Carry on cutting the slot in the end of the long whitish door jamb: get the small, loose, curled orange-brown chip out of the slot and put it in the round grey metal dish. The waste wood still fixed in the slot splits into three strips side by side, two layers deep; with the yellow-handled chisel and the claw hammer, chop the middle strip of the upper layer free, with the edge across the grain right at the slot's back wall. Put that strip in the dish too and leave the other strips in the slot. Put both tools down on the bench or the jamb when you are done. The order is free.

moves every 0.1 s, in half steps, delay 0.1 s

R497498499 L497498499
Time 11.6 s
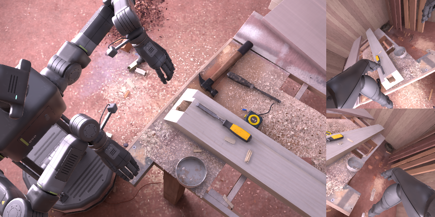C570 R474819322500600500581500442096t515488623i521606624m504606625r487607622l472604602e410788272 L497808398500600500419500558096t515512623i521394624m504394625r487393622l472396602e464808472

Lm500502500
Li498500500m500519499r500511501l500502501
Li496500500m500544485r500542494l502524507
Li495500500m501555462r502563467l506554496
Lm502541456r503551448l507561468
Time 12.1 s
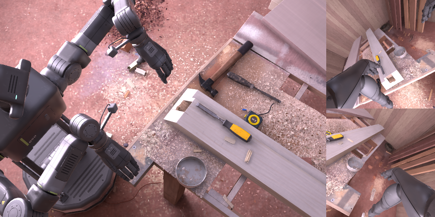C570 R474819322500600500581500442096t515488623i521606624m504606625r487607622l472604602e410788272 L497808398500600500419500558086t515512623i518395624m504428617r487423620l473411608e464808472

Li498500500m502517469r502523457l505538455
Ll501511465
Lm500501494l500500486
Li500501500m500500496r500499495l500499494
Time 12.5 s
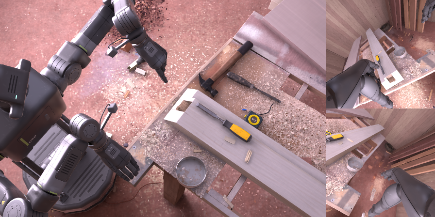C570 R474819322500600500581500442096t515488623i521606624m504606625r487607622l472604602e410788272 L497808398500600500419500558072t515512623i516395624m506456578r490461571l478462564e464808472

L502510499497492499500t500494501i500506501
L509528499493482500500t500489501i500511501
L514542501491472501500t500488501i500514498
L516548499491470501500t500489499i500514492
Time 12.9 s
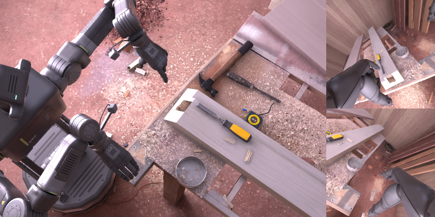C570 R474819322500600500581500442096t515488623i521606624m504606625r487607622l472604602e410788272 L499812398500600497414501552059t515504624i516404625m506456575r490460566l478461560e464812472

L518548498491468501500t500489493i500514484
L518546498491470501500t500488485i500511485
L516546499490470499500t501490484i501510491
L516548499490470499500t501491489i502510498
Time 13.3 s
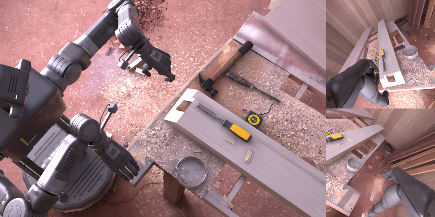C570 R474819322500600500581500442096t515488623i521606624m504606625r487607622l472604602e410788272 L503822398500600490405503532034t516488614i516423609m506456575r490460566l478461560e467821471

L516548499491470501500t501488495i501505500
L516546499491470501500t501489498i501505500
L516546499491470501500t500496500i500504500
L516548499491468501500
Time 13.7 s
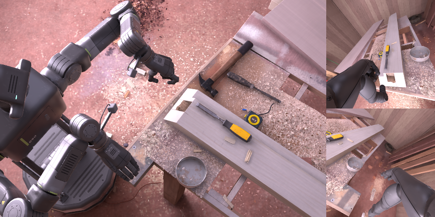C570 R474819322500600500581500442096t515488623i521606624m504606625r487607622l472604602e410788272 L507832397503599483401504510017t517476606i517431608m506456575r490460566l478461560e468831470

L516548499491470501500t500501500
L516548499490470499500t500498500
L516546499490470499500t501497500
L515546498491470501500t500499499i500502499m500500499l501500499
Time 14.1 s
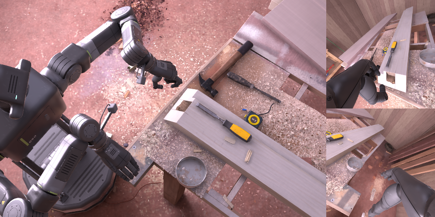C570 R474819322500600500581500442096t515488623i521606624m504606625r487607622l472604602e410788272 L511842397506597477401504488015t517475607i517433608m506456575r490460566l478461560e467839469

L517546497493472500500t500496498i501505498m500500497r500500498l501500498e495506503
L517548497493476500500t500499500i500499500m500501500r501500500l501500500e493506504
L517548497493482500500i500498501m500500501r500500501e493512500
L515546498496486500500r500500501l500500501
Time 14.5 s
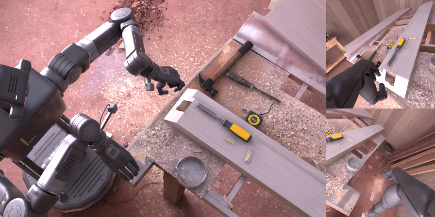C570 R474820322500600500581500442096t515488623i521606624m504606625r487607622l472604602e410789272 L515852396510596474405502470012t517472606i518435607m506457573r490460566l479461559e466841470

L517544497497492499500
L516546495500496500500
L515546493
L515546493
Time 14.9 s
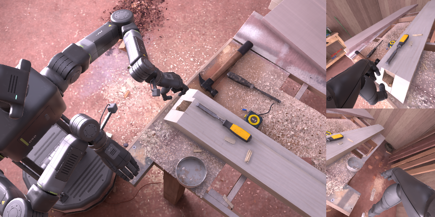C570 R474819322500600500581500442096t515488623i521606624m504606625r487607622l472604602e410788272 L519862395511596473406501465013t517473607i518433608m506456574r490460566l479461560e465845469

L516546495
L516546495
L511534495
L503516498
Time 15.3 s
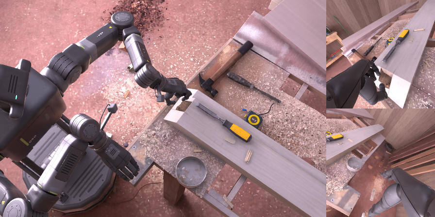C570 R474819322500600500581500442096t515488623i521606624m504606625r487607622l472604602e410788272 L523872394511596473406501465013t517473607i518433608m506456574r490460566l479461560e464848469

hold
hold
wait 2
L497496499
L494494499
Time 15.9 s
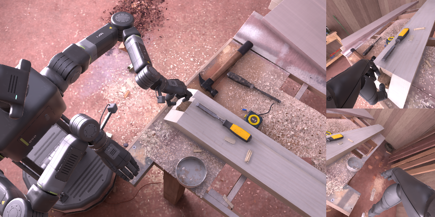C570 R474819322500600500581500442096t515488623i521606624m504606625r487607622l472604602e410788272 L523873394511596473406501465013t517473607i518433608m506456574r490460566l479461560e463849469

hold
L497496499
hold
hold
L494514499503512493500
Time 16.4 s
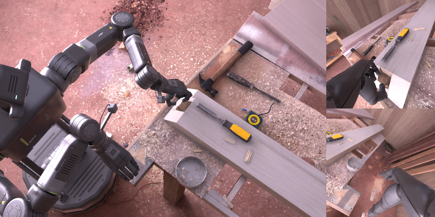C570 R474819322500600500581500442096t515488623i521606624m504606625r487607622l472604602e410788272 L523873394511596473406501465013t517473607i518433608m506456574r490460566l479461560e464848469

L490530499507522489500
L488536500507524489500
L493530500506520491500
L495528496505516492500
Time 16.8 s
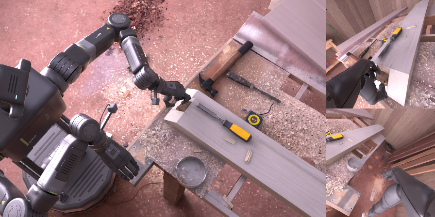C570 R474819322500600500581500442096t515488623i521606624m504606625r487607622l472604602e410788272 L522879394514596475403508478013t517473607i518433608m506456574r490460566l479461560e459853471

L495526496504512495500
L497524495502508496500
L500518496
L501510497e503496501
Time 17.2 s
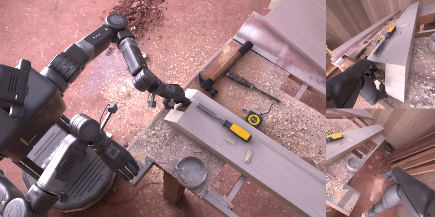C570 R474819322500600500581500442096t515488623i521606624m504606625r487607622l472604602e410788272 L522884393515596476402512486013t517473607i518433608m506456574r490460566l479461560e455856471

hold
hold
hold
L498500501
L498502501
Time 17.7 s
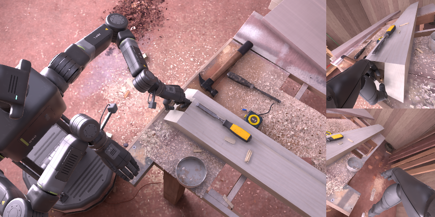C570 R474819322500600500581500442096t515488623i521606624m504606625r487607622l472604602e410789272 L522885393515596476402512486013t517473607i518433608m506456574r490460566l479461560e455855472

L498502501
L498502501
hold
hold
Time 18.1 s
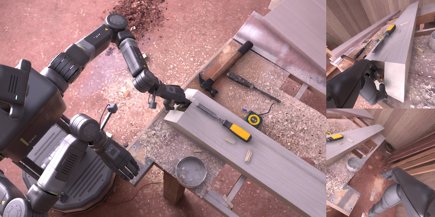C570 R474819322500600500581500442096t515488623i521606624m504606625r487607622l472604602e410789272 L522886393515596476402512486013t517473607i518433608m506456574r490460566l479461560e455856472

hold
hold
L499498498499500503500t500499499i500501499
L499498498499500506500t500497499i500503499m500500498r500500498l500500498
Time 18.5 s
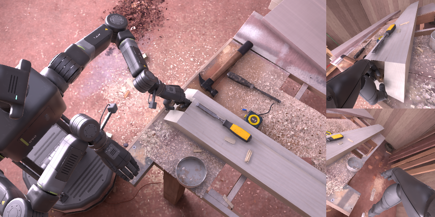C570 R474819322500600500581500442096t515488623i521606624m504606625r487607622l472604602e410789272 L522886393515596476402512486013t517473607i518433608m506456574r490460566l479461560e455856472

L500498500500502507500m500500497r500500497l500500497
L498498501500502507500m500500497r500500497
Li500501500m500500497r500500497l501499498
Lt500499500i500501500m500500497l500499498
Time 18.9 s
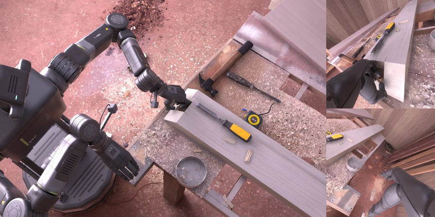C570 R474819322500600500581500442096t515488623i521606624m504606625r487607622l472604602e410789272 L522886393510596476401507487009t517470606i518436607m506456571r490460563l479461557e456855471

Lt500499500i500501500r500499498
Lt500498500i500501500
Lt500500501i500500501m500500505r500500504l500501504
Li500499501
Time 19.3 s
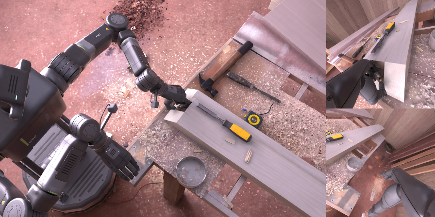C570 R474819322500600500581500442096t515488623i521606624m504606625r487607622l472604602e410789272 L523886393510596476401507487007t517469606i518437607m506456569r490459561l478460555e456855471

Lm500500502l501501503
Lt500497500i500504500m500500502
Lt500495500i500505500
Li500505500
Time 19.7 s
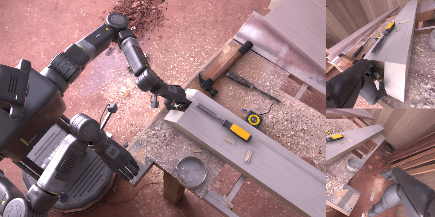C570 R474819322500600500581500442096t515488623i521606624m504606625r487607622l472604602e410789272 L523886393510596475401507487007t517469607i518437608m506457573r490460566l479461559e456855471

Li501505500
Li501505500
Lt500502499i500502499
Lt501501498i500501498m500500497r500500498l500499498
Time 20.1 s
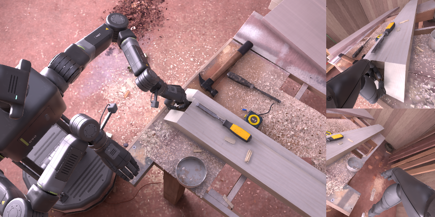C570 R474819322500600500581500442096t515488623i521606624m504606625r487607622l472604602e410789272 L523886393510596475401507487000t517465607i519443609m506457574r490460566l479461559e456855471

Lt501497498i500503498r500500497l500500498
Lt501497499m500500497l500500497
Lm500500497r500500497l500499498
Lr500499498
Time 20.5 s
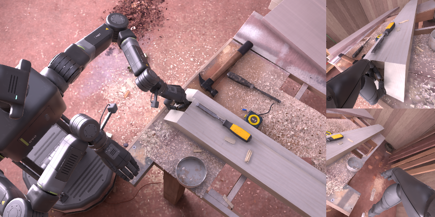C570 R474819322500600500581500442096t515488623i521606624m504606625r487607622l472604602e410789272 L522886393510596475401507487001t518466606i519444608m507457571r490460563l479461557e456855472

Lt500498499m500500498l500499499
hold
hold
L497494499
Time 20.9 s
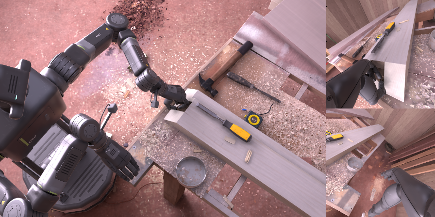C570 R474819322500600500581500442096t515488623i521606624m504606625r487607622l472604602e410789272 L522886393510596475401507487001t518466606i519444608m507457569r490459561l478460555e456855472

L497490499
L499486498
L498486501
L498488501
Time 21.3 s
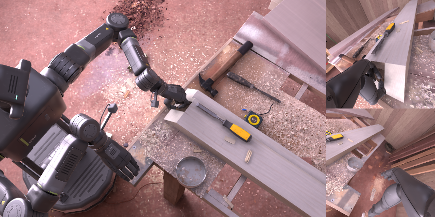C570 R474819322500600500581500442096t515488623i521606624m504606625r487607622l472604602e410789272 L523885393510596475401507487000t518466606i519444608m507457569r490459561l478460555e456854471

hold
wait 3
Lt500499500i500501500
L496498500t500501500i500499500
Lt500502500i500498500
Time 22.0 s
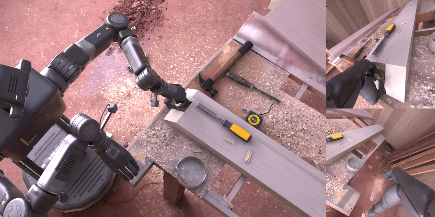C570 R474819322500600500581500442096t515488623i521606624m504606625r487607622l472604602e410789272 L523884393510596475401507487000t518466606i519444608m507457569r490459561l478460555e457854471

Lt500503500i500496500
Lt500508500i499490500m500500502r500500502l500500502
Lt500506500m500500504l500501503
Lt500503500i499494500m500500504
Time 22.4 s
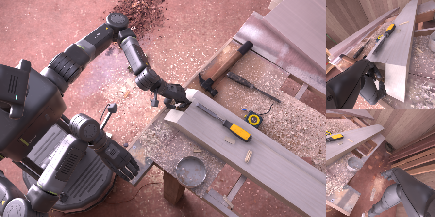C570 R474819322500600500581500442096t515488623i521606624m504606625r487607622l472604602e410789272 L522884393510596475401507487006t518469606i518439608m507457569r490459562l478460556e456854472

Lm500500503r500500502l501501502
hold
Lr500500502
Lm500500501r500501501l500500501
L496496500r500501501
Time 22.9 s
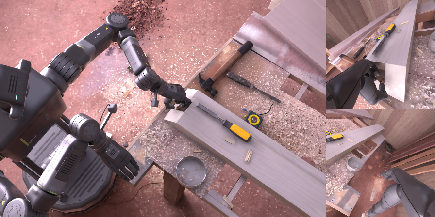C570 R474819322500600500581500442096t515488623i521606624m504606625r487607622l472604602e410789272 L522884393510596475401507487012t518472606i517433608m507457574r490459565l479461559e456854472

hold
L496498500
hold
hold
L496498500507498503500
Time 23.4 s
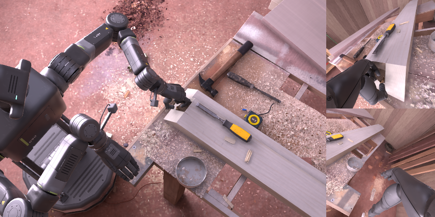C570 R474819322500600500581500442096t515488623i521606624m504606625r487607622l472604602e410789272 L522884394510596475401507487012t518472606i517433608m507457574r491460566l479461560e456854472

L494498501513496506500
L494498501516494507500
L494500501516494507500
L497502502e522472494
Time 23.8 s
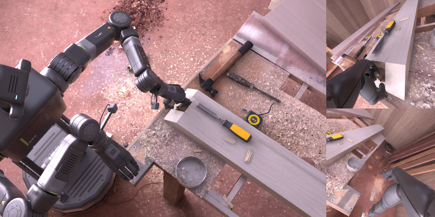C570 R474819322500600500581500442096t515488623i521606624m504606625r487607622l472604602e410789272 L521884394508598481401505485012t518472606i517433608m507457574r491460566l479461560e461849471

L498506501504498502500
L498508501
L497508499
hold
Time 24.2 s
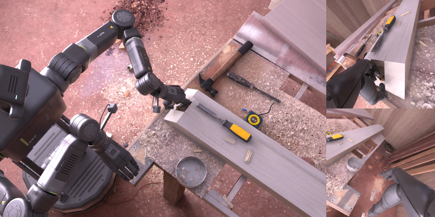C570 R474819322500600500581500442096t515488623i521606624m504606625r487607622l472604602e410788272 L521886394505599487401503483012t518472606i517433608m507457574r491460566l479461560e463846470

hold
hold
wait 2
L500502500
hold
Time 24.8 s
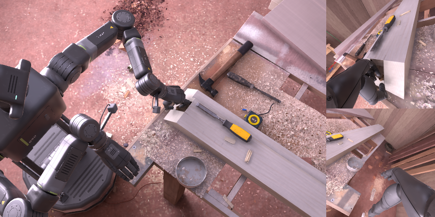C570 R474819322500600500581500442096t515488623i521606624m504606625r487607622l472604602e410788272 L521887394506599487401503483012t518472606i517434608m507457574r491460566l479461560e463847470

L500502500
hold
hold
Li499498501
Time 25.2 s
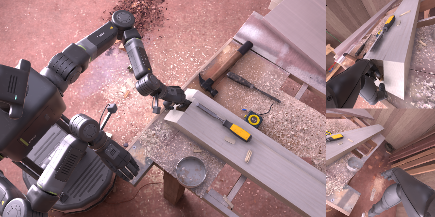C570 R474819322500600500581500442096t515488623i521606624m504606625r487607622l472604602e410788272 L521887394506599487401504483012t518472606i518435607m507457574r491460566l479461560e463847470

Lt500498501i500501501
Lt500495501i500504501
L499500503t500495500
Li501504500
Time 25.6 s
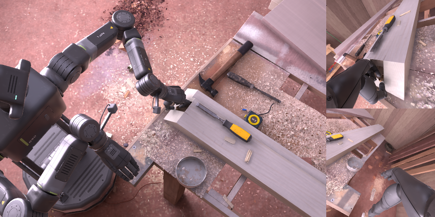C570 R474819322500600500581500442096t515488623i521606624m504606625r487607622l472604602e410788272 L522887394506599487401504483008t518469607i518437607m507457574r491460566l479461560e463847470

Li501505500
L496500500t500499500
Lt500498500i500504501
Lt500497500i500504501
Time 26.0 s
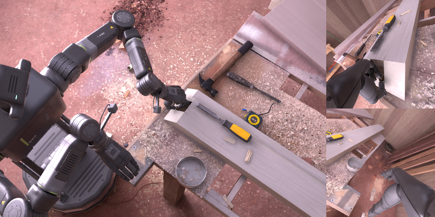C570 R474819322500600500581500442096t515488623i521606624m504606625r487607622l472604602e410788272 L522887394506599487401503483003t518467606i519442607m507457574r491460566l479461560e463847470

L497498499t500501500i499500500
Lt500499498i500501498m500500499r500500499l500500499
L497498499t501496497i501503497m500500497r500500497l501500497
L498494501t500498498i500502499
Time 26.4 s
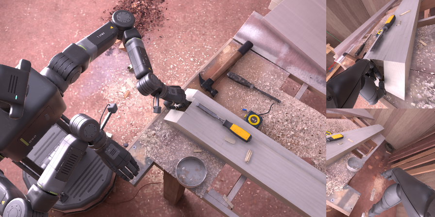C570 R474819322500600500581500442096t515488623i521606624m504606625r487607622l472604602e410788272 L522887394505599487401503483001t517466606i519443607m507457574r491460565l479461559e463847470

L500488500t500499500i500501500m500500497r500500497l501500497
L500486500m500500497r499499498
L500488500i500502500m500500497l500499498
L500492500t500499500r499499499
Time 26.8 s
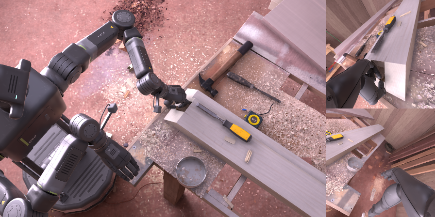C570 R474819322500600500581500442096t515488623i521606624m504606625r487607622l472604602e410788272 L522885394505599487401503483000t518465606i519443607m507457570r490460562l479461556e464846470

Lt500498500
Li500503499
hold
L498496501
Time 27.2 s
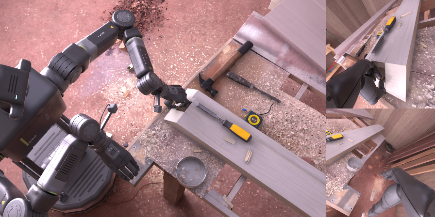C570 R474819322500600500581500442096t515488623i521606624m504606625r487607622l472604602e410788272 L522885394505599487401503483000t518465606i519444608m507457568r490459561l479460555e464846470

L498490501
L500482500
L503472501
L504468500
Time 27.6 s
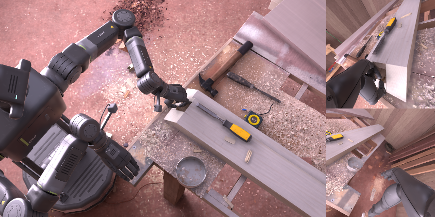C570 R474819322500600500581500442096t515488623i521606624m504606625r487607622l472604602e410788272 L522884394505599487401503483000t518466606i519444608m507457568r490459561l479460555e464845470

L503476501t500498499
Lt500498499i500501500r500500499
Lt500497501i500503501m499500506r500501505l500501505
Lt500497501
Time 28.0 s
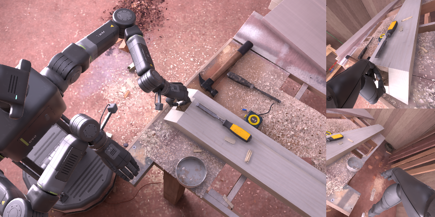C570 R474819322500600500581500442096t515488623i521606624m504606625r487607622l472604602e410788272 L523879395505599487401503483000t518462605i519447607m507457568r490459561l479460555e465843469

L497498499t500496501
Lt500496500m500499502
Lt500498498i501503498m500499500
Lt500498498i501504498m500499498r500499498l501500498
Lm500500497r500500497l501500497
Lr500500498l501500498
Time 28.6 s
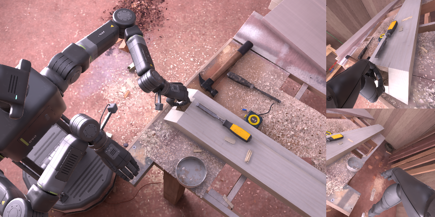C570 R474819322500600500581500442096t515488623i521606624m504606625r487607622l472604602e410788272 L523879395505599487401503483000t518460606i519448608m506457574r490460566l478461560e465843469

L496498500t500502500i499498499
L494498501t500508502i499490500m500500502r500500502l500500501
L493500500t500511500i498486500l500500502
L493500500t500510500i499488500m500500502r500500502
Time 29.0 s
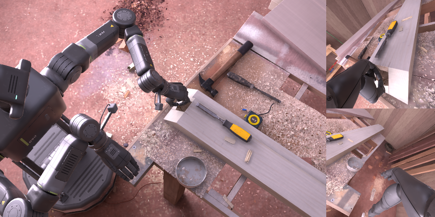C570 R474819322500600500581500442096t515488623i521606624m504606625r487607622l472604602e410788272 L523879395505599487401503483000t517462607i519446607m506457571r490460564l479461558e465843470

L493500500i499493500m500500502
L494500501r500500501
L494500501t500501500
L494498501
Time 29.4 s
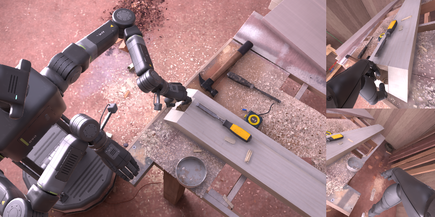C570 R474819322500600500581500442096t515488623i521606624m504606625r487607622l472604602e410788272 L522880395505599487401503483012t517472606i518434608m506457574r490460566l479461559e465844470

hold
L496498500
hold
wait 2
L500500500500490496500t500499500
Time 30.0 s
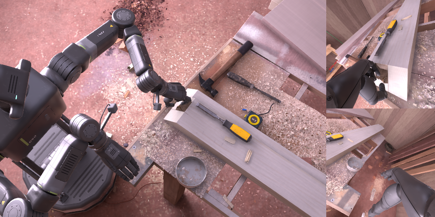C570 R474819322500600500581500442096t515488623i521606624m504606625r487607622l472604602e410788272 L522880395505599487401503483012t517472606i517433608m506457575r490460566l479461559e464844470

L500504500500480493500t500497499i500503499m500500499r500500499l500500499
L500506500499474491500t500498500i500502500m500500499r500499500l500500501
L500506500499474491500t500499500r500499500l501500500
L500506500499474491500t500497499i500503499m500500498r500500499l500500499
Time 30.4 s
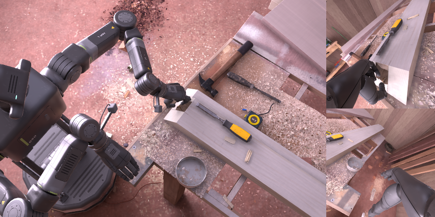C570 R474819322500600500581500442096t515488623i521606624m504606625r487607622l472604602e410788272 L522881395511599488404507472010t517470606i518435607m506457574r490460566l479461559e466846468

L500506500499476491500t500501500i500501500m500500501r500501500l501500500
L499512498500484493500t500499499i500503499m500499500r500500499l500500499
L499516498t500500501i500500501m500500502r500500501l500500501
L499516498t500499500i500501500m500500501
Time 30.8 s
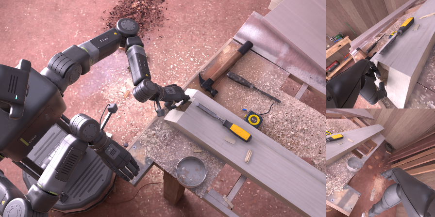C570 R474819322500600500581500442096t515488623i521606624m504606625r487607622l472604602e410788272 L523883395517598489410511458008t517470606i518436607m506457573r490460565l479461559e467853464

L498512501t500500501
hold
L498502501
Li500499501
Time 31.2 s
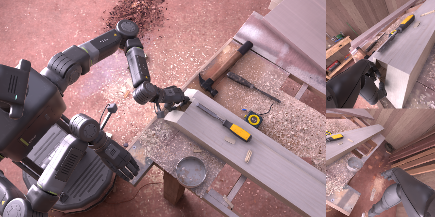C570 R474819322500600500581500442096t515488623i521606624m504606625r487607622l472604602e410788272 L523886395519598490411513457007t517469606i518438607m506457574r490460566l478461560e467855464

hold
hold
Li500498501
hold
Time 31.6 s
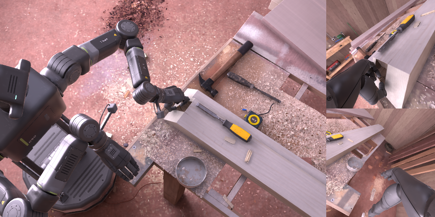C570 R474819322500600500581500442096t515488623i521606624m504606625r487607622l472604602e410788272 L523886395519598490411513457007t517469607i518438608m506457574r490460566l478461560e467855463

hold
L500498500499504506500t500498500i500501500
L500498500496506509500t500498499i500502499m500500499r500500499l500500499
L500500500495506510500t500498499m500500498r500500498l501500498
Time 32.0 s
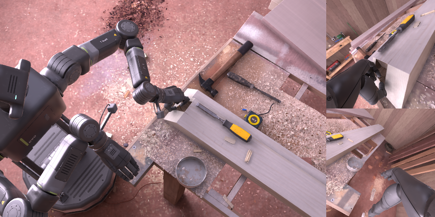C570 R474819322500600500581500442096t515488623i521606624m504606625r487607622l472604602e410788272 L523886395518598490410512458006t517469607i518438608m506457574r490460566l478461560e467855464

L500502500495506510500t500498499m500500497r500500497l501500497
Lm500500497r500500497
Li500500501r500499498l500499498
L499502498499502503500t500501501i500498502m500500502r500500502l500500502
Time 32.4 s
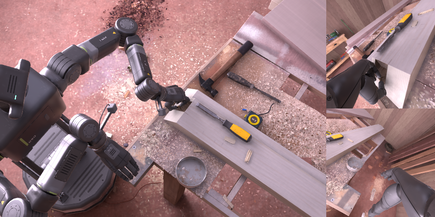C570 R474819322500600500581500442096t515488623i521606624m504606625r487607622l472604602e410788272 L523886395513598486408506460002t518466606i518440607m506457571r490460563l479461557e466853465

Lr500500502l500500502
L500502500r500500502l500501502
Lm500499502r500500502l500500501
Li499498501
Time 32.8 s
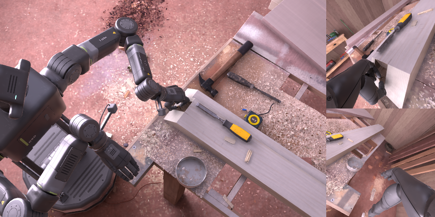C570 R474819322500600500581500442096t515488623i521606624m504606625r487607622l472604602e410789272 L523886395513598486408506461003t518467606i518440608m506457573r490460565l479461559e466853465

L500502500500500500500i499497501m500500501
L500504500503496493500
L500504500507492489500
L498502501504492491500
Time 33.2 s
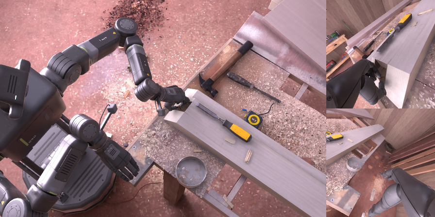C570 R474819322500600500581500442096t515488623i521606624m504606625r487607622l472604602e410789272 L523886395515598487409509460004t518467606i518440608m506457574r490460566l479461559e466853465

L498500501
Li500500499
L497500499501500502500t500497500i500504499
Lt500495500i501505499
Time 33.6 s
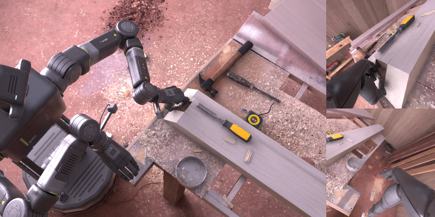C570 R474819322500600500581500442096t515488623i521606624m504606625r487607622l472604602e410788272 L523886395520597489411513457004t517467606i518438608m506457574r490460566l479461559e466855464

Lt500496500
L500498500t500502500i500501500
Lt500502500m500500499r500500498l500500499
Li500501500m500500498l500500498
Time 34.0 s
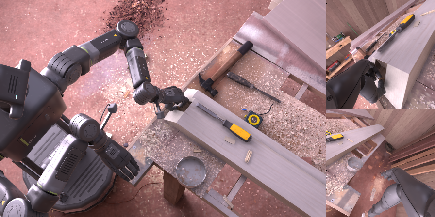C570 R474819322500600500581500442096t515488623i521606624m504606625r487607622l472604602e410788272 L523886395519598490411513457000t517463606i519442608m506457574r490460566l479461559e467855463

Lm500500497r500500497
Lt500499500
Li500501500m500500498
Ll501499499
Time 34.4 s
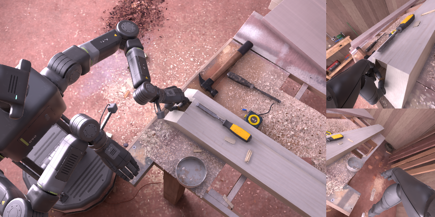C570 R474819322500600500581500442096t515488623i521606624m504606625r487607622l472604602e410788272 L523886395519598490411513457000t517465606i519443608m507457571r490460563l478461557e467855463

Li500501499
hold
R492496498 L497492499
R483492496e487486494 L500480500i500501500
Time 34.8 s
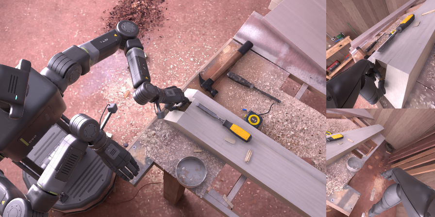C570 R474819322500600500581500442096t515488623i521606624m504606625r487607622l472604602e410788272 L523886395519598490411513457000t517464606i519444607m507457570r490460563l479460557e467855463

R476490496e480480491 L502464499
R474490495e480476494 L502452496
R475490497e480478494 L504444491t500499500
R475490494e479480492 L506438487r500499499
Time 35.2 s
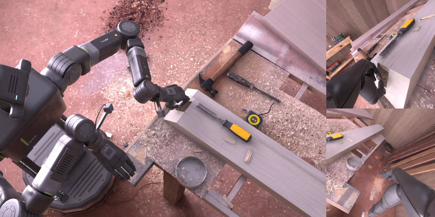C570 R471818321500600500581500442096t515488623i521606624m504606625r487607622l472604602e407785271 L524881394519598490411513457000t517464606i519444607m507457570r490460563l479460556e468854462

R475490494e479482492 L508438474
R476490496e480480494 L509442461
R476490496e478478495 L510450447t501498499
R475490494e478480495 L509460434e552494428
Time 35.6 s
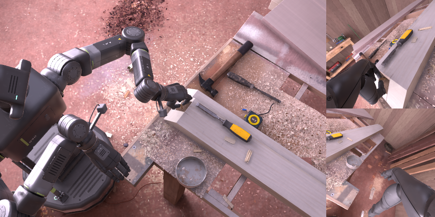C570 R466816320500600500581500442096t515488623i521606624m504606625r487607622l472604602e403781269 L526869390519598490411513457000t517464606i519444607m507457570r490459562l479460556e475855454

R475490494e477482493 L510472421500502500500e555472433
R475488494e476480496 L511480415499504498500e552462435
R475488497e478484495 L510490414499508498500e540478435
R475490497 L508496413497514499500e529496433
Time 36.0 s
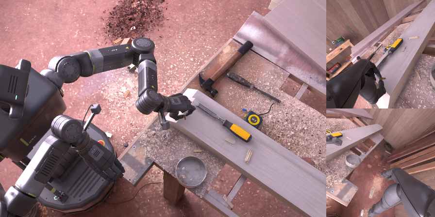C570 R462815319500600500581500442096t515488623i521606624m504606625r487607622l472604602e398777268 L529863375519598490410513458000t518464606i519444608m507457570r490459562l479460556e485851440

R476490496 L509498415498522501500
R476490496 L510502417498528501500
R482490497 L509504419497534499500
L508506422496536500500
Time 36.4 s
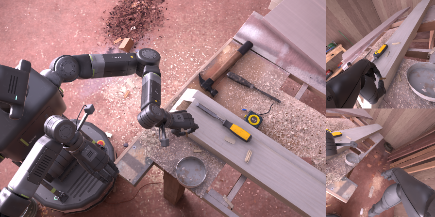C570 R458813318500600500581500442096t515488623i521606624m504606625r487607622l472604602e395775267 L531863357516598487405512471000t518464606i519444608m507457570r490459562l479460556e490852427

L509506424496538500500
L511508423497540499500
L509510424498538501500
L507510428497536502500
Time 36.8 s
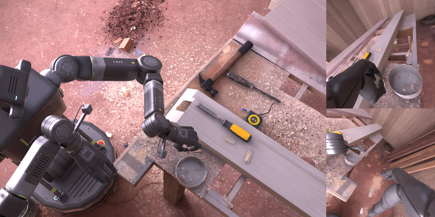C570 R457812318500600500581500442096t515488623i521606624m504606625r487607622l472604602e394775266 L533865341512598482401511497000t518464606i519444608m507457570r490459562l479460556e491853420

L505514436496532500500
L506520449497526499500
L503528463497518499500
L501532476497512499500e497508495
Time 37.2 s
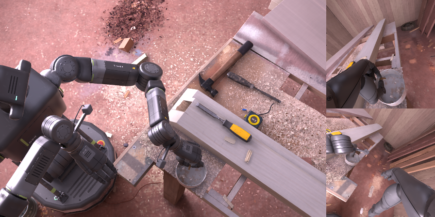C570 R457812318500600500581500442096t515488623i521606624m504606625r487607622l472604602e394775266 L534868327506597478402510519000t518464606i519444608m507457570r490459562l479460556e492854414

L500538488500508500500
L501540497
L498544501
L498546501
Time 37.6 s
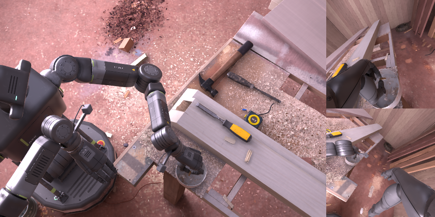C570 R457812318500600500581500442096t515488623i521606624m504606625r487607622l472604602e394775267 L535876323505597478404510525000t518464606i519444608m507457570r490459562l479460556e491856414

L498544501
L498544501
L498534501
hold
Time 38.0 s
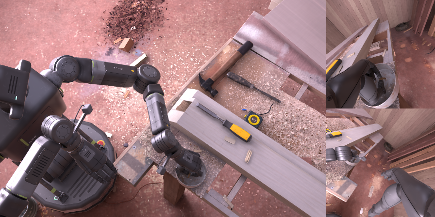C570 R457812318500600500581500442096t515488623i521606624m504606625r487607622l472604602e394775266 L535885323504597478404510525000t518464606i519444608m507457570r490459562l479460556e489861415

hold
hold
hold
hold
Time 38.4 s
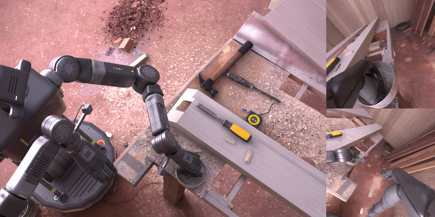C570 R457812318500600500581500442096t515488623i521606624m504606625r487607622l472604602e394775266 L535888323505597478404510525000t518464606i519444608m507457570r490459562l479460556e488862415

R497498502 L499498503
hold
R497496502
hold
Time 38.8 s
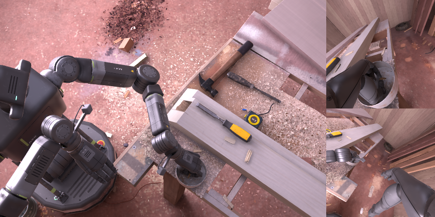C570 R456812318500600500581500442096t515488623i521606624m504606625r487607622l472604602e394775267 L535888323505597478404510525000t518464606i519444608m507457570r490459562l479460556e488861415

hold
hold
Lt499499500
Lt500499500
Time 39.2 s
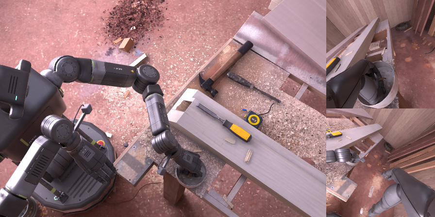C570 R456812318500600500581500442096t515488623i521606624m504606625r487607622l472604602e394775267 L535888323505597478404510525000t518464606i519444608m507457570r490459562l479460556e488861415

Lt500501500i500499500
Lt501502500i500498500
Lt501503500i500497500
Lt500503500i499497500
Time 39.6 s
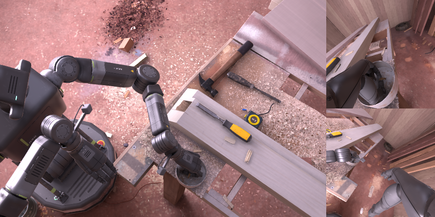C570 R456812318500600500581500442096t515488623i521606624m504606625r487607622l472604602e394775267 L535888323505597478404510525000t518465606i519443608m507457570r490459562l479460556e488861415

Li499496500m500500502r500500502l500501501
Lt499502500l500500502
Lm500500502l500500502
Li500499500m500500502r500500502l500500502
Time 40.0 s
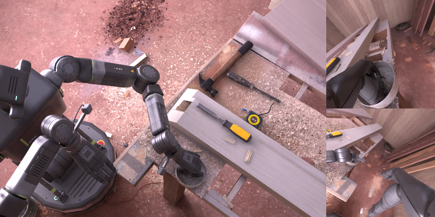C570 R456812318500600500581500442096t515488623i521606624m504606625r487607622l472604602e394775267 L535888323505597478404510525005t518468606i518438608m507457572r490459564l479460557e488861415

hold
Lr500501501
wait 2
L498474501
L499448503m500500501
L500428512
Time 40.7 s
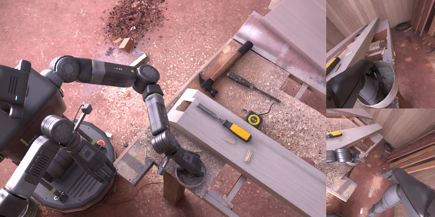C570 R456812318500600500581500442096t515488623i521606624m504606625r487607622l472604602e394775267 L535887323504597478404510525006t517468606i518437608m507457574r490460566l479460559e488861415

L500424519e514466508
L499418524e515462512
L498418527
L499414533
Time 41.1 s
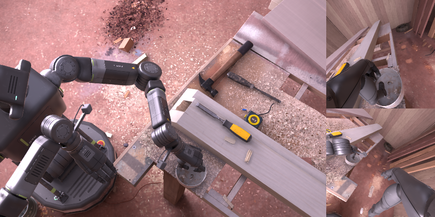C570 R456812318500600500581500442096t515488623i521606624m504606625r487607622l472604602e394774267 L535872326505597478404510525006t517468606i518437608m507457574r490460566l479460559e491855416

L499416533
L500444523
L498478508
hold
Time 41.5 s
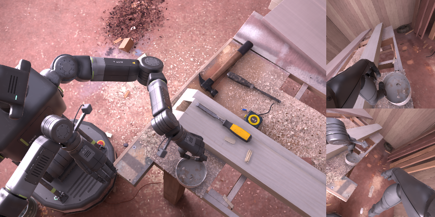C570 R456812318500600500581500442096t515488623i521606624m504606625r487607622l472604602e394774267 L535857332505597478404510525006t517468606i518437608m507457574r490460566l479460559e493848419

L498498501
hold
Lt500501501i500499502
Lt501508509i499490511m499499511r499500503l500501501
Lt501522517i500474517m498490531r499498527l502503513
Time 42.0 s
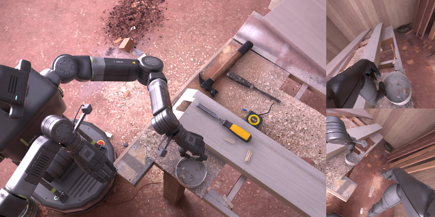C570 R456812318500600500581500442096t515488623i521606624m504606625r487607622l472604602e394774267 L535856332505597478404510525006t517468606i518437608m507457574r490460566l479460559e493848419

Lt500535516i501465514m498462547r497473551l499491538
Lt498534507i504472505m498441537r497444550l493459547
Lm499448517r498444528l491438529
Lt498510498i502494498m500473502r500463505l492448505
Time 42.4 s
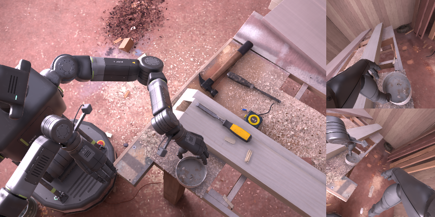C570 R456812318500600500581500442096t515488623i521606624m504606625r487607622l472604602e394774267 L535856333505597478404510525076t517502625i519400626m504423623r487436617l477451599e493848419

Lm500490499r501481498l499475494
Lm500497500l501489495
hold
L500498507t500492501i501501500m500504500r500503500l501508504
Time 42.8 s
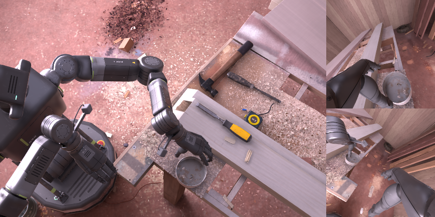C570 R456812318500600500581500442096t515488623i521606624m504606625r487607622l472604602e394774267 L535856333505597478404510525096t515512623i520398625m504394625r488395622l471399604e493848419

L505494539t500486501i501507500m500510500r500509500l501508504
L511492575t500483501i500509500m500513500r500512500l501509504
R497498502 L515490597t499486500i500507499m500513500r500511500l500508503
L514490599t499486500i500508499m500512500r500512500l500511502
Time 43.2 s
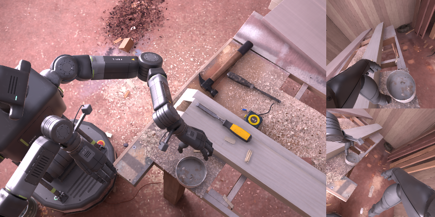C570 R456812318500600500581500442096t515488623i521606624m504606625r487607622l472604602e394774267 L536856337505597478404510525084t516502624i521404627m504401625r488401622l473405607e492848425

L513490598t500494500i500511499m500512500r500512500l499511500e473476589
L515490597t500494500i500512500m500512500r500512500
L514490595t500496500i500506500m500505500r500505500
L513488598i500505500m500504500r500504500l500499499
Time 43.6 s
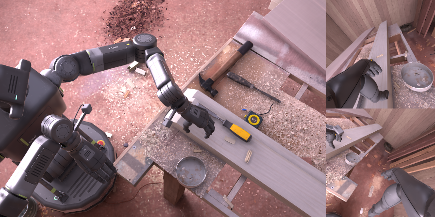C570 R456812318500600500581500442096t515488623i521606624m504606625r487607622l472604602e394775266 L540854360505597478404510525054t515488624i521418625m504419625r488418622l473421610e487843444

L513490598t501492500i500504500
L514490599t500500501i500502500
L515492597t500493500i500504500m500502500
L515492594500502500500t500502500i500499500m500501500
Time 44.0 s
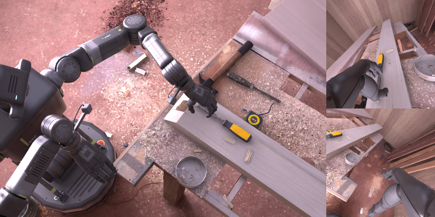C570 R456812319500600500581500442096t515488623i521606624m504606625r487607622l472604602e394775266 L543853380505597478404510525044t515481624i521423625m504422625r488421622l473420609e477835460

L516496591500506500500i500499500
L518502587503510501500t500504500m500499500
L521510583506516501500
L525516579506520501500
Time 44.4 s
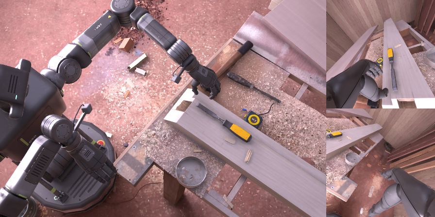C570 R456812319500600500581500442096t515488623i521606624m504606625r487607622l472604602e394775266 L547853399504598478405510529045t515483624i521423625m504423625r488422622l473420609e467821471

L529522574508526502500
L530528568508532502500
L531534566511536503500
L531534566511536503500
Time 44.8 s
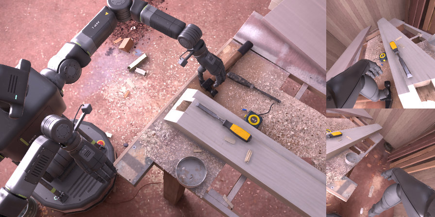C570 R456812318500600500581500442096t515488623i521606624m504606625r487607622l472604602e394775266 L552856412499598482410507542046t515483624i521423625m504423625r488422622l473420609e465819472

L530534564511536503500
L527532559510534501500
L516522537507524500500
L504506514
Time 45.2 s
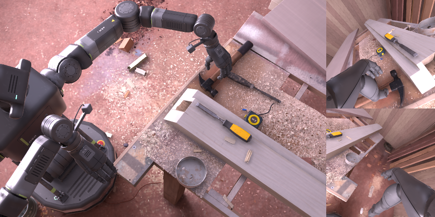C570 R457812319500600500581500442096t515488623i521606624m504606625r487607622l472604602e394775266 L560865427493599490425501566046t515484624i521423625m504422625r488422622l473420609e472829466

hold
hold
hold
hold
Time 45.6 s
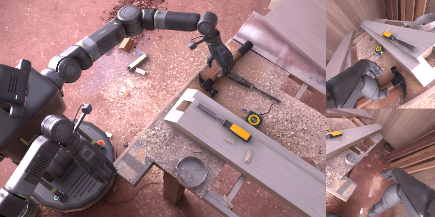C570 R456812318500600500581500442096t515488623i521606624m504606625r487607622l472604602e394775266 L561866429493599492428500569046t515484624i521423625m504422625r488422622l473420609e474831465

hold
hold
L496498498
hold
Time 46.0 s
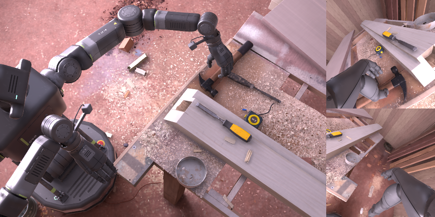C570 R456812318500600500581500442096t515488623i521606624m504606625r487607622l472604602e394775266 L561866429493599492428500569046t515484624i521423625m504422625r488422622l473420609e474831465

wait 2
Rt505503501i500503499
Rt534524502i501513494m500508499r500503499
Rt557554489i503522488m500522494r499512496l498504497
Rt552580469i505531477m500535486r497525488l494507495
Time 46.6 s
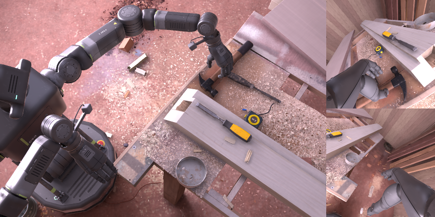C570 R456812318500600500581500442096t526494625i521610623m504608625r487607621l472604602e394775266 L561866429493599492428500569046t515484624i521423625m504422625r488422622l473420609e474831465

Rt515587454m500532484r496527484l491513489
Rt485565462m501521486r497519486l491516486
Rt478535479i501507493m501512489r498510492l494511489
Rt488512493i500501498m500505494l496507492
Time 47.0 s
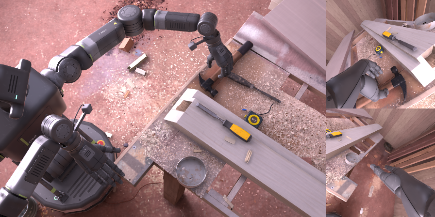C570 R456812318500600500581500442045t576581588i526637605m504645611r484634608l465612597e394775266 L561866429493599492428500569046t515484624i521423625m504422625r488422622l473420609e474831465

Rt496502500i499485508m500493505r500498502l499501498
Rt502497502i498460512m500467516r501480511l501492505
Rt504495503i498451504m500449511r503456511l504473510
Rt503496502i498462495m500451501r503448500l506458504
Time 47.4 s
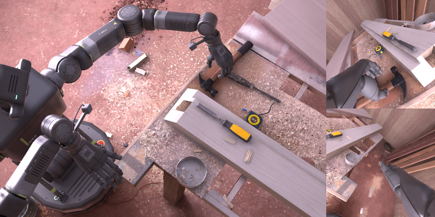C570 R456812318500600500581500442014t559601577i525620612m504639613r483634608l462617592e394775266 L561866429493599492428500569046t515484624i521423625m504422625r488422622l473420609e474831465

Rt504497501m500468495r502461491l505462494
Rt503498501i500494496
Ri500497497m500492497
Rl501498498
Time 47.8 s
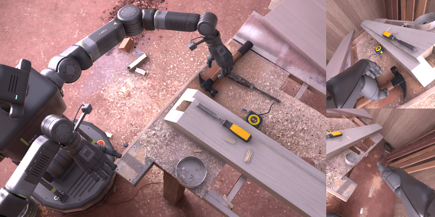C570 R456812318500600500581500442000t564596579i523583607m505588614r486580606l468571593e394775266 L561866429493599492428500569046t515484624i521423625m504422625r488422622l473420609e474831465

L497514499
L496544500
L496568500
L497570502
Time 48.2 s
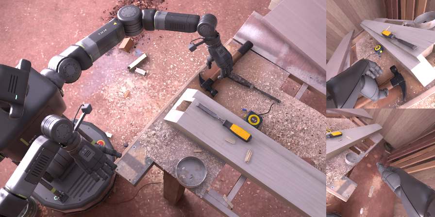C570 R456812318500600500581500442000t565596579i523581605m505584611r486578605l469569591e394775266 L561870429493599492428500569046t515484624i521423625m504422625r488422622l473420609e473832465

L498562501
L497552499e497506499
L494536499
L496514500
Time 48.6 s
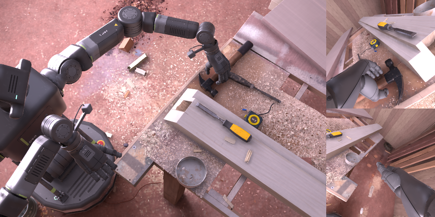C570 R456812319500600500581500442000t565596579i523581605m505584611r486578605l469569591e394775266 L561884429492599492428500569046t515484624i521423625m504422625r488422622l473420609e473834465

hold
hold
Lt500495500i500505500m500505500r500505500l500506500
hold
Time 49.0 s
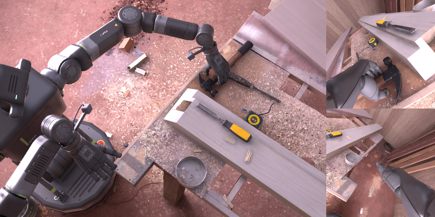C570 R456812318500600500581500442000t565596579i523581605m505584611r486578605l469569591e394775266 L560886429493599492428500569046t515484624i521423625m504422625r488422622l473420609e472834466

Lt500495500i500505500m500505500r500505500l500506500
Lt500496500i500504500m500505500r500505500l500505500
Lt500496500i500504500m500505500r500505500l500505500
Lt500496500i500504500m500505500r500505500l500505500
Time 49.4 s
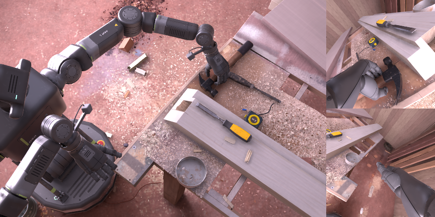C570 R456812318500600500581500442000t565596579i523581605m505584611r486578605l469569591e394775266 L560886429493599492428500569034t515478625i521429625m504429625r488428622l472428609e472834466

Lt500495500i500504500m500499500r500505500l500505500
Lt500495500i500505500m500499500r500501500l500505500
Lt500495500i500499500l500505500
Lt500498500i500499500l500502500
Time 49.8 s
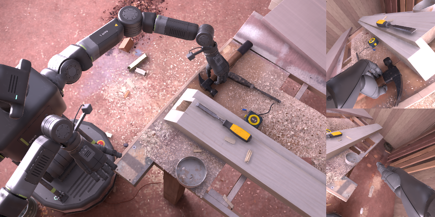C570 R456812318500600500581500442000t565596579i523581605m505584611r486578605l469569591e394775266 L560886429493599492428500569026t515473625i521433625m504430625r488432622l472434609e472834466

Lt500490497i500506498m500503499r500502499
Lt502480493i500512497m500506498r500503499
Lt503472489i499516496m500508498r500504499l501502500
Lm500506498
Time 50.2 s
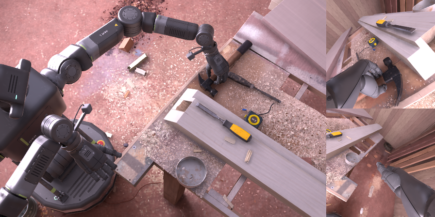C570 R456812319500600500581500442000t565596579i523581605m505584611r486578605l469569591e394775266 L560886429493599492428500569023t516470624i521433625m504432625r488432621l472435609e472834466

hold
Lt502474490i500515495l500503499
hold
hold
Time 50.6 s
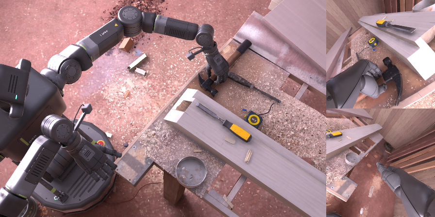C570 R456812319500600500581500442000t565596579i523581605m505584611r486578605l469569591e394775266 L560886429493599492428500569021t516470624i520434625m504433625r488433621l472435609e472834466

hold
hold
L497494499
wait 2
Ri500487493m500486492r501486492l501489494
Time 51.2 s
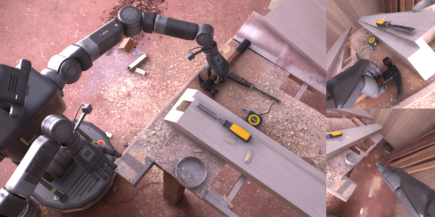C570 R456812319500600500581500442000t565596579i523581605m505584611r486578605l469569591e394775266 L560886429493599492428500569021t516470624i521434625m504433624r488433621l472436609e472834466

L497494499
Ri499487492m500487491r501487492l501490493
Ri500497498m500497498r500497498l500498498
Rt498500500i500497498m500497498r500497498l500498498
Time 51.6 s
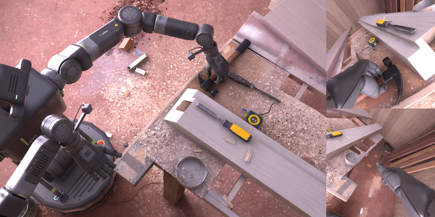C570 R456812319500600500581500442000t565596579i522566596m505569602r488563597l470557584e394775266 L560886429493599492428500569021t516470624i521434625m504433624r488433621l472436609e472834466

Rt497501500i500497498m500497497r500497498l500498498
Rt495502499i500497497m500496497r500497497
Rt502499500i500499499m500498498r500499499 Lt500474490r500503499l500501500
hold
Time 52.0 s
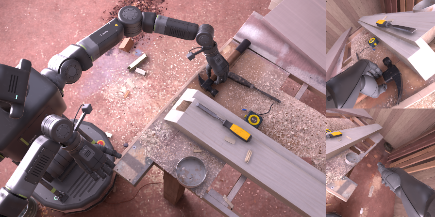C570 R456812319500600500581500442000t562597579i523564594m505566600r488561595l470556582e394775266 L560886429493599492428500569021t516470624i521434625m504433624r488433621l472436609e472834466

hold
hold
hold
R494498499
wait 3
Ri500493490m500492489r500493489l501494491
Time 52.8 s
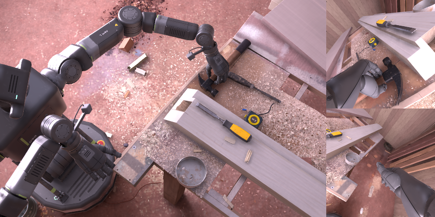C570 R456812318500600500581500442000t565595579i523564594m505565599r487561595l470555582e394775266 L560886429493599492428500569021t516470624i521434625m504433624r488434621l472436609e472834466

hold
Ri500493490m501493489r501493489l501495491
Ri500499499m501500499r501500499l500500499
Rt499501500i500499499m500499499r500499499l500500499
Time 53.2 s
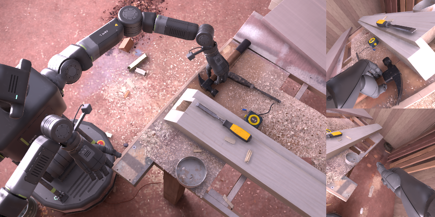C570 R456812318500600500581500442000t565595579i522557584m505557588r488554583l471549572e394775266 L560886429493599492428500569021t516470624i521434625m504433624r488434621l472436609e472834466

Rt497502500i500499499m500499499r500499499l500500499
Rt495503499i500499498r500499498l500499499
Rt495502499i500499498m501499498r500499498l500499499 Lt499474490
Ri500499498m500499498
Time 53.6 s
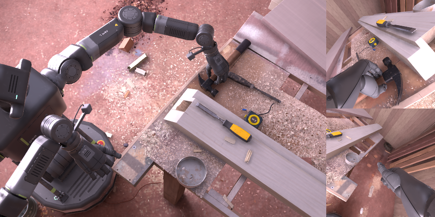C570 R456812318500600500581500442000t561598579i522555582m505556586r488552581l471549571e394775266 L560886429493599492428500569021t516470624i521434625m504433624r488434621l472436609e472834466

Rt496502499
Rt505497501i500500499m501500499r499500498l500500498
Rt506497501
Rt513488507i499499511m500500502r499500500
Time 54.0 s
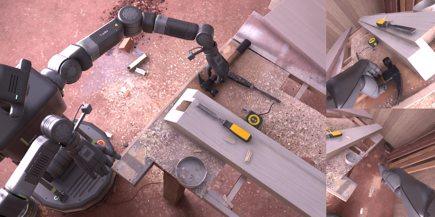C570 R456812318500600500581500442000t560598579i522555580m505555584r488551579l471549570e394775266 L560886429493599492428500569021t516470624i521434625m504433624r488434621l472436609e472834466

Rt514462525i499507533m501504515r499501512l500499505
Rt496432540i499530543m500521533r499514531l502504523
Rt457412538i500551529m500541536r498539540l503524536
Rt443427521i500540510m501540524r497549529l501547529
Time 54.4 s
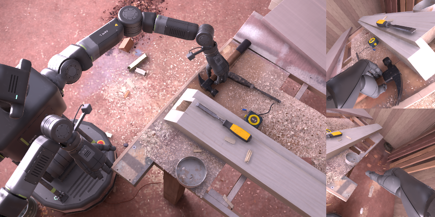C570 R456812318500600500581500442000t575562603i521563615m505560602r487553594l471548578e394775266 L560886429493599492428500569021t516470624i521434625m504433624r488434621l472436609e472834466

Rt460460505m500528507r498539511l500549509
Rt484481496i500506498m500515500r501520500l499531495
Rt491493498m499508500r502508499
Rr501503499l500505498
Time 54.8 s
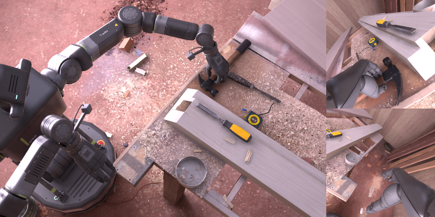C570 R456812318500600500581500442096t522490624i521604625m506604625r485605622l472602604e394775266 L560886429493599492428500569021t516470624i521434625m504433624r488433621l472436609e472834466

Rr501501500l500501500
R500504500509502504500l500501500 L497478499
R507510500522506510500r501500500 L496450498
R513516502533508512500m499500500r501500500 L496420498
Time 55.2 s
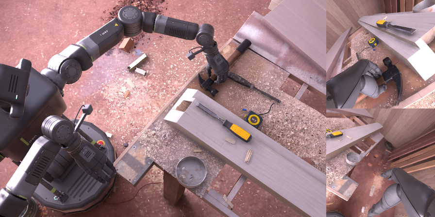C570 R457813319498600504581504441096t515488623i521603625m505607626r486607622l472604603e394775266 L560885429492599492428500569021t515470624i521434625m504433624r488433621l472436609e472833466

R514516501536508513500 L493400497
R513516502536508513500 L492390495
R511516503536508513500 L491386494
R512518504537508515500 L491390489499496503500t499475490i500516495m501506498
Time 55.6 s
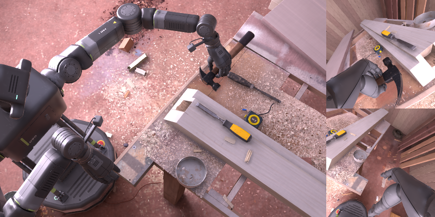C570 R460816320489595529576527440096t515488623i521603625m504607626r487607622l472603603e396782262 L560866429493599492428500569021t515470624i521434625m504433624r488433621l472436609e472830466

R514520503536508516500 L490404483497494507500
R515520502534508514500 L489422479496490512500
R514518503536508513500 L488440472495486515500
R511518503536508513500 L486458466494480520500
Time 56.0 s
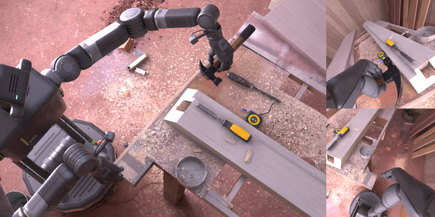C570 R463820322482583553569549446096t515488623i521603625m504607626r487607622l472603603e399791258 L558848425487599490424497565021t515470624i521434625m504433625r488433621l472435609e477830461

R511520503536508513500 L483472461491476524500
R512520504534508514500 L483484461491474527500
R513520506536508516500 L484488458492474529500
R513520506537508515500 L484488458490474530500
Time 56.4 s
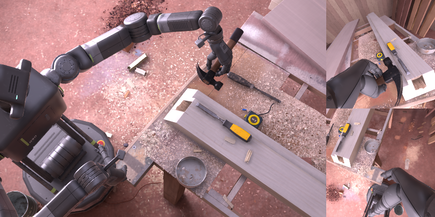C570 R466824324478565573560568457096t515488623i521603625m504607626r487607622l472603603e400801255 L555844417473594481416486552021t515470624i521434625m504433625r488433621l472435609e481830457

R512522504536508513500 L484488458490474530500
R509520504536508513500 L483488461491474527500
R509520506534508514500 L482488459491474527500
R511522507536508516500 L482488459489474528500
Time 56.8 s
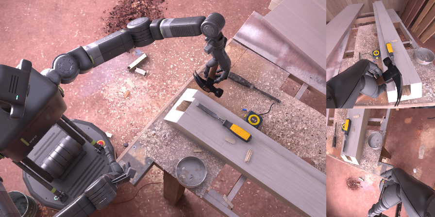C570 R469827325477542588550582474096t515488623i521603625m504607626r487607622l472603603e401812253 L552843408459586469412471537021t515470624i521434625m504433625r488433621l472435609e484831452

R511522507536508513500 L482488459490472530500
R511522507536508513500 L482490459492472529500
R509520506536508513500e499550498 L482490459491474527500
R510522508536508516500 L480490460489474528500e506502491
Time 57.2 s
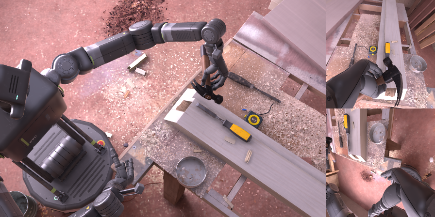C570 R472831327479516597540591493096t515488623i521603625m504607626r487607622l472603603e402823252 L549841399450574454414455523021t515470624i521434625m504433625r488433621l472435609e486832449

R511522507536510516500 L481490462490474530500
R511522510537508515500 L480488460492472529500
R510520508536508513500 L480490460492472529500
R511522510536508513500 L479490459489474528500
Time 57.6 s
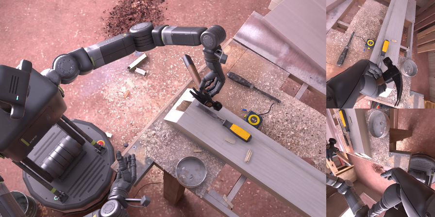C570 R476835329485489598531594515096t515488623i521603625m504607626r487607622l472603603e401834253 L545839391446559440421439510021t515470624i521434625m504433625r488433621l472435609e486833448

R509520511534508514500 L480490460489474528500
R509522511536508516500 L480492460490474530500
R509520511534508514500 L480490460492474529500
R509522511536508513500 L478490460492474529500
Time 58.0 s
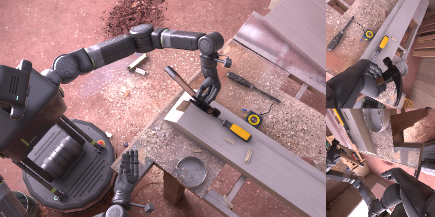C570 R479839331493464593522590537096t515488623i521603625m504607626r487607622l472603603e400847255 L542838382448543426435424502021t515470624i521434625m504433625r488433621l472435609e486835448

R509520511536508513500 L478490460491472527500
R509520511536510516500 L478492460490472530500
R508518514536508516500 L478490460490472530500
R509516515533508512500 L478490460490474530500
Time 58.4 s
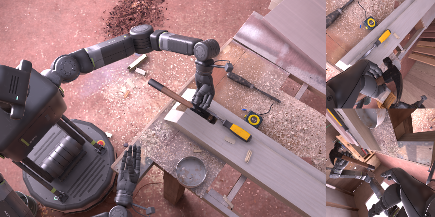C570 R482842333503441581517580557096t515488623i521603625m504607626r487607622l472603603e399859260 L538837373456528415452413496021t515469624i521434625m504433625r488433621l472435609e486837448

R512512519528506511500 L478490460491474527500t500476491r501504499l501503500
R510504524521506508500 L478490460491474527500
R511496529516504507500 L477490458490474530500
R511490533509502504500 L477490458490474530500
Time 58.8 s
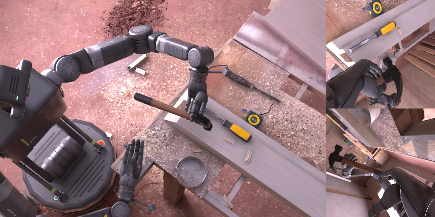C570 R485844337511428568514569571096t515488623i521603625m504607626r487607622l472603603e398868266 L535835364469515406471404495021t515469624i521434625m504433625r488433622l472435609e485839449

R514484534506500501500 L477490458490474530500
R514482538 L477490458492472529500e496502505
R512478539 L477490458492472529500
R511478540 L481490469492480521500
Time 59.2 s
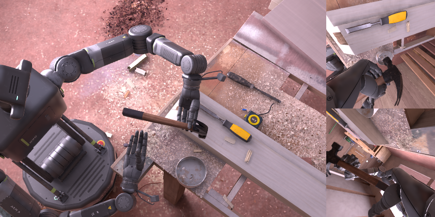C570 R489841344512425565513567573096t515488623i521603625m504607626r487607622l472603603e402869271 L531834355486504401492400497021t515469624i521434625m504433625r488433621l472435609e484841450

R511480538 L488494484
R509484530
hold
hold
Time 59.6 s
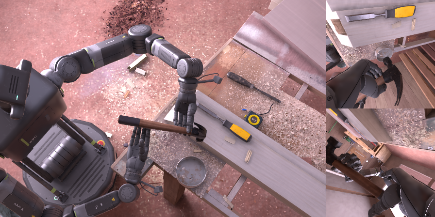C570 R491838351512426566513567573096t515488623i521603625m504607626r487607622l472603603e406868275 L530833352492500400500400500021t516469624i521434625m504433625r488433621l472435609e483841450

hold
hold
R497492502
R502468518499500503500
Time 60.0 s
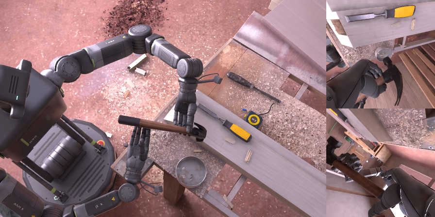C570 R491838351512426566513567573096t515488623i521603625m504607626r487607622l472603603e407867275 L530833352492500400500400500021t516469624i521434625m504433625r488433621l472435609e483841450

R504442533500498504500e525466503
R505430542501496506500
R504438540
R503448536
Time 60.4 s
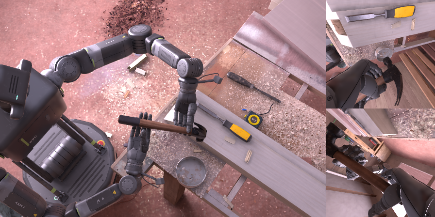C570 R493827357514426566510567574096t515488623i521603625m504607626r487607622l472603603e411862276 L530833352492500400500400500021t516469624i521434625m504433625r488433621l472435609e483841450

R502458529501500502500
R499474517
R497488507i500503499 Lt499477492i499518494
hold
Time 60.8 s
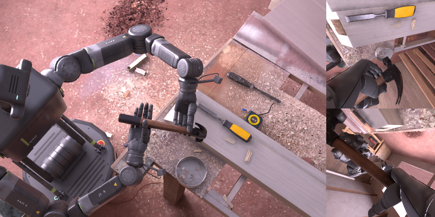C570 R494821363514426565509567574096t515488623i521603625m504607626r487607622l472603603e415858278 L530833352492500400500400500021t517469624i521433625m504433625r488433621l473436609e483841450

Ri500503499
Ri500501500
Rt505503501i500502499
Rt533523501i501510496m500508499r500503499
Rt556554489i503524486m500519495r499512495l498503498
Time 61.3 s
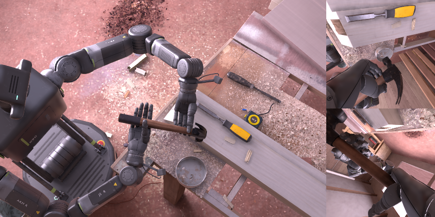C570 R494820362514426565509567574096t515488623i521606624m504607626r487607622l472603603e415858278 L530833352492500400500400500021t517469624i521433625m504433625r488433621l472436609e483841450

Rt552580469i505530479m500533487r497527486l494511492
Rt515588454i505526478m500536480r496531480l492515488
Rt486565462m500522485r497520486l491516486
Rt475545475i501505494m500510491r498510491l493509490 Lt501476490i499517495r500503499l500501500
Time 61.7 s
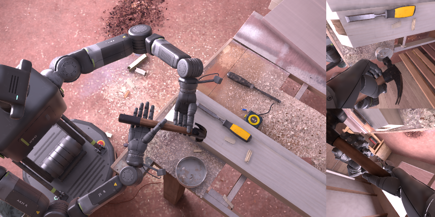C570 R493819362513425565510566574065t582559600i526637604m504641613r484633609l468613596e415857278 L530834353492501400500400499021t517468624i521432626m504432625r488433622l472436609e483841450

Rt480528488i500497503m500501498l497502497
Rt481521495i499453526m500475516r500492507
Rt473515503i497409511m501420515r503445521l503477514 Lr500505499
Rt465505508i497404469m501396475r506404496l510437511
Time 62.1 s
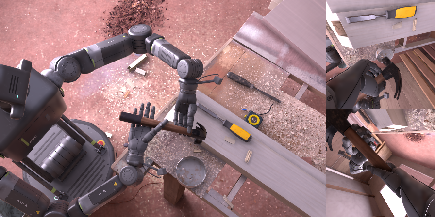C570 R493818363510426567515567573062t584569590i525644596m504649606r483642601l462620589e415857278 L530835353491501400500400499020t518463622i520427626m504428626r488429622l472432610e483841451

Rt457498507i498440448m501423442r507411454l515420479
Rt464503500i499481462r500452441l511444453
Rt479502497i500498483r500491463l507481456
Rt492500497i500502489m500502488r501501484l502501476
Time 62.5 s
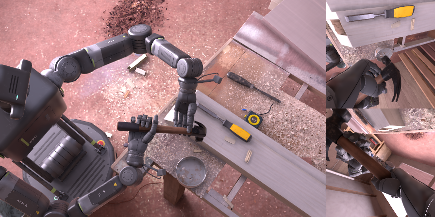C570 R494820362513426566511567573000t540566604i521539575m505538576r489536575l475537576e415857278 L530833352492500400499400500020t517464622i520429626m504429626r487429622l472435610e483841450

Rt496499498i500504489m500505490r501504485l501504479 Lt502479491i500519495m500510497l500499500
Rt500499499i500505489m500506489r501505484l501506478 L497496499t501489496i500509498m500505499r500503499l500499500
Ri499506488m500507489r500506484l501508481 Lt500499500i500499500m500500501r500500501l501500500
Rt501500500i499507487m500507488r500508485l500510480 Lt500501500i500499500m500499500r500499500l500499500
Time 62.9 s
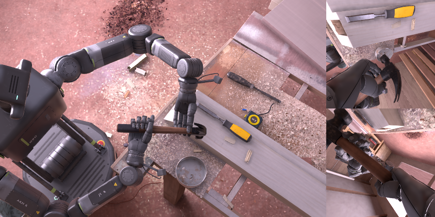C570 R494820362514426566510567573000t534565601i520536572m505535573r490533570l477532569e415857278 L530833352491500400499400500020t517464623i520429626m504429626r487429622l472435609e483841450

Ri500508487m500508487r500509483l501510480 Lt500502500i500499500m500499500r500499500l500498500
Rt499501500i500508486m500509486r500510483 Lt500503500i500499500m500499499r500499499l500498500
Rm500510486r500510482l501510479 Lt500503500m500499499r500499500l500498500
Rm500510486r500510481l502508479 Lt499513501i500495499m500494499r501494499l501489500
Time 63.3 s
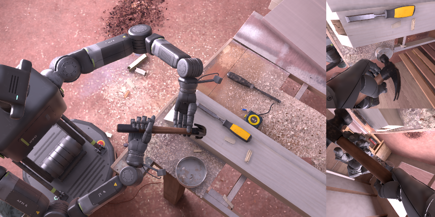C570 R494821362514426566509567574000t536564602i520536571m505535572r491533570l477532569e415858278 L530833353491500400499400500027t517466623i520424626m504425626r487425622l472433609e483841450

Rr500511482l502508478 Lt499519502i501490499m500488499r501491499l501485500
Rm500511486r500511482 Lt499518501i502491498m500488498r501490499l500483499
Rm500511486l501509478 Lm500493499r500491499l501490499
Rr499511482 Lm500501500r500496499l500497500
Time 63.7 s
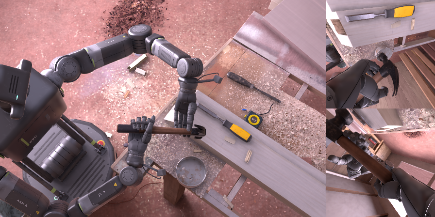C570 R494821362515426565508567574000t536564602i520536571m506535571r491532569l479531568e415858278 L530832352491500400499400500050t516481624i520416625m504415625r488417622l472420610e483841450

Rm500511486r499511481l501509478 Li502501500m500505501r500502500
Li502503501m500506501r500506501l500502500
Rm500511486l501510478 Lt500501500
Ri501508487r499511481 L496500500i500504501
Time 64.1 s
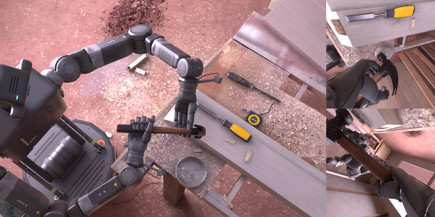C570 R494821363515425565508566574000t536564602i519536570m506534570r491531568l479530566e415858278 L530832352492500400500400500059t515488624i522412624m504415625r488414621l472415609e483841450

Li499504500
Rm499511486r499511481 Li499504500
Rr499511481 Li499504500
Li500504500
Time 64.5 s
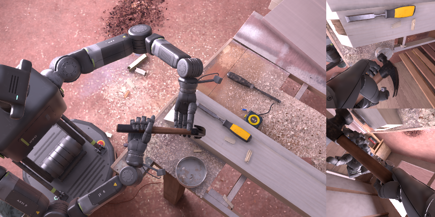C570 R494821362515425565508566574000t536564602i520535570m506534570r491531568l480529566e415858278 L530833352492500400500400500058t515489624i522414625m504417626r488417622l472415609e483841450

Rr499511481 Li500504500
Rl501510478 Li500504500
Rr499512481 Li499504500
Rl500510478 Li499504500
Rr499512481 Li499504500
Li500504500
Lt500503501i500501501m500497500r500497500l500496500
Rl500510478 Lt500509501i500494501m500492500r500491500l501494500
Rl499510478 Lt500514500i500488500m500487499r500486500l500491498
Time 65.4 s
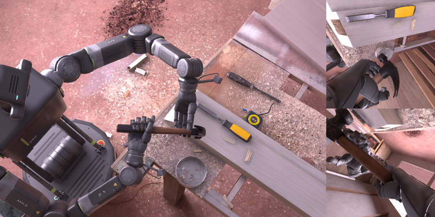C570 R494821362515425565508566574000t536564602i520535570m506534570r491530567l479529566e415858278 L530833352492500400500400500060t515490625i521415626m504416626r488416622l472413609e483841450

Ri500509487 L496498500t500516499i500481498m500484499r500484500l500489496
Rl499510479 Lt500513499i500488499m500487500r500488499l499489495
R496494500
Li500499500
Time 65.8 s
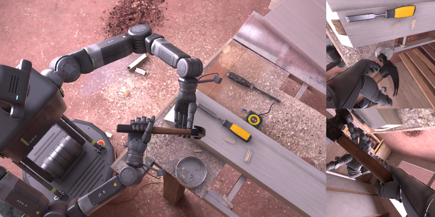C570 R494821362516425565507566574000t536564602i519535570m506534570r491530567l479529566e414858278 L530833353492500400500400500094t515507624i521397625m504399625r488399622l472401605e483841451

Lr500499500
Rm499512487
Ll500498499
hold
Ri501509487 Li500501500
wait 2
L499496536
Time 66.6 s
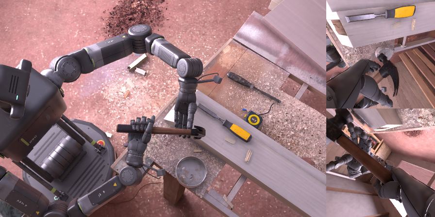C570 R494821362516425565507566575000t536564602i520535570m505534570r491530567l479529566e414858278 L530833353492500400500400500096t515510624i521397625m504397626r488396621l472398603e483841451

L502496572
L505496596
L502498588
Ri501509488 L501498556
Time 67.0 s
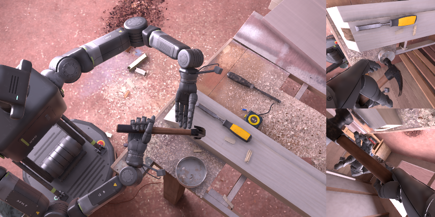C570 R494821362516426565507566574000t536564602i520535570m505534570r491530567l479529566e414858278 L531833364492500400500400500096t515510624i521397625m504397626r488396621l472398603e478837459

L497498518
hold
L496496498
hold
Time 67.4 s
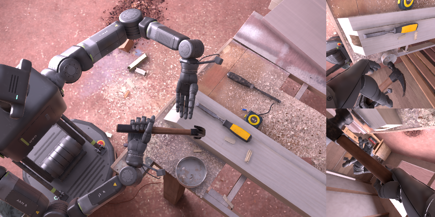C570 R494821362516425565507566575000t536564602i520535570m505534570r491530567l479529566e414858278 L531833371492500400500400500096t515510624i521397625m504397626r488396621l472398603e475834463

hold
hold
Li501499500r500508501l500501501
Lt500501500i502498500m501499500r500532496l502520506
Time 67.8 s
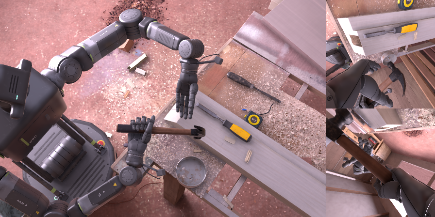C570 R494821362516425565507566575000t536564602i520535570m505534570r491530567l479529566e414858278 L531833371492500400500400500096t515510624i521397625m504397626r488396621l472398603e475834463

Lt500502500i502497500m502498500r501558472l506550497
Rr498512482 Lt500502500m502497500r502552448l507560470
Rm500512488 Ll504539453
Lr501505477l501512462
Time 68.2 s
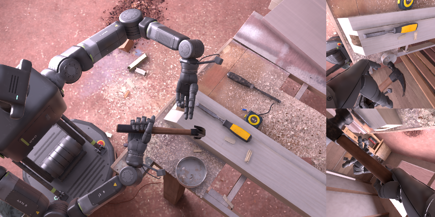C570 R494821362516425565507566575000t536564602i520535570m505534570r491530567l479529566e414858278 L531833371492500400500400500096t515512623i523396625m506394626r489459582l478458589e475834463

Rr499512482 Lr501500495l500498484
Lr500500498l500499495
R495486508492504495500 L503498501507500496500t500490502i501506501m500506500r500500495l501500497
R493472519486514497500 L515500505519498486500t500485502i501511501m500511500r500500496
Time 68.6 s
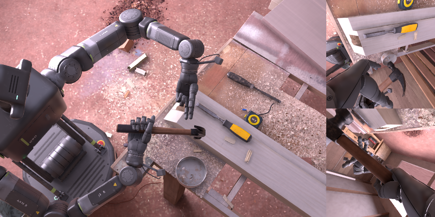C570 R494821362516426565507566574000t536564602i520535570m506534570r491530567l479529566e414858278 L531833371492500400499400500096t515512623i523396625m506394626r490460570l478461561e475834463

R492458529482522497500 L524500504529498478500t500486501i500510500m500511500
R491456531479524496500 L526502505532500476500t500490500m500511500
R491456531477524498500 L528500504533500477500t500492499i500507499m500511500
R491456531477524498500 L528502504533500477500t500491500i500510500m500512500
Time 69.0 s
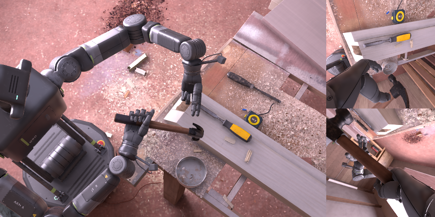C570 R493814368527434570516575564000t536564602i520535570m506534570r491530567l479529566e415848272 L537834372493521402485403481072t515495625i523408626m506408626r490460566l479461559e479835458

R492456533478524499500i500509488l499509479 L526502505534498475500t500496500i500510500m500506500
R492456533477524498500 L525502503534500475500t500496500i500504500m500505500
R490454534477524498500 L525500503532500476500
R491454531477526498500m499511487l499510479 L525502503532498476500t500485498i500506499m500508498r500499498l500500499
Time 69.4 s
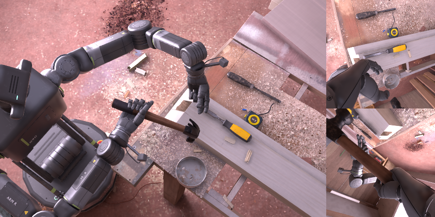C570 R493807375541445573523583550000t536564602i519536570m506534571r491530567l478528566e417821268 L544836374499544410469414459055t515488625i523418626m506418626r490460566l479461559e484834451

R491454531476526499500 L525502503532498476500t500501500i501500500m500501500r500499500l500500501
R493452530476526499500i501509488 L525502503532500476500t500489499i500507500m500506499r500500498l500500499
R494452532476524499500 L525502503533500477500t500506500i500498500m501498500r500500501l500500501
R494454532476524499500 L524504501533498477500i500499500m500498500
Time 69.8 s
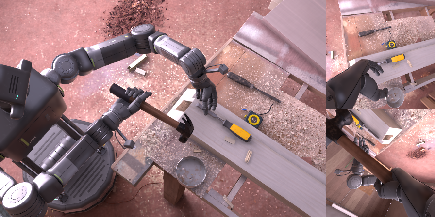C570 R492801381553455571528589536000t536564602i519536570m505534570r491530567l478528566e411781280 L549838375507560420458429443046t515482624i524421625m506422625r490459566l479461559e488833446

R494452532476526499500l500510479e432384626 L526504500532498476500r500500501
R492454533476526499500e425406631 L524504501532500476500
R493462528478520499500 L524504501534500475500
R494478513 L524504501534500475500
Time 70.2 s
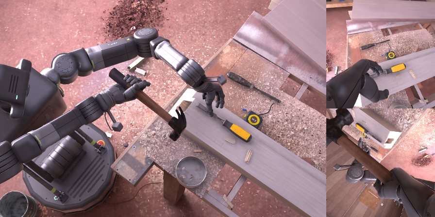C570 R492792388568467566530594517000t536564602i520536570m505534570r491530567l479528566e398757304 L556840376520576438447455428051t515486624i524420625m506420625r490460566l479461560e490832441

L525504499532500476500
R500496496495500496500 L528506497532500476500
L526510496529498478500
L525514494525498480500
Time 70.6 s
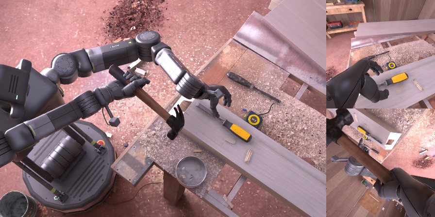C570 R493791389569468565530594514000t536564602i520536570m505534570r491530567l479528566e394754310 L563842377533584456441482421051t515486624i524420625m506420625r490460566l479461560e492832437

L524520490521500485500
L526526482516500488500e509502473
L528534473509500492500
R496496498 L530540465504500495500
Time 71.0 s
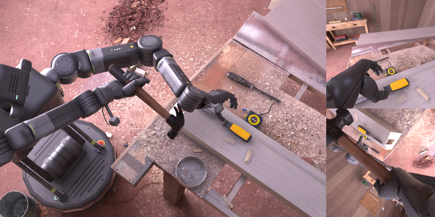C570 R492791389569468565530594514000t536564602i520536570m505534570r491530567l479528566e394754311 L569847374542585468441499419051t515486624i524420625m506420625r490460566l479461560e493833433

L522536470
L509518485
Rr499512483
L496494500
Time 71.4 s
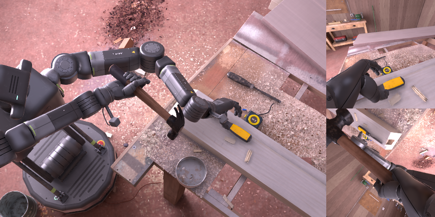C570 R492791389569468565530594514000t536564602i520536570m505534570r491530567l479528566e394754311 L573853370543585469441500420051t515486624i524420625m506420625r490460566l479461560e495835427

hold
hold
hold
hold
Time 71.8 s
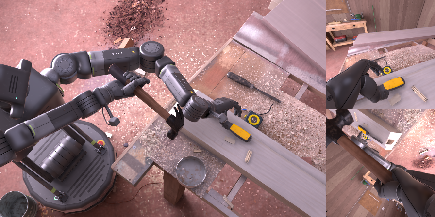C570 R492791389569468565530594514000t536564602i520536570m505534570r491530567l479528566e394754311 L573853370543585469441500419051t515486624i524420625m506420625r490460566l479461560e495835427

L497496499
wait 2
L505520492
Rm500511487 L513542487
Ri501509487 L515556486
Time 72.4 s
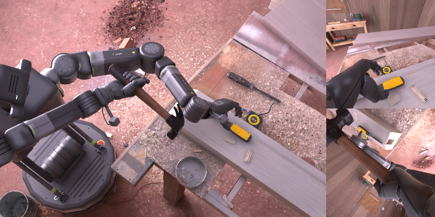C570 R492791389569468565530594514000t536564602i520536570m505534570r491530567l479528566e394754311 L574854369543585469441500419051t515486624i524420625m506420625r490460566l479461560e495836427

L513550490
L508546490
L504540495
L501524497
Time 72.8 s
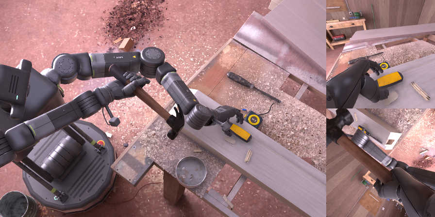C570 R492791389569468565530594514000t536564602i520536570m506534570r491530567l479528566e394754311 L577866367542585469441500420051t515486624i524420625m506420625r490460566l479461560e494840424

hold
hold
Lt500497500i500503500m500502500
Rl500510480 Lt500495500i500505500m500505500
Li500505500
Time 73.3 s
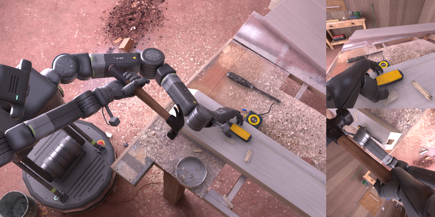C570 R492791389569468565530594514000t536564602i520536570m506534570r491530567l479528566e394754311 L578869367543585469441500419050t515486624i524421625m506420625r490460566l479461560e494842423

Lt500496500i500505500m500505500
Lt500497500i500505500m500504500
Rm499511487 Lt500497500i500505500m500504500
Lt500497500i500506500m501504500
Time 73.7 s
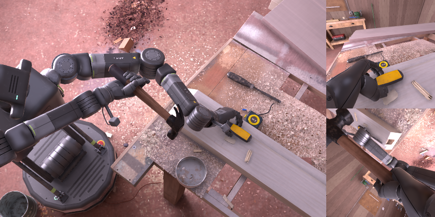C570 R492791389569468565530594514000t536564602i520536570m506534570r491530567l479529566e394754311 L578869366543585469441500419039t515481624i524427626m506426625r490460566l479461560e494842423

Lt500497500i500506500m501504500
Lt499497500i500506499m500504500
Lt499497500i500506499m500504500
Lt500501500i500501500m500504500
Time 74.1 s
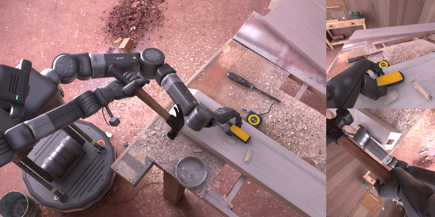C570 R492791389569468565530594514000t536564602i520536570m505534570r491530567l479529566e394754311 L578869366543585469441500419030t515478624i524434625m507431625r490460566l479461560e494842423

Lm500504500
Lm500505500
Lt500495499i499503499m500501499
Lt501483497i499508498m499505498r500500497l500500498
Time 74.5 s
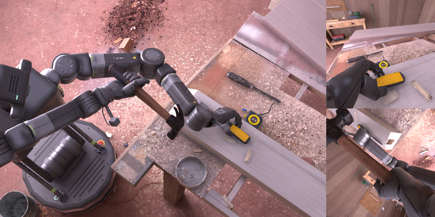C570 R492791389569468565530594514000t536564602i520536570m505534570r491530567l479529566e394754311 L578869367543585469441500419029t515479624i524435626m506435625r490460566l479461560e494842423

Lt502473492i498512496m499510495
Lt503472492i498513496m499512495r500500497l501500497
Lt503473491i498515495m500514494r500500497
Lr500500497l501499497
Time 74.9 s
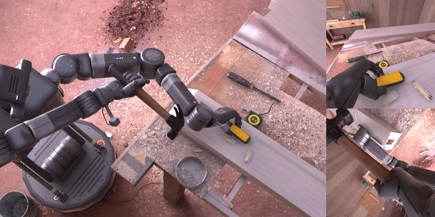C570 R492791389569468565530594514000t536564602i520536570m505534570r491530567l479529566e394754311 L578869366543585469441500420024t515475624i523436625m506435625r490460564l479461558e494842423

Lr500500497
Lr500500497l500500498
Ll500500498
L494482501r500499497l500500498
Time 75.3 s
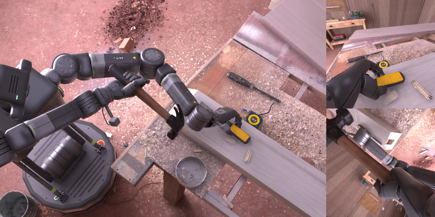C570 R492791389569468565530594514000t536564602i520536570m505534570r491530567l479529566e394754311 L578869367543585469441500419024t515475624i524436625m507436625r490460560l479460554e494842423

L487456506
L481436512497500495500l500499498e502476518
L474436516492500491500e497478533
L469446519489498486500r499499499
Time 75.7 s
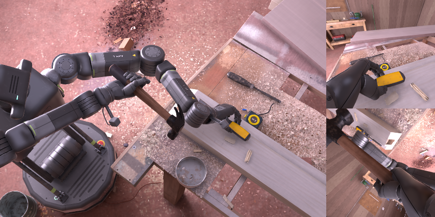C570 R492791389569468565530594514000t536564602i520536570m505534570r491530567l479529566e394754311 L576861368544584468441500419024t515475624i524436625m507436625r490459557l479459552e494839425

L463454520486498481500
L460462522483498476500
Rm500511486 L456468525479498473500r500498499l500499499
L454472524475500471500
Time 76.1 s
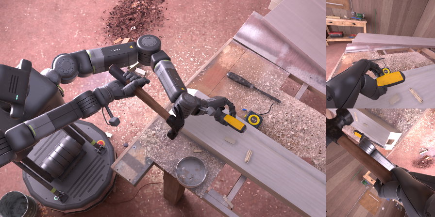C570 R492791389569468565530594514000t536564602i520536570m505534570r491530567l479529566e394754311 L569852372556572459442500419024t515475624i524436625m507436625r490458556l478459551e491838436

Ri500509487 L454474524477500470500
L454474524477498470500
L455474523477498470500
L454474524476498468500
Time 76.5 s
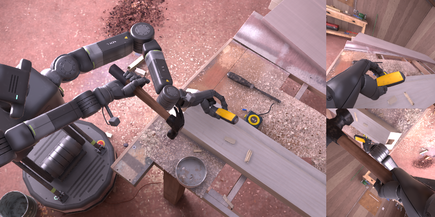C570 R492791389569468565530594514000t536564602i519536570m506534570r491530567l479529566e394754310 L561847377570551450442498418024t515475624i524436625m507436625r490457556l478458550e485838449

L454474524476500468500
Ri501509487m499511487 L459476521478500471500
L467480515482500478500
L471484511484500482500e482500520
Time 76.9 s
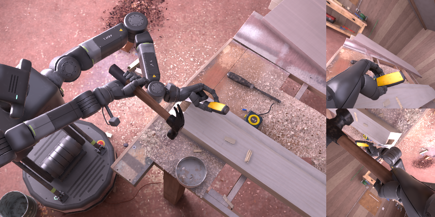C570 R492791389569468565530594514000t536564602i520536570m506534570r491530567l479529566e394754310 L553841381578526443442497418024t515475624i524436625m507436625r490457556l478458550e478835460

L475484509485500483500e482522513
L474484507488500484500e479548511
L474484511488498484500e475562509
L473486514487498482500e471566506
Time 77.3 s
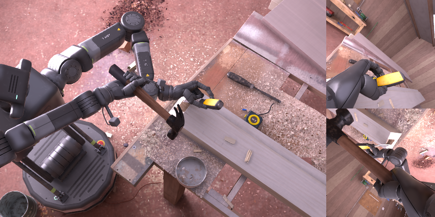C570 R492791389569468565530594514000t536564602i520536570m505534570r491530567l479529566e394754310 L549839382580513442442496419024t515475624i524436625m507436625r490457556l478458550e474839463

L473482517485498479500e465570505
L467478518480498475500e455586499
L460476522477498470500e444602492
L457476522476498468500e436610480
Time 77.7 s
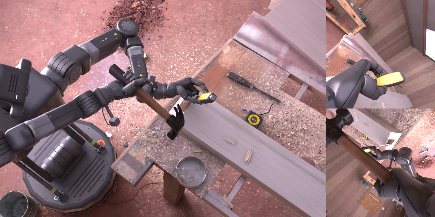C570 R492791389569468565530594514000t536564602i520536570m505534570r491530567l479529566e394754310 L543834386581492442442494419024t515475624i524436625m507436625r490457556l478458550e467854464

L457476522476498468500e430616466
L457472522474498469500e424618448
L459474521474498469500e419616430
L459472521476498468500e415614407
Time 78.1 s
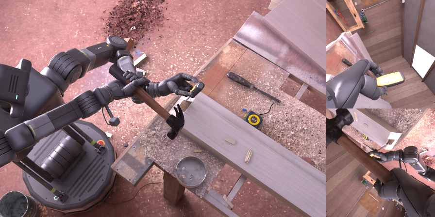C570 R492791389569468565530594514000t536564602i520536570m505534570r491530567l479529566e394754310 L534829391577465447441493419024t515475624i524436625m507436625r490457556l478458550e453876458

L464478518480498472500e421596403
L477488509488498484500e453554435
L489494502
hold
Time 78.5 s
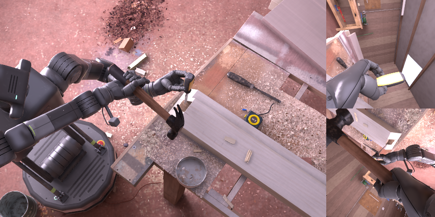C570 R492791389569468565530594514000t536564602i520536570m505534570r491530567l479529566e394754310 L529825394571448453441492419024t515475624i524436625m507436625r490457556l478458550e438895441

Rm500512487
Rr498512483
hold
L499514498498502497500t505473491e475522471
L502536496496506498500e445542433
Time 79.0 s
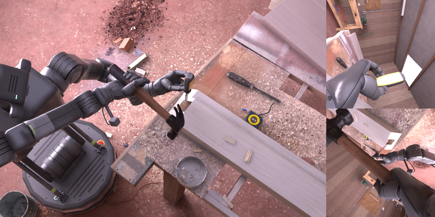C570 R492791389569468565530594514000t536564602i520536570m506534570r491530567l479529566e394754310 L529825395571448453441492419024t515475624i524436625m507436625r490457556l478458550e438895441

L503550493496506498500e428548410
Rm499512487r499512483 L503546493496506498500e437536409
L503540493e451524420
L505532492e464516430
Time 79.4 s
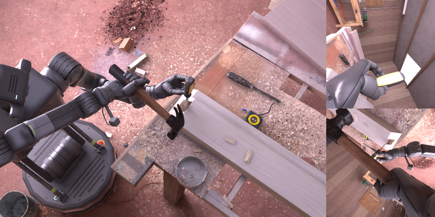C570 R492791389569468565530594514000t536564602i520536570m506534570r491530567l479529566e394754310 L530833394569446452439491422024t516475624i524436625m507436625r490457556l478458550e426903426

L501522494e475510447
L499516498
hold
L497500499
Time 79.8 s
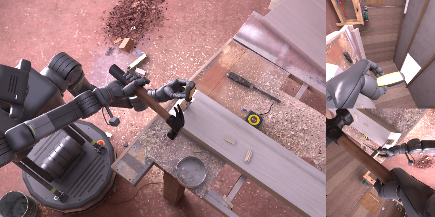C570 R492791389569468565530594514000t536564602i520536570m505534570r491530567l479529566e394754311 L531840393568445452438491422024t516475624i524436625m507436625r490457556l478458550e420905415

hold
Rl499510481
hold
R493494500498496497500
R486486499504482495500
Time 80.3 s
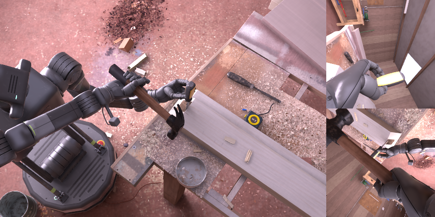C570 R492791389569468565530594514000t536564602i520536570m505534570r491530567l478529566e394754311 L531840393568445452438491422024t516475624i524436625m507436625r490457556l478458550e420905414

R480480498511470491500 Lt503473491
R480478494515466491500l500510480
R479478496517466490500
R477476500516464488500
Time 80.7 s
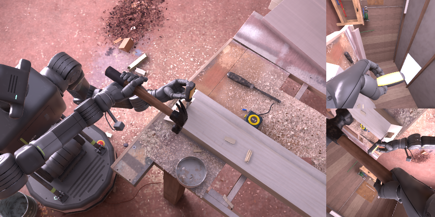C570 R489788389557459571529591528000t536564602i520536570m505534570r491530567l478529566e403764293 L531840392568445452438491422024t516475624i524436625m507436625r490457556l478458550e420905414

R475476501516464488500 L495496503499500498500
R477476500516464488500
R478476499517466490500e547626469 L497496499
R478476499517466490500i501509488e538616486
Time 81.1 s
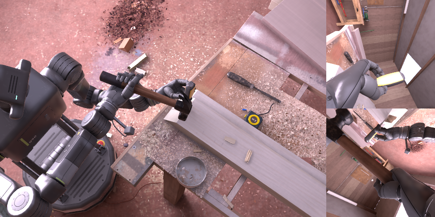C570 R485784389537446576524584548000t536564602i520536570m505534570r491530567l479529566e415789278 L531840393568445452437491423024t516475624i524436625m507436625r490457556l478458550e419905414

R478478502518464487500e535606504
R477478505518464487500e531594516
R481484507518468487500e528576527
R486492511516472488500e522560531
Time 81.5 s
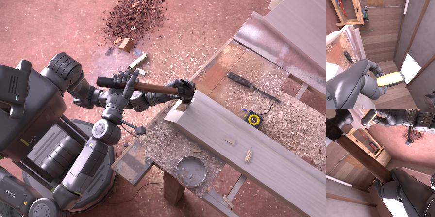C570 R480780389517434574514575564000t536564602i520536570m505534570r491530567l479529566e422811277 L531840392568445452438491422024t516475624i524436625m507436625r490457556l478458550e420905414

R494512520513476490500e521550539
R506532532508482490500e521538546
R511544533505488492500e518528541
R506526522
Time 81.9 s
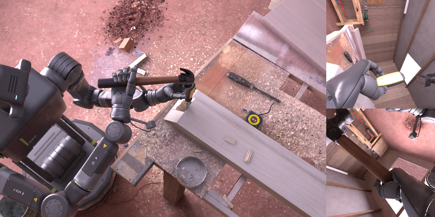C570 R480783392502427568505568573000t536564602i520536570m505534570r491530567l479529566e426822284 L531840392568445452437491422024t516475624i524436625m507436625r490457556l478458550e419905414

R498504508500500493500
hold
hold
hold
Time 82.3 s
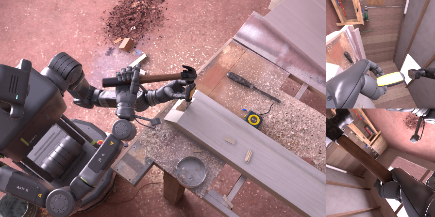C570 R481786395501425567503567575000t536564602i520536570m505534570r491530567l479529566e428824287 L531840393568445452438491422024t515475624i524436625m507436625r490457556l478458550e420905414

R496496500
Rm500512487r499512482
hold
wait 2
R486444516488502461500e502428515 Lt502473491
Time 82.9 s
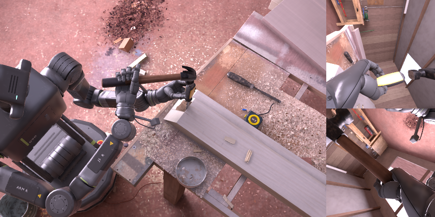C570 R481787395501426567503567574000t536564602i520536570m506534570r491530567l479529566e427824287 L531840393568445452438491422024t516475624i524436625m507436625r490457556l478458550e420905414

R478388530478504429500e497358533
R468326529479504412500e480314552
R468328517489502425500e465330557
R483434503498500471500e473412521
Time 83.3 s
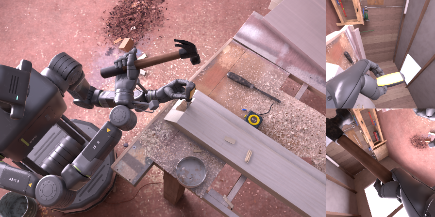C570 R477764400474439575533568566000t536564602i520536570m506534570r491530567l479529566e426802292 L531840393568445452438491422024t515475624i524436625m507436625r490457556l478458550e420905414

R509592495501500525500e500520477
R537740487505502577500e529624447
R540774485509504591500e528660450
R508620498502500538500
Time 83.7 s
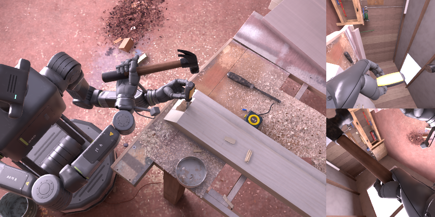C570 R481787398492433574515572568000t536564602i520536570m506534570r491530567l479529566e425799290 L531840393568445452438491422024t515475624i524436625m507436625r490457556l478458550e419905413

R478418506497498469500
R476388510494498464500
R484434505496500479500m499512487r499513483
hold
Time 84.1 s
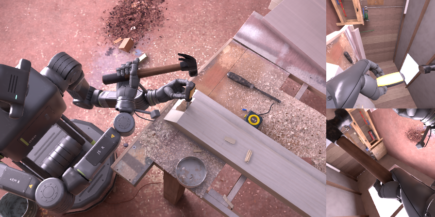C570 R479784399488434574518572567000t536563602i520535571m506534571r491530567l479529566e426804289 L531840393568445452438491422024t514476624i524437625m507436625r490457556l478458550e419905413

hold
R496494498
hold
hold
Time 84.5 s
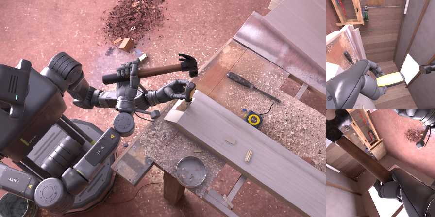C570 R479783399489433574517572567000t536563602i520535571m505534571r491530567l479529566e425803289 L531840392568445452438491422024t514476624i524437625m507436625r490457556l478458550e419905413

hold
Ri501509487
hold
R492474498496500479500m500512486
R486430497488500451500e490448518 Lt504472491i498513496m498512495
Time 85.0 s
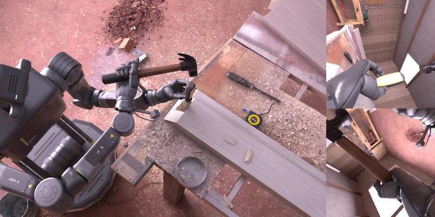C570 R479783399489433574517572567000t536563602i520535571m505534571r491530567l479529566e425803289 L531840392568445452438491422024t514476624i524437625m507436625r490457556l478458550e419905413

R481384495486500431500e482416532
R479360501489500432500e479412546
R483410503e483440534
R497530499500500504500e501506494
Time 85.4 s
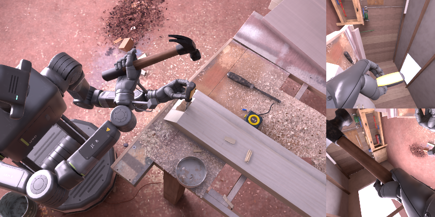C570 R476765398468446578541566563000t536563602i520535571m505534571r491530567l479529566e422790294 L531840392568445452438491422024t515475624i524436625m505436625r490457556l478458550e419905413

R516674492505500553500
R531786486508502594500
R516712492505502570500
R488458503497500483500e494470506
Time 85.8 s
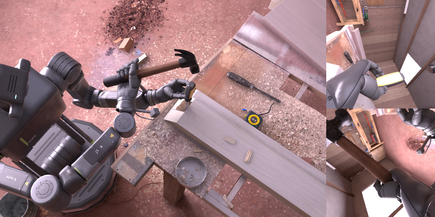C570 R480792397486437577520574564000t536563602i520535571m505534571r491530567l479529566e425804288 L531840393568445452438491422024t515475624i524436625m505436625r490457556l478458550e419905413

R471264511491498424500m500512486e471348544
R462220514492498406500e463334565
R473352510494500445500
R498508497500500500500
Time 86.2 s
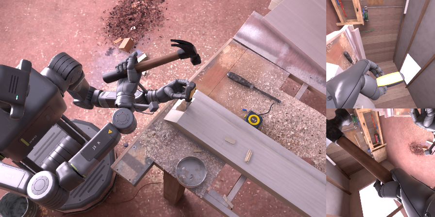C570 R476768399469446578540567563000t536564602i520535571m506534571r491530567l479528566e422789294 L531840393568445452438491422024t515475624i524436625m505436625r490457556l478458550e419905413

R522668486505502553500
R533784485507502595500
R515710493505502570500e523624465
R487462506498500485500e497478507
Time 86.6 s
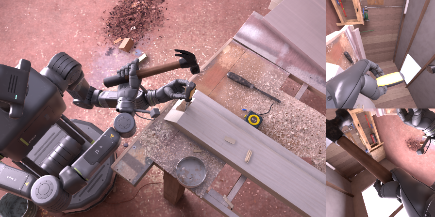C570 R480791397486438577521574564000t536564602i520535571m506534571r491530567l479528566e425804288 L531841392568445452438491422024t515475624i524436625m505436625r490457556l478458550e420905413

R472264512492500423500e474354546
R464224510493498408500e463340563
R472344508494498445500
R498510497500500500500
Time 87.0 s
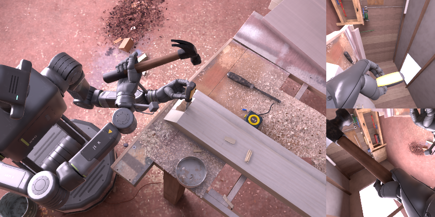C570 R476768399469446578540567563000t536564602i520536571m506534571r491530567l479528566e422789294 L531840393568445452438491422024t514475624i524436625m505436624r490457556l478458550e419905413

R520666490504502552500
R531776486507504592500r498513484e536660440 Li498515495m501511496
R515720491506502571500e523634460
R491524501500500504500
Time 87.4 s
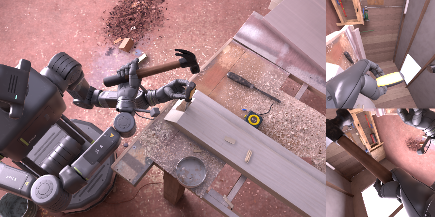C570 R480790397485438577521574564000t536564602i520536571m506534571r491530567l479528565e425803288 L531841392568445452438491422024t514475624i524436625m506436625r490457556l478458550e420905413

R480382510495498461500
R482388509495498465500l500511480
R490460504
hold
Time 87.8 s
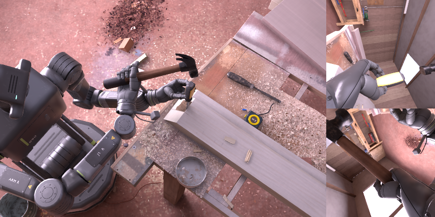C570 R479788398482438577524573564000t536563602i520535571m506534571r491530567l479528565e425802289 L531840393568445452438491422024t514475624i525437625m507436625r490457556l478458550e419905413

hold
hold
hold
hold
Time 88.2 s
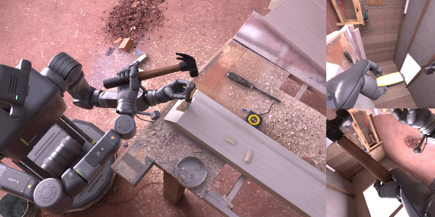C570 R479787398482439577524573564000t536563602i520536571m506534571r491530567l479528566e425802288 L531840392568445452438491422024t514475624i525437625m507436625r490457556l478458550e419905413

Rr499513483
hold
R494482499500500488500
R490398499499498461500l500511481
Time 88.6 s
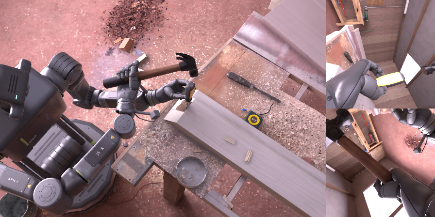C570 R478786398482439577524573564000t536564602i520536571m506534571r491530567l479528566e425802288 L531840393568445452438491422024t514475624i525437625m507436625r490457556l478458550e419905413

R481316500499498433500e480406548
R483390499498498459500i501508487e485442526
R496562498499500514500e507536481
R524738490504502575500e531636451
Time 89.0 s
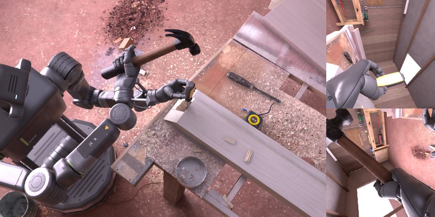C570 R475767398467446577539567563000t536564602i520536571m506534570r491530567l479528566e422790294 L530840393568444452437491422024t514475624i525437625m507436625r490457556l478458550e419905413

R531788486508504594500r498513483e526668454 Lt505472491
R505602497503500531500e508556486
R476336507496498444500e491406527 L494492501
R472240512490500419500r499513483l500510481e476344548
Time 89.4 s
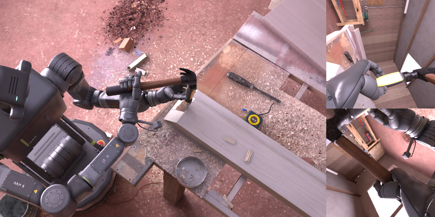C570 R481798396488435575517573566000t536563603i519535571m506534571r491530567l479529566e427813286 L531841392568445452438491422024t515476624i525437625m507436625r490457556l478458550e419905413

R465264512493498424500e470362558
R484432505497500476500e487446525
R507586493502502527500e509540476
R527738486506502578500e532640445
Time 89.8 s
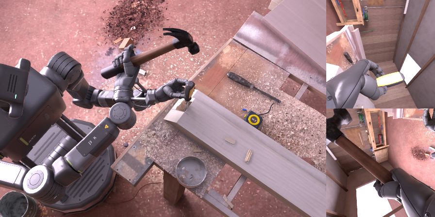C570 R475763398465447577542564564000t536563602i519535571m506534571r491530567l479529566e422788294 L530840393568445452438491422024t515476624i525437625m507436625r490457556l478458550e419905413

R527786486508502596500e528670450
R502602499501500532500l499510481e508560483
R477332509495498442500e488404526 Lt506472491
R472240512491500421500i502510487e471340548 Le503498505
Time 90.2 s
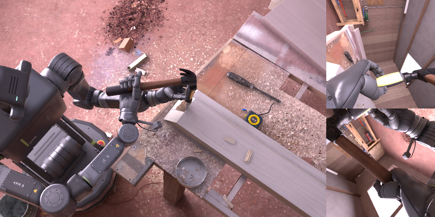C570 R480798396488435575517573566000t536563603i519535570m506534570r491530567l479528566e426812286 L531840392568445452438491422024t515476624i524437625m507436625r490457556l478458550e419905413

R467266511493498427500e467362558
R486432504497500476500m499512487e489460521
R507586493502502527500l500510481 L500496496
R527738486506502578500
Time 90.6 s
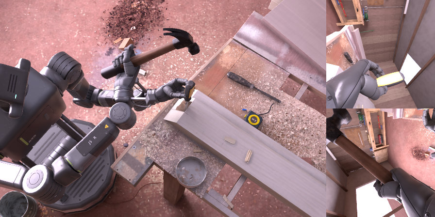C570 R475767398467446577540566563000t536563602i519535571m505534571r491530567l479528566e422788295 L530840393568445452438491422024t515476624i525437625m507436625r490457556l478458550e419905414

R527788486508502596500e529672452
R502598499503500531500e512560488
R477334509495500442500i502510487l500510481e487404525
R472240512490500419500e469334549
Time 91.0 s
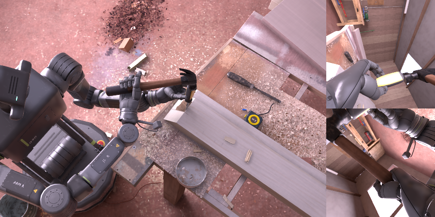C570 R480798396488435575517573566000t536563602i519535571m505534571r491530567l479528566e426812286 L531840392568445452438491422024t516476624i524437625m507436625r490457556l478458550e420905414

R467266511492498425500m500512487
R484432505497498476500
R507584493502502527500
R527738486506502578500
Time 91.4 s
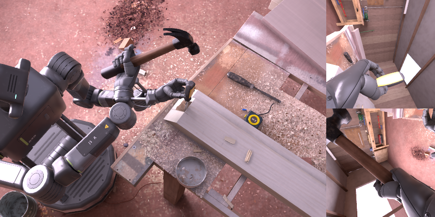C570 R475767398467446577540566564000t536563602i520535571m505534571r491530567l479529566e422788295 L530840393568445452438491422024t516476624i524437625m507436625r490457556l478458550e420905414

R527786486508502596500e526668451
R502598499503500531500e508554486
R477334509495500442500e485398528
R472238512490500419500e469334549
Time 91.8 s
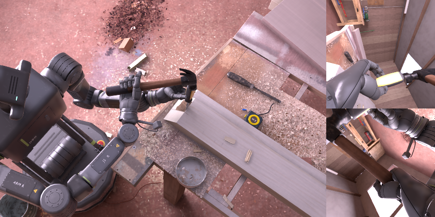C570 R480798396488435575517573566000t536563602i520535571m505534571r491530567l479528566e426812287 L531840392568445452438491422024t517476624i524437625m507436625r490457556l478458550e419905414

R467266511493498427500
R484434505497500476500
R507586493502502527500l500510480 Lt502472491
R527730486507502576500
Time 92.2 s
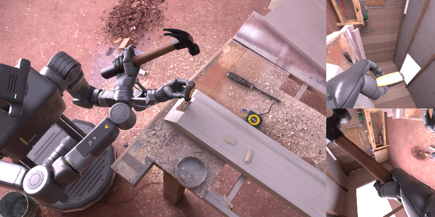C570 R475767398467446577540566563000t536564602i520535571m505534571r491530567l479529566e422789294 L530840393568445452438491422024t517476624i524437625m507436625r490457556l478458550e419905414

R525774487507502592500e524662452
R502626499502500541500e509576480
R481406507496498467500e493448511
R485372509494500464500
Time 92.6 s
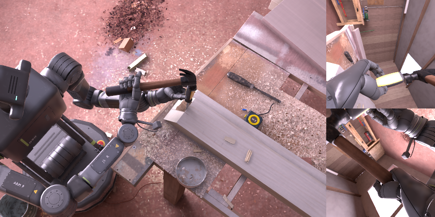C570 R480800396490435575515574566000t536563602i520535571m505534571r491530567l479528566e426813286 L531840392568445452437491422024t516476624i524437625m507436625r490457556l478458550e419905413

R487412506497500476500
hold
R498492497500500496500
hold
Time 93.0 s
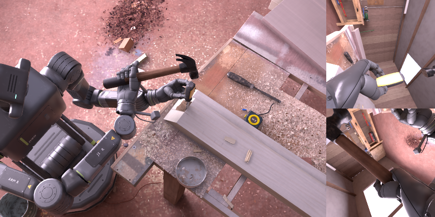C570 R478786397482438576523572565000t536563602i520535571m506534571r491530567l479528566e425803288 L531840393568445452438491422024t516476624i524437625m507436625r490457556l478458550e419905413

hold
R494494501l499510481
R491448501501498478500
R483352499508492448500m500512486e493436542
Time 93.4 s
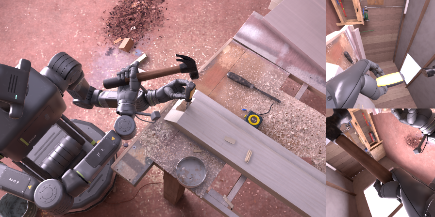C570 R478786397481438576523572565000t536563602i520535571m506534571r491530567l479528566e425803288 L531840393568445452438491422024t516476624i524437625m507436625r490457556l478458550e419905413

R476330499511490442500
R484458501507494481500
R510640496504498540500l500511481e517590466
R532778487506502590500e523666446
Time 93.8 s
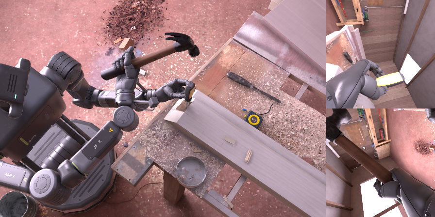C570 R475770397466438571533563570000t536564602i520535571m506534571r491530567l479528566e424795294 L530840393568445452438491422024t516476624i524437625m507436625r490457556l478458550e419905413

R523736488505502577500e512638462
R491496501500500496500r498513484e500498500
R474286511491498433500l500510481e485360537
R465230512495498416500e476332557
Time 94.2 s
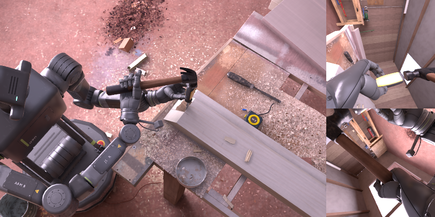C570 R480792395482430570518567572000t536564602i520536571m506534571r491530567l479529566e427815287 L531840392568445452438491422024t515476624i524437625m507436625r490457556l478458550e420905414

R470326512496498444500e483402548
R491494501500500496500l499510481e502508499
R517650490502502548500e519596458 L500498496
R533774485504502591500e522664444
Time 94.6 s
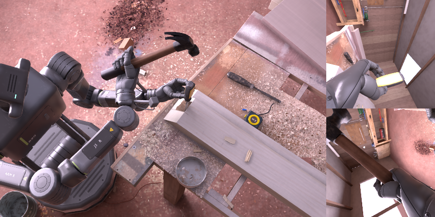C570 R475770397466439571533563570000t536564602i520536571m506534571r491530567l479528566e425795294 L530840393568445452438491422024t515476624i524437625m507436625r490457556l478458550e419905414

R520730490505502577500e513636464
R490488504499500494500e499490503
R477286512493500431500r499513483e489362540
R469228510494498414500e479338558
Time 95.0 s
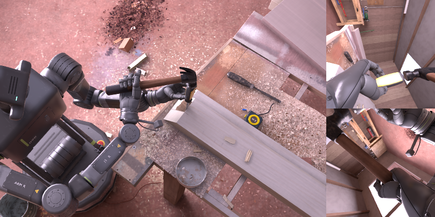C570 R480799395487429570513569572000t536564602i520536571m506534571r491530568l479528566e427815287 L531840392568445452438491422024t515476624i524437625m507436625r490457556l478458550e420905414

R470326509496498444500
R491494501501500497500i501508487m499511486
R515650491504502549500
R531774486504502591500e518660442
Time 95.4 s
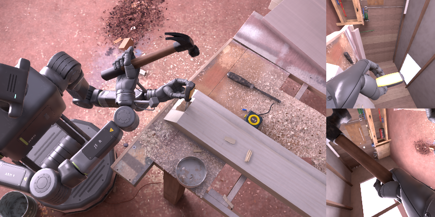C570 R475766397463440571536562570000t536564602i520536571m506534571r491530568l479529566e425795294 L530840393568445452437491422024t515476624i524437625m507436625r490457556l478458550e419905413

R521728492504502575500e507628463
R490492504499500494500e498490501
R475286513493500431500i502509485r499513482e488364538
R469226510494498414500l500510480e480334559
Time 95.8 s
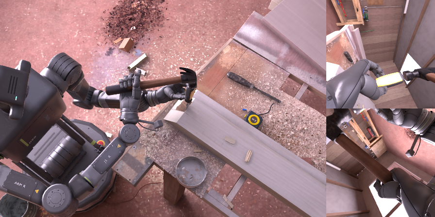C570 R479792395482431570518567572000t536564602i520536571m505534571r491530568l479529566e427815287 L531840392568445452438491422024t515476624i524437625m507436625r490457556l478458550e419905413

R470326509496498444500e485402549
R491494501501500497500e503506501
R515646491503502547500e516592457
R531766486505502588500e519658444 Lt505471490m499511496
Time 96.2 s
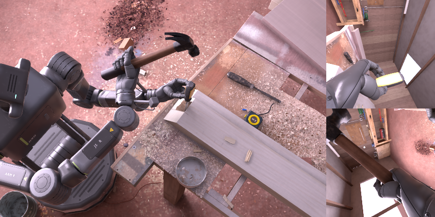C570 R475770397466438571533563570000t536564602i520535571m505534571r491530567l479528566e425795294 L530840393568445452438491422024t515476624i524437625m507436625r490457556l478458550e419905414

R520732490503502578500e513638464
R493542504500500512500e501524494
R481386512494500464500e493418516
R485378507496498467500i502509487m500512487
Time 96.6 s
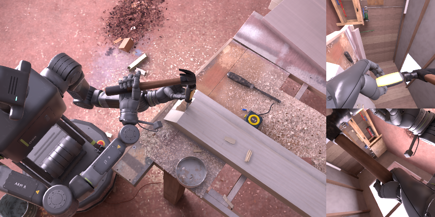C570 R480798395486430570514568572000t536563603i520535571m505534570r491530567l479528566e427817287 L531840392568445452438491422024t515476624i525436625m507436625r490457556l478458550e420905414

R488436503l500511481
hold
hold
Rr498513483
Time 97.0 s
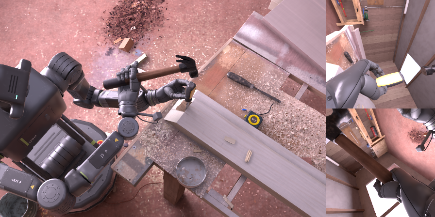C570 R478786396479432570519567571000t536563603i520535571m505534571r491530567l479528566e426806289 L531840393568445452438491422024t515476624i525436625m507436625r490457556l478458550e420905414

hold
hold
Rm500512487
hold
R498462501497500480500
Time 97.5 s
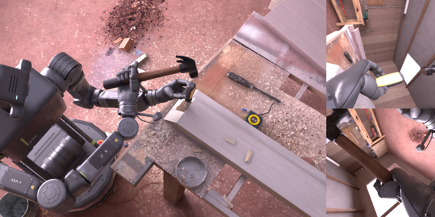C570 R478786396480431570519567571000t536563603i520535571m505534571r491530567l479528566e426806289 L531840393568445452438491422024t515476624i525436625m507436625r490457556l478458550e420905414

R503392505494500457500
R506334510492500437500e493402580
R499412510494500464500e497444549
R495558503498500513500l499510481e507528484
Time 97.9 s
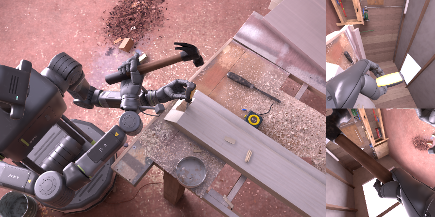C570 R479769397466439572533564570000t536563603i520535571m506534571r491530567l479528566e425796296 L531840392568445452438491422024t515476624i525436625m507436625r490457556l478458550e420905414

R503716489501502567500i501509487e516618431 Li497516494
R505802481504504598500e512670424
R496652493502502548500e505586466
R491382508497498457500e495432526
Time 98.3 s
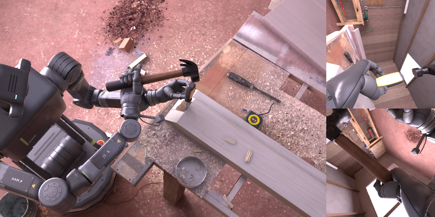C570 R481800396490431571509571570000t536563602i520535571m506534571r491530567l479528566e427813288 L531840392568445452438491422024t515476624i524436625m507436625r490457556l478458550e420905414

R501256516494500429500t498503499e489354563
R492240514497498422500e486360584
R488400507496498467500i502509487e492444540
R492554495502500518500m500511486e504530476
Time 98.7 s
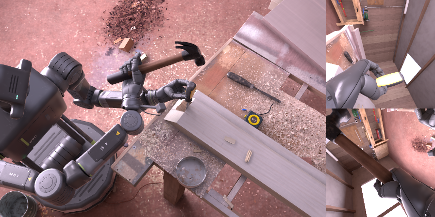C570 R480769398465441572534564569000t536564603i519535571m506534571r491530567l479528566e426796297 L531840393568445452438491422024t515476624i524437625m507436625r490457556l478458550e420905414

R501714486504502571500e516620427
R502798485505504600500e512672424
R495648496502502548500
R491378508497498457500e496430528
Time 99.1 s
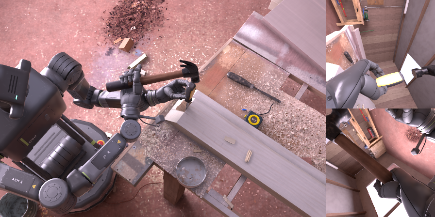C570 R481801396490430571509570570000t536563603i520535571m506534571r491530567l479529566e427813288 L531841392568445452438491422024t515476624i524436625m507436625r490457556l478458550e420905414

R502254515493498427500e489352566
R492244514497498422500r499513483l500511481e485360582
R486394508498500466500
R492552495502502518500
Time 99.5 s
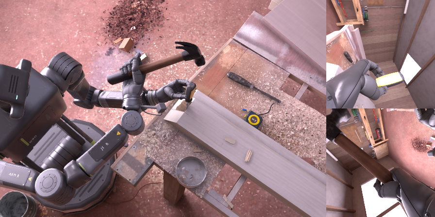C570 R480769398464441572534564569000t536563603i520536571m506534571r491530567l479528566e426796297 L531840393568445452438491422024t515476624i524436625m507436625r490457556l478458550e419905413

R501712486502502569500r498513483e514618428
R502796485504502598500m499512487e510664428
R495648496501500547500
R492374510497498457500i502509486e498428532
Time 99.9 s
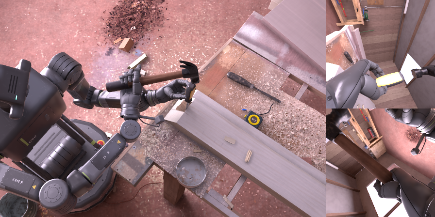C570 R481801396491430571509570570000t536563603i520535572m506534571r491530567l479529566e427814287 L531841392568445452438491422024t515476624i524437625m507436625r490457556l478458550e420905414

R501256516492500430500e489352563
R491242512497498422500e482354581
R487398506496498467500e491442539
R492552495502502518500m500511486e506530475
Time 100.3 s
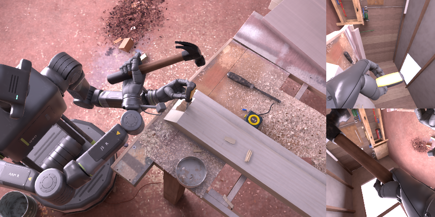C570 R480769398464441572534564569000t536563603i520536571m505534571r491530567l479529566e426795297 L531840393568445452438491422024t515476624i524437625m507436625r490457556l478458550e420905414

R502708487502504569500e516620427
R502788485505504596500l499510481e513668426
R492660495502500553500e508600467
R490426506498498473500e501464516
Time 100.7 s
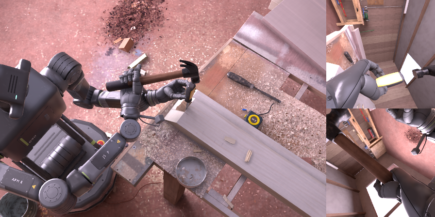C570 R481800396490431571510571570000t536563603i520536571m506534571r491530567l479529566e427814288 L531840392568445452438491422024t515476624i524437625m507436625r490457556l478458550e420905414

R498360513494500464500r499513482e496412528
R495392508498500473500e496436521
hold
R497492495501500497500
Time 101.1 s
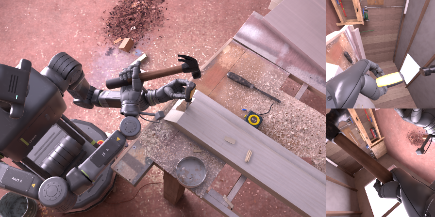C570 R480787398478434572521569569000t536563603i520535571m506534571r491530567l479529566e427806291 L531840393568445452437491422024t515476624i524437625m507436625r490457556l478458550e420905413

Rl499510480
R496492500
hold
R494494501497504495500
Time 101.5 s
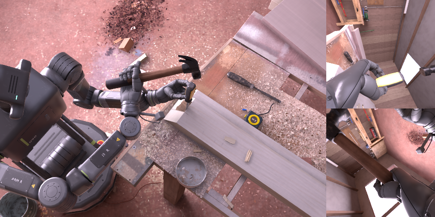C570 R480786397479433572520569570000t536563603i520535571m506534571r491530567l479528566e427807290 L531840392568445452438491422024t515476624i524437625m507436625r490457556l478458550e419905413

R500498496493516500500
R504498488489526505500
R508500486487532506500
R506500487487534506500
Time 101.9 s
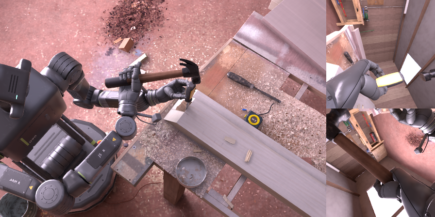C570 R481787396489436576523572565000t536563603i520535571m506534571r491530567l479528566e425804287 L531840393568445452438491422024t515476624i524437625m507436625r490457556l478458550e419905413

R505500490486534504500m499512487
R506498491485534507500
R506498491485534507500
R506500491485532507500
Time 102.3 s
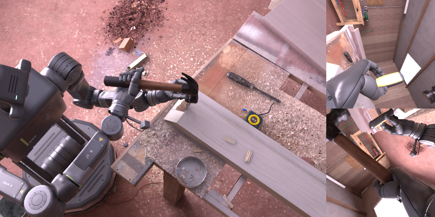C570 R484788394510441580530579554000t536563603i520535571m506534571r491530567l479528566e420796282 L531840392568445452438491422024t515476624i524437625m507436625r490457556l478458550e419905413

R508500490485532507500
R508500490484532508500
R506500491484534508500
R507498493483534506500
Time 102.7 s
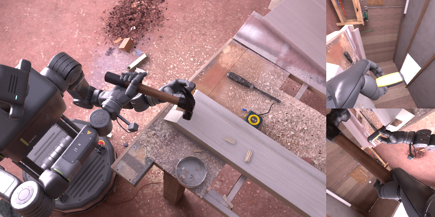C570 R487789392536451579533586538000t536563603i520536571m505534571r491530567l479528566e414784283 L531840392568445452438491422024t515476624i524437625m507436625r490457556l478458550e419905413

R507500493484534508500
R507500493484534508500e455420561
R509500492484534508500m499511486r497513483e451424570
R507498493484530508500e453434573
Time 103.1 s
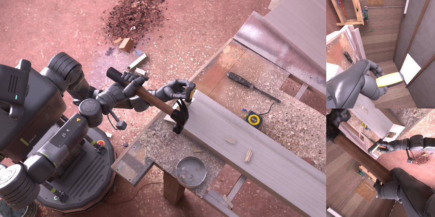C570 R490791390558461572532592523000t536563603i520536571m505534571r491530567l479528566e407768292 L531840393568445452438491422024t515476624i524437625m507436625r490457556l478458550e419905413

R502496496488518503500l500511481e468458550
R499496498
Ri501509487r498513483
hold
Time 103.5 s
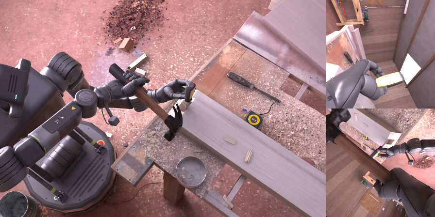C570 R492791389569468565530594514000t536563603i520536571m505534571r491530567l479529566e401761300 L531840393568445452438491422024t515476624i524437625m507436625r490457556l478458550e419905413

Rl499510481
hold
Rm500511486
Lt505471490i497514495
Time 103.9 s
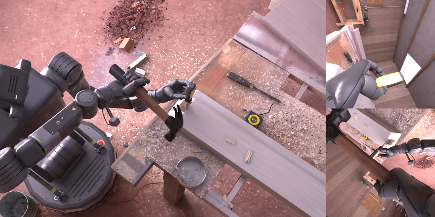C570 R492791389569468565531594514000t536563603i519536571m505534571r491530567l479528566e402761300 L531840392568445452438491422024t515476624i524437625m507436625r490457556l478458550e419905413

hold
L495478503
L493452507501500502500
L490428511
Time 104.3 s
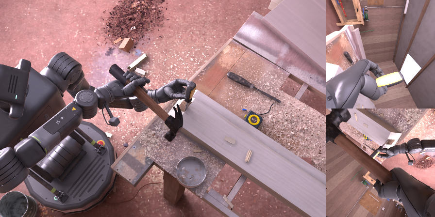C570 R492791389569468565531594514000t536563603i519536571m506534571r491530567l479528566e402761300 L531839393568445452438491422024t516476624i523436625m507436625r490457556l478458550e420905414

L488422512502500503500e558486544
Ri502508486 L489436509e545490519
L492466502e521496504
Rr499513483 Le506500499
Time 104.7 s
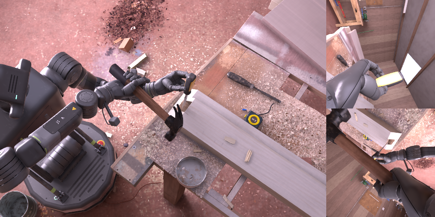C570 R492791389569468565531594514000t536563603i520536571m506534571r491530567l479528566e402761300 L529826395569447451438490422024t516476624i523436625m507436625r490457556l478458550e430902423

hold
hold
hold
Rr498513483 L497496499t503472491
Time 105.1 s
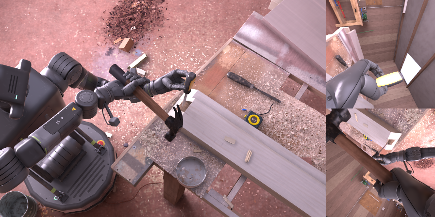C570 R492791389569468565531594514000t536563603i520536571m506534571r492530567l479528566e402761300 L529825395569447451438490422024t516476624i523436625m507436625r490457556l478458550e431902423

hold
L496498500
hold
L496496500
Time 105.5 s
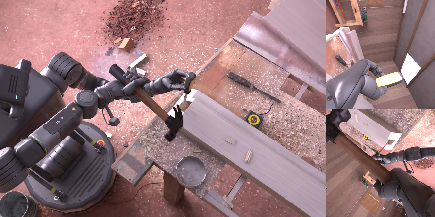C570 R492791389569468565531594514000t536563603i520536571m506534571r491530567l479528566e402761300 L529825395569447451438490422024t515476624i523436625m507436625r490457556l478458550e431902423

hold
hold
L499518498502500496500
Rr497513483 L501538497504500491500
L501548494504502491500
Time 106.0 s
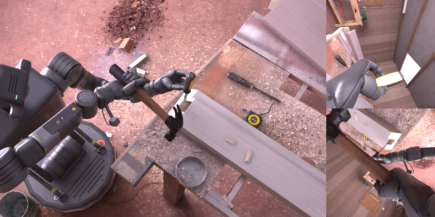C570 R492791389569468565531594514000t536563603i520536571m506534571r491530567l479528566e402761300 L529826395569446451438491422024t515476624i523436625m507436625r490457556l478458550e429903422

L502544492502502492500
L503536493501500494500
Rr498513483 L504530495
Ri501508486 L502520496
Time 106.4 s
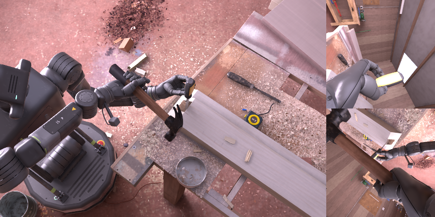C570 R492791389569468565531594514000t536563603i520536571m506534571r491530567l479528566e402761300 L530836394565444450437496422024t515476624i523436625m507436625r490457556l478458550e420905410

L499514498t502472490
hold
L497500499
hold
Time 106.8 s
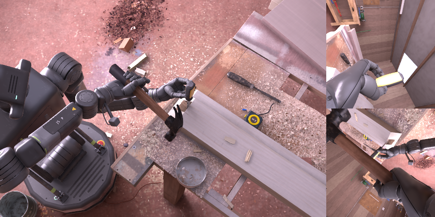C570 R492791389569468565531594514000t536563603i520536571m506534571r491530567l479528566e402761300 L531840393565443450437496422024t515476624i523436625m507436625r490457556l478458550e418905404

hold
hold
R490494504500486493500
R485492507504472488500
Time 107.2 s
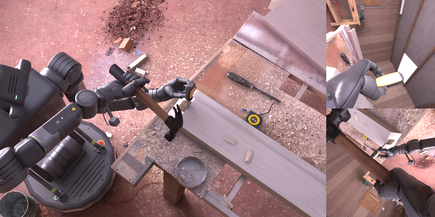C570 R492791389569468565531594514000t536563603i520536571m506534571r491530567l479528566e402761300 L531840393565443450437496422024t515475624i523436625m507436625r490457556l478458550e418905404

R485494507507466484500
R484492508506466482500
R483492510507466481500
R481490512508464483500
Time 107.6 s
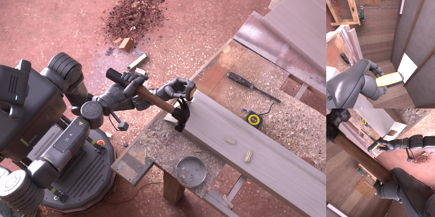C570 R489790391549457575534589530000t536563603i520536571m506534571r491530567l479528566e410774288 L531840393565444450437496422024t515475624i523436625m507436625r490457556l478458550e418905404

R483492510508464483500i502508486
R483490510508466483500m499512487
R485490509507466481500
R481490512507466481500l499510482e520540502 Lt503472491m499512495
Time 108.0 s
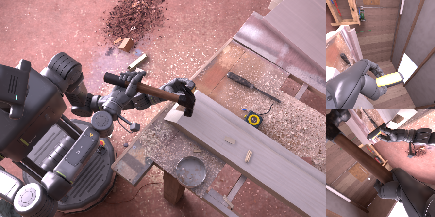C570 R485788393526446580532583546000t536563603i520535571m505534571r491530567l479528566e416789282 L531840393565443450437496422024t515475624i523436625m507436625r490457556l478458550e418905404

R482492513507466481500r499513483e523534514
R482490513510466482500
R484490512510464482500
R484490512510466482500r498513483
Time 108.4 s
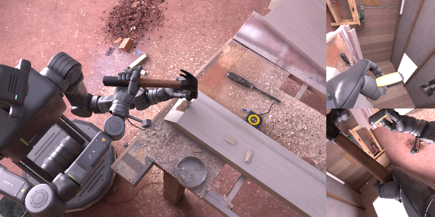C570 R482787395501438578527576560000t536563603i520535571m505534571r492530567l479528566e421798283 L531840393565443450437496422024t515476624i523436625m506436625r490457556l478458550e418905404

R484490512512466481500
R484490512510468482500m499511486
R486492508505478485500
R490492504
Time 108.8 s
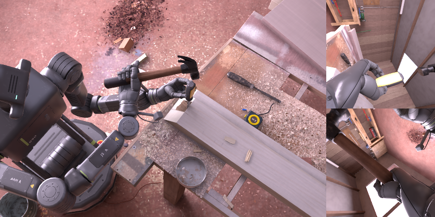C570 R479786397479432571518568571000t536563603i520535571m505534571r491530567l479528566e426805290 L531840394565444450437496422024t515476624i523436625m506436625r490457556l478458550e418905404

hold
hold
hold
Rm500511486l500511481
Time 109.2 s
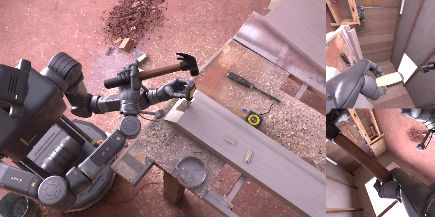C570 R478786397477432570517568571000t536563603i520535571m505534571r491530567l479528566e427806291 L531840393565444450437496422024t514476624i523436625m506436625r490457556l478458550e418905403

R497466502499500484500r498513483
R498394501497500457500e494438539
R497332502493500436500e487398571
R492404502495500461500i501508486
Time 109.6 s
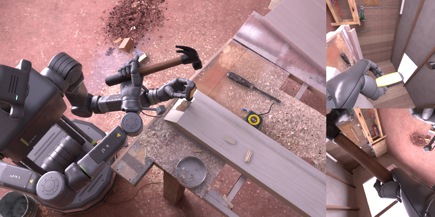C570 R479778397471435570523567571000t536563603i520535571m506534571r491530567l479529566e427801294 L531840393565443450437496422024t514476624i523436625m506436625r490457556l478458550e418905404

R492556502498500513500
R502714492500502566500e518616430
R504796483503502597500e516666427
R496672493501500556500m499512487l499510482e505592462
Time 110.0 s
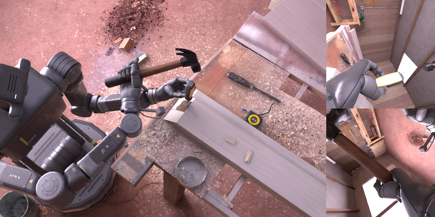C570 R479782398473436572521569570000t536563603i520535571m506534571r491530567l479529566e427802293 L531840394565443450437496422024t514476624i523436625m506436625r490457556l478458550e418905404

R491406505498498466500e496446521
R502266515493500431500t499503498r499513482l500510481e486360558 L500496507499500498500t503472491i499513496
R496232512497498419500t499503498i502509487e482358581 L499496506
R487366510m500511486e490432553
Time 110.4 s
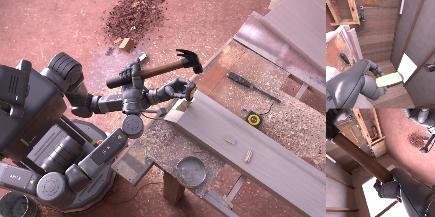C570 R479776397467439572528566569000t536563603i519535571m505534571r491530567l479529566e427802293 L531840393565443450437497422024t514476624i523437625m506436625r490457556l478458550e418905403

R492524498501500509500e503514489
R499680491502502560500e513596433
R503784486502504595500e513656419
R494710494502502569500
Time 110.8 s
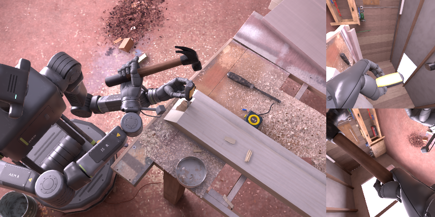C570 R479788397477434572517570570000t536563603i520535571m505534571r491530567l479529566e426801294 L531839393565443449437497423024t514476624i524437625m506436625r490457556l478458550e418905403

R490462504499500484500l499510481e501480509
R503286512493500436500t498503499e493374554
R500234512497498422500t498503499e484352578
R490328511497498445500e487406567
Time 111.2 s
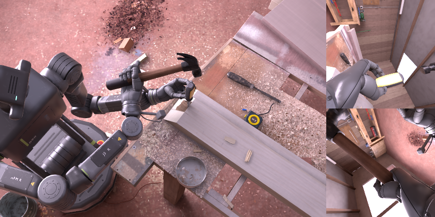C570 R479785396474435571521568570000t536563603i520535571m506534571r491530567l479529566e427805292 L531840393565443449437497423024t513476624i524437625m506436625r490457556l478458550e418905403

R489494502501500497500e502498503
R498642492502502548500e512582443
R501766486502502588500e515646421 L500498496
R496744490503502581500e508634444
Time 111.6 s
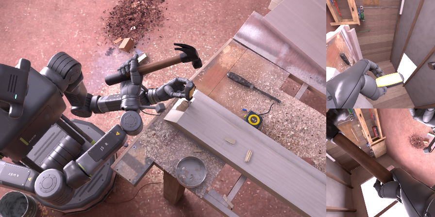C570 R478778398469438572525568569000t536563603i520535571m505534571r491530567l479529566e426800294 L530839394565443450437497423024t513476624i524437625m506436625r490457556l478458550e418905403

R490518504499498503500e502510499
R500310512494498440500t498503498l500510480e495386550 Lt505471491
R506238513496498425500t499503498l500510480e485352575
R491294512497498438500m500512487e485390575
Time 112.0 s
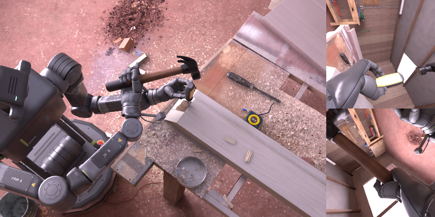C570 R479781396470436571524567570000t536563603i520535571m505534570r491530567l479528566e427806291 L531840393565443449437497423024t514476624i524437625m506436625r490457556l478458550e418906404

R488458503499500487500e496480512
R495614491501502537500e511566453
R502752487502502583500e518642423
R498770489503502589500e512654439
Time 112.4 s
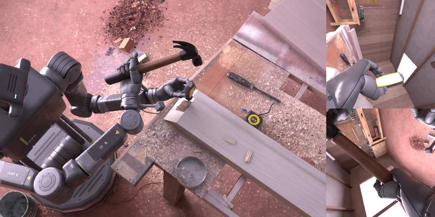C570 R478781397472436572522568569000t536563603i520535571m506534571r491530567l479528566e426799295 L531840394565443449437497423024t514476624i524437625m506436625r490457556l478458550e418905403

R491572501499500522500e502538485
R499332510495500447500i502510485r499513482e494400539
R507242512495500428500t498503499m501512486e487348571
R494268513498498431500t498503499e481374580
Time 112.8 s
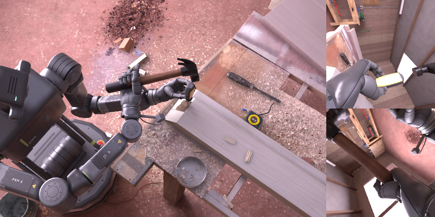C570 R479783396472436571523568570000t536563603i520535571m506534571r491530567l479528566e427808291 L531840393565443449437497423024t514476624i524437625m506436625r490457556l478458550e418906403

R487428506498498478500e493462528
R492584495502502527500e509546461
R502732487502502576500e516626422
R501780486503502592500e515664432
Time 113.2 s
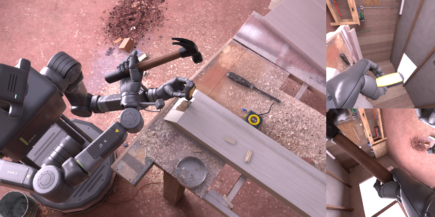C570 R478779398470437572525568570000t536563603i520536571m506534571r491530567l479528566e426797296 L531840394565443449437497423024t514476624i524437625m506436625r490457556l478458550e418905403

R492620498500500538500e504576472
R494400509496500467500m500512485e498448520
R503364512495500465500t499503498e496418528
R495414508499498479500t499503498l500511481
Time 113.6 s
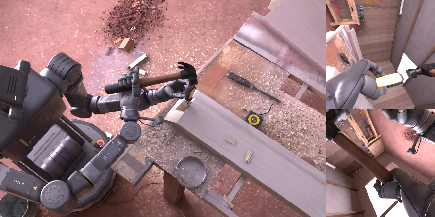C570 R479791396478434571517570570000t536563603i520536571m506534571r491530567l479528566e427811289 L531840393565443449437497422024t514476624i524437625m506436625r490457556l478458550e418905403

hold
R497492495m499511486r498513483
hold
hold
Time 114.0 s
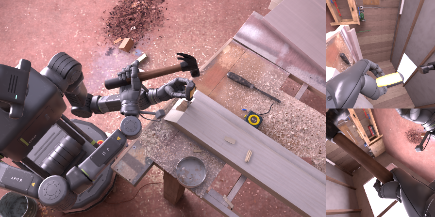C570 R479786397476434571517569570000t536563603i520536571m506534571r491530567l479528566e427806291 L531840393565443449437497423024t514476624i524437625m506436625r490457556l478458550e418905403

hold
hold
hold
R497402502502500461500l499511481
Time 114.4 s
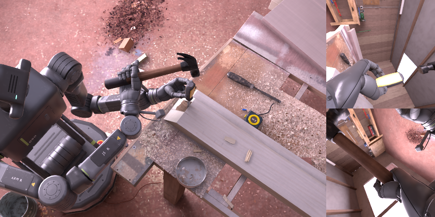C570 R479786397477434571517570570000t536563603i520536571m506534571r491530567l479528566e427806291 L531840394565443450437497423024t514476624i524437625m506436625r490457556l478458550e418905403

R497338507504500439500e490414565
R493416507504502465500e494448532
R491594505502500522500
R501750490502502579500
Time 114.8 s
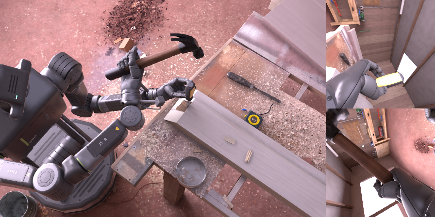C570 R478771399465438570530564571000t536563603i520536571m505534571r491530567l479528566e426795298 L531839394565443450437497423024t514476624i524437625m506436625r490457556l478458550e418906404

R498782485502502591500e508664436
R492580495499500522500e502544485
R499334510495498449500t498503499l500510481e497394542 Lt505471490
R509246515496500432500r499513483l500510481e488340568
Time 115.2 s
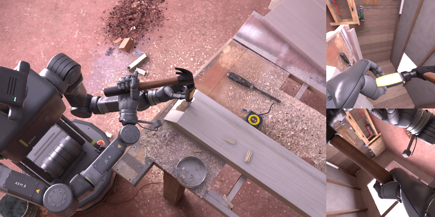C570 R478800396483430570514568572000t536563603i520536571m505534571r491530567l479528566e428818288 L530839392565443449437497423024t514475624i524436625m506436625r490457556l478458550e418906403

R493278516498498436500t499503499
R487442506499498484500
R493600493502500534500 L495496496t504473491i498515495
R501750486502502583500e514646423
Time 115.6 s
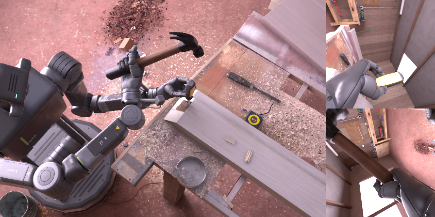C570 R478772399464439570530563571000t536563603i520536571m505534571r491530567l479528566e426795299 L531839394565443450437497423024t515475624i524436626m506436625r490457556l478458550e418905404

R497776488501502593500e506660438
R491572501499500522500e499538484
R500334512495500447500t498503498e497396542
R510244513496500429500m501512485e487342567
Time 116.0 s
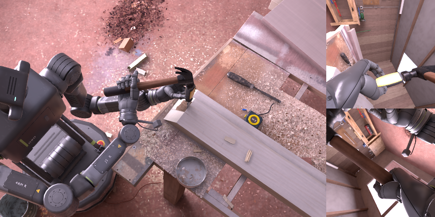C570 R478800397483430570513568572000t536562604i520536571m505534571r491530567l479528566e428818288 L531840393565443449437497422024t515476624i524436626m506436625r490457556l478458550e418905403

R493278511498498436500t498503498e486372572
R487444506499498484500e495472519 L494496499
R493598493502502534500
R500748488501502582500
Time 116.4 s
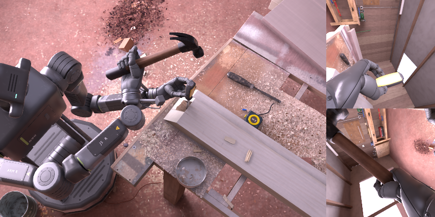C570 R478768399461440570533562571000t536563603i520536571m505534571r491530567l479529566e426795298 L531839394565443450437497423024t515476624i524436626m506436625r490457556l478458550e418905403

R497774488503502592500t499502499e507662439
R491570501499498522500e502538487 L498496501
R500334512495500447500m501512484r499513482e497392542
R512244512496500429500e487344567
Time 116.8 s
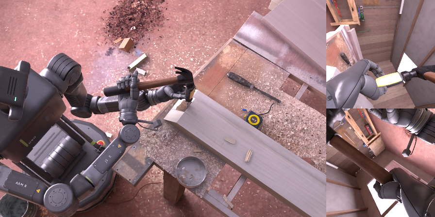C570 R478800397483430570513569572000t536562603i520536571m505534571r491530567l479528566e428818288 L530840393565443449437497423024t514476624i524436625m506436625r490457556l478458550e418906403

R493278511498498436500e486374572
R487446506499500484500e494468518
R491598494502502534500e507560458
R501748486502502583500l500510481e515648425
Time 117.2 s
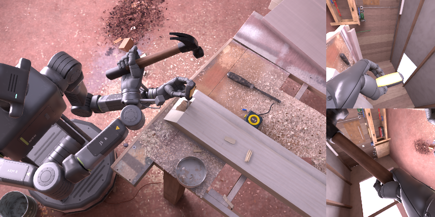C570 R478772399464439570531563571000t536563603i520536571m506534571r491530567l479528566e426796298 L530839394565443450437497423024t515476624i524436625m506436625r490457556l478458550e418905404

R499774487503502592500i501508486e507662439
R494576501499500522500e501542486
R498334513494498448500e497398542
R507244512496500429500t498504498i503510485r499513482e490342567
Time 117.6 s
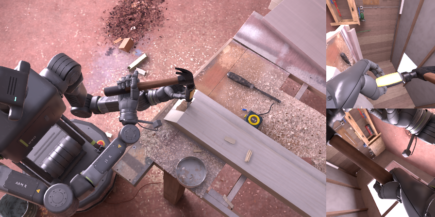C570 R478804396485429569511568573000t536561604i519534572m505533572r490529568l478528566e428818288 L531840393565443449437497422024t514475624i524436626m506436625r490457556l478458550e418906404

R493278511498498436500 L499498503
R489444505499500484500t499503499
R493598493502500534500t499503499
R499742487503502581500e513642426
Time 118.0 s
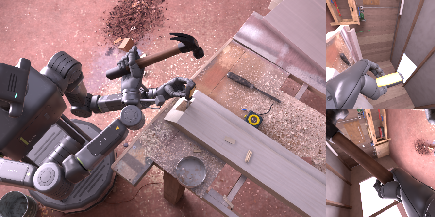C570 R478772399464439570531563571000t536562603i520535571m506534571r491529567l479528566e426796298 L530839394565443450437497423024t515476624i524436626m506436625r490457556l478458550e418905403

R498768489502502591500 L501498497
R491588501498500527500m499511486
R496384509495498465500t498503498
R506356510496500467500
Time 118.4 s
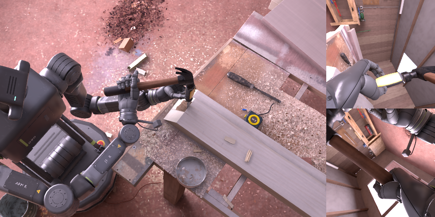C570 R478801397484430570512569572000t536562604i520535571m505534571r491529567l479528566e428819288 L530840393565443449437497423024t514476624i524436625m506436625r490457556l478458550e417905403

R497414507500498481500t498503498
Ri501509487
hold
hold
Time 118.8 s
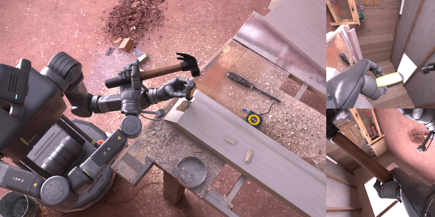C570 R479786398476432570519567572000t536562603i520535571m505534571r491529567l479528566e428809292 L531840394565443449437497423024t515476624i524436626m506436625r490457556l478458550e418905403

R494494501
Rl499511481
hold
Rr498513483
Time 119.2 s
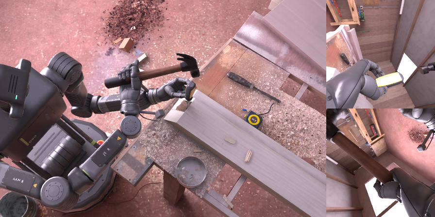C570 R478786398477432569518567572000t536563603i520536571m505534571r491529567l479528566e428809291 L531840394565443449437497423024t515476624i524436626m506436625r490457556l478458550e418905403

L494494499
L492490502498500497500e501502494
L489488505496500493500e499500479
L490492504495500491500
Rl499511482 L493500500496500493500
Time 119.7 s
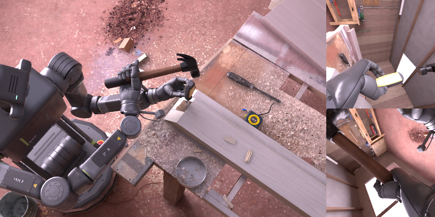C570 R479786398477432569518567572000t536563603i520536571m505534571r491529567l479528566e428809291 L530839394564441450437497423024t515476624i524436626m506436625r490457556l478458550e417905402

L494506499
L497506499
L497502499
hold
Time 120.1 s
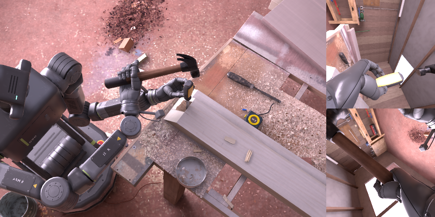C570 R478786397477432569518567572000t536563603i520536571m505534571r491529567l479528566e428809291 L529840394562439451437497423024t515476624i524436626m506436625r490457556l478458550e416904393

hold
hold
R484396505499498468500e492436526 L496496500
R473326510500496451500e484394550
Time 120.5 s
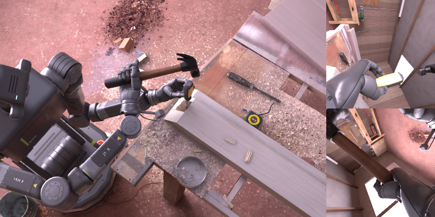C570 R478786398477432569518567572000t536563603i520536571m505534571r491529567l479528566e428809291 L529840394562439451437497423024t515476624i524436626m506436625r490457556l478458550e415904392

R471406511500498474500l498510482e490432525
R493590504499500529500e507540477
R521748489500500580500e520646445
R524778485502500591500i502508486e514666454
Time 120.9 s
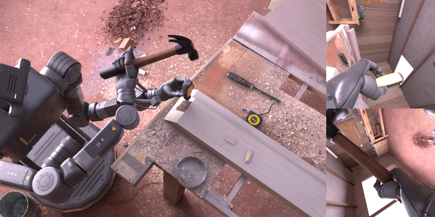C570 R475775400470434569522566572000t536563603i520536571m505534571r491529567l479528566e426800294 L529840395562438452437497423024t515476624i524436626m506436625r490457556l478458550e415904392

R501574497501500521500l499511482e502542487
R487338510495502447500t499503499e492394529
R488248512496502429500t499505498m501512484r499513483e480342548
R475278513498498436500t499503499m500511485r498513483e479370558 L498496504
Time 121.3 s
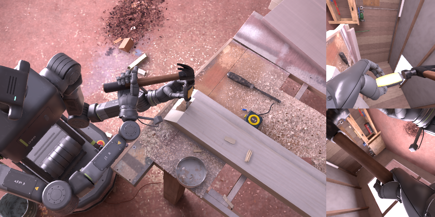C570 R478791397480430569513567573000t536562603i520535571m505534571r491530567l479528566e428810291 L529840394562439451437497423024t515476624i524436626m506436625r490457556l478458550e415904391

R483444506498498485500e493466516
R501600494500500535500l500511482
R520748487502500583500
R520778487503502592500e515668451
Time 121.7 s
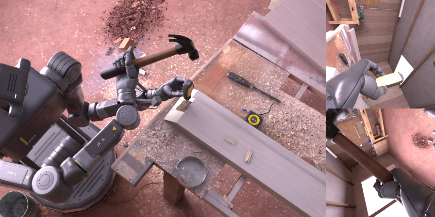C570 R475775400470435569522566572000t536562604i520536571m505534571r491530567l479528566e426799294 L529840395562438451437497423024t515476624i524436626m506436625r490457556l478458550e415904392

R498570501501500521500e503540489
R486338511495500449500t498503498i502510484l500510481e492394529
R488248512496500432500e482342551 Lt504472491i497516494
R477278509498498436500t498503498m501511486e478370556
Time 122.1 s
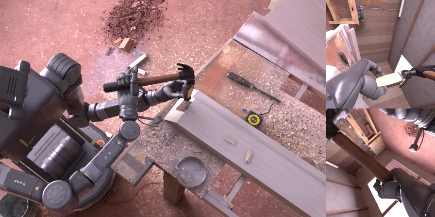C570 R478792398480430569513567573000t536562604i520535571m506534571r491530567l479529566e428810291 L529840394562439451437497423024t515476624i524436626m506436625r490457556l478458550e415904392

R484446505499500484500e492466514
R501598494502502534500e510562466
R519748488501500582500e520650441
R521776489501500593500m500511486e514668454
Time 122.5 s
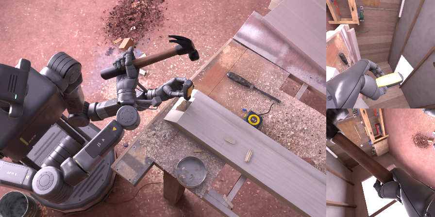C570 R475775399470434569523565572000t536562603i520536571m506534571r491530567l479528566e426800294 L529840395562438451437497423024t515476624i523436625m506436625r490457556l478458550e415904392

R498572501499500522500e502542487
R487338510495502449500t499503499m500512483r499513482e495398529 L495496503
R489246509496500429500t499503499e485344552
R477278512500498434500t499503499r499513483e479370558
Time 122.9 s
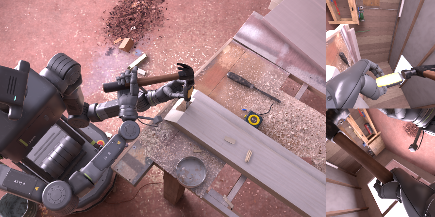C570 R478791398481430569513568572000t535562603i520536571m506534571r491530567l479528566e428810291 L529840394562439451437497423024t515476624i523436625m506436625r490457556l478458550e416904392

R483442506499500484500e493462516
R501598494502502534500
R520746487501500582500
R521778489501500593500i501508486r498513483e514668454
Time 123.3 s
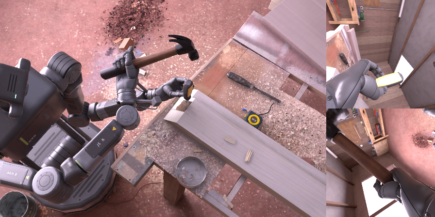C570 R475775399470434569522566572000t536562604i520536571m506534571r492530567l479528566e426800294 L529840395562438451437497423024t515476624i523436625m506436625r490457556l478458550e415904392

R498572501499500522500m499511485e503542489
R486338511496500448500t498503498e493394530
R487248510496500429500e481340549
R476278510500498434500t499503498e482370558
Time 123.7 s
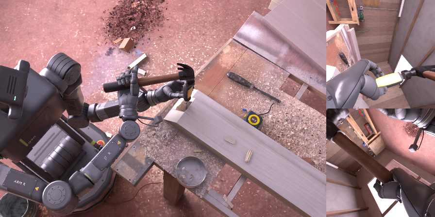C570 R478792398480430569513568573000t536562604i520535571m506534571r491530567l479528566e428811291 L529840394562439451437497423024t515476624i523437625m506436625r490457556l478458550e415904391

R484442505499500484500e498474515
R502600496500502535500e510564466
R520746487501502582500e516644438
R519774488501500593500e511660453
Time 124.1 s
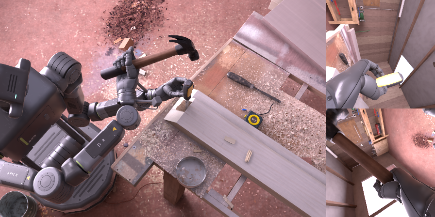C570 R475775399470434569522566572000t536563603i520535571m506534571r491530567l479528565e426801294 L529840395562438451437497423024t515476624i523437625m506436625r490457556l478458550e415904392

R498572501499498522500e504544491
R486338511496500448500t498503499e493394530
R488246512496500429500t498506497l500511482e482340551
R476280510499498437500t499503499i502509487l499511482
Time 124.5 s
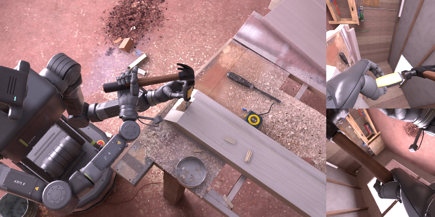C570 R478791398480430569513568572000t536562603i520535571m506534571r491530567l479528566e428810291 L529840394562439451437497423024t515476624i523437625m506436625r490457556l478458550e415904392

R484444505499500484500
R501598494502502534500
R520746487501502582500e517644440
R521776489501500593500e512660455
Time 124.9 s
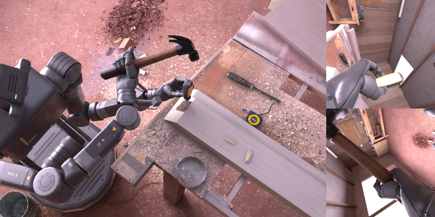C570 R475775399470434569522566572000t536562604i520535571m506534571r491530567l479528566e426801294 L529840395562438451437497423024t515476624i523437625m506436625r490457556l478458550e415904392

R498568501501498521500e502540492 Le500500500
R486338511496500448500e493394530
R487248510496500429500t498506496e480340548 Lt503473491i498515495
R477282509499498437500t498503498e483378557
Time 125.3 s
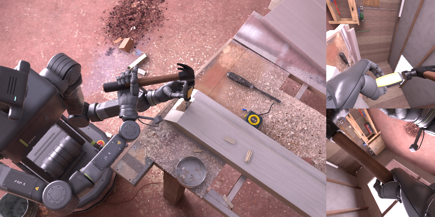C570 R478791398480430569514567573000t536562604i520536571m506534571r491530568l479528566e428810291 L529840394562439451437497423024t515476624i523436625m506436625r490457556l478458550e415904392

R484448505499500487500r498512482
R502598496500502535500t499503499
R519738488502500579500l500511483e517640443
R519768488502500591500e509656454 L501498497
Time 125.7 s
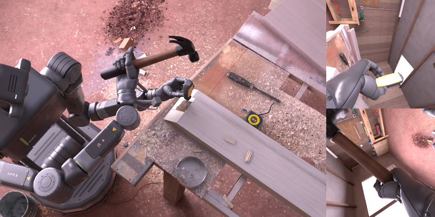C570 R475775399470434569522566572000t536563603i520536571m506534571r491530567l479528566e427801294 L529840395562438451437497423024t514476624i523436625m506436625r490457556l478458550e415904393

R500614500499500536500e505564485
R492416510496500474500t498503498i502510484e498438515
R496350509497500464500e491396520
R491384505500498474500t498503498e492426517
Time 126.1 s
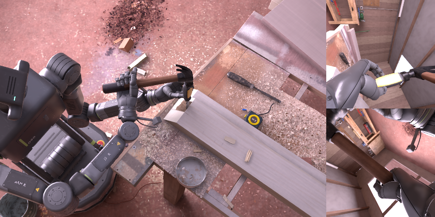C570 R477800398486428568507568573000t536562604i520536571m505534571r491530567l479528566e428814290 L529840394562439451437498423024t513476624i523437625m506436625r490457556l478458550e415904392

Rt499503499
Ri501508486l499511482
hold
R496492500
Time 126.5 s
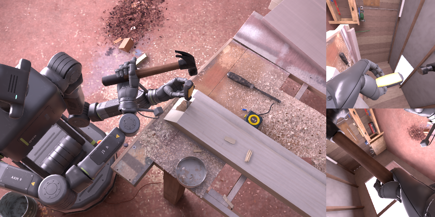C570 R477784399477431569515567573000t536563603i520536571m506534571r491530567l479528566e427805292 L529840394562438451437497423024t514476624i523437625m506436625r490457556l478458550e415904392

hold
Rl499511483
hold
R494480499500500488500
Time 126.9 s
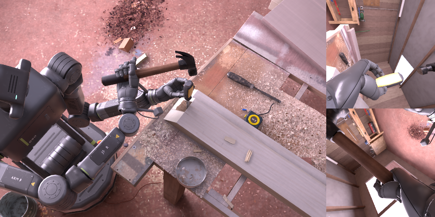C570 R477784399478431568514567573000t536563603i520536571m506534571r491530567l479528566e427805292 L529840394562438451437497423024t514476624i523437625m506436625r490457556l478458550e415904392

R486404497507498465500
R480344494513496445500e491426546
R483432496509498473500e494464518
R499592498504500526500
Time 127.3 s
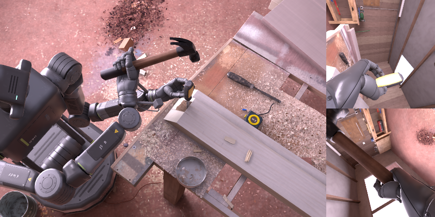C570 R474764397463433564526559577000t536563603i520536571m506534571r491530567l479528566e426798295 L529840394562439451437497423024t514476624i523437625m506436625r490457556l478458550e415904392

R521748492500500580500l499511483 Lt505472491
R525774487500500592500e508666453
R501578497500500523500l498511483e502544487
R485338509496500448500e496392531
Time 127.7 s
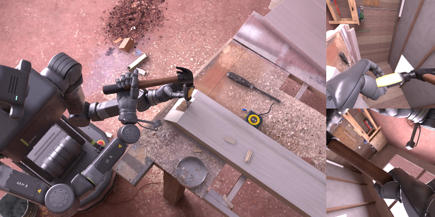C570 R478803396492422562502562578000t536560605i518533575m504533574r490529569l478528566e428820288 L529840394562439451437498423024t514476624i523437625m506436625r490457556l478458550e416904393

R484252512496500429500i502509484e485340552
R474278511500498434500e481366556
R483446506499500484500l499511482
R504600495500500535500
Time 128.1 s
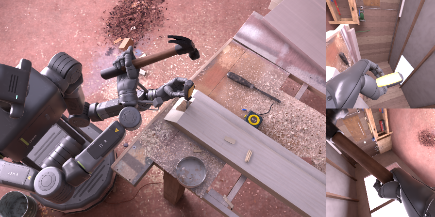C570 R474764398461433564527558577000t536563604i520536571m505534571r491530567l479528566e426797296 L529840395562438451437497423024t515476624i523436625m506437625r490457556l478458550e415904392

R523746488499500583500
R521772489500500592500e508666453
R498570501501500521500e500540488
R483336510496500448500e495392529
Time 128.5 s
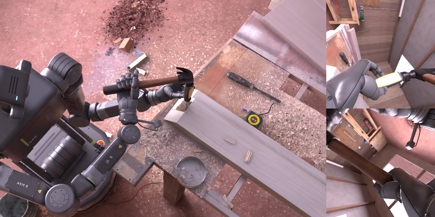C570 R478803395492422562502562578000t536560605i518533575m504532574r490529569l478528566e428820288 L529840394562439451437497422024t514476624i523437625m506437625r490457556l478458550e416904392

R483246510498502428500r499513482e484336550
R473278510500500434500t498503498l500511482
R484446505499500484500i502508486
R504600495500500535500
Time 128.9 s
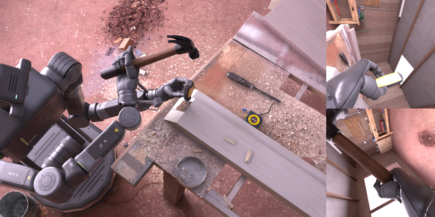C570 R474767398463433564526558577000t536563603i519535571m505534571r491529567l479528566e426797296 L529840394562438452437497423024t515476624i523437625m506437625r490457556l478458550e415903391

R523748488499500583500
R523776491501500593500l499511483e508666453
R498568501501500521500e501540490 Le502504508
R486334511496500448500t499503498e495390529 Lt502472491i499515495m499510496
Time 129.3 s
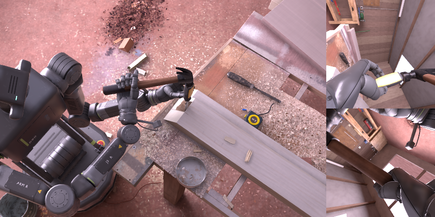C570 R478803396492422562502562578000t535560605i518533575m504532574r490529569l478528566e428820288 L529840394562439451437497423024t515476624i523436625m506437625r490457556l478458550e416904392

R485246509496500429500t499503498e488338550
R473276510500498434500t499503499i502508486m500511485r499513483e481364556
R483444506499500484500e495466515
R502600496500500535500
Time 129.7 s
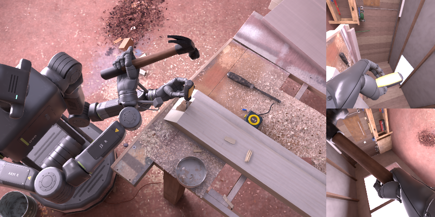C570 R474764398461433564527558577000t536563603i520535571m505534571r491530567l479528566e426798296 L529840395562438451437497423024t514476624i524437625m506437625r490457556l478458550e415904392

R521746489501500582500
R523770488500500592500e509664454
R498568501498500520500e501538490 Le499500498
R487336510496502448500e495388529
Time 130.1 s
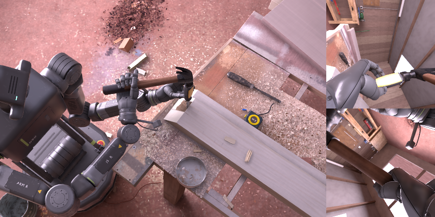C570 R477803395491422562502562578000t536560605i519533575m504533574r490529569l478528566e428820288 L529840394562439451437498423024t513476624i524437625m506436625r490457556l478458550e416904393

R488250512499502430500t498504498m501511484r499513482l501511482e488342550
R474282511501498436500t498503498e485376556
R484446505498498485500 Lt505472491
R501598494500500535500
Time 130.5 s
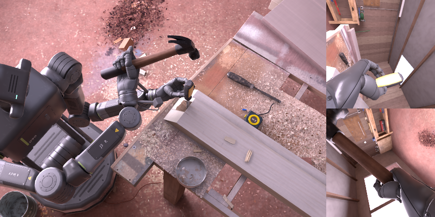C570 R474764398461433564527558577000t536563603i520536571m506534571r491530567l479528566e426798296 L529840395562438452437497423024t514476624i524437625m506436625r490457556l478458550e415904392

R521746489501500582500e513646441
R521772489500500592500e507658454
R500570500499500522500i501508486e501538490 Le500500500
R487336510496502448500t498503499r499513481e497396530
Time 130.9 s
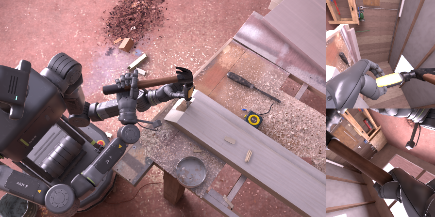C570 R477803395491422562501562578000t536560604i519533575m504533574r490529569l478528566e428820288 L529840394562439451437498423024t513476624i524437625m506436625r490457556l478458550e416904393

R488246512498502428500t499503498l500511482e487338551 Le501498497
R474278511500498434500t499503499e483368557
R483444506498498485500e496476517
R502598496500500535500e511568468 Le500500496
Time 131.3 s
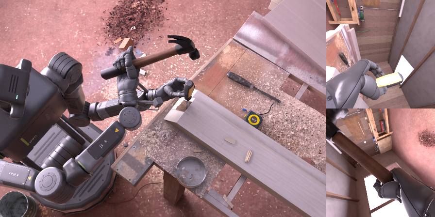C570 R474764398461434564527558577000t536563603i520536571m506534571r491530567l479528566e426798296 L529840395562438451437497423024t514476624i524437625m506436625r490457556l478458550e416904393

R521746489501502582500l499511483e515650441
R521774489501502593500e506660452
R500572500499500522500e499540487
R487336510496500448500e496390531
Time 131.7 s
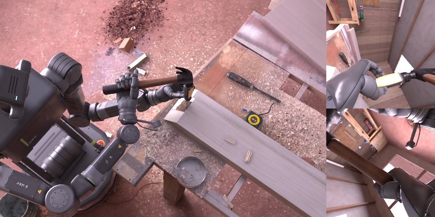C570 R477803396492422562502562578000t536560605i518533576m504533574r490529569l478528566e428820288 L529840394562439451437498423024t513476624i524437625m506436625r490457556l478458550e416904392

R488250512496500429500t498504497m501511483r499513482e491338550
R474278511500498434500
R483442506499498484500
R501596494501500532500t499502499
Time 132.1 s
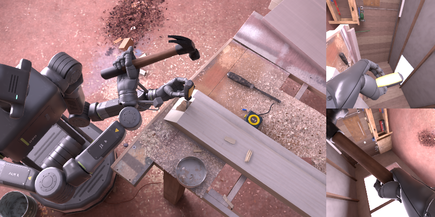C570 R474764398461433564527558577000t536563603i520536571m506534571r492529567l479528566e426798296 L529840395562438451437497423024t514476624i524437625m506436625r490457556l478458550e416904392

R521740489500500580500e513644441
R521770489500502592500e506658452
R500616500499500536500r497513484e501566483
R491416508496500474500e499440514
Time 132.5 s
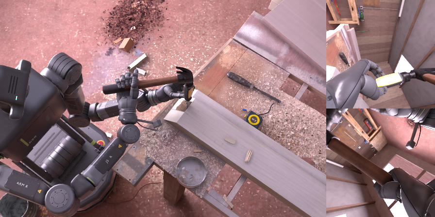C570 R478800396492422562502563578000t536563603i519534573m505534572r491529567l478529566e428820288 L530840394562439451437497423024t514476624i524437625m506436625r490457556l478458550e416904392

R496348509497500464500t498503499e494392520
R491382505500498474500t499503499r498513484
hold
Lt505472491i497516494
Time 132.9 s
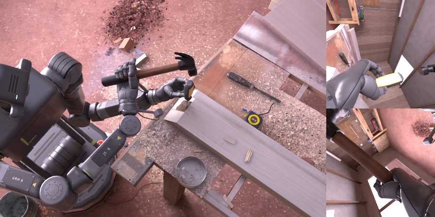C570 R476783397477427564514563577000t536563603i520536571m506535570r491529566l479528566e427807291 L530840395562438451437497423024t514476624i524437625m506436625r490457556l478458550e416904392

hold
R496492500
hold
Rr498514485
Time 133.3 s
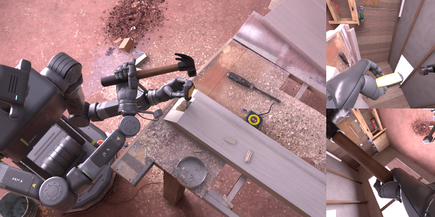C570 R476783397478426563512562577000t536563603i520536571m506535570r491529566l479528566e427807291 L529840394562439451437497423024t514476624i523436625m505436625r490457556l478458550e416904392

Rm499510484
hold
L497496499
R496496500l499510482 L497490499
L497484499
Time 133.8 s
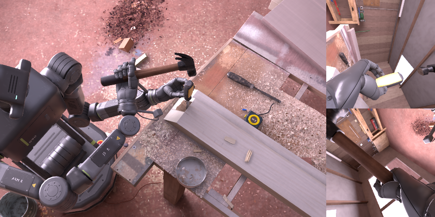C570 R476783397478426563512562577000t536563603i520536571m506534570r492529567l479528566e427807291 L529840394562438451437497423024t514476624i523436625m505436625r490457556l478458550e415904392

hold
Rr497514485
hold
hold
R490406504503502467500
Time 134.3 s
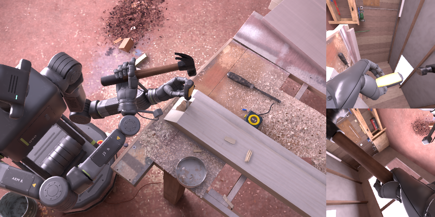C570 R476783397478426563512562577000t536563603i520536571m506534570r491529567l479528565e427807291 L529838394562439451437497423024t514476624i523436625m505436625r490457556l478458550e416905396

R486316508508502441500e491412562
R482306509507502439500t498502499i502507486m499510485r497514486e484394573 L496494500
R490462506503500486500e496472521
R511626495501500539500 Le502502499
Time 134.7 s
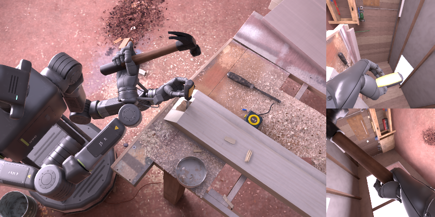C570 R474757398460432561529554579000t536563603i520536571m505534570r491529567l479528565e426794300 L529838394562438451437497423024t514476624i523436625m505436625r490457556l478458550e416904396

R529760487500500584500
R525748487501502582500
R497570499499500522500e503542486 L497496499
R479390508499500461500e494420520 Lt505472491i499514496m500512495
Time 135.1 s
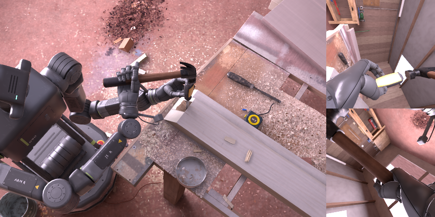C570 R480795396494420560503560580000t536563603i520536571m505535571r491530567l479528565e428817289 L530839394563439451437497422024t513476624i523437625m505436625r490457556l478458550e416905396

R477382512496498460500i501508485e494414525 L493488504
R487448506
R500492496500500496500m500510484l500511482
Rr498514485
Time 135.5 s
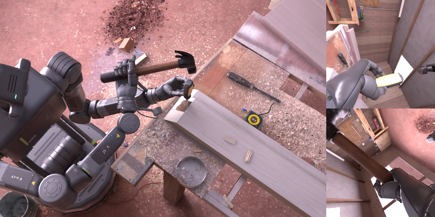C570 R476780398480423561512560579000t536563603i520536571m505534571r491530567l479528566e427806292 L529838395562438452437497423024t514476624i524437626m506436625r490456556l478458550e416904396

R496494498
L496496500
hold
hold
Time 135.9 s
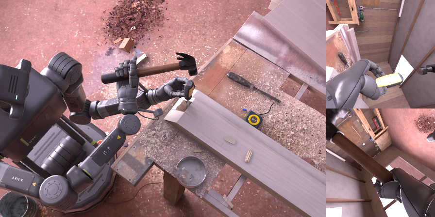C570 R477780397481423560512559580000t536563603i520536571m505534571r491530567l479528566e427806292 L530838394562439451437497423024t514476624i524437626m506436625r490456556l478458550e416904395

hold
L494496501498500501500
L490496504497500502500
L490496504497500502500e498504523
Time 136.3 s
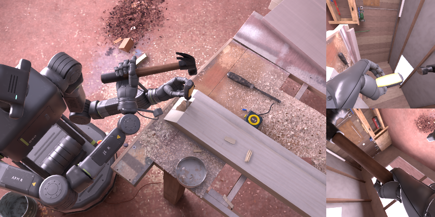C570 R477780398481423560512559580000t536563603i520536571m505534571r491530567l479528566e427806292 L529838394562439452437497423024t514476624i524437626m506436625r490456556l478458550e416904396

Rr498514485 L496496500497500502500e503504520
L500496496e506502510
L501496494
Rl499511483 L501496497i497514495
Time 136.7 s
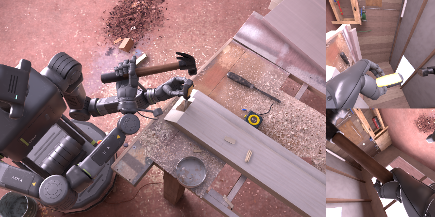C570 R477780398481423561512559580000t536563603i520536571m505534571r491530567l479528566e427807292 L529838395563439453437494423024t514476624i524437626m506436625r490456556l478458550e416905399

hold
hold
hold
R488410503500500465500
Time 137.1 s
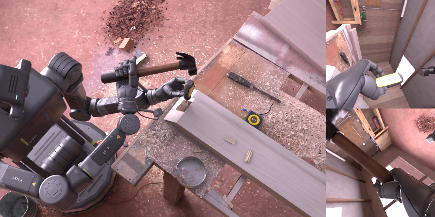C570 R477780398481423560512559580000t536563603i520536571m505534571r491530567l479528566e427806292 L529838394563439453437494423024t514476624i523437626m506436625r490456556l478458550e416905399

R483350503500500443500e488418550
R485428502500500469500e497458525
R502596499499500524500e509552476
R524742490499500578500i502508485m500510484e517640443
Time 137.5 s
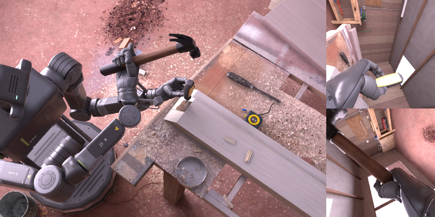C570 R474763398465428560524555580000t536563603i520536571m505534571r491530567l479528566e426797297 L529838395563438453437494423024t514476624i523437626m506436625r490456556l478458550e416905399

R528766488501500589500e508654453 L501498494
R502586499500500526500e501546486
R483374510496500460500l500510482e499422524
R486350511496500463500e495410522
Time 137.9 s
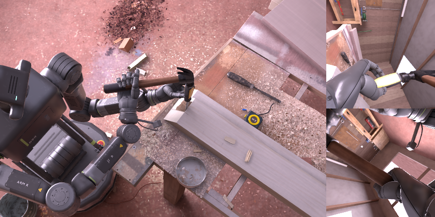C570 R479801396495419559501559581000t536561604i519534575m504533574r490529569l478529566e428818290 L530839394564439453437494423025t512476624i523437626m506436625r490456556l478458550e416905398

R484410505i502507485r498513485e497450514
R493486500499500498500e499490503
R497494495
hold
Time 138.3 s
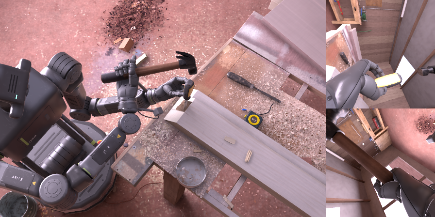C570 R477781398480423561512560579000t536563603i520536571m506535571r491530567l479528566e427807292 L529838395563438453437494423025t513476624i523437626m506436625r490456556l478458550e416905399

Ri501507485
hold
R496496498495506496500
R504500491488520500500 L497498499
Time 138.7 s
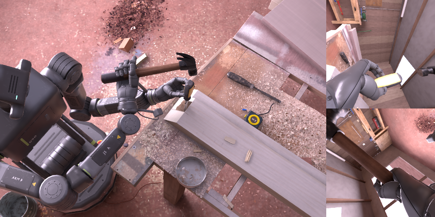C570 R477781398481423561512559580000t536563603i520536571m506535571r491530567l479528566e427807292 L529838394563439453437494423025t513476624i523437626m506436625r490456556l478458550e416905399

R509504485484530505500 L497500499
R509506485483534506500 L496500498
R509506488480534505500 L497502499
R510506489478534506500l499510482
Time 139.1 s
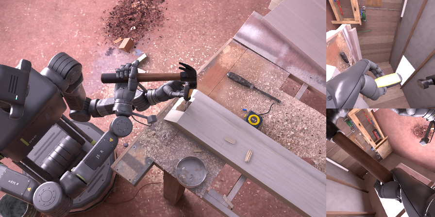C570 R480783396498428569521567571000t536563603i520536571m506535571r491530567l479528566e424803285 L529839394563439453437494423025t513476624i523437626m506436625r490456556l478458550e416905398

R510506489478534506500 L497500499502500499500
R510506489481534507500
R510504489480534505500 Lt504472491
R511504491478534506500m499510484
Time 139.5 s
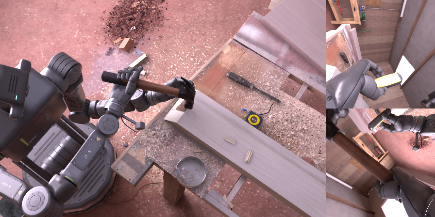C570 R484785394521438576529578556000t536563603i520536571m506535571r491530567l479528566e419795281 L529839394563439453437495423025t513476624i523437626m506436625r490456556l478458550e416905396

R509506492476532507500 L497498502
R509506492478532506500 L497498502
R513506490479534508500
R512506493477534509500e467424542
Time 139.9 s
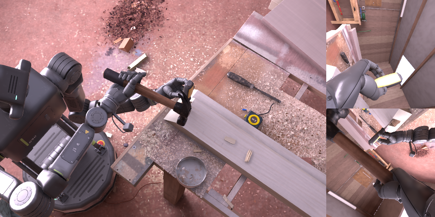C570 R487788392541449576533586540000t536563603i520536571m505535571r491530567l479528565e414784283 L529839394563439453437495423025t513476624i523437626m506436625r490456556l478458550e416905396

R512506493476534510500e463422551
R511506495476534507500e470436554
R510504494480526505500i501507485e478456544
R503500498487514501500
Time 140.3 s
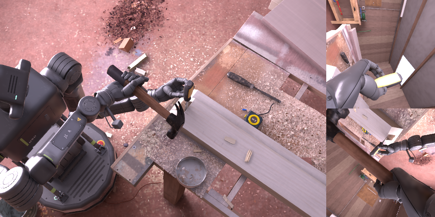C570 R491790389565464568532593519000t536563603i520536571m505535571r491530567l479528565e409771291 L529839394563439453437495423025t513476624i523437626m506436625r490456556l478458550e416905396

Rm500510483r498513484
Rl500511482
hold
hold
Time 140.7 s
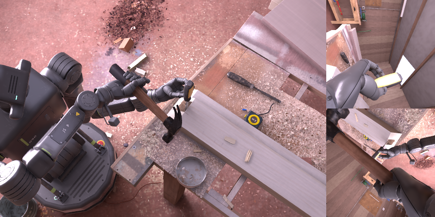C570 R492791389569468564531594514000t536563603i520536571m506534570r491529567l479528565e408769293 L529839394563439453437495423025t513476624i523437626m506437625r490456556l478458550e416905397

Rr497513485 L497494499
L497492499
Rl499511482 L498492501499500498500t503472491
Rm499510484 L496494500498500497500
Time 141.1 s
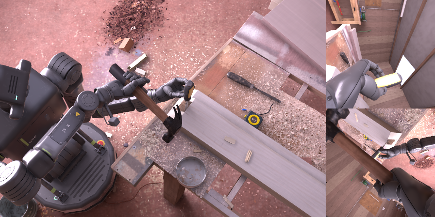C570 R492791389569468565531594514000t536563603i520536571m506534570r491529567l479528565e408770293 L529839394563439453437495423025t512476624i523437626m506436625r490456556l478458550e416905398

hold
L497496499500500496500
hold
hold
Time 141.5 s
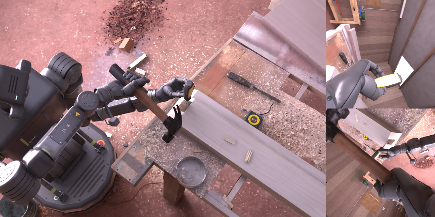C570 R492791389569468565531594514000t536563603i520536571m505534571r491529567l479528565e408770293 L529839394562437453437496423025t512476624i523437626m506436625r490456556l478458550e416904393

L496496500500500500500
L496496500
Rr498514485
hold
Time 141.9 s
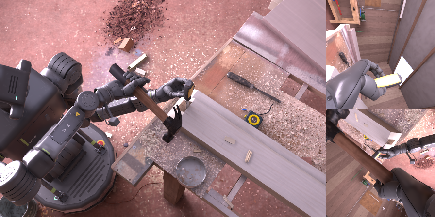C570 R492791389569468565531594514000t536563603i520536571m505534571r491529567l479528565e408770293 L529839394562437453437496423025t511476624i523437626m506436625r490456556l478458550e416904392

Rl499511483
hold
Rm500510484
L497494499
R497494502r498514486e487488513 Le508514528
Re482490516 L496494500e517530555
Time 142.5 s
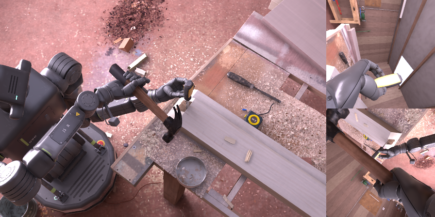C570 R492791389569468565531594514000t536563603i520536571m506534571r491529567l479528565e408770293 L529839394562437453437496423025t511476624i523437626m506436625r490456556l478458550e416904392

Re477494516 Le527542570
Re476498515 Le534542571
R496496500e478502514 L497496499e535538561
Re481504512 L497496499t506472491m500513494e531532547
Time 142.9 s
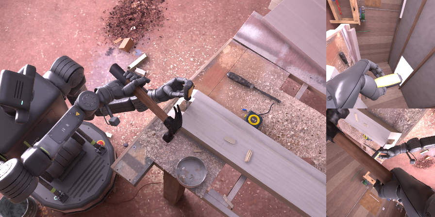C570 R493791389569468565531594514000t536563603i520536571m506534571r491530567l479528565e406770295 L529839394562437453437495423025t511476624i523437626m506436625r490456556l478458550e420911404

R494498499 L497498499e522522529
Rr497513485 Le513510513
Rm499510484
hold
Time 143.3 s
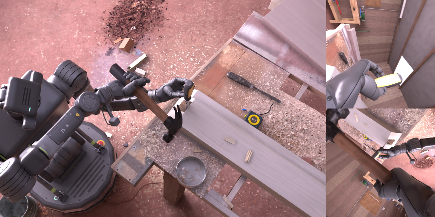C570 R493791389569468565531594514000t536563603i520536571m506534571r491530567l479528565e404772296 L529839394562437453437496423025t512476624i523437626m506436625r490456556l478458550e425916411

L497496499
hold
hold
L497494499
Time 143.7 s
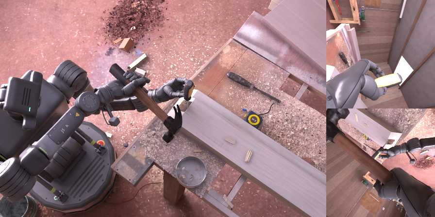C570 R492791389569468565531594514000t536563603i520536571m505534571r491529567l479528565e404772296 L529839394562437453437496423025t512476624i523437626m506437625r490456556l478458550e425916411

L497490499
L496490498e505500492
L498494497499500498500e500502474
L500496496498500497500e499502463
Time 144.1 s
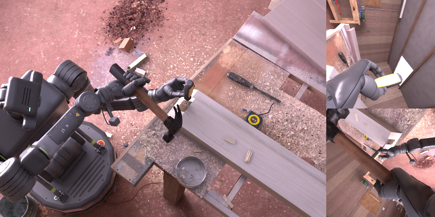C570 R493791389569468565531594514000t536563603i520536571m505534571r491529567l479528565e404772296 L529838394562437453437496423025t512476624i523437626m506437625r490456556l478458550e426916411

Le500502465
L499496498499500498500
Rm500510484
L497496499
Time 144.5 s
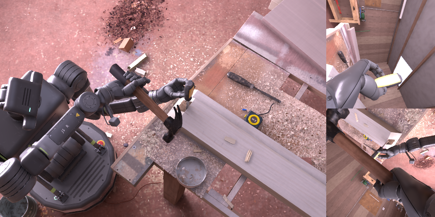C570 R493791389569468565531594514000t536563603i520536571m505534571r491529567l479528565e404772296 L530838394561435454437496423025t513476624i523437626m506437625r490456556l478458550e425916405

hold
Rr498514485
L497498499
Rl499511484 L497500499
L497502499
L497504499
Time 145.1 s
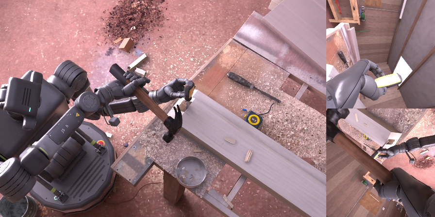C570 R493791389569468565531594514000t536563603i520536571m506534571r491530567l479528566e404772296 L530838394561435454437496423025t513476624i523437626m506437625r490456556l478458550e425916404

L497504499
L497504499
Ri500507484 L497502499
Rl499511483 L497502499
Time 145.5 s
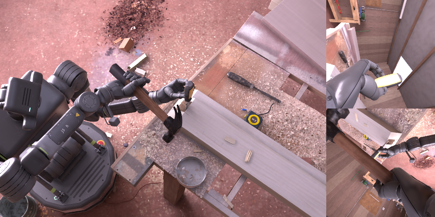C570 R492791389569468565531594514000t536563603i520536571m506535571r491530567l479528566e404772296 L530839394561435454437496423025t513476624i523437626m507437625r490456556l478458550e424916402

hold
hold
Ri501507484 L497492502
L497486502
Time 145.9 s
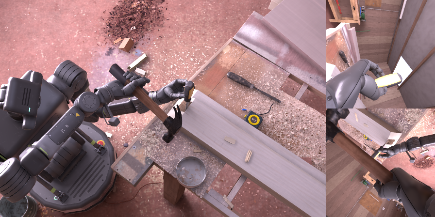C570 R492791389569468565531594514000t535563603i519536571m506535571r491530567l479528566e404772296 L530840394561435454437496423025t514476624i523437626m507437625r490456556l478458550e424916402

L497484502501500497500
L498490504502500496500e503498493
Rm499510485 L498494501e501498486
Le502500487
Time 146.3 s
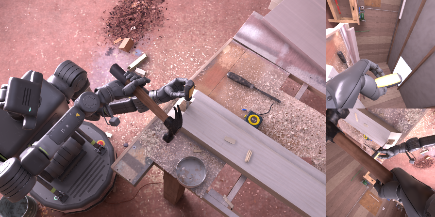C570 R493791389569468565531594514000t535563603i519536571m506535571r491530567l479528566e404772296 L530838394560435453437497423025t513476624i523437626m507437625r490456556l478458550e425916403

hold
hold
hold
L498496501502500499500
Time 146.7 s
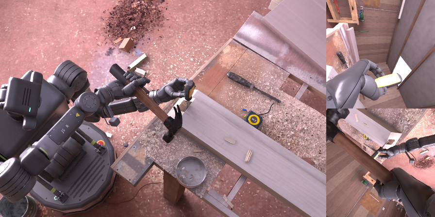C570 R493791389569468565531594514000t535563603i519536571m505535571r491530567l479528566e404772296 L530838394560435453437497423025t513476624i523437626m507437625r490456556l478458550e425916402

Ri502507485 Le500500493
L498500501
L497502499
L497502499e497500499
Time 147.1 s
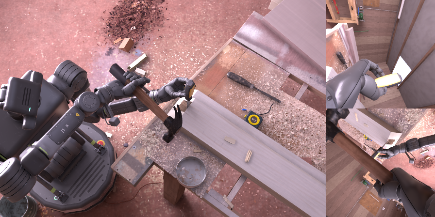C570 R492791389569468565531594514000t536563603i520536571m505535571r491530567l479528566e404772296 L530839394560435453437498423025t513476624i523437626m507437625r490456556l478458550e425916401

Rm500510484 L496502500e498500504
L496502500e497500502
L497504499e496500498
Le498500497
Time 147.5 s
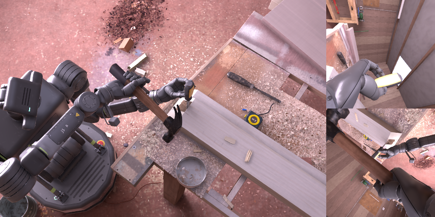C570 R492791389569468565531594514000t536563603i520536571m506535571r491530567l479528566e404772296 L530839394560435453437498423025t513476624i523437626m507437625r490456556l478458550e424916401

L500504500500500500500t503471491m499512495
Ri501507484
hold
L498502501
R493496504497492495500m499510484e507510489
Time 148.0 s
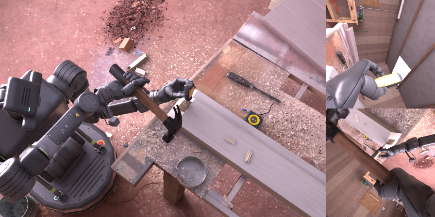C570 R492791389569468565531594514000t536563603i520536571m506535571r491530567l479528566e404772296 L530839394559435453437499423025t514476624i523437626m506437625r490456556l478458550e424916400

R488494507503480489500e525534464
R484492508508470486500e528542454
R481492507509464485500e517532463 Lt502472491
R480490510508464483500
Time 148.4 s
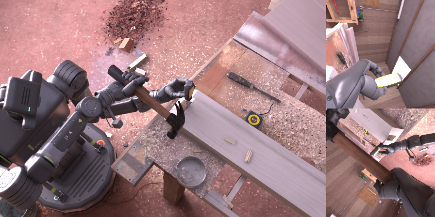C570 R491790390560461570533592522000t536563603i520536571m505535571r491530567l479528566e409779289 L530839394559435453437499423025t514476624i523437626m506437625r490456556l478458550e424916401

R481490512508464483500
R481490514508464483500i501507485e494490509
R481490514508464483500e508508502
R482492513508464483500e526530496
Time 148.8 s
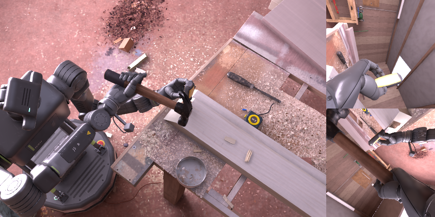C570 R487788392537449578533585540000t536563603i520536571m505535571r491530567l479528566e410781286 L530839394559435453437499423025t513476624i523437626m506437625r490456556l478458550e424916401

R484488512510466482500e530538496
R482490513510466482500e535546500
R481488514512464481500e535550504
R482488513512464481500m500510484e533542515
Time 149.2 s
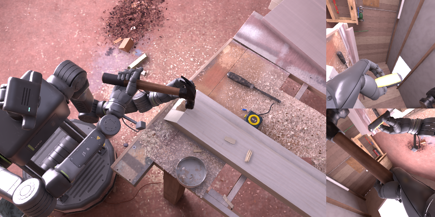C570 R483786394513439578528578556000t536563603i520536571m505535571r491530567l479528566e416790285 L530839394559435453437499423025t513476624i523437626m506437625r490456556l478458550e424916400

R483488515512466481500e532536525
R483486515512466481500
R481486514512464481500
R486488511509472485500 Lt501472491
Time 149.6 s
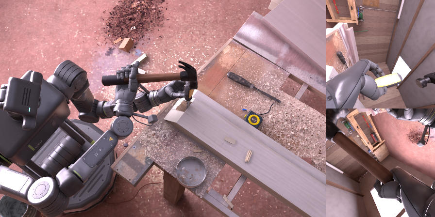C570 R479784397489432572520569569000t536563603i520536571m506535571r491530567l479528566e423799289 L530839394559435453437499423025t513476624i523437626m506437625r490456556l478458550e424916401

R490492506505486490500
hold
hold
hold
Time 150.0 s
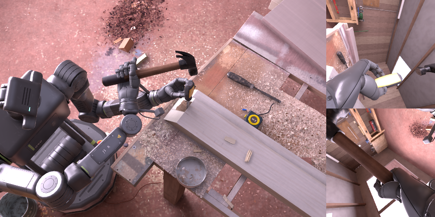C570 R477783398477429566513565575000t536563603i520536571m506535570r491530567l479528566e426802293 L530839394559435453437498423025t513476624i523437626m506437625r490456556l478458550e424916401

hold
R492406502506502468500e493466530
R486342504515502451500e491456550
R489422502514502477500
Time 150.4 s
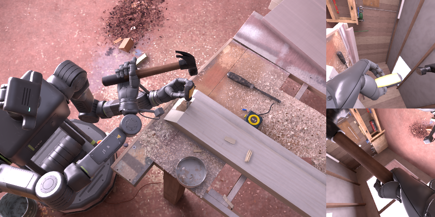C570 R477779398475429565516563576000t536563603i520536570m506535570r491530567l479528566e426801294 L530839394559435453437498423025t513476624i523437626m506437625r490456556l478458550e424916401

R507598500504502530500
R530748491500502580500m499510484
R528776488500500592500e528660438
R499572498499498522500e507536489
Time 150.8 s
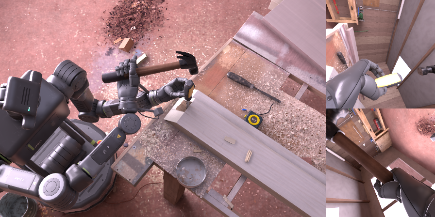C570 R479788397487422561510561579000t536563603i520536571m506535570r491530567l479528566e429811290 L530839394559435453437498423025t513476624i523437626m506437625r490456556l478458550e424916401

R482336513496500448500l499510482e485394540 Lt507471491
R479248515496500429500r498514485e469348564 Le502498499
R467280511500498434500t499503498m500510484r498513485l499510482e469380568
R482446504499500484500e492472517
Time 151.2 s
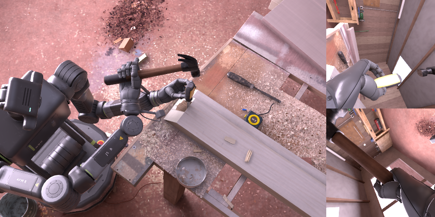C570 R478775397473426561520558579000t535563603i519536571m505534571r491530567l478528566e427804294 L531840394560435453437498423025t511477624i523437625m506436625r490456556l478458550e423916400

R506598494500500535500
R528746485500500584500i502508485e532642426
R528772488500500592500e526658439
R498570501499500522500e505538485
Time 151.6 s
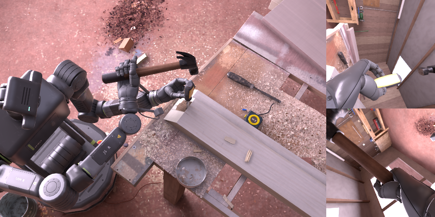C570 R479788397487422561509561579000t536563603i520536571m505534571r491529567l478528566e429811290 L530840394560435453437498423025t511477624i523437625m506436625r490456556l478458550e423916400

R481338514496500448500e486400539
R478250514498500428500t499503499e470348566
R470282509500500434500t498502499m500510484r498514485l500511482e468378567
R483444503499500484500e490468518
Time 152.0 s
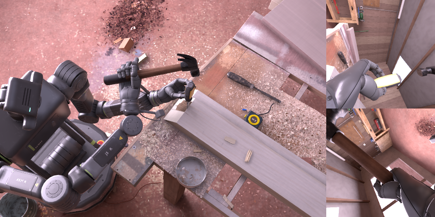C570 R478776397474426561519558579000t536563603i520535570m505534570r491529567l479528566e427804294 L530840394560435453437498423025t511477624i523437625m506436625r490456556l478458550e423916401

R506598494500500535500e515560460
R528746488501500582500i502508486e533644428
R528774488500500592500e528662438
R498572501499498522500e508546486
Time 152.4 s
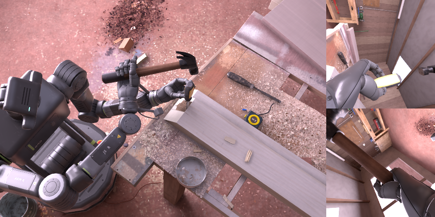C570 R479788397486422561510561579000t536563603i520535570m505534570r491529567l479528566e429811290 L530840394560435453437498423025t511477624i523437625m506436625r490456556l478458550e424916401

R480336513496500448500e486398539
R479248515496500429500t499503499m501511483e467344565
R469280510501500436500t499503499e469374568
R483448503501500486500
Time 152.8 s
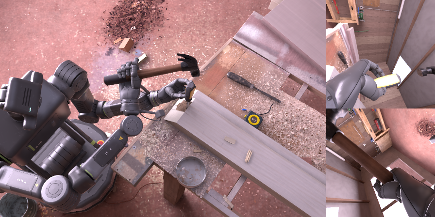C570 R479782397478424561516559579000t536562603i520536571m506534571r491529567l479528566e427804294 L530840394560435453437498423025t511476624i523437626m506436625r490456556l478458550e423916401

R507600493500500535500i501508486
R529746487499500583500
R526772489500500592500e526658439
R498574501499500522500e508544486 Lt506472491m499513494
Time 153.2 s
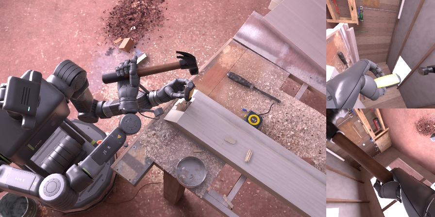C570 R479787397486422561509561579000t536563603i520536571m506534571r491529567l479528566e429811290 L530840394560435453437498423025t511476624i523437626m506436625r490456556l478458550e423916400

R482334513496500448500m501511482r499514484e487396541
R479248515498500428500e470348566
R469280510501500436500e469374568
R480444503499500484500
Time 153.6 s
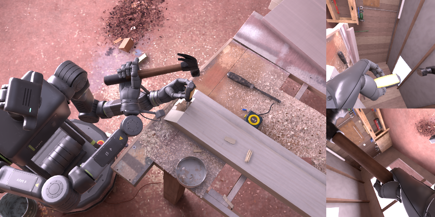C570 R479782397479424561516559579000t536563603i520536571m506534571r491530567l479528566e428804294 L530840394560435453437498423025t510476624i523437626m506436625r490456556l478458550e424916401

R505600492500500535500
R529746487501500582500
R529774489500500592500e527660441
R498572501499498522500e505540485
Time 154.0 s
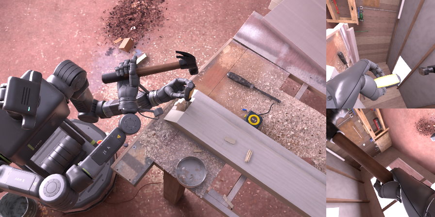C570 R479787397486422561510560579000t536563603i520536571m506534571r491530567l479528566e429812290 L530840394560435453437498423025t510476624i523437626m506436625r490456556l478458550e424916401

R480336513496500448500e484392538
R478248514498500428500m501511483e469346564
R470282509501500436500r499513484e472378569
R483448503499500487500e492470517
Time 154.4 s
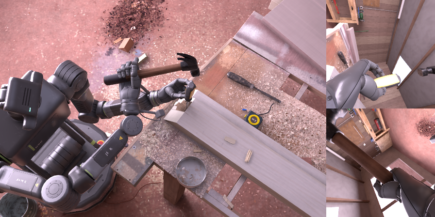C570 R478775397473426561520558579000t536563603i520536571m506534571r491530567l479528566e427804294 L530840394560435453437498423025t510476624i523437626m506436625r490456556l478458550e423916400

R506598494500500535500e515560460
R528746488499500583500i502508485e533646428
R529774489500500592500e526662439
R500572500499500522500e505538485
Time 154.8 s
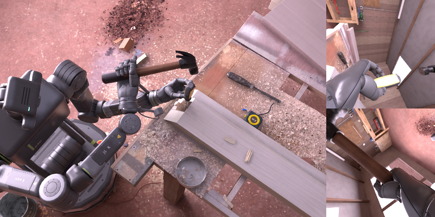C570 R479788397486422561509561579000t536563603i520536571m506534571r492530567l479528566e429812290 L530840394560435453437498423025t510476624i523437626m506436625r490456556l478458550e424916401

R481336512496500448500t498503498m500511482r499514484l499510481e486396539
R478250514498502428500l499512481e469350561
R469282510500500434500e472378569
R484448505499500484500e490470518
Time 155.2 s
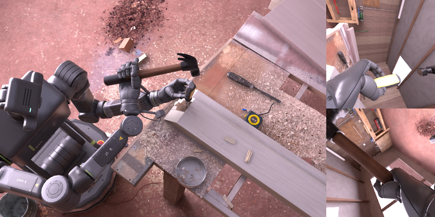C570 R478775397473426561520558579000t536563603i520536571m506534571r492529567l479528565e427804294 L530840394560435453437498423025t510476624i523437626m506436625r490456556l478458550e424916401

R507598493500500535500e516560462
R528738488501500582500r498513485e531640429
R526764489501500589500e526656439
R498584501499498524500r497513485e507546484
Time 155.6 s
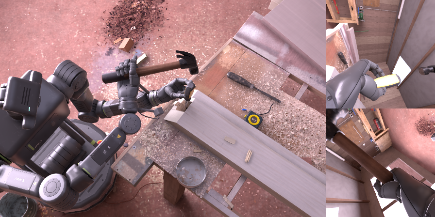C570 R479787397486422561510560579000t536563603i520536571m506534571r492529567l479528565e429811290 L530840394560435453437498423025t510476624i523437626m506436625r490456556l478458550e424916401

R483374510496500460500e489422528
R487348513498500462500r499514484
R484410505
hold
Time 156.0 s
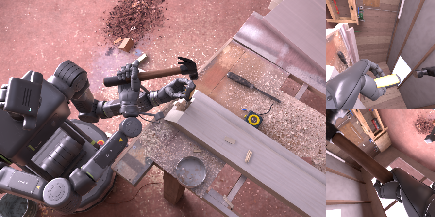C570 R478783397480424561514560579000t536563603i520535571m506534571r491529567l479528566e428809291 L530840394560435453437498423025t510476624i523437626m506436625r490456556l478458550e424916401

hold
R494492499
hold
Rl499513481
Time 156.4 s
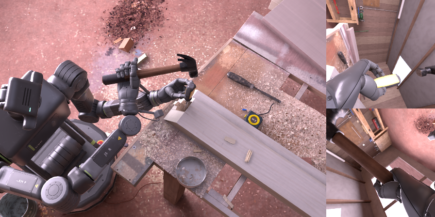C570 R478782397482423561512560579000t536563603i520536571m506534571r491529567l479528566e428809291 L530840394560435453437498423025t510476624i523437626m506436625r490456556l478458550e424916401

hold
hold
hold
R501498494492514498500
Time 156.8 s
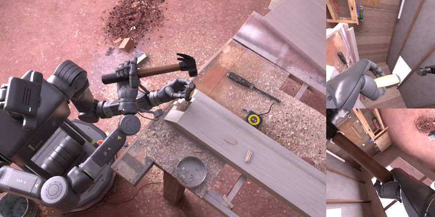C570 R478782398482423561512560579000t536563603i520536571m506534571r491529567l479528566e428809291 L530840394560435453437498423025t510476624i523437626m506436625r490456556l478458550e424916401

R507502489485528502500
R509504485482534504500
R508506486479534504500i501508486
R510506489479534504500
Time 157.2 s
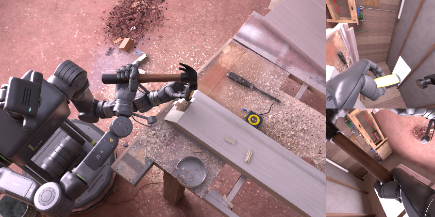C570 R481784396498428570522568570000t536563603i520536571m506534571r491529567l479528566e425805286 L530840394560435453437498423025t510476624i523437626m506436625r490456556l478458550e423916401

R510504489478534506500
R508504490478532506500
R510504489480534505500
R510504489480534505500r497514485l498512482
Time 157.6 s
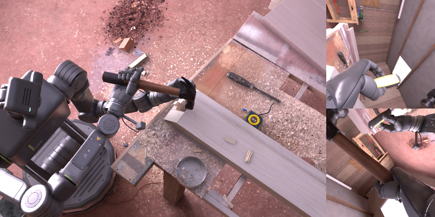C570 R484786394521439577530579554000t536563603i520536571m506534571r491529567l479528566e419796282 L530840394560435453437498423025t510476624i523437626m506436625r490456556l478458550e423916401

R510504489478534506500 Lt505472492i498514495m500514494
R509504492476534507500
R509504492476534507500
R510506494476534507500m499510485l499513482
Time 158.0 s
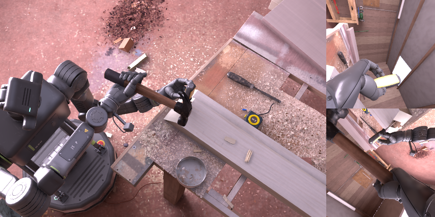C570 R488789392544452576534587536000t536563603i520536571m506534571r491529567l479528566e412784285 L530840394560435453437498423025t510476624i523437625m507436625r490456556l478458550e423916401

R512506493476534507500e439418573
R510506494476534507500e432422591
R511502491478530506500e422426609
R506500494483520503500l498512482e438446590
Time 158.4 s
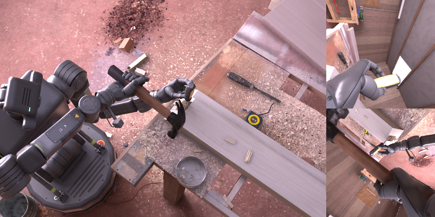C570 R492791390564466569532593517000t536563603i520536571m505534571r491529567l479528566e401769297 L530840394560435453437498423025t510476624i523437625m507436625r490456556l478458550e423916401

Re467474549
R497500499493502497500e488492519
Rr498514485
hold
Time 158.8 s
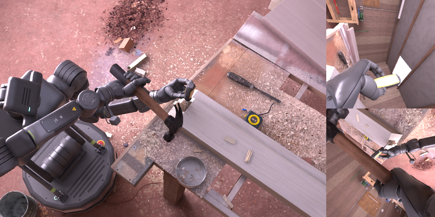C570 R493791389569469566531594512000t536563603i520536571m505534571r491529567l479528565e394763307 L530840394560435453437498423025t510476624i523437625m507436625r490456556l478458550e424916401

Ri502508485
hold
hold
hold
L496498500
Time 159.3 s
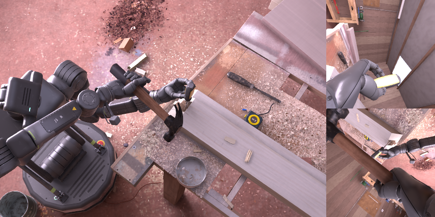C570 R493791389569469566531594512000t536563603i520536571m505534571r491529567l479528565e394763307 L530840394560435453437498423025t510476624i523437625m507436625r490456556l478458550e424916401

L494498501
Rl499513482 L490496504
L490496504
L492496502
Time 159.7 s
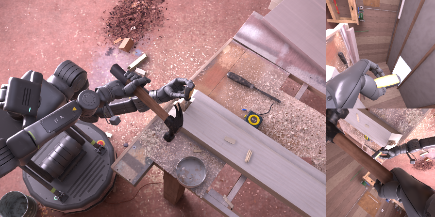C570 R493791389569469566531594512000t536563603i520536571m505534571r491529567l479528566e394763307 L529840395560435453437498423025t510476624i523437625m507436625r490456556l478458550e423916401

L494494501t507472491
Rm500510485 L496480500
L497462499
L499444498e547494542
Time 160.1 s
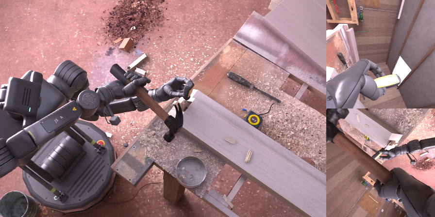C570 R493791389569469566531594512000t536563603i520536571m506534571r491529567l479528566e394763307 L529838395560435453437498423025t510476624i523437625m507436625r490456556l478458550e423916403

L499432498
Rl498513482 L501424497
L499422498
L496448498
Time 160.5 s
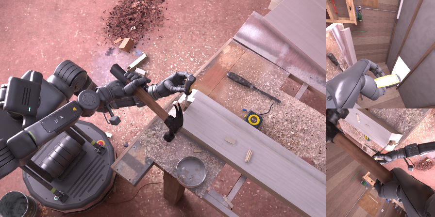C570 R493791389569469566531594512000t536563603i520536571m506534571r491529567l479528566e394763307 L530825395560435453437498423025t511476624i523437625m507436625r490456556l478458550e435915412

L494476499
Rl498513483
hold
hold
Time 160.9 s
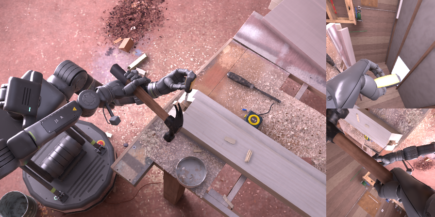C570 R493791389569469566531594512000t536563603i520536571m506534571r491529567l479528566e394763307 L529821395560435453437498423025t511476624i523437625m507436625r490456556l478458550e441913416

hold
L520500487510500513500
Ri501508485 L542500472517500524500
L555500464523500530500
L555502464524502532500
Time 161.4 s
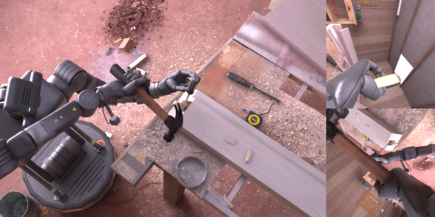C570 R493791389569469566531594512000t536563603i520536571m506534571r491529567l479528566e394763307 L532821393563441450437498423025t511476624i523437625m507436625r490456556l478458550e447910420

L553502465524502532500e578450539
L552504466523500533500e576448528
Rm499510485 L550508467523500533500e569448516
Re489492516 L548512468523500533500e564450508
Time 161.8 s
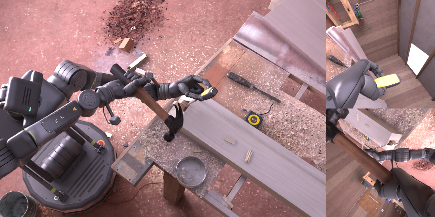C570 R493791389569469566531594512000t536563603i520536571m506534571r491529567l479528566e394763307 L546824385574468441437496422025t511476624i523437625m507436625r490456556l478458550e462901427

R493500500 L547518469524500532500e555454501
L545524470523500530500e551458495
L545526470522500531500e548458490
Rr498514486l498512482 L545528470523500533500
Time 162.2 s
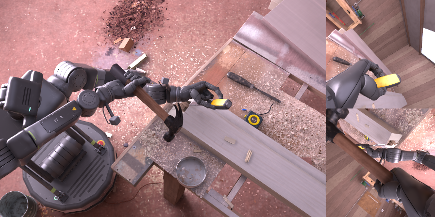C570 R493791389569469566531594512000t536563603i520536571m505534571r491529567l479528566e394763307 L557829378579495438438495422025t511476624i523437625m507436625r490456556l478458550e474891428

L542528472523502533500
L538534474523502533500
L537538477522500531500
L536544478523500530500
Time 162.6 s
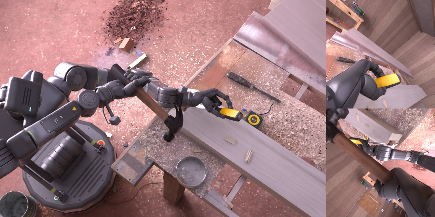C570 R493791389569469566531594512000t536563603i520536571m505534571r491530567l479528566e394763307 L566837372576523439439493421025t511476624i523437625m507436625r490456556l478458550e482883424

L531548478524500532500
Rr498513485 L528552480524500532500
L524554485522500531500e520474476
L522558486521500530500e517478478
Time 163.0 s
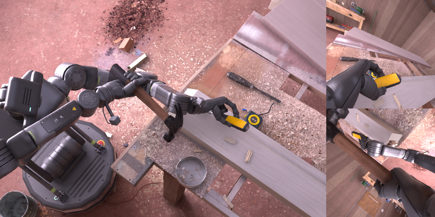C570 R493791389569469566531594512000t536563603i520536571m505534571r491530567l479528566e394763307 L573849368568549445441493420025t511476624i523437625m507436625r490456556l478458550e487878417

L519556488520500528500e516482476
Ri502507485l499513482 L514554489517500524500e512488474
L510546494514500519500e507492481
L505538497510500513500
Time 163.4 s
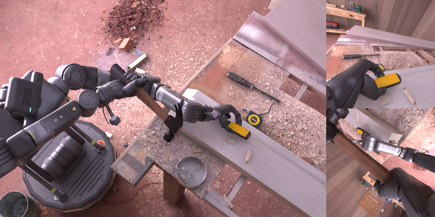C570 R493791389569469566531594512000t536563603i520536571m505534571r491530567l479528566e394763307 L578862366556568453442493419025t511476624i523437625m507436625r490456556l478458550e490874413

L499522498
Rm500510484
hold
Lt504472491m499514493
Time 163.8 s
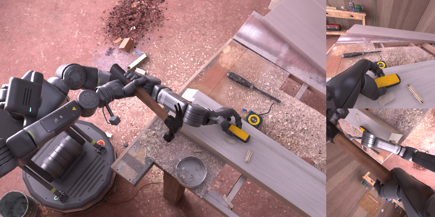C570 R493791389569469566531594512000t536563603i520536571m505534571r491530567l479528566e393763307 L579868366552573457442493419025t511476624i523437625m507436625r490456556l478458550e490874412

Rl498512482
hold
L497498499t502486497i499507498m500507497
Lt501500500i500499500m500500501
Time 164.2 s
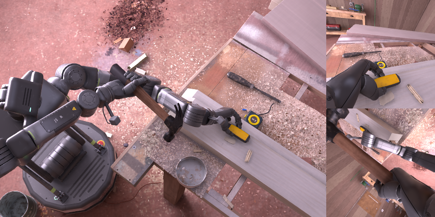C570 R493791389569469566531594512000t536563603i520536571m506534571r491530567l479528566e394763307 L578868366552573457443493418025t511476624i523437625m507436625r490456556l478458550e490874412

Lt500501500m500499500
Lt500501500i500498500m500498500
Lt500501500i500498500m500498500
Lt500502500i500497500m500497500
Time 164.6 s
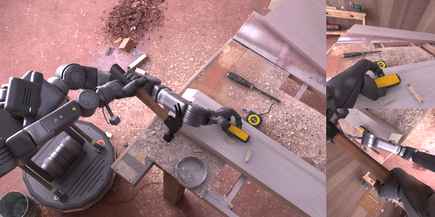C570 R493791389569469566531594512000t536563603i520536571m506534571r491530567l479528566e394763307 L578868366552573457443493418029t511479624i524435626m507435625r490456556l478458550e490875412

Lt502507500i500490500m500491500r500502503l500502503
Lt503508500i500488500m500489500r500501503l500501503
Lt503504500r500502506l501502506
Ri501507485r497513485 Lr500501504
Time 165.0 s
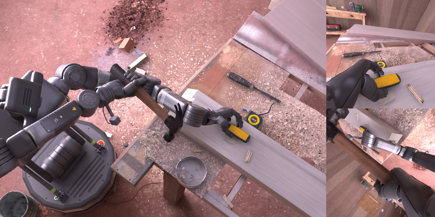C570 R493791389569469566531594512000t536563603i520536571m506534571r491530567l479528566e394763307 L579868366552573457443493418044t513485624i524426626m507426625r490458558l478459553e490875412

Lt501499500l500500502
Lr500500503l500500502
L493482504r500500503
L486458511r500500504
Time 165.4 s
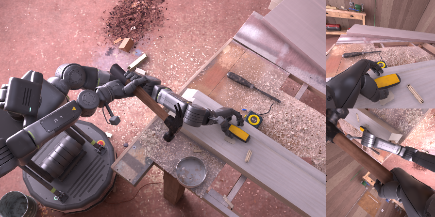C570 R493791389569469566531594512000t536563603i520536571m506534571r491530567l479528566e394763307 L578868366552573457442493419048t515485624i524421626m507422625r490459563l478460557e490875412

L480434517500500500500l500500502
Rr498513485 L478428521r500501502
L482442516l501500501
L489470509r500501500
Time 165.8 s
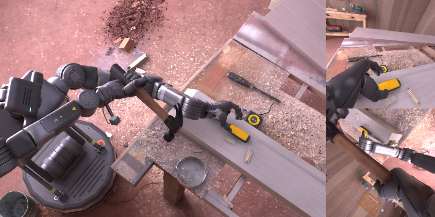C570 R493791389569469566531594512000t536563603i520536571m506534571r491530567l479528566e394763307 L576858369552573457443493419048t515485624i524421626m507422625r490459566l478461559e492871412

L496490500
Rm499510485
hold
hold
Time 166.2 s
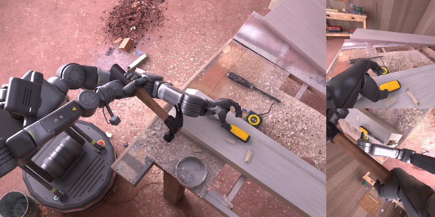C570 R493791389569469566531594512000t536563603i520536571m505534571r491530567l479528566e394763307 L575855370552574457443493418048t515485624i524421626m507422625r490460566l479460559e493869412

Rl499513482
Lt500502501i500496501m499498501r500500501
Lt500511501i499488501m499491501r500502511l501502506
Lt500520500i498479500m498481501r498488540l501501525
Lt501523498i498479498m498476500r497454553l497477545
Lm498481499r497436540l490444539
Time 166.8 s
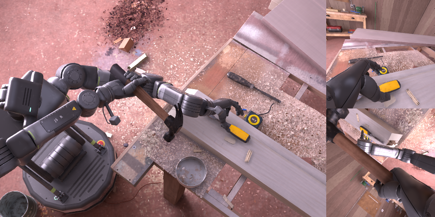C570 R493791389569469566531594512000t536563603i520536571m505534571r491530567l479528566e394763307 L575855370552574457443493418079t515500625i522404627m505408627r489458595l480464577e493869412

Li499494498r499446514l492441518
Lt500503499r501476500l495459497
Lr500490498l500482493
Rm500510484l498512482
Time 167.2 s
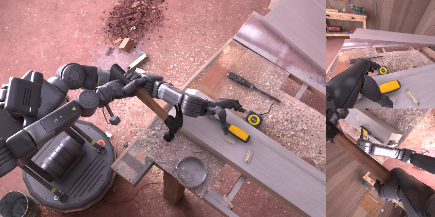C570 R493791389569469566531594512000t536563603i520536571m505534571r491530567l479528566e394763307 L575855370552574457443493418096t515512623i521396625m504394626r488397622l471401605e493869412

Lt500498501i500501500r500499500
Rr498513484 L489490505493500507500t500489502i500506501m500506500r500507500l501503502
L480482513482502516500t500484501i500511500m500511499r500512500l501508504
L473474517473504521500m500511499r500512500e506486506
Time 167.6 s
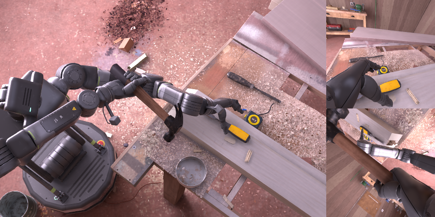C570 R493791389569469566531594512000t536563603i520536571m506534571r491529567l479528566e394763307 L574854370551574456443490419096t515509624i521401626m504395626r487396622l472397603e493869412

L470474521472506524500t499490499i500505498m500512500r500512500l500507503
R494510499498496497500 L472474520472506524500i500506499m500513501r500512500l500506503
R498520492503490493500e571560417 L473478517474504523500t500495500i500501500m500501500r500505500l500507503
R503528482509484492500e586588395 L475480513476504522500t501487500i500506500m500501500r500503500l500507502
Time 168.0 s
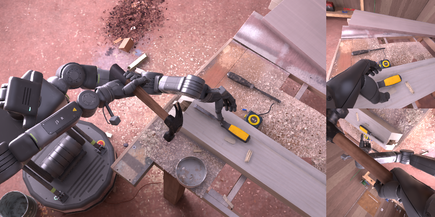C570 R493791389568469566532594512000t536563603i520536571m506534571r491529567l479528566e396764305 L568850374537571440444466425067t515493624i521410625m504411625r487412622l472406607e494867413

R505526478510482489500e573594413 L475480513474504523500t500497501i500504500m500504500r500502500l500506501e505484509
R501526483510480489500r498514485 L472476520472504524500i500505500m500505500l500504500e505472542
R499528487512480488500 L470474523471504525500i500503500m500505500r500502500e501466563
R499528487512480488500 L468474524471504525500t500492499i500504500m500500499e499466564
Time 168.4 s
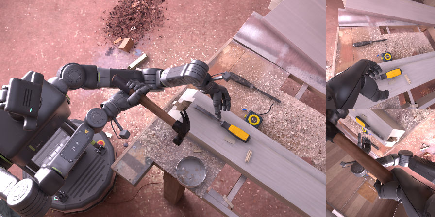C570 R494797385559459569533591526000t536563603i520536571m506534571r491529567l479528566e412785284 L564846376525564427449444434057t515487625i521416625m504415625r487416622l472415609e495863416

R501530483512482488500 L469478519471504525500t500502499i500501500m500501500e496472554
R503528482512480488500m499510485 L468478517471506525500t500502500m500501500e494476548
R504528483512480488500 L468478517471506525500e493480542
R502528485512480488500 L467478515471506525500t500501500e491488536
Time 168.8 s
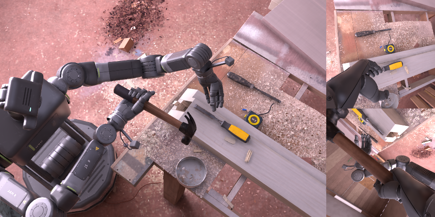C570 R495804382545446571533584543000t536563603i520536571m505534571r491529567l479528566e420806274 L556841380510548413461422452056t515488624i521418625m504417625r487417622l472415609e494857428

R501528486512480488500 L462480511471504525500e492494529
R502526485513480487500l499513482 L458480505471504525500e491500524
R504526483513480487500 L452482499471506525500e488508522
R505528485513482487500 L449486494471506525500e486514523
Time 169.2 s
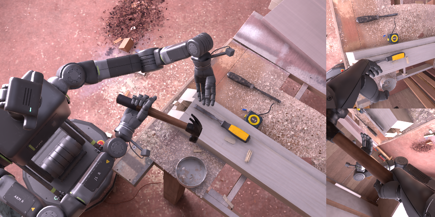C570 R496810378532435569531576557000t536563603i520536571m505534571r491529567l479528566e422821271 L549836381501530405475408470056t515489624i521418625m504418625r487417622l472415609e492856435

R503526486512482488500 L444486490471506525500e482518525
R503528486512480488500 L442488486471506525500e481522526
R502524485513480487500 L442486486471506525500e478522525
R502524487512484488500 L448488488476504522500e479522523
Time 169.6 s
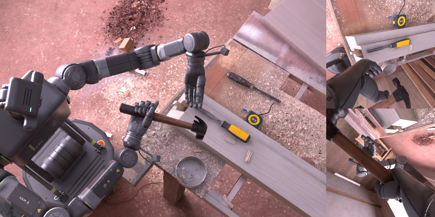C570 R497816375520426565526568569000t536563603i520536571m505534571r491529567l479528566e424831271 L538833379494510401492401491056t515489624i521418625m504418625r487417622l472415609e489860440

R500512493506490491500 L467492492485504514500e487514513
R496500498
hold
Rl498512482
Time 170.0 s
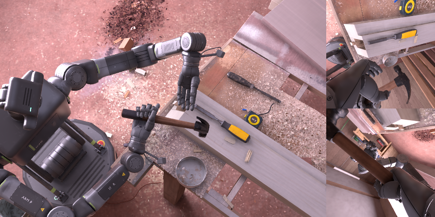C570 R497819373514422561523563574000t536563603i520536571m505534571r491529567l479528566e425837273 L533832378491500400501400500056t515489624i521418625m504418625r487417622l472415609e486863443

hold
Lt500499500i500501500m500501500r500501500l500501500
L494498475497498499500t500495500i500505500m500505500r500505500l500505500e498500501
Rr498514486 L493498443493496500500e497498507
Ri502507485 L492498425491496501500t500499500i500501500m500501500r500505500l500504500e499496506
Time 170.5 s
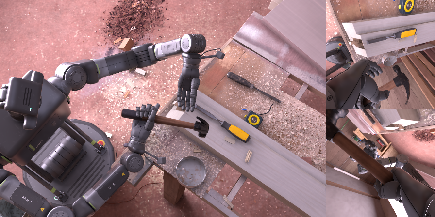C570 R497819373515423562523563574000t536563603i520536571m505534571r491529567l479528566e425837273 L533832375492499400501400501050t515486624i521421625m504420625r487420622l472418609e486862443

L492498425491496501500t501492500i500504500m500502500r500502500e505502490
L492496434493496500500t500498500i500502500
L493496443t501491499i500506500m500503500
L495496461t500502500i501500500m500501500
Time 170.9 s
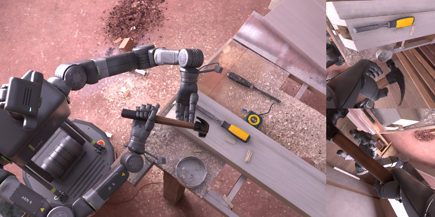C570 R497819373515422561523563574000t536563603i520536571m505534571r491530567l479528566e425837273 L532832360495493400501400507042t515481624i521424625m504423625r488423622l472421609e486863442

L496496482i500499500
hold
Li500499500
hold
Rl499513482
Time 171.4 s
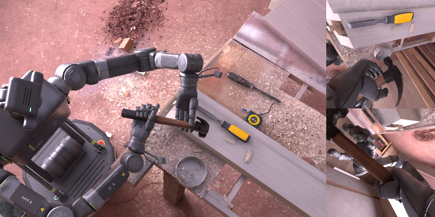C570 R497819373515423562523563574000t536563603i520536571m505534571r491530567l479528566e425837273 L532832357495493400501400507044t515483624i521424625m504424625r488423622l472421609e488863439

Ri501508485 Lt500496500i500504500m500504500r500504500l500504500
Rr497513485 L497498502t500495500i500505500m500505500r500505500l500505500
L496498505i500505500m500505500r500505500l500505500
Rm500510484 Lt500496500i500505500m500505500r500505500l500505500
L496498500t500496500i500505500m500505500r500505500l500505500
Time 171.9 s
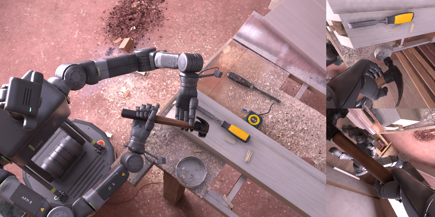C570 R497819373515423561523563574000t536563603i520536571m505534571r491530567l479528566e425837273 L532832357495493400501400507036t515479624i521428625m504428625r488427622l472425609e488863439

Lt500496500i500505500m500505500r500505500l500505500
Rl498512482 Lt500496500i500505500m500505500r500505500l500505500
Lt500496500i500505500m500505500r500505500l500505500
Rm500510485 Lt500499500i500501500m500501500r500506500l500506500
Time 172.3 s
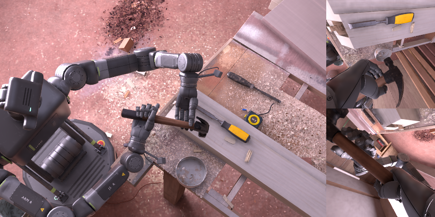C570 R497819373514422562523563574000t536563603i520536571m506534571r491529567l479528566e425837273 L532832357495493400501400507025t515474624i521434626m504434625r488433622l472432609e488863440

Ri501504495m500505494r499508492l499508489 Lt501486496i500507498m500503499r500502499
Rt498499503i500501502m500505496 Lt502473490i499513495m500506497r500504499
Rt497484514i501502526m500504511r499505500l500505493 Lt503466486i499516494m500508496r501505498l501503499
Rt492458523i502526550m499521538r499509525l500503507 Lt503468487
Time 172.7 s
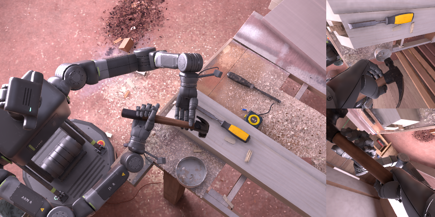C570 R497819373515423562523563574000t536563603i520536573m506535572r491530569l478529567e425837273 L532832357495493400501400507022t516473624i521436625m504436625r487435622l472436610e488863440

R496494500498500492500t483440519i505560550m499547551r497536549l497520533 Lt503468487i500517494m501509497
Rt485446507i502561528m499564539r494565548l493554539 Li500518494
Rt487463498i499541502m499550515r498561526l492567524 Lt501470488i499520493m501510496
Rt493482496i498518496m500526501r500537504l496553501 Li499523492m500511496
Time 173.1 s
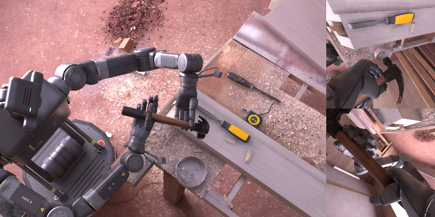C570 R497819373513422562524563574062t522506627i523588628m504579625r487564618l476550602e425837273 L532833357495493400501400507020t519469623i522434626m504435625r488436622l472437609e487863440

Rm500510499r502516498l501520495
Rt499497499r500509499l501508496
Lt498472489
R494514487l500504498 L499492503
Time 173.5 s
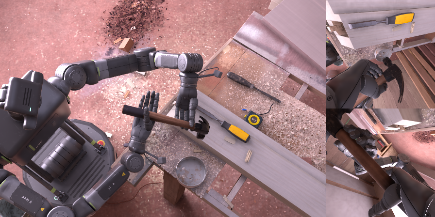C570 R497819373512423562525563573096t515488623i521605624m504606626r488605622l472601604e425836273 L532832357495493400501400507020t519469623i522434626m504435625r488436622l473438609e487863440

R491542466 L502488508
R484562447 L505484511t497471489i498522492
R478564438 L506484513
R472554435500502500500 L507484515501502497500
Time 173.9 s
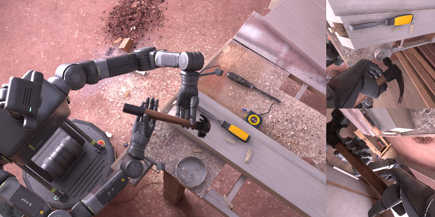C570 R496826368513423562525563573096t515488623i521606624m504607626r487607622l472604602e422841269 L533831359495493400501400507020t518470624i522434626m504435625r488436622l473438609e488862440

R466542434 L509484518503502493500
R458526432500504500500e450512446 L512486523506504487500
R449514428500506500500e442504440 L517488527508504483500t496471488l501501500
R441500426499508498500e432500436 L520492532511508477500
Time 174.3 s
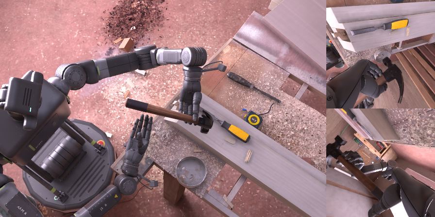C570 R490836354514423562526563573096t515488623i521606624m504607626r487607622l472604602e413847259 L535829362493495400497400505020t518470624i521434626m503435625r488436622l472438609e489859440

R434492423499508498500e423496437 L525492536515508472500
R430486421501508497500e416492439 L527494540518510468500
R428484422502508499500e412488444 L527494540518510465500
R431486423502508499500e407488449 L525496541518510465500e500466519
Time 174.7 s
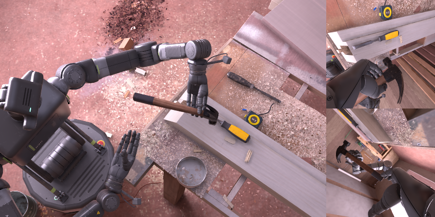C570 R477835339517423561530564571096t515488623i521606624m504607626r487607622l472604602e397846245 L541829370487507401478403496020t517470624i521434626m503435626r488436622l473437609e489854442

R430484421500508500500e404486455 L526494543520510467500e496464521
R430484421499508498500e400484460 L526492543518510468500
R431484423499508498500e398482469 L527492540517512466500
R446488439502508499500e422486480 L527494540518512465500t496472488m501511495
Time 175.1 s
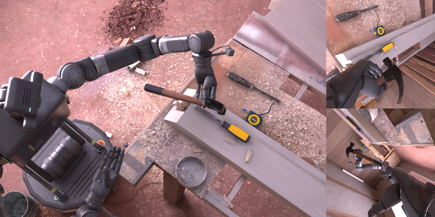C570 R464833323521423560535564569096t515488623i521606624m504607626r487607622l472604602e377843236 L547829378483523404455412486020t517470624i521434626m503435626r488436622l472437609e489848445

R471492468e460492492 L525494541518512465500
R490498492e492500498 L522500540518512468500
Re503500501 L522502540516514469500
L517506539515518472500
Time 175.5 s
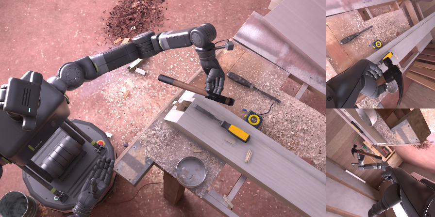C570 R457831314523423559537563568096t515488623i521606624m504607626r487607622l472604602e366841233 L552830387482539410434427481020t516471624i521435626m504436625r488436622l472437609e489845447

L513506537517522473500
L508512535516526476500
L505516535516528476500
L503520536514530477500
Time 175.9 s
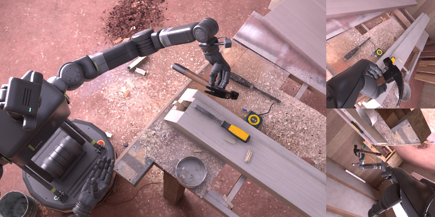C570 R457831315523423559537563568096t515488623i521606624m504607626r487607622l472604602e366841233 L556833394478553418420442485020t515471624i521435626m504436625r488436622l472437609e488844448

L502520534515530479500
L502518534515530479500
L502518534515530479500
L502518534515530479500
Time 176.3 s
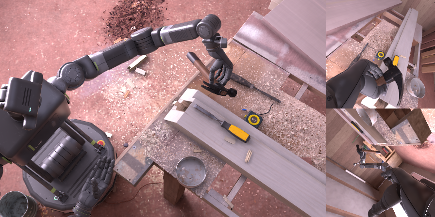C570 R457831315523423559537563568096t515488623i521606624m504607626r487607622l472604602e366841233 L557838401471563428411455496021t515471624i521436625m504436625r488436622l472437609e487844450

L502520534515530479500
L501518532517530478500
L501518532517530478500
L501518532515530479500
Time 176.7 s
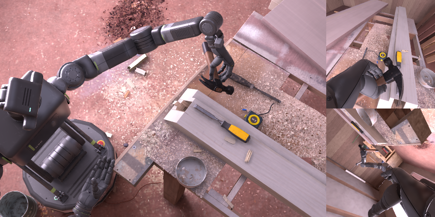C570 R457831315523423559537563568096t515488623i521606624m504607626r487607622l472604602e366841233 L558844409467576444406469514021t515472624i521436625m504436625r488436622l472437609e486843451

L501520532516530481500
L499520533516532481500t499469488i499519493m501510496l500501500
L499518533515532479500
L499518533515530479500
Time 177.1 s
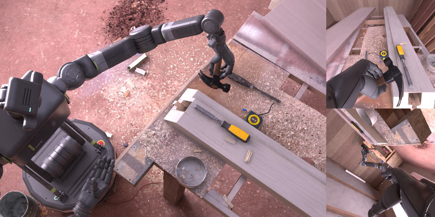C570 R457831315523423559537563568096t515488623i521606624m504607626r487607622l472604602e366841233 L559850417468586461407480532021t515472624i521436625m504436625r488436622l472437609e486843452

L499518533515530479500
L499520533515530479500
L498520532515530479500
L498522532515528479500
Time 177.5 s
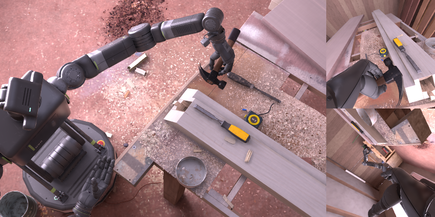C570 R457831315523423559537563568096t515488623i521606624m504607626r487607622l472604602e366841233 L560855424474594476414489550021t515472624i520436625m504436625r488436622l472437609e484843454

L498526527515526482500
L498534523512524485500
L497542518509518488500
L497554514505512490500
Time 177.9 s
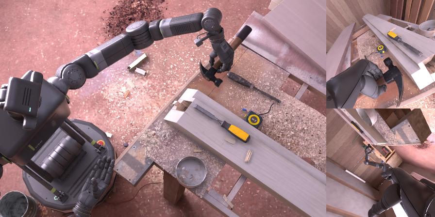C570 R457831315523423559537563568096t515488623i521606624m504607626r487607622l472604602e366841233 L561862431483598490424493564021t515472624i520436625m504436625r488436622l472437609e482844457

L495568508
L495558503501502497500
L496528500
hold
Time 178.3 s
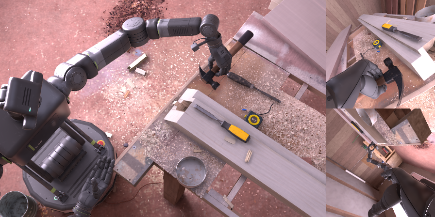C570 R457831315523423559537563568096t515488623i521606624m504607626r487607622l472604602e366841233 L561876433487599494427495568021t515472624i520436625m504436625r488436622l472437609e477846462

L497490499500500500500
hold
hold
L495508489495496496500t500468487i500518493m500509496r500505498l500502500
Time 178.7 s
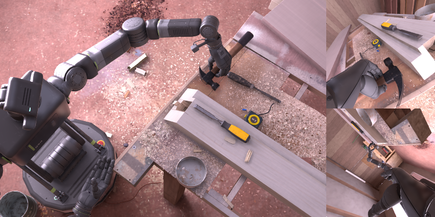C570 R457831315523423559537563568096t515488623i521606624m504607626r487607622l472604602e366841233 L561876433487599494427495569021t515472624i520436625m504436625r488436622l472437609e477846461

L494522478493492493500
L493530476491490494500
L493526481494492494500l500503499
L494524490
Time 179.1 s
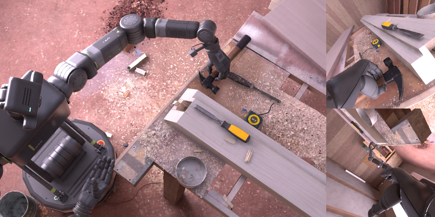C570 R457831315523423559537563568096t515488623i521606624m504607626r487607622l472604602e366841233 L561881429490599489424500566021t515472624i521436625m504436625r487436622l472437610e474845465

L495520496499498498500
L497510499
L496500500
hold
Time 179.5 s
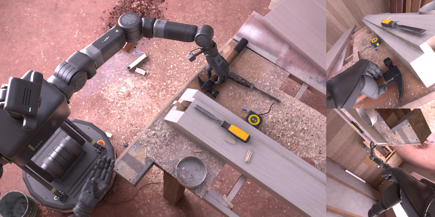C570 R457831315523423559537563568096t515488623i521606624m504607626r487607622l472604602e366841233 L561886428492599488423502564021t515472624i521436625m504436625r487436621l471438609e472846466

L496494500
hold
hold
L497496499
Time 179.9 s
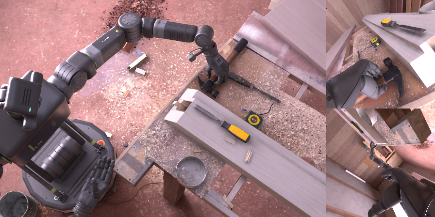C570 R457831315523423559537563568096t515488623i521606624m504607626r487607622l472604602e366841233 L561886428492599488423502564021t515472624i521436625m504436625r487436621l471438609e472846466

L499500498t500475492i499514496m501506498r500503499l501501500
Lt500491498i500505499m500502499r500501500
Lt500501500i500499500m500499500r500499500l500499500
Lt500501500i500499500m500499500r500499500l499499500
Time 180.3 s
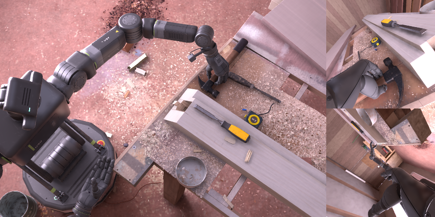C570 R457831315523423559537563568096t515488623i521606624m504607626r487607622l472604602e366841233 L561887428492599488423502564022t515473624i521436626m504436625r487436621l472437609e472846466

R498498501 Lt499501500i500498500m500498500r500498500l499498500
L496500500t499501500i500498500m500497500r500497500l500497500
Lt500505500i500495500m500494500r500494500l500493500
Lt500508500i500492500m500490501r500491500l500489500
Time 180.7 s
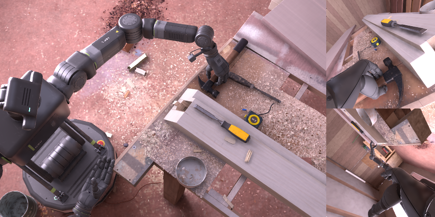C570 R457831315523423559537563568096t515488623i521606624m504607626r487607622l472604602e367841233 L561887428492599488423502564026t515475625i521434626m504434625r487434622l471436609e472847466

Lm500489501l501490500
Lt500503500m500491501
Lm500494500
Lt500499500
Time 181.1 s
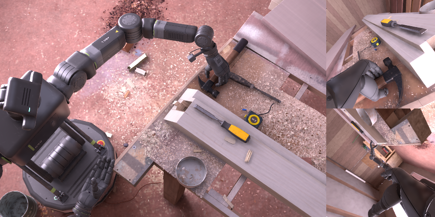C570 R457831315523423559537563568096t515488623i521606624m504607626r487607622l472604602e367841233 L561887428492599488423502564041t515482625i521426626m504425625r487425622l472424609e472846466

L497494499
L497470499t500499500
L496442500m500501501
L495426503m500504501
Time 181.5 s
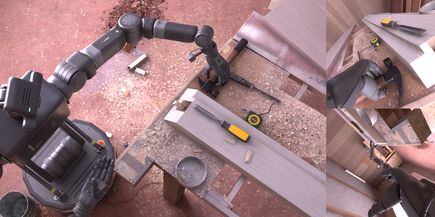C570 R457831315523423559537563568096t515488623i521606624m504607626r487607622l472604602e367841233 L561885427492599488423502564043t515481625i521426626m504421625r487425622l473423609e472846466

L494426501m500504500
L496426500
L496432500
L497456502m500501500
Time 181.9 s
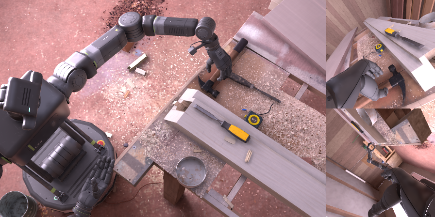C570 R457831315523423559537563568096t515488623i521606624m504607626r487607622l472604602e367841233 L561872428492599488423502564041t515481625i521426626m504425626r487425622l473423609e474843465

hold
L497498499
hold
hold
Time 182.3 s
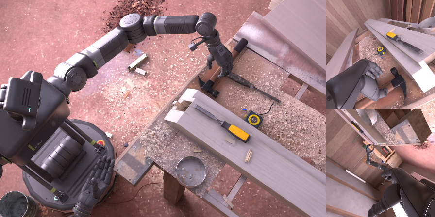C570 R457831315523423559537563568096t515488623i521606624m504607626r487607622l472604602e367841233 L561865428492599488423502564040t515481625i521426626m504426625r487425622l473423609e476843464

Lt500501500i500498500
Lt500507501i499491501m500510495r500506498l500501500
Lt500518501i497480501m501522480r501522487l503515496
Lt500526499i495475499m502528461r502533467l506534481
Lt500524498i495479497m502519457r503527453l506534463
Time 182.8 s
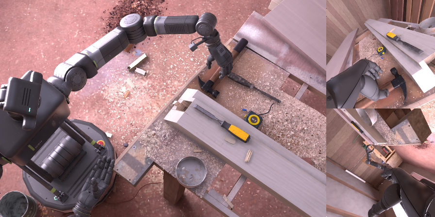C570 R457831315523423559537563568096t515488623i521606624m504607626r487607622l472604602e367841233 L561865428492599488423502564047t515488626i520416627m504438618r487434618l473428609e476843464

Lm501507472r502511461l503520460
Lr501501479l501505471
Lm500500496l500500487
Lt500501500r500500498
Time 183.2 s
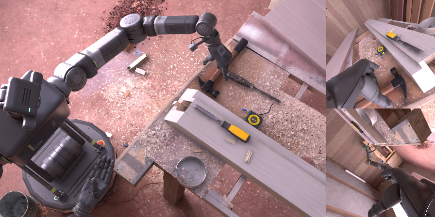C570 R457831315523423559537563568096t515488623i521606624m504607626r487607622l472604602e367841233 L561865428492599488423502564070t515511623i515396624m506456576r490460569l479462565e476843464

Lr500500499l500500498
L490496499499506498500t500489502i500504501l500499499
L474494492500518493500t500483501i500510501e475468525
Re500500500 L459492483502530487500t500485501i500512501e457406541
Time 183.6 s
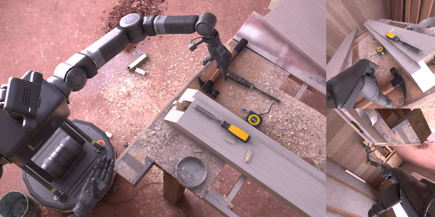C570 R457831315523423559537563568096t515488623i521606624m504607626r487607622l472604602e367841233 L560865428493599488425503566064t515506624i515400625m506456574r490460567l479461560e475843464

L450490477503536486500t500489500i500509500e454376536
L449490478502536487500t500488500i500509499
L449492478501536486500t500487500i500510500
L450492479499536484500t500488500i500510500
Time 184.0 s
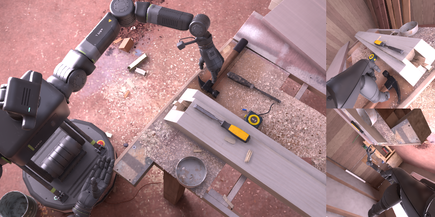C570 R457831315523423559537563568096t515488623i521606624m504607626r487607622l472604602e367841233 L551864423499600491444507582039t515489624i515413625m506456574r490460567l479461560e467824470

L450492479502536485500t500492500i500512500
L449492478502538485500t500499500i500506500
L449492478502538487500t500499500i500506500
L450492479502538487500t500499499i500504499r500500499
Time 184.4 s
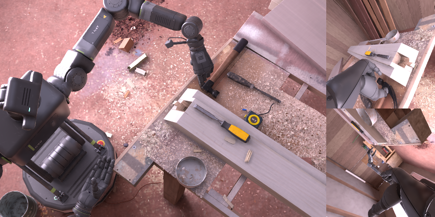C570 R457831315523423559537563568096t515488623i521606624m504607626r487607622l472604602e367841233 L541863419508599491468511594025t515481624i515424626m506456574r490460567l479461560e461818473

L450494479503538486500t501486497i502516497m500500498r500500498l500500498
L452496480502538485500t500498500i500504500m500500501r500500499l501500500
L454502479501536486500t501489498i501511498m500500499r500500498l500500498
L457508480502536487500t500506501i499493501m500500501r500500501l500500501
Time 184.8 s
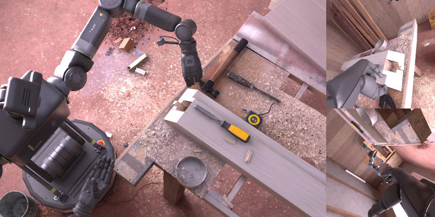C570 R457831315523423559537563568096t515488623i521606624m504607626r487607622l472604602e367841233 L532862414516598490495511599014t515474623i516434625m506456573r490460565l479461559e457816475

L460514477503538486500t500505501m500500501
L463520478503538486500
L466526479502538485500
L467528480502536485500
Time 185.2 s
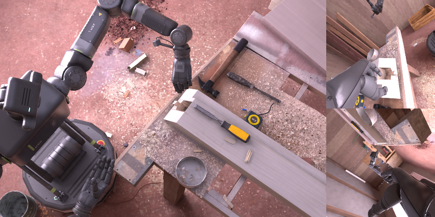C570 R457831315523423559537563568096t515488623i521606624m504607626r487607622l472604602e367841233 L525866410523596487522508597020t515478624i515429625m506456574r490460566l478461560e456817476

L468528478502538485500
L468528478502538487500
L468528478502536487500
L471526480502534487500
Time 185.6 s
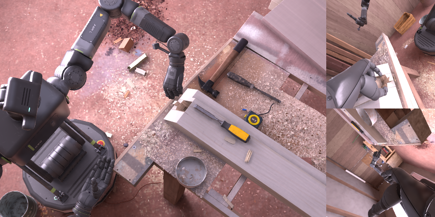C570 R457831315523423559537563568096t515488623i521606624m504607626r487607622l472604602e367841233 L519872405528594481548503588021t515479624i515428625m506456574r490460566l478461560e456819476

L481516488502520492500
L491504496501508497500
hold
hold
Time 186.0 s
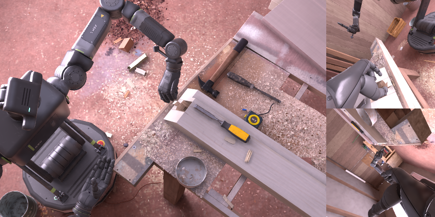C570 R457831315523423559537563568096t515488623i521606624m504607626r487607622l472604602e367841233 L516875403530593478558500581021t515479624i515428625m506456574r490460566l478461560e457820476

hold
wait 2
L501500502
hold
hold
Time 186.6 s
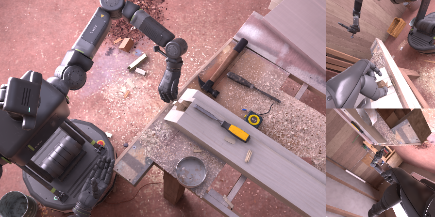C570 R457831315523423559537563568096t515488623i521606624m504607626r487607622l472604602e367841233 L516875403530593478558500581021t515479624i515428625m506456574r490460566l478461560e457820476

hold
L502514496505498497500t500497500i500502500
L506532491507496493500t500496500
L509540488509496492500t500492499i500507499m500500497r500500498l501500498
L510534489506496494500t500499500i499500500m500500499r499500500l501500500
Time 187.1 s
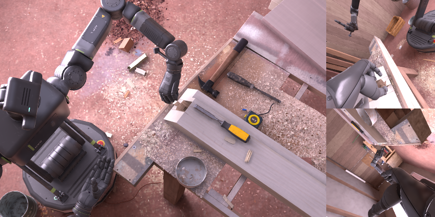C570 R457831315523423559537563568096t515488623i521606624m504607626r487607622l472604602e367841233 L517877403532593480558498582019t515477624i515429625m506456574r490460566l478461560e458821476

L509528492505498497500t500496499i500504499r500500499l500500499
L509522495t500502501i500499501m500500502r500500501l500500501
L505512497
hold
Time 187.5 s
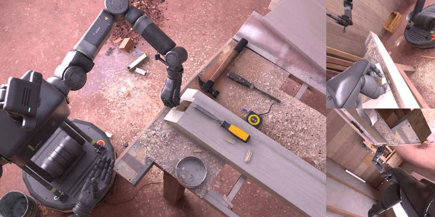C570 R457831315523423559537563568096t515488623i521606624m504607626r487607622l472604602e367841233 L519884400535592485556492583013t515473624i515432625m506457573r490460565l479461559e461823474

Lt500501500
Lt500493500i500505500
Li500506500
Li500506500
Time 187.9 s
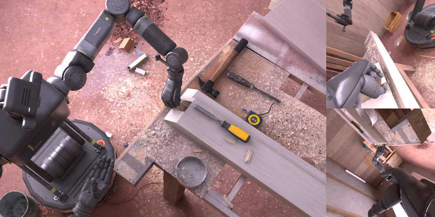C570 R457831315523423559537563568096t515488623i521606624m504607626r487607622l472604602e367841233 L519885400535592485556492583011t515472625i515434626m506457574r490460566l479461560e461824474

Lt500494500i500506500
Lt500497500i501506500
Lt500498499i500503499
Lt500494498i501506498m500500499r500500499l500500499
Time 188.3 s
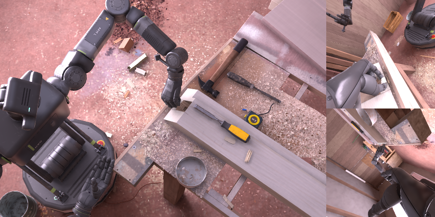C570 R457831315523423559537563568096t515488623i521606624m504607626r487607622l472604602e367841233 L519885400535592485556492583006t515468625i516438626m506457574r490460566l479461560e461824474

Lt501489496i501510496m500500497r500500497l500500497
Lt501490497i501509497
Lt501494498i501505498m500500497r500500497l501500497
Lm500500497r500500497l501499498
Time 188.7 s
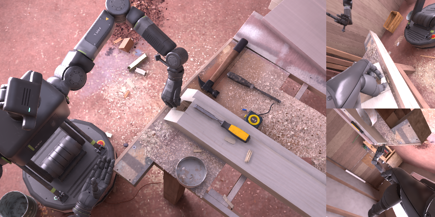C570 R457831315523423559537563568096t515488623i521606624m504607626r487607622l472604602e367841233 L520885400535592485556492583005t515467624i515439625m506456572r490460563l479461557e461824474

Lm500500497l500499498
Lm500500497r500499498l500499498
hold
hold
L497490502
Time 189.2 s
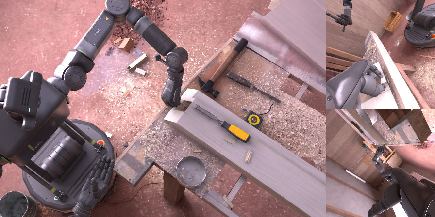C570 R457831315523423559537563568096t515488623i521606624m504607626r487607622l472604602e367841233 L520885400535592485556492583005t515467624i516438625m506456568r490459560l479459554e461824474

L495482503
L497474502
L497470502
L497466502
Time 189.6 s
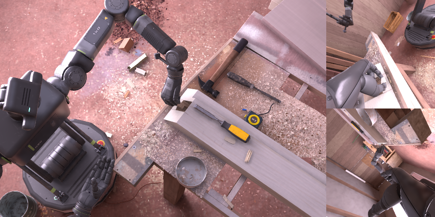C570 R457831315523423559537563568096t515488623i521606624m504607626r487607622l472604602e367841233 L519882400535592485556492583005t515467624i516438625m506456568r490459560l479459554e461823475

L497468502
L497478499
hold
hold
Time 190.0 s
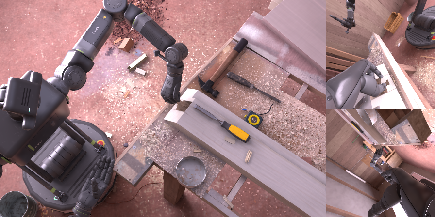C570 R457831315523423559537563568096t515488623i521606624m504607626r487607622l472604602e367841233 L519877401535592485556492583005t515467624i516438625m506456568r490459560l479459554e460822475

hold
L501462486
L502426466
L508422444503498501500
L512444427504498502500
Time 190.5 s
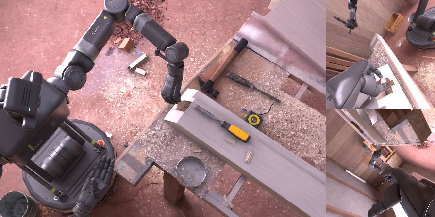C570 R457831315523423559537563568096t515488623i521606624m504607626r487607622l472604602e367841233 L519870397535592485556492583005t515467624i516438625m506456568r490459560l479459554e462824474

L515466411503500505500i501507499m500500499
L519478401503500505500i501506499
L521486393503500505500
L521488389502500503500i500506498
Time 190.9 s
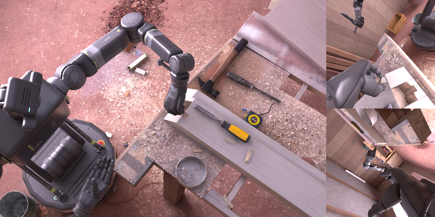C570 R457831315523423559537563568096t515488623i521606624m504607626r487607622l472604602e367841233 L523862381532594487556492583005t515467624i516438626m507456567r490459560l479459554e479842460

L521492389502500503500
L520498391505500504500
L521506398t501493498i501508498r499499499
L522516402501500502500t501491498i501509498m500499498r499499498l500500499
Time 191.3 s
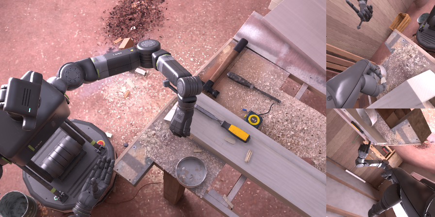C570 R457831314523423559537563568096t515488623i521606624m504607626r487607622l472604602e367841233 L527860358529595490556492583005t515467624i515439626m507456567r490459560l479459554e493850436

L523528411501500502500t501490498i501510497l500499498
L522536418t501489497i502511496m500499497r500499498
L524544424t501488497i502512496r500499498l500499498
L523546430r500499498
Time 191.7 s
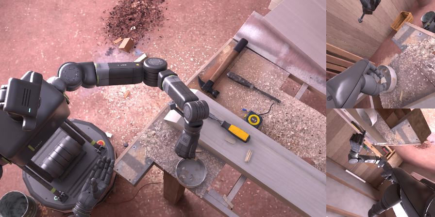C570 R457831314523423559537563568096t515488623i521606624m504607626r487607622l472604602e366841233 L532866339527596492556491582005t515467624i515439626m507455565r490458558l478458552e498852418

L513530457
L505510485t501488496
hold
Lt501492498i501508498
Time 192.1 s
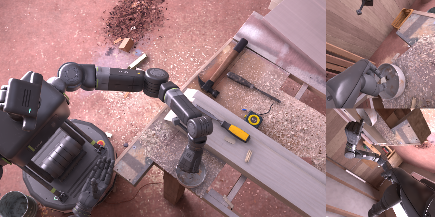C570 R457831314523422559537563568096t515488623i521606624m504607626r487607622l472604602e366841233 L535872329527596492556491582005t515467625i516439625m507455563r490457556l478458551e499854409

Lt501495499i501506499m500500501r500500501l501501501
Lm500501502r500500502
L498502501i501506498r500501502l501501502
L498518504m500501502
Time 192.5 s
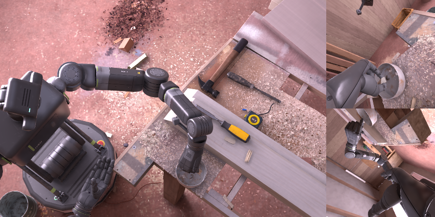C570 R457831314523423559537563568096t515488623i521606624m504607626r487607622l472604602e366841233 L535872329527596491556491582005t516467625i516438626m507455564r490458557l478459552e499854409

L498538504
L498548504
L498544501
L498538501
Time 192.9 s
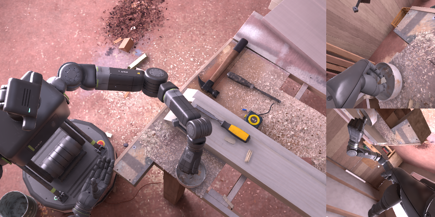C570 R457831314523423559537563568096t515488623i521606624m504607626r487607622l472604602e366841233 L535879329527596491556491582005t516468625i516439626m507456566r490458558l479459553e498857410

L499530503
L498520504
hold
hold
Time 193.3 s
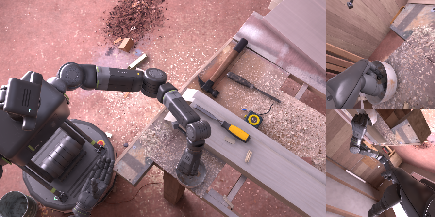C570 R457831314523423559537563568096t515488623i521606624m504607626r487607622l472604602e366841233 L535886329527596491556491582005t516468625i516439625m507456566r490458558l479459553e497860411

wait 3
L499500503
hold
hold
Lt500497499i500503499
Lt500501500i500501500
Li500499500
Lt500501500i500498500
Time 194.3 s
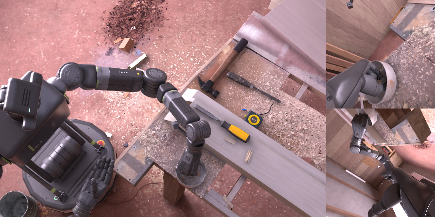C570 R457831314523423559537563568096t515488623i521606624m504607626r487607622l472604602e366841233 L535886329527596491556491582006t515469625i515439625m507456566r490458558l479459553e497860412

Lt500502500i500497500
Lt500503500i500496500
Lt500506499i500491500m500500502r500500502l500500502
Li499490500m500502504r500501505
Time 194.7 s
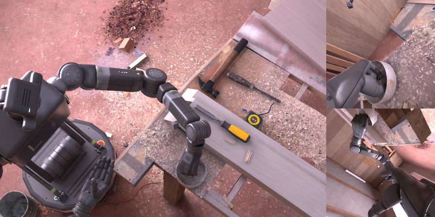C570 R457831314523423559537563568096t515488623i521606624m504607626r487607622l472604602e366841233 L535886330527596491556491582009t515471625i516438625m507456566r490458558l479459553e497860412

Lt500503500i499491501m500502504
Li499493501m500501504r500501505l500500502
L498484501r500500502
L495456503r500500502e506476499
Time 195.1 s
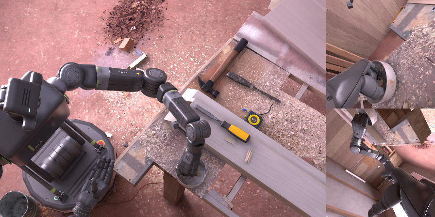C570 R457831314523423559537563568096t515488623i521606624m504607626r487607622l472604602e366841233 L535886330527596491556491582017t515476625i515430625m507458571r490460564l478459555e497860412

L493430507i500502500m499498503l500500502
L489418516i501504500
L484418524t500507500i501497500m500499502r500500501
L479416531t500512500i500490500l500501501
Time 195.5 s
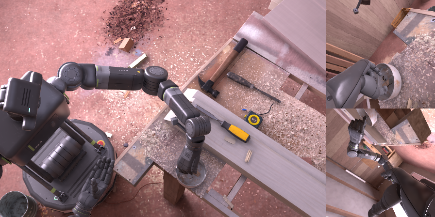C570 R457831314523423559537563568096t515488623i521606624m504607626r487607622l472604602e366841233 L534874331528596491556491582018t515476625i515428626m506457574r490460566l478459558e498855412

L475414539t500514500i500488500
L471412548
L467410553l501501501
L466408556
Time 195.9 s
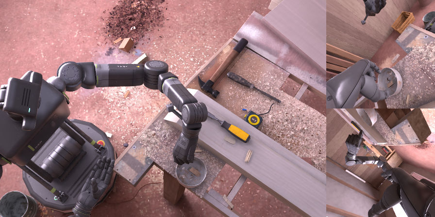C570 R457831314523423559537563568096t515488623i521606624m504607626r487607622l472604602e366841233 L530860337528596491556491582036t515488625i515418626m506457574r490460566l478460559e499848416

L473428545
L487462525
hold
hold
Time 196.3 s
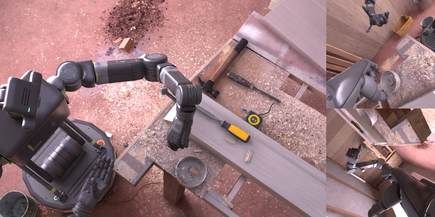C570 R457831315523423559537563568096t515488623i521606624m504607626r487607622l472604602e366841233 L524844346528596491556491582039t515491625i515416626m506457574r490460566l479461560e499843420

hold
L497498502
hold
hold
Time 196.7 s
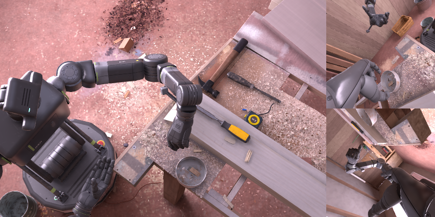C570 R457831314523423559537563568096t515488623i521606624m504607626r487607622l472604602e366841233 L524843347527596491556491582039t515491625i515416626m506457574r490460566l479461560e499843420

hold
hold
hold
hold
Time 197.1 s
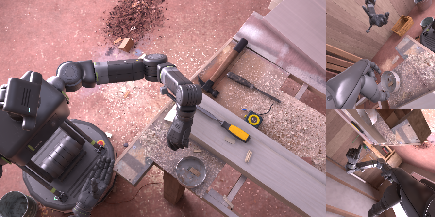C570 R457831314523423559537563568096t515488623i521606624m504607626r487607622l472604602e366841233 L524843347527596491556491582039t515491625i515416626m506457574r490460566l479461560e499843420

hold
hold
hold
hold
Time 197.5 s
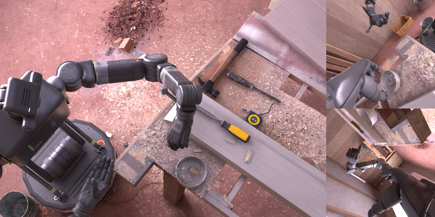C570 R457831314523423559537563568096t515488623i521606624m504607626r487607622l472604602e366841233 L524843347527596491556491582039t515491625i515416626m506457574r490460566l479461560e499843420

done
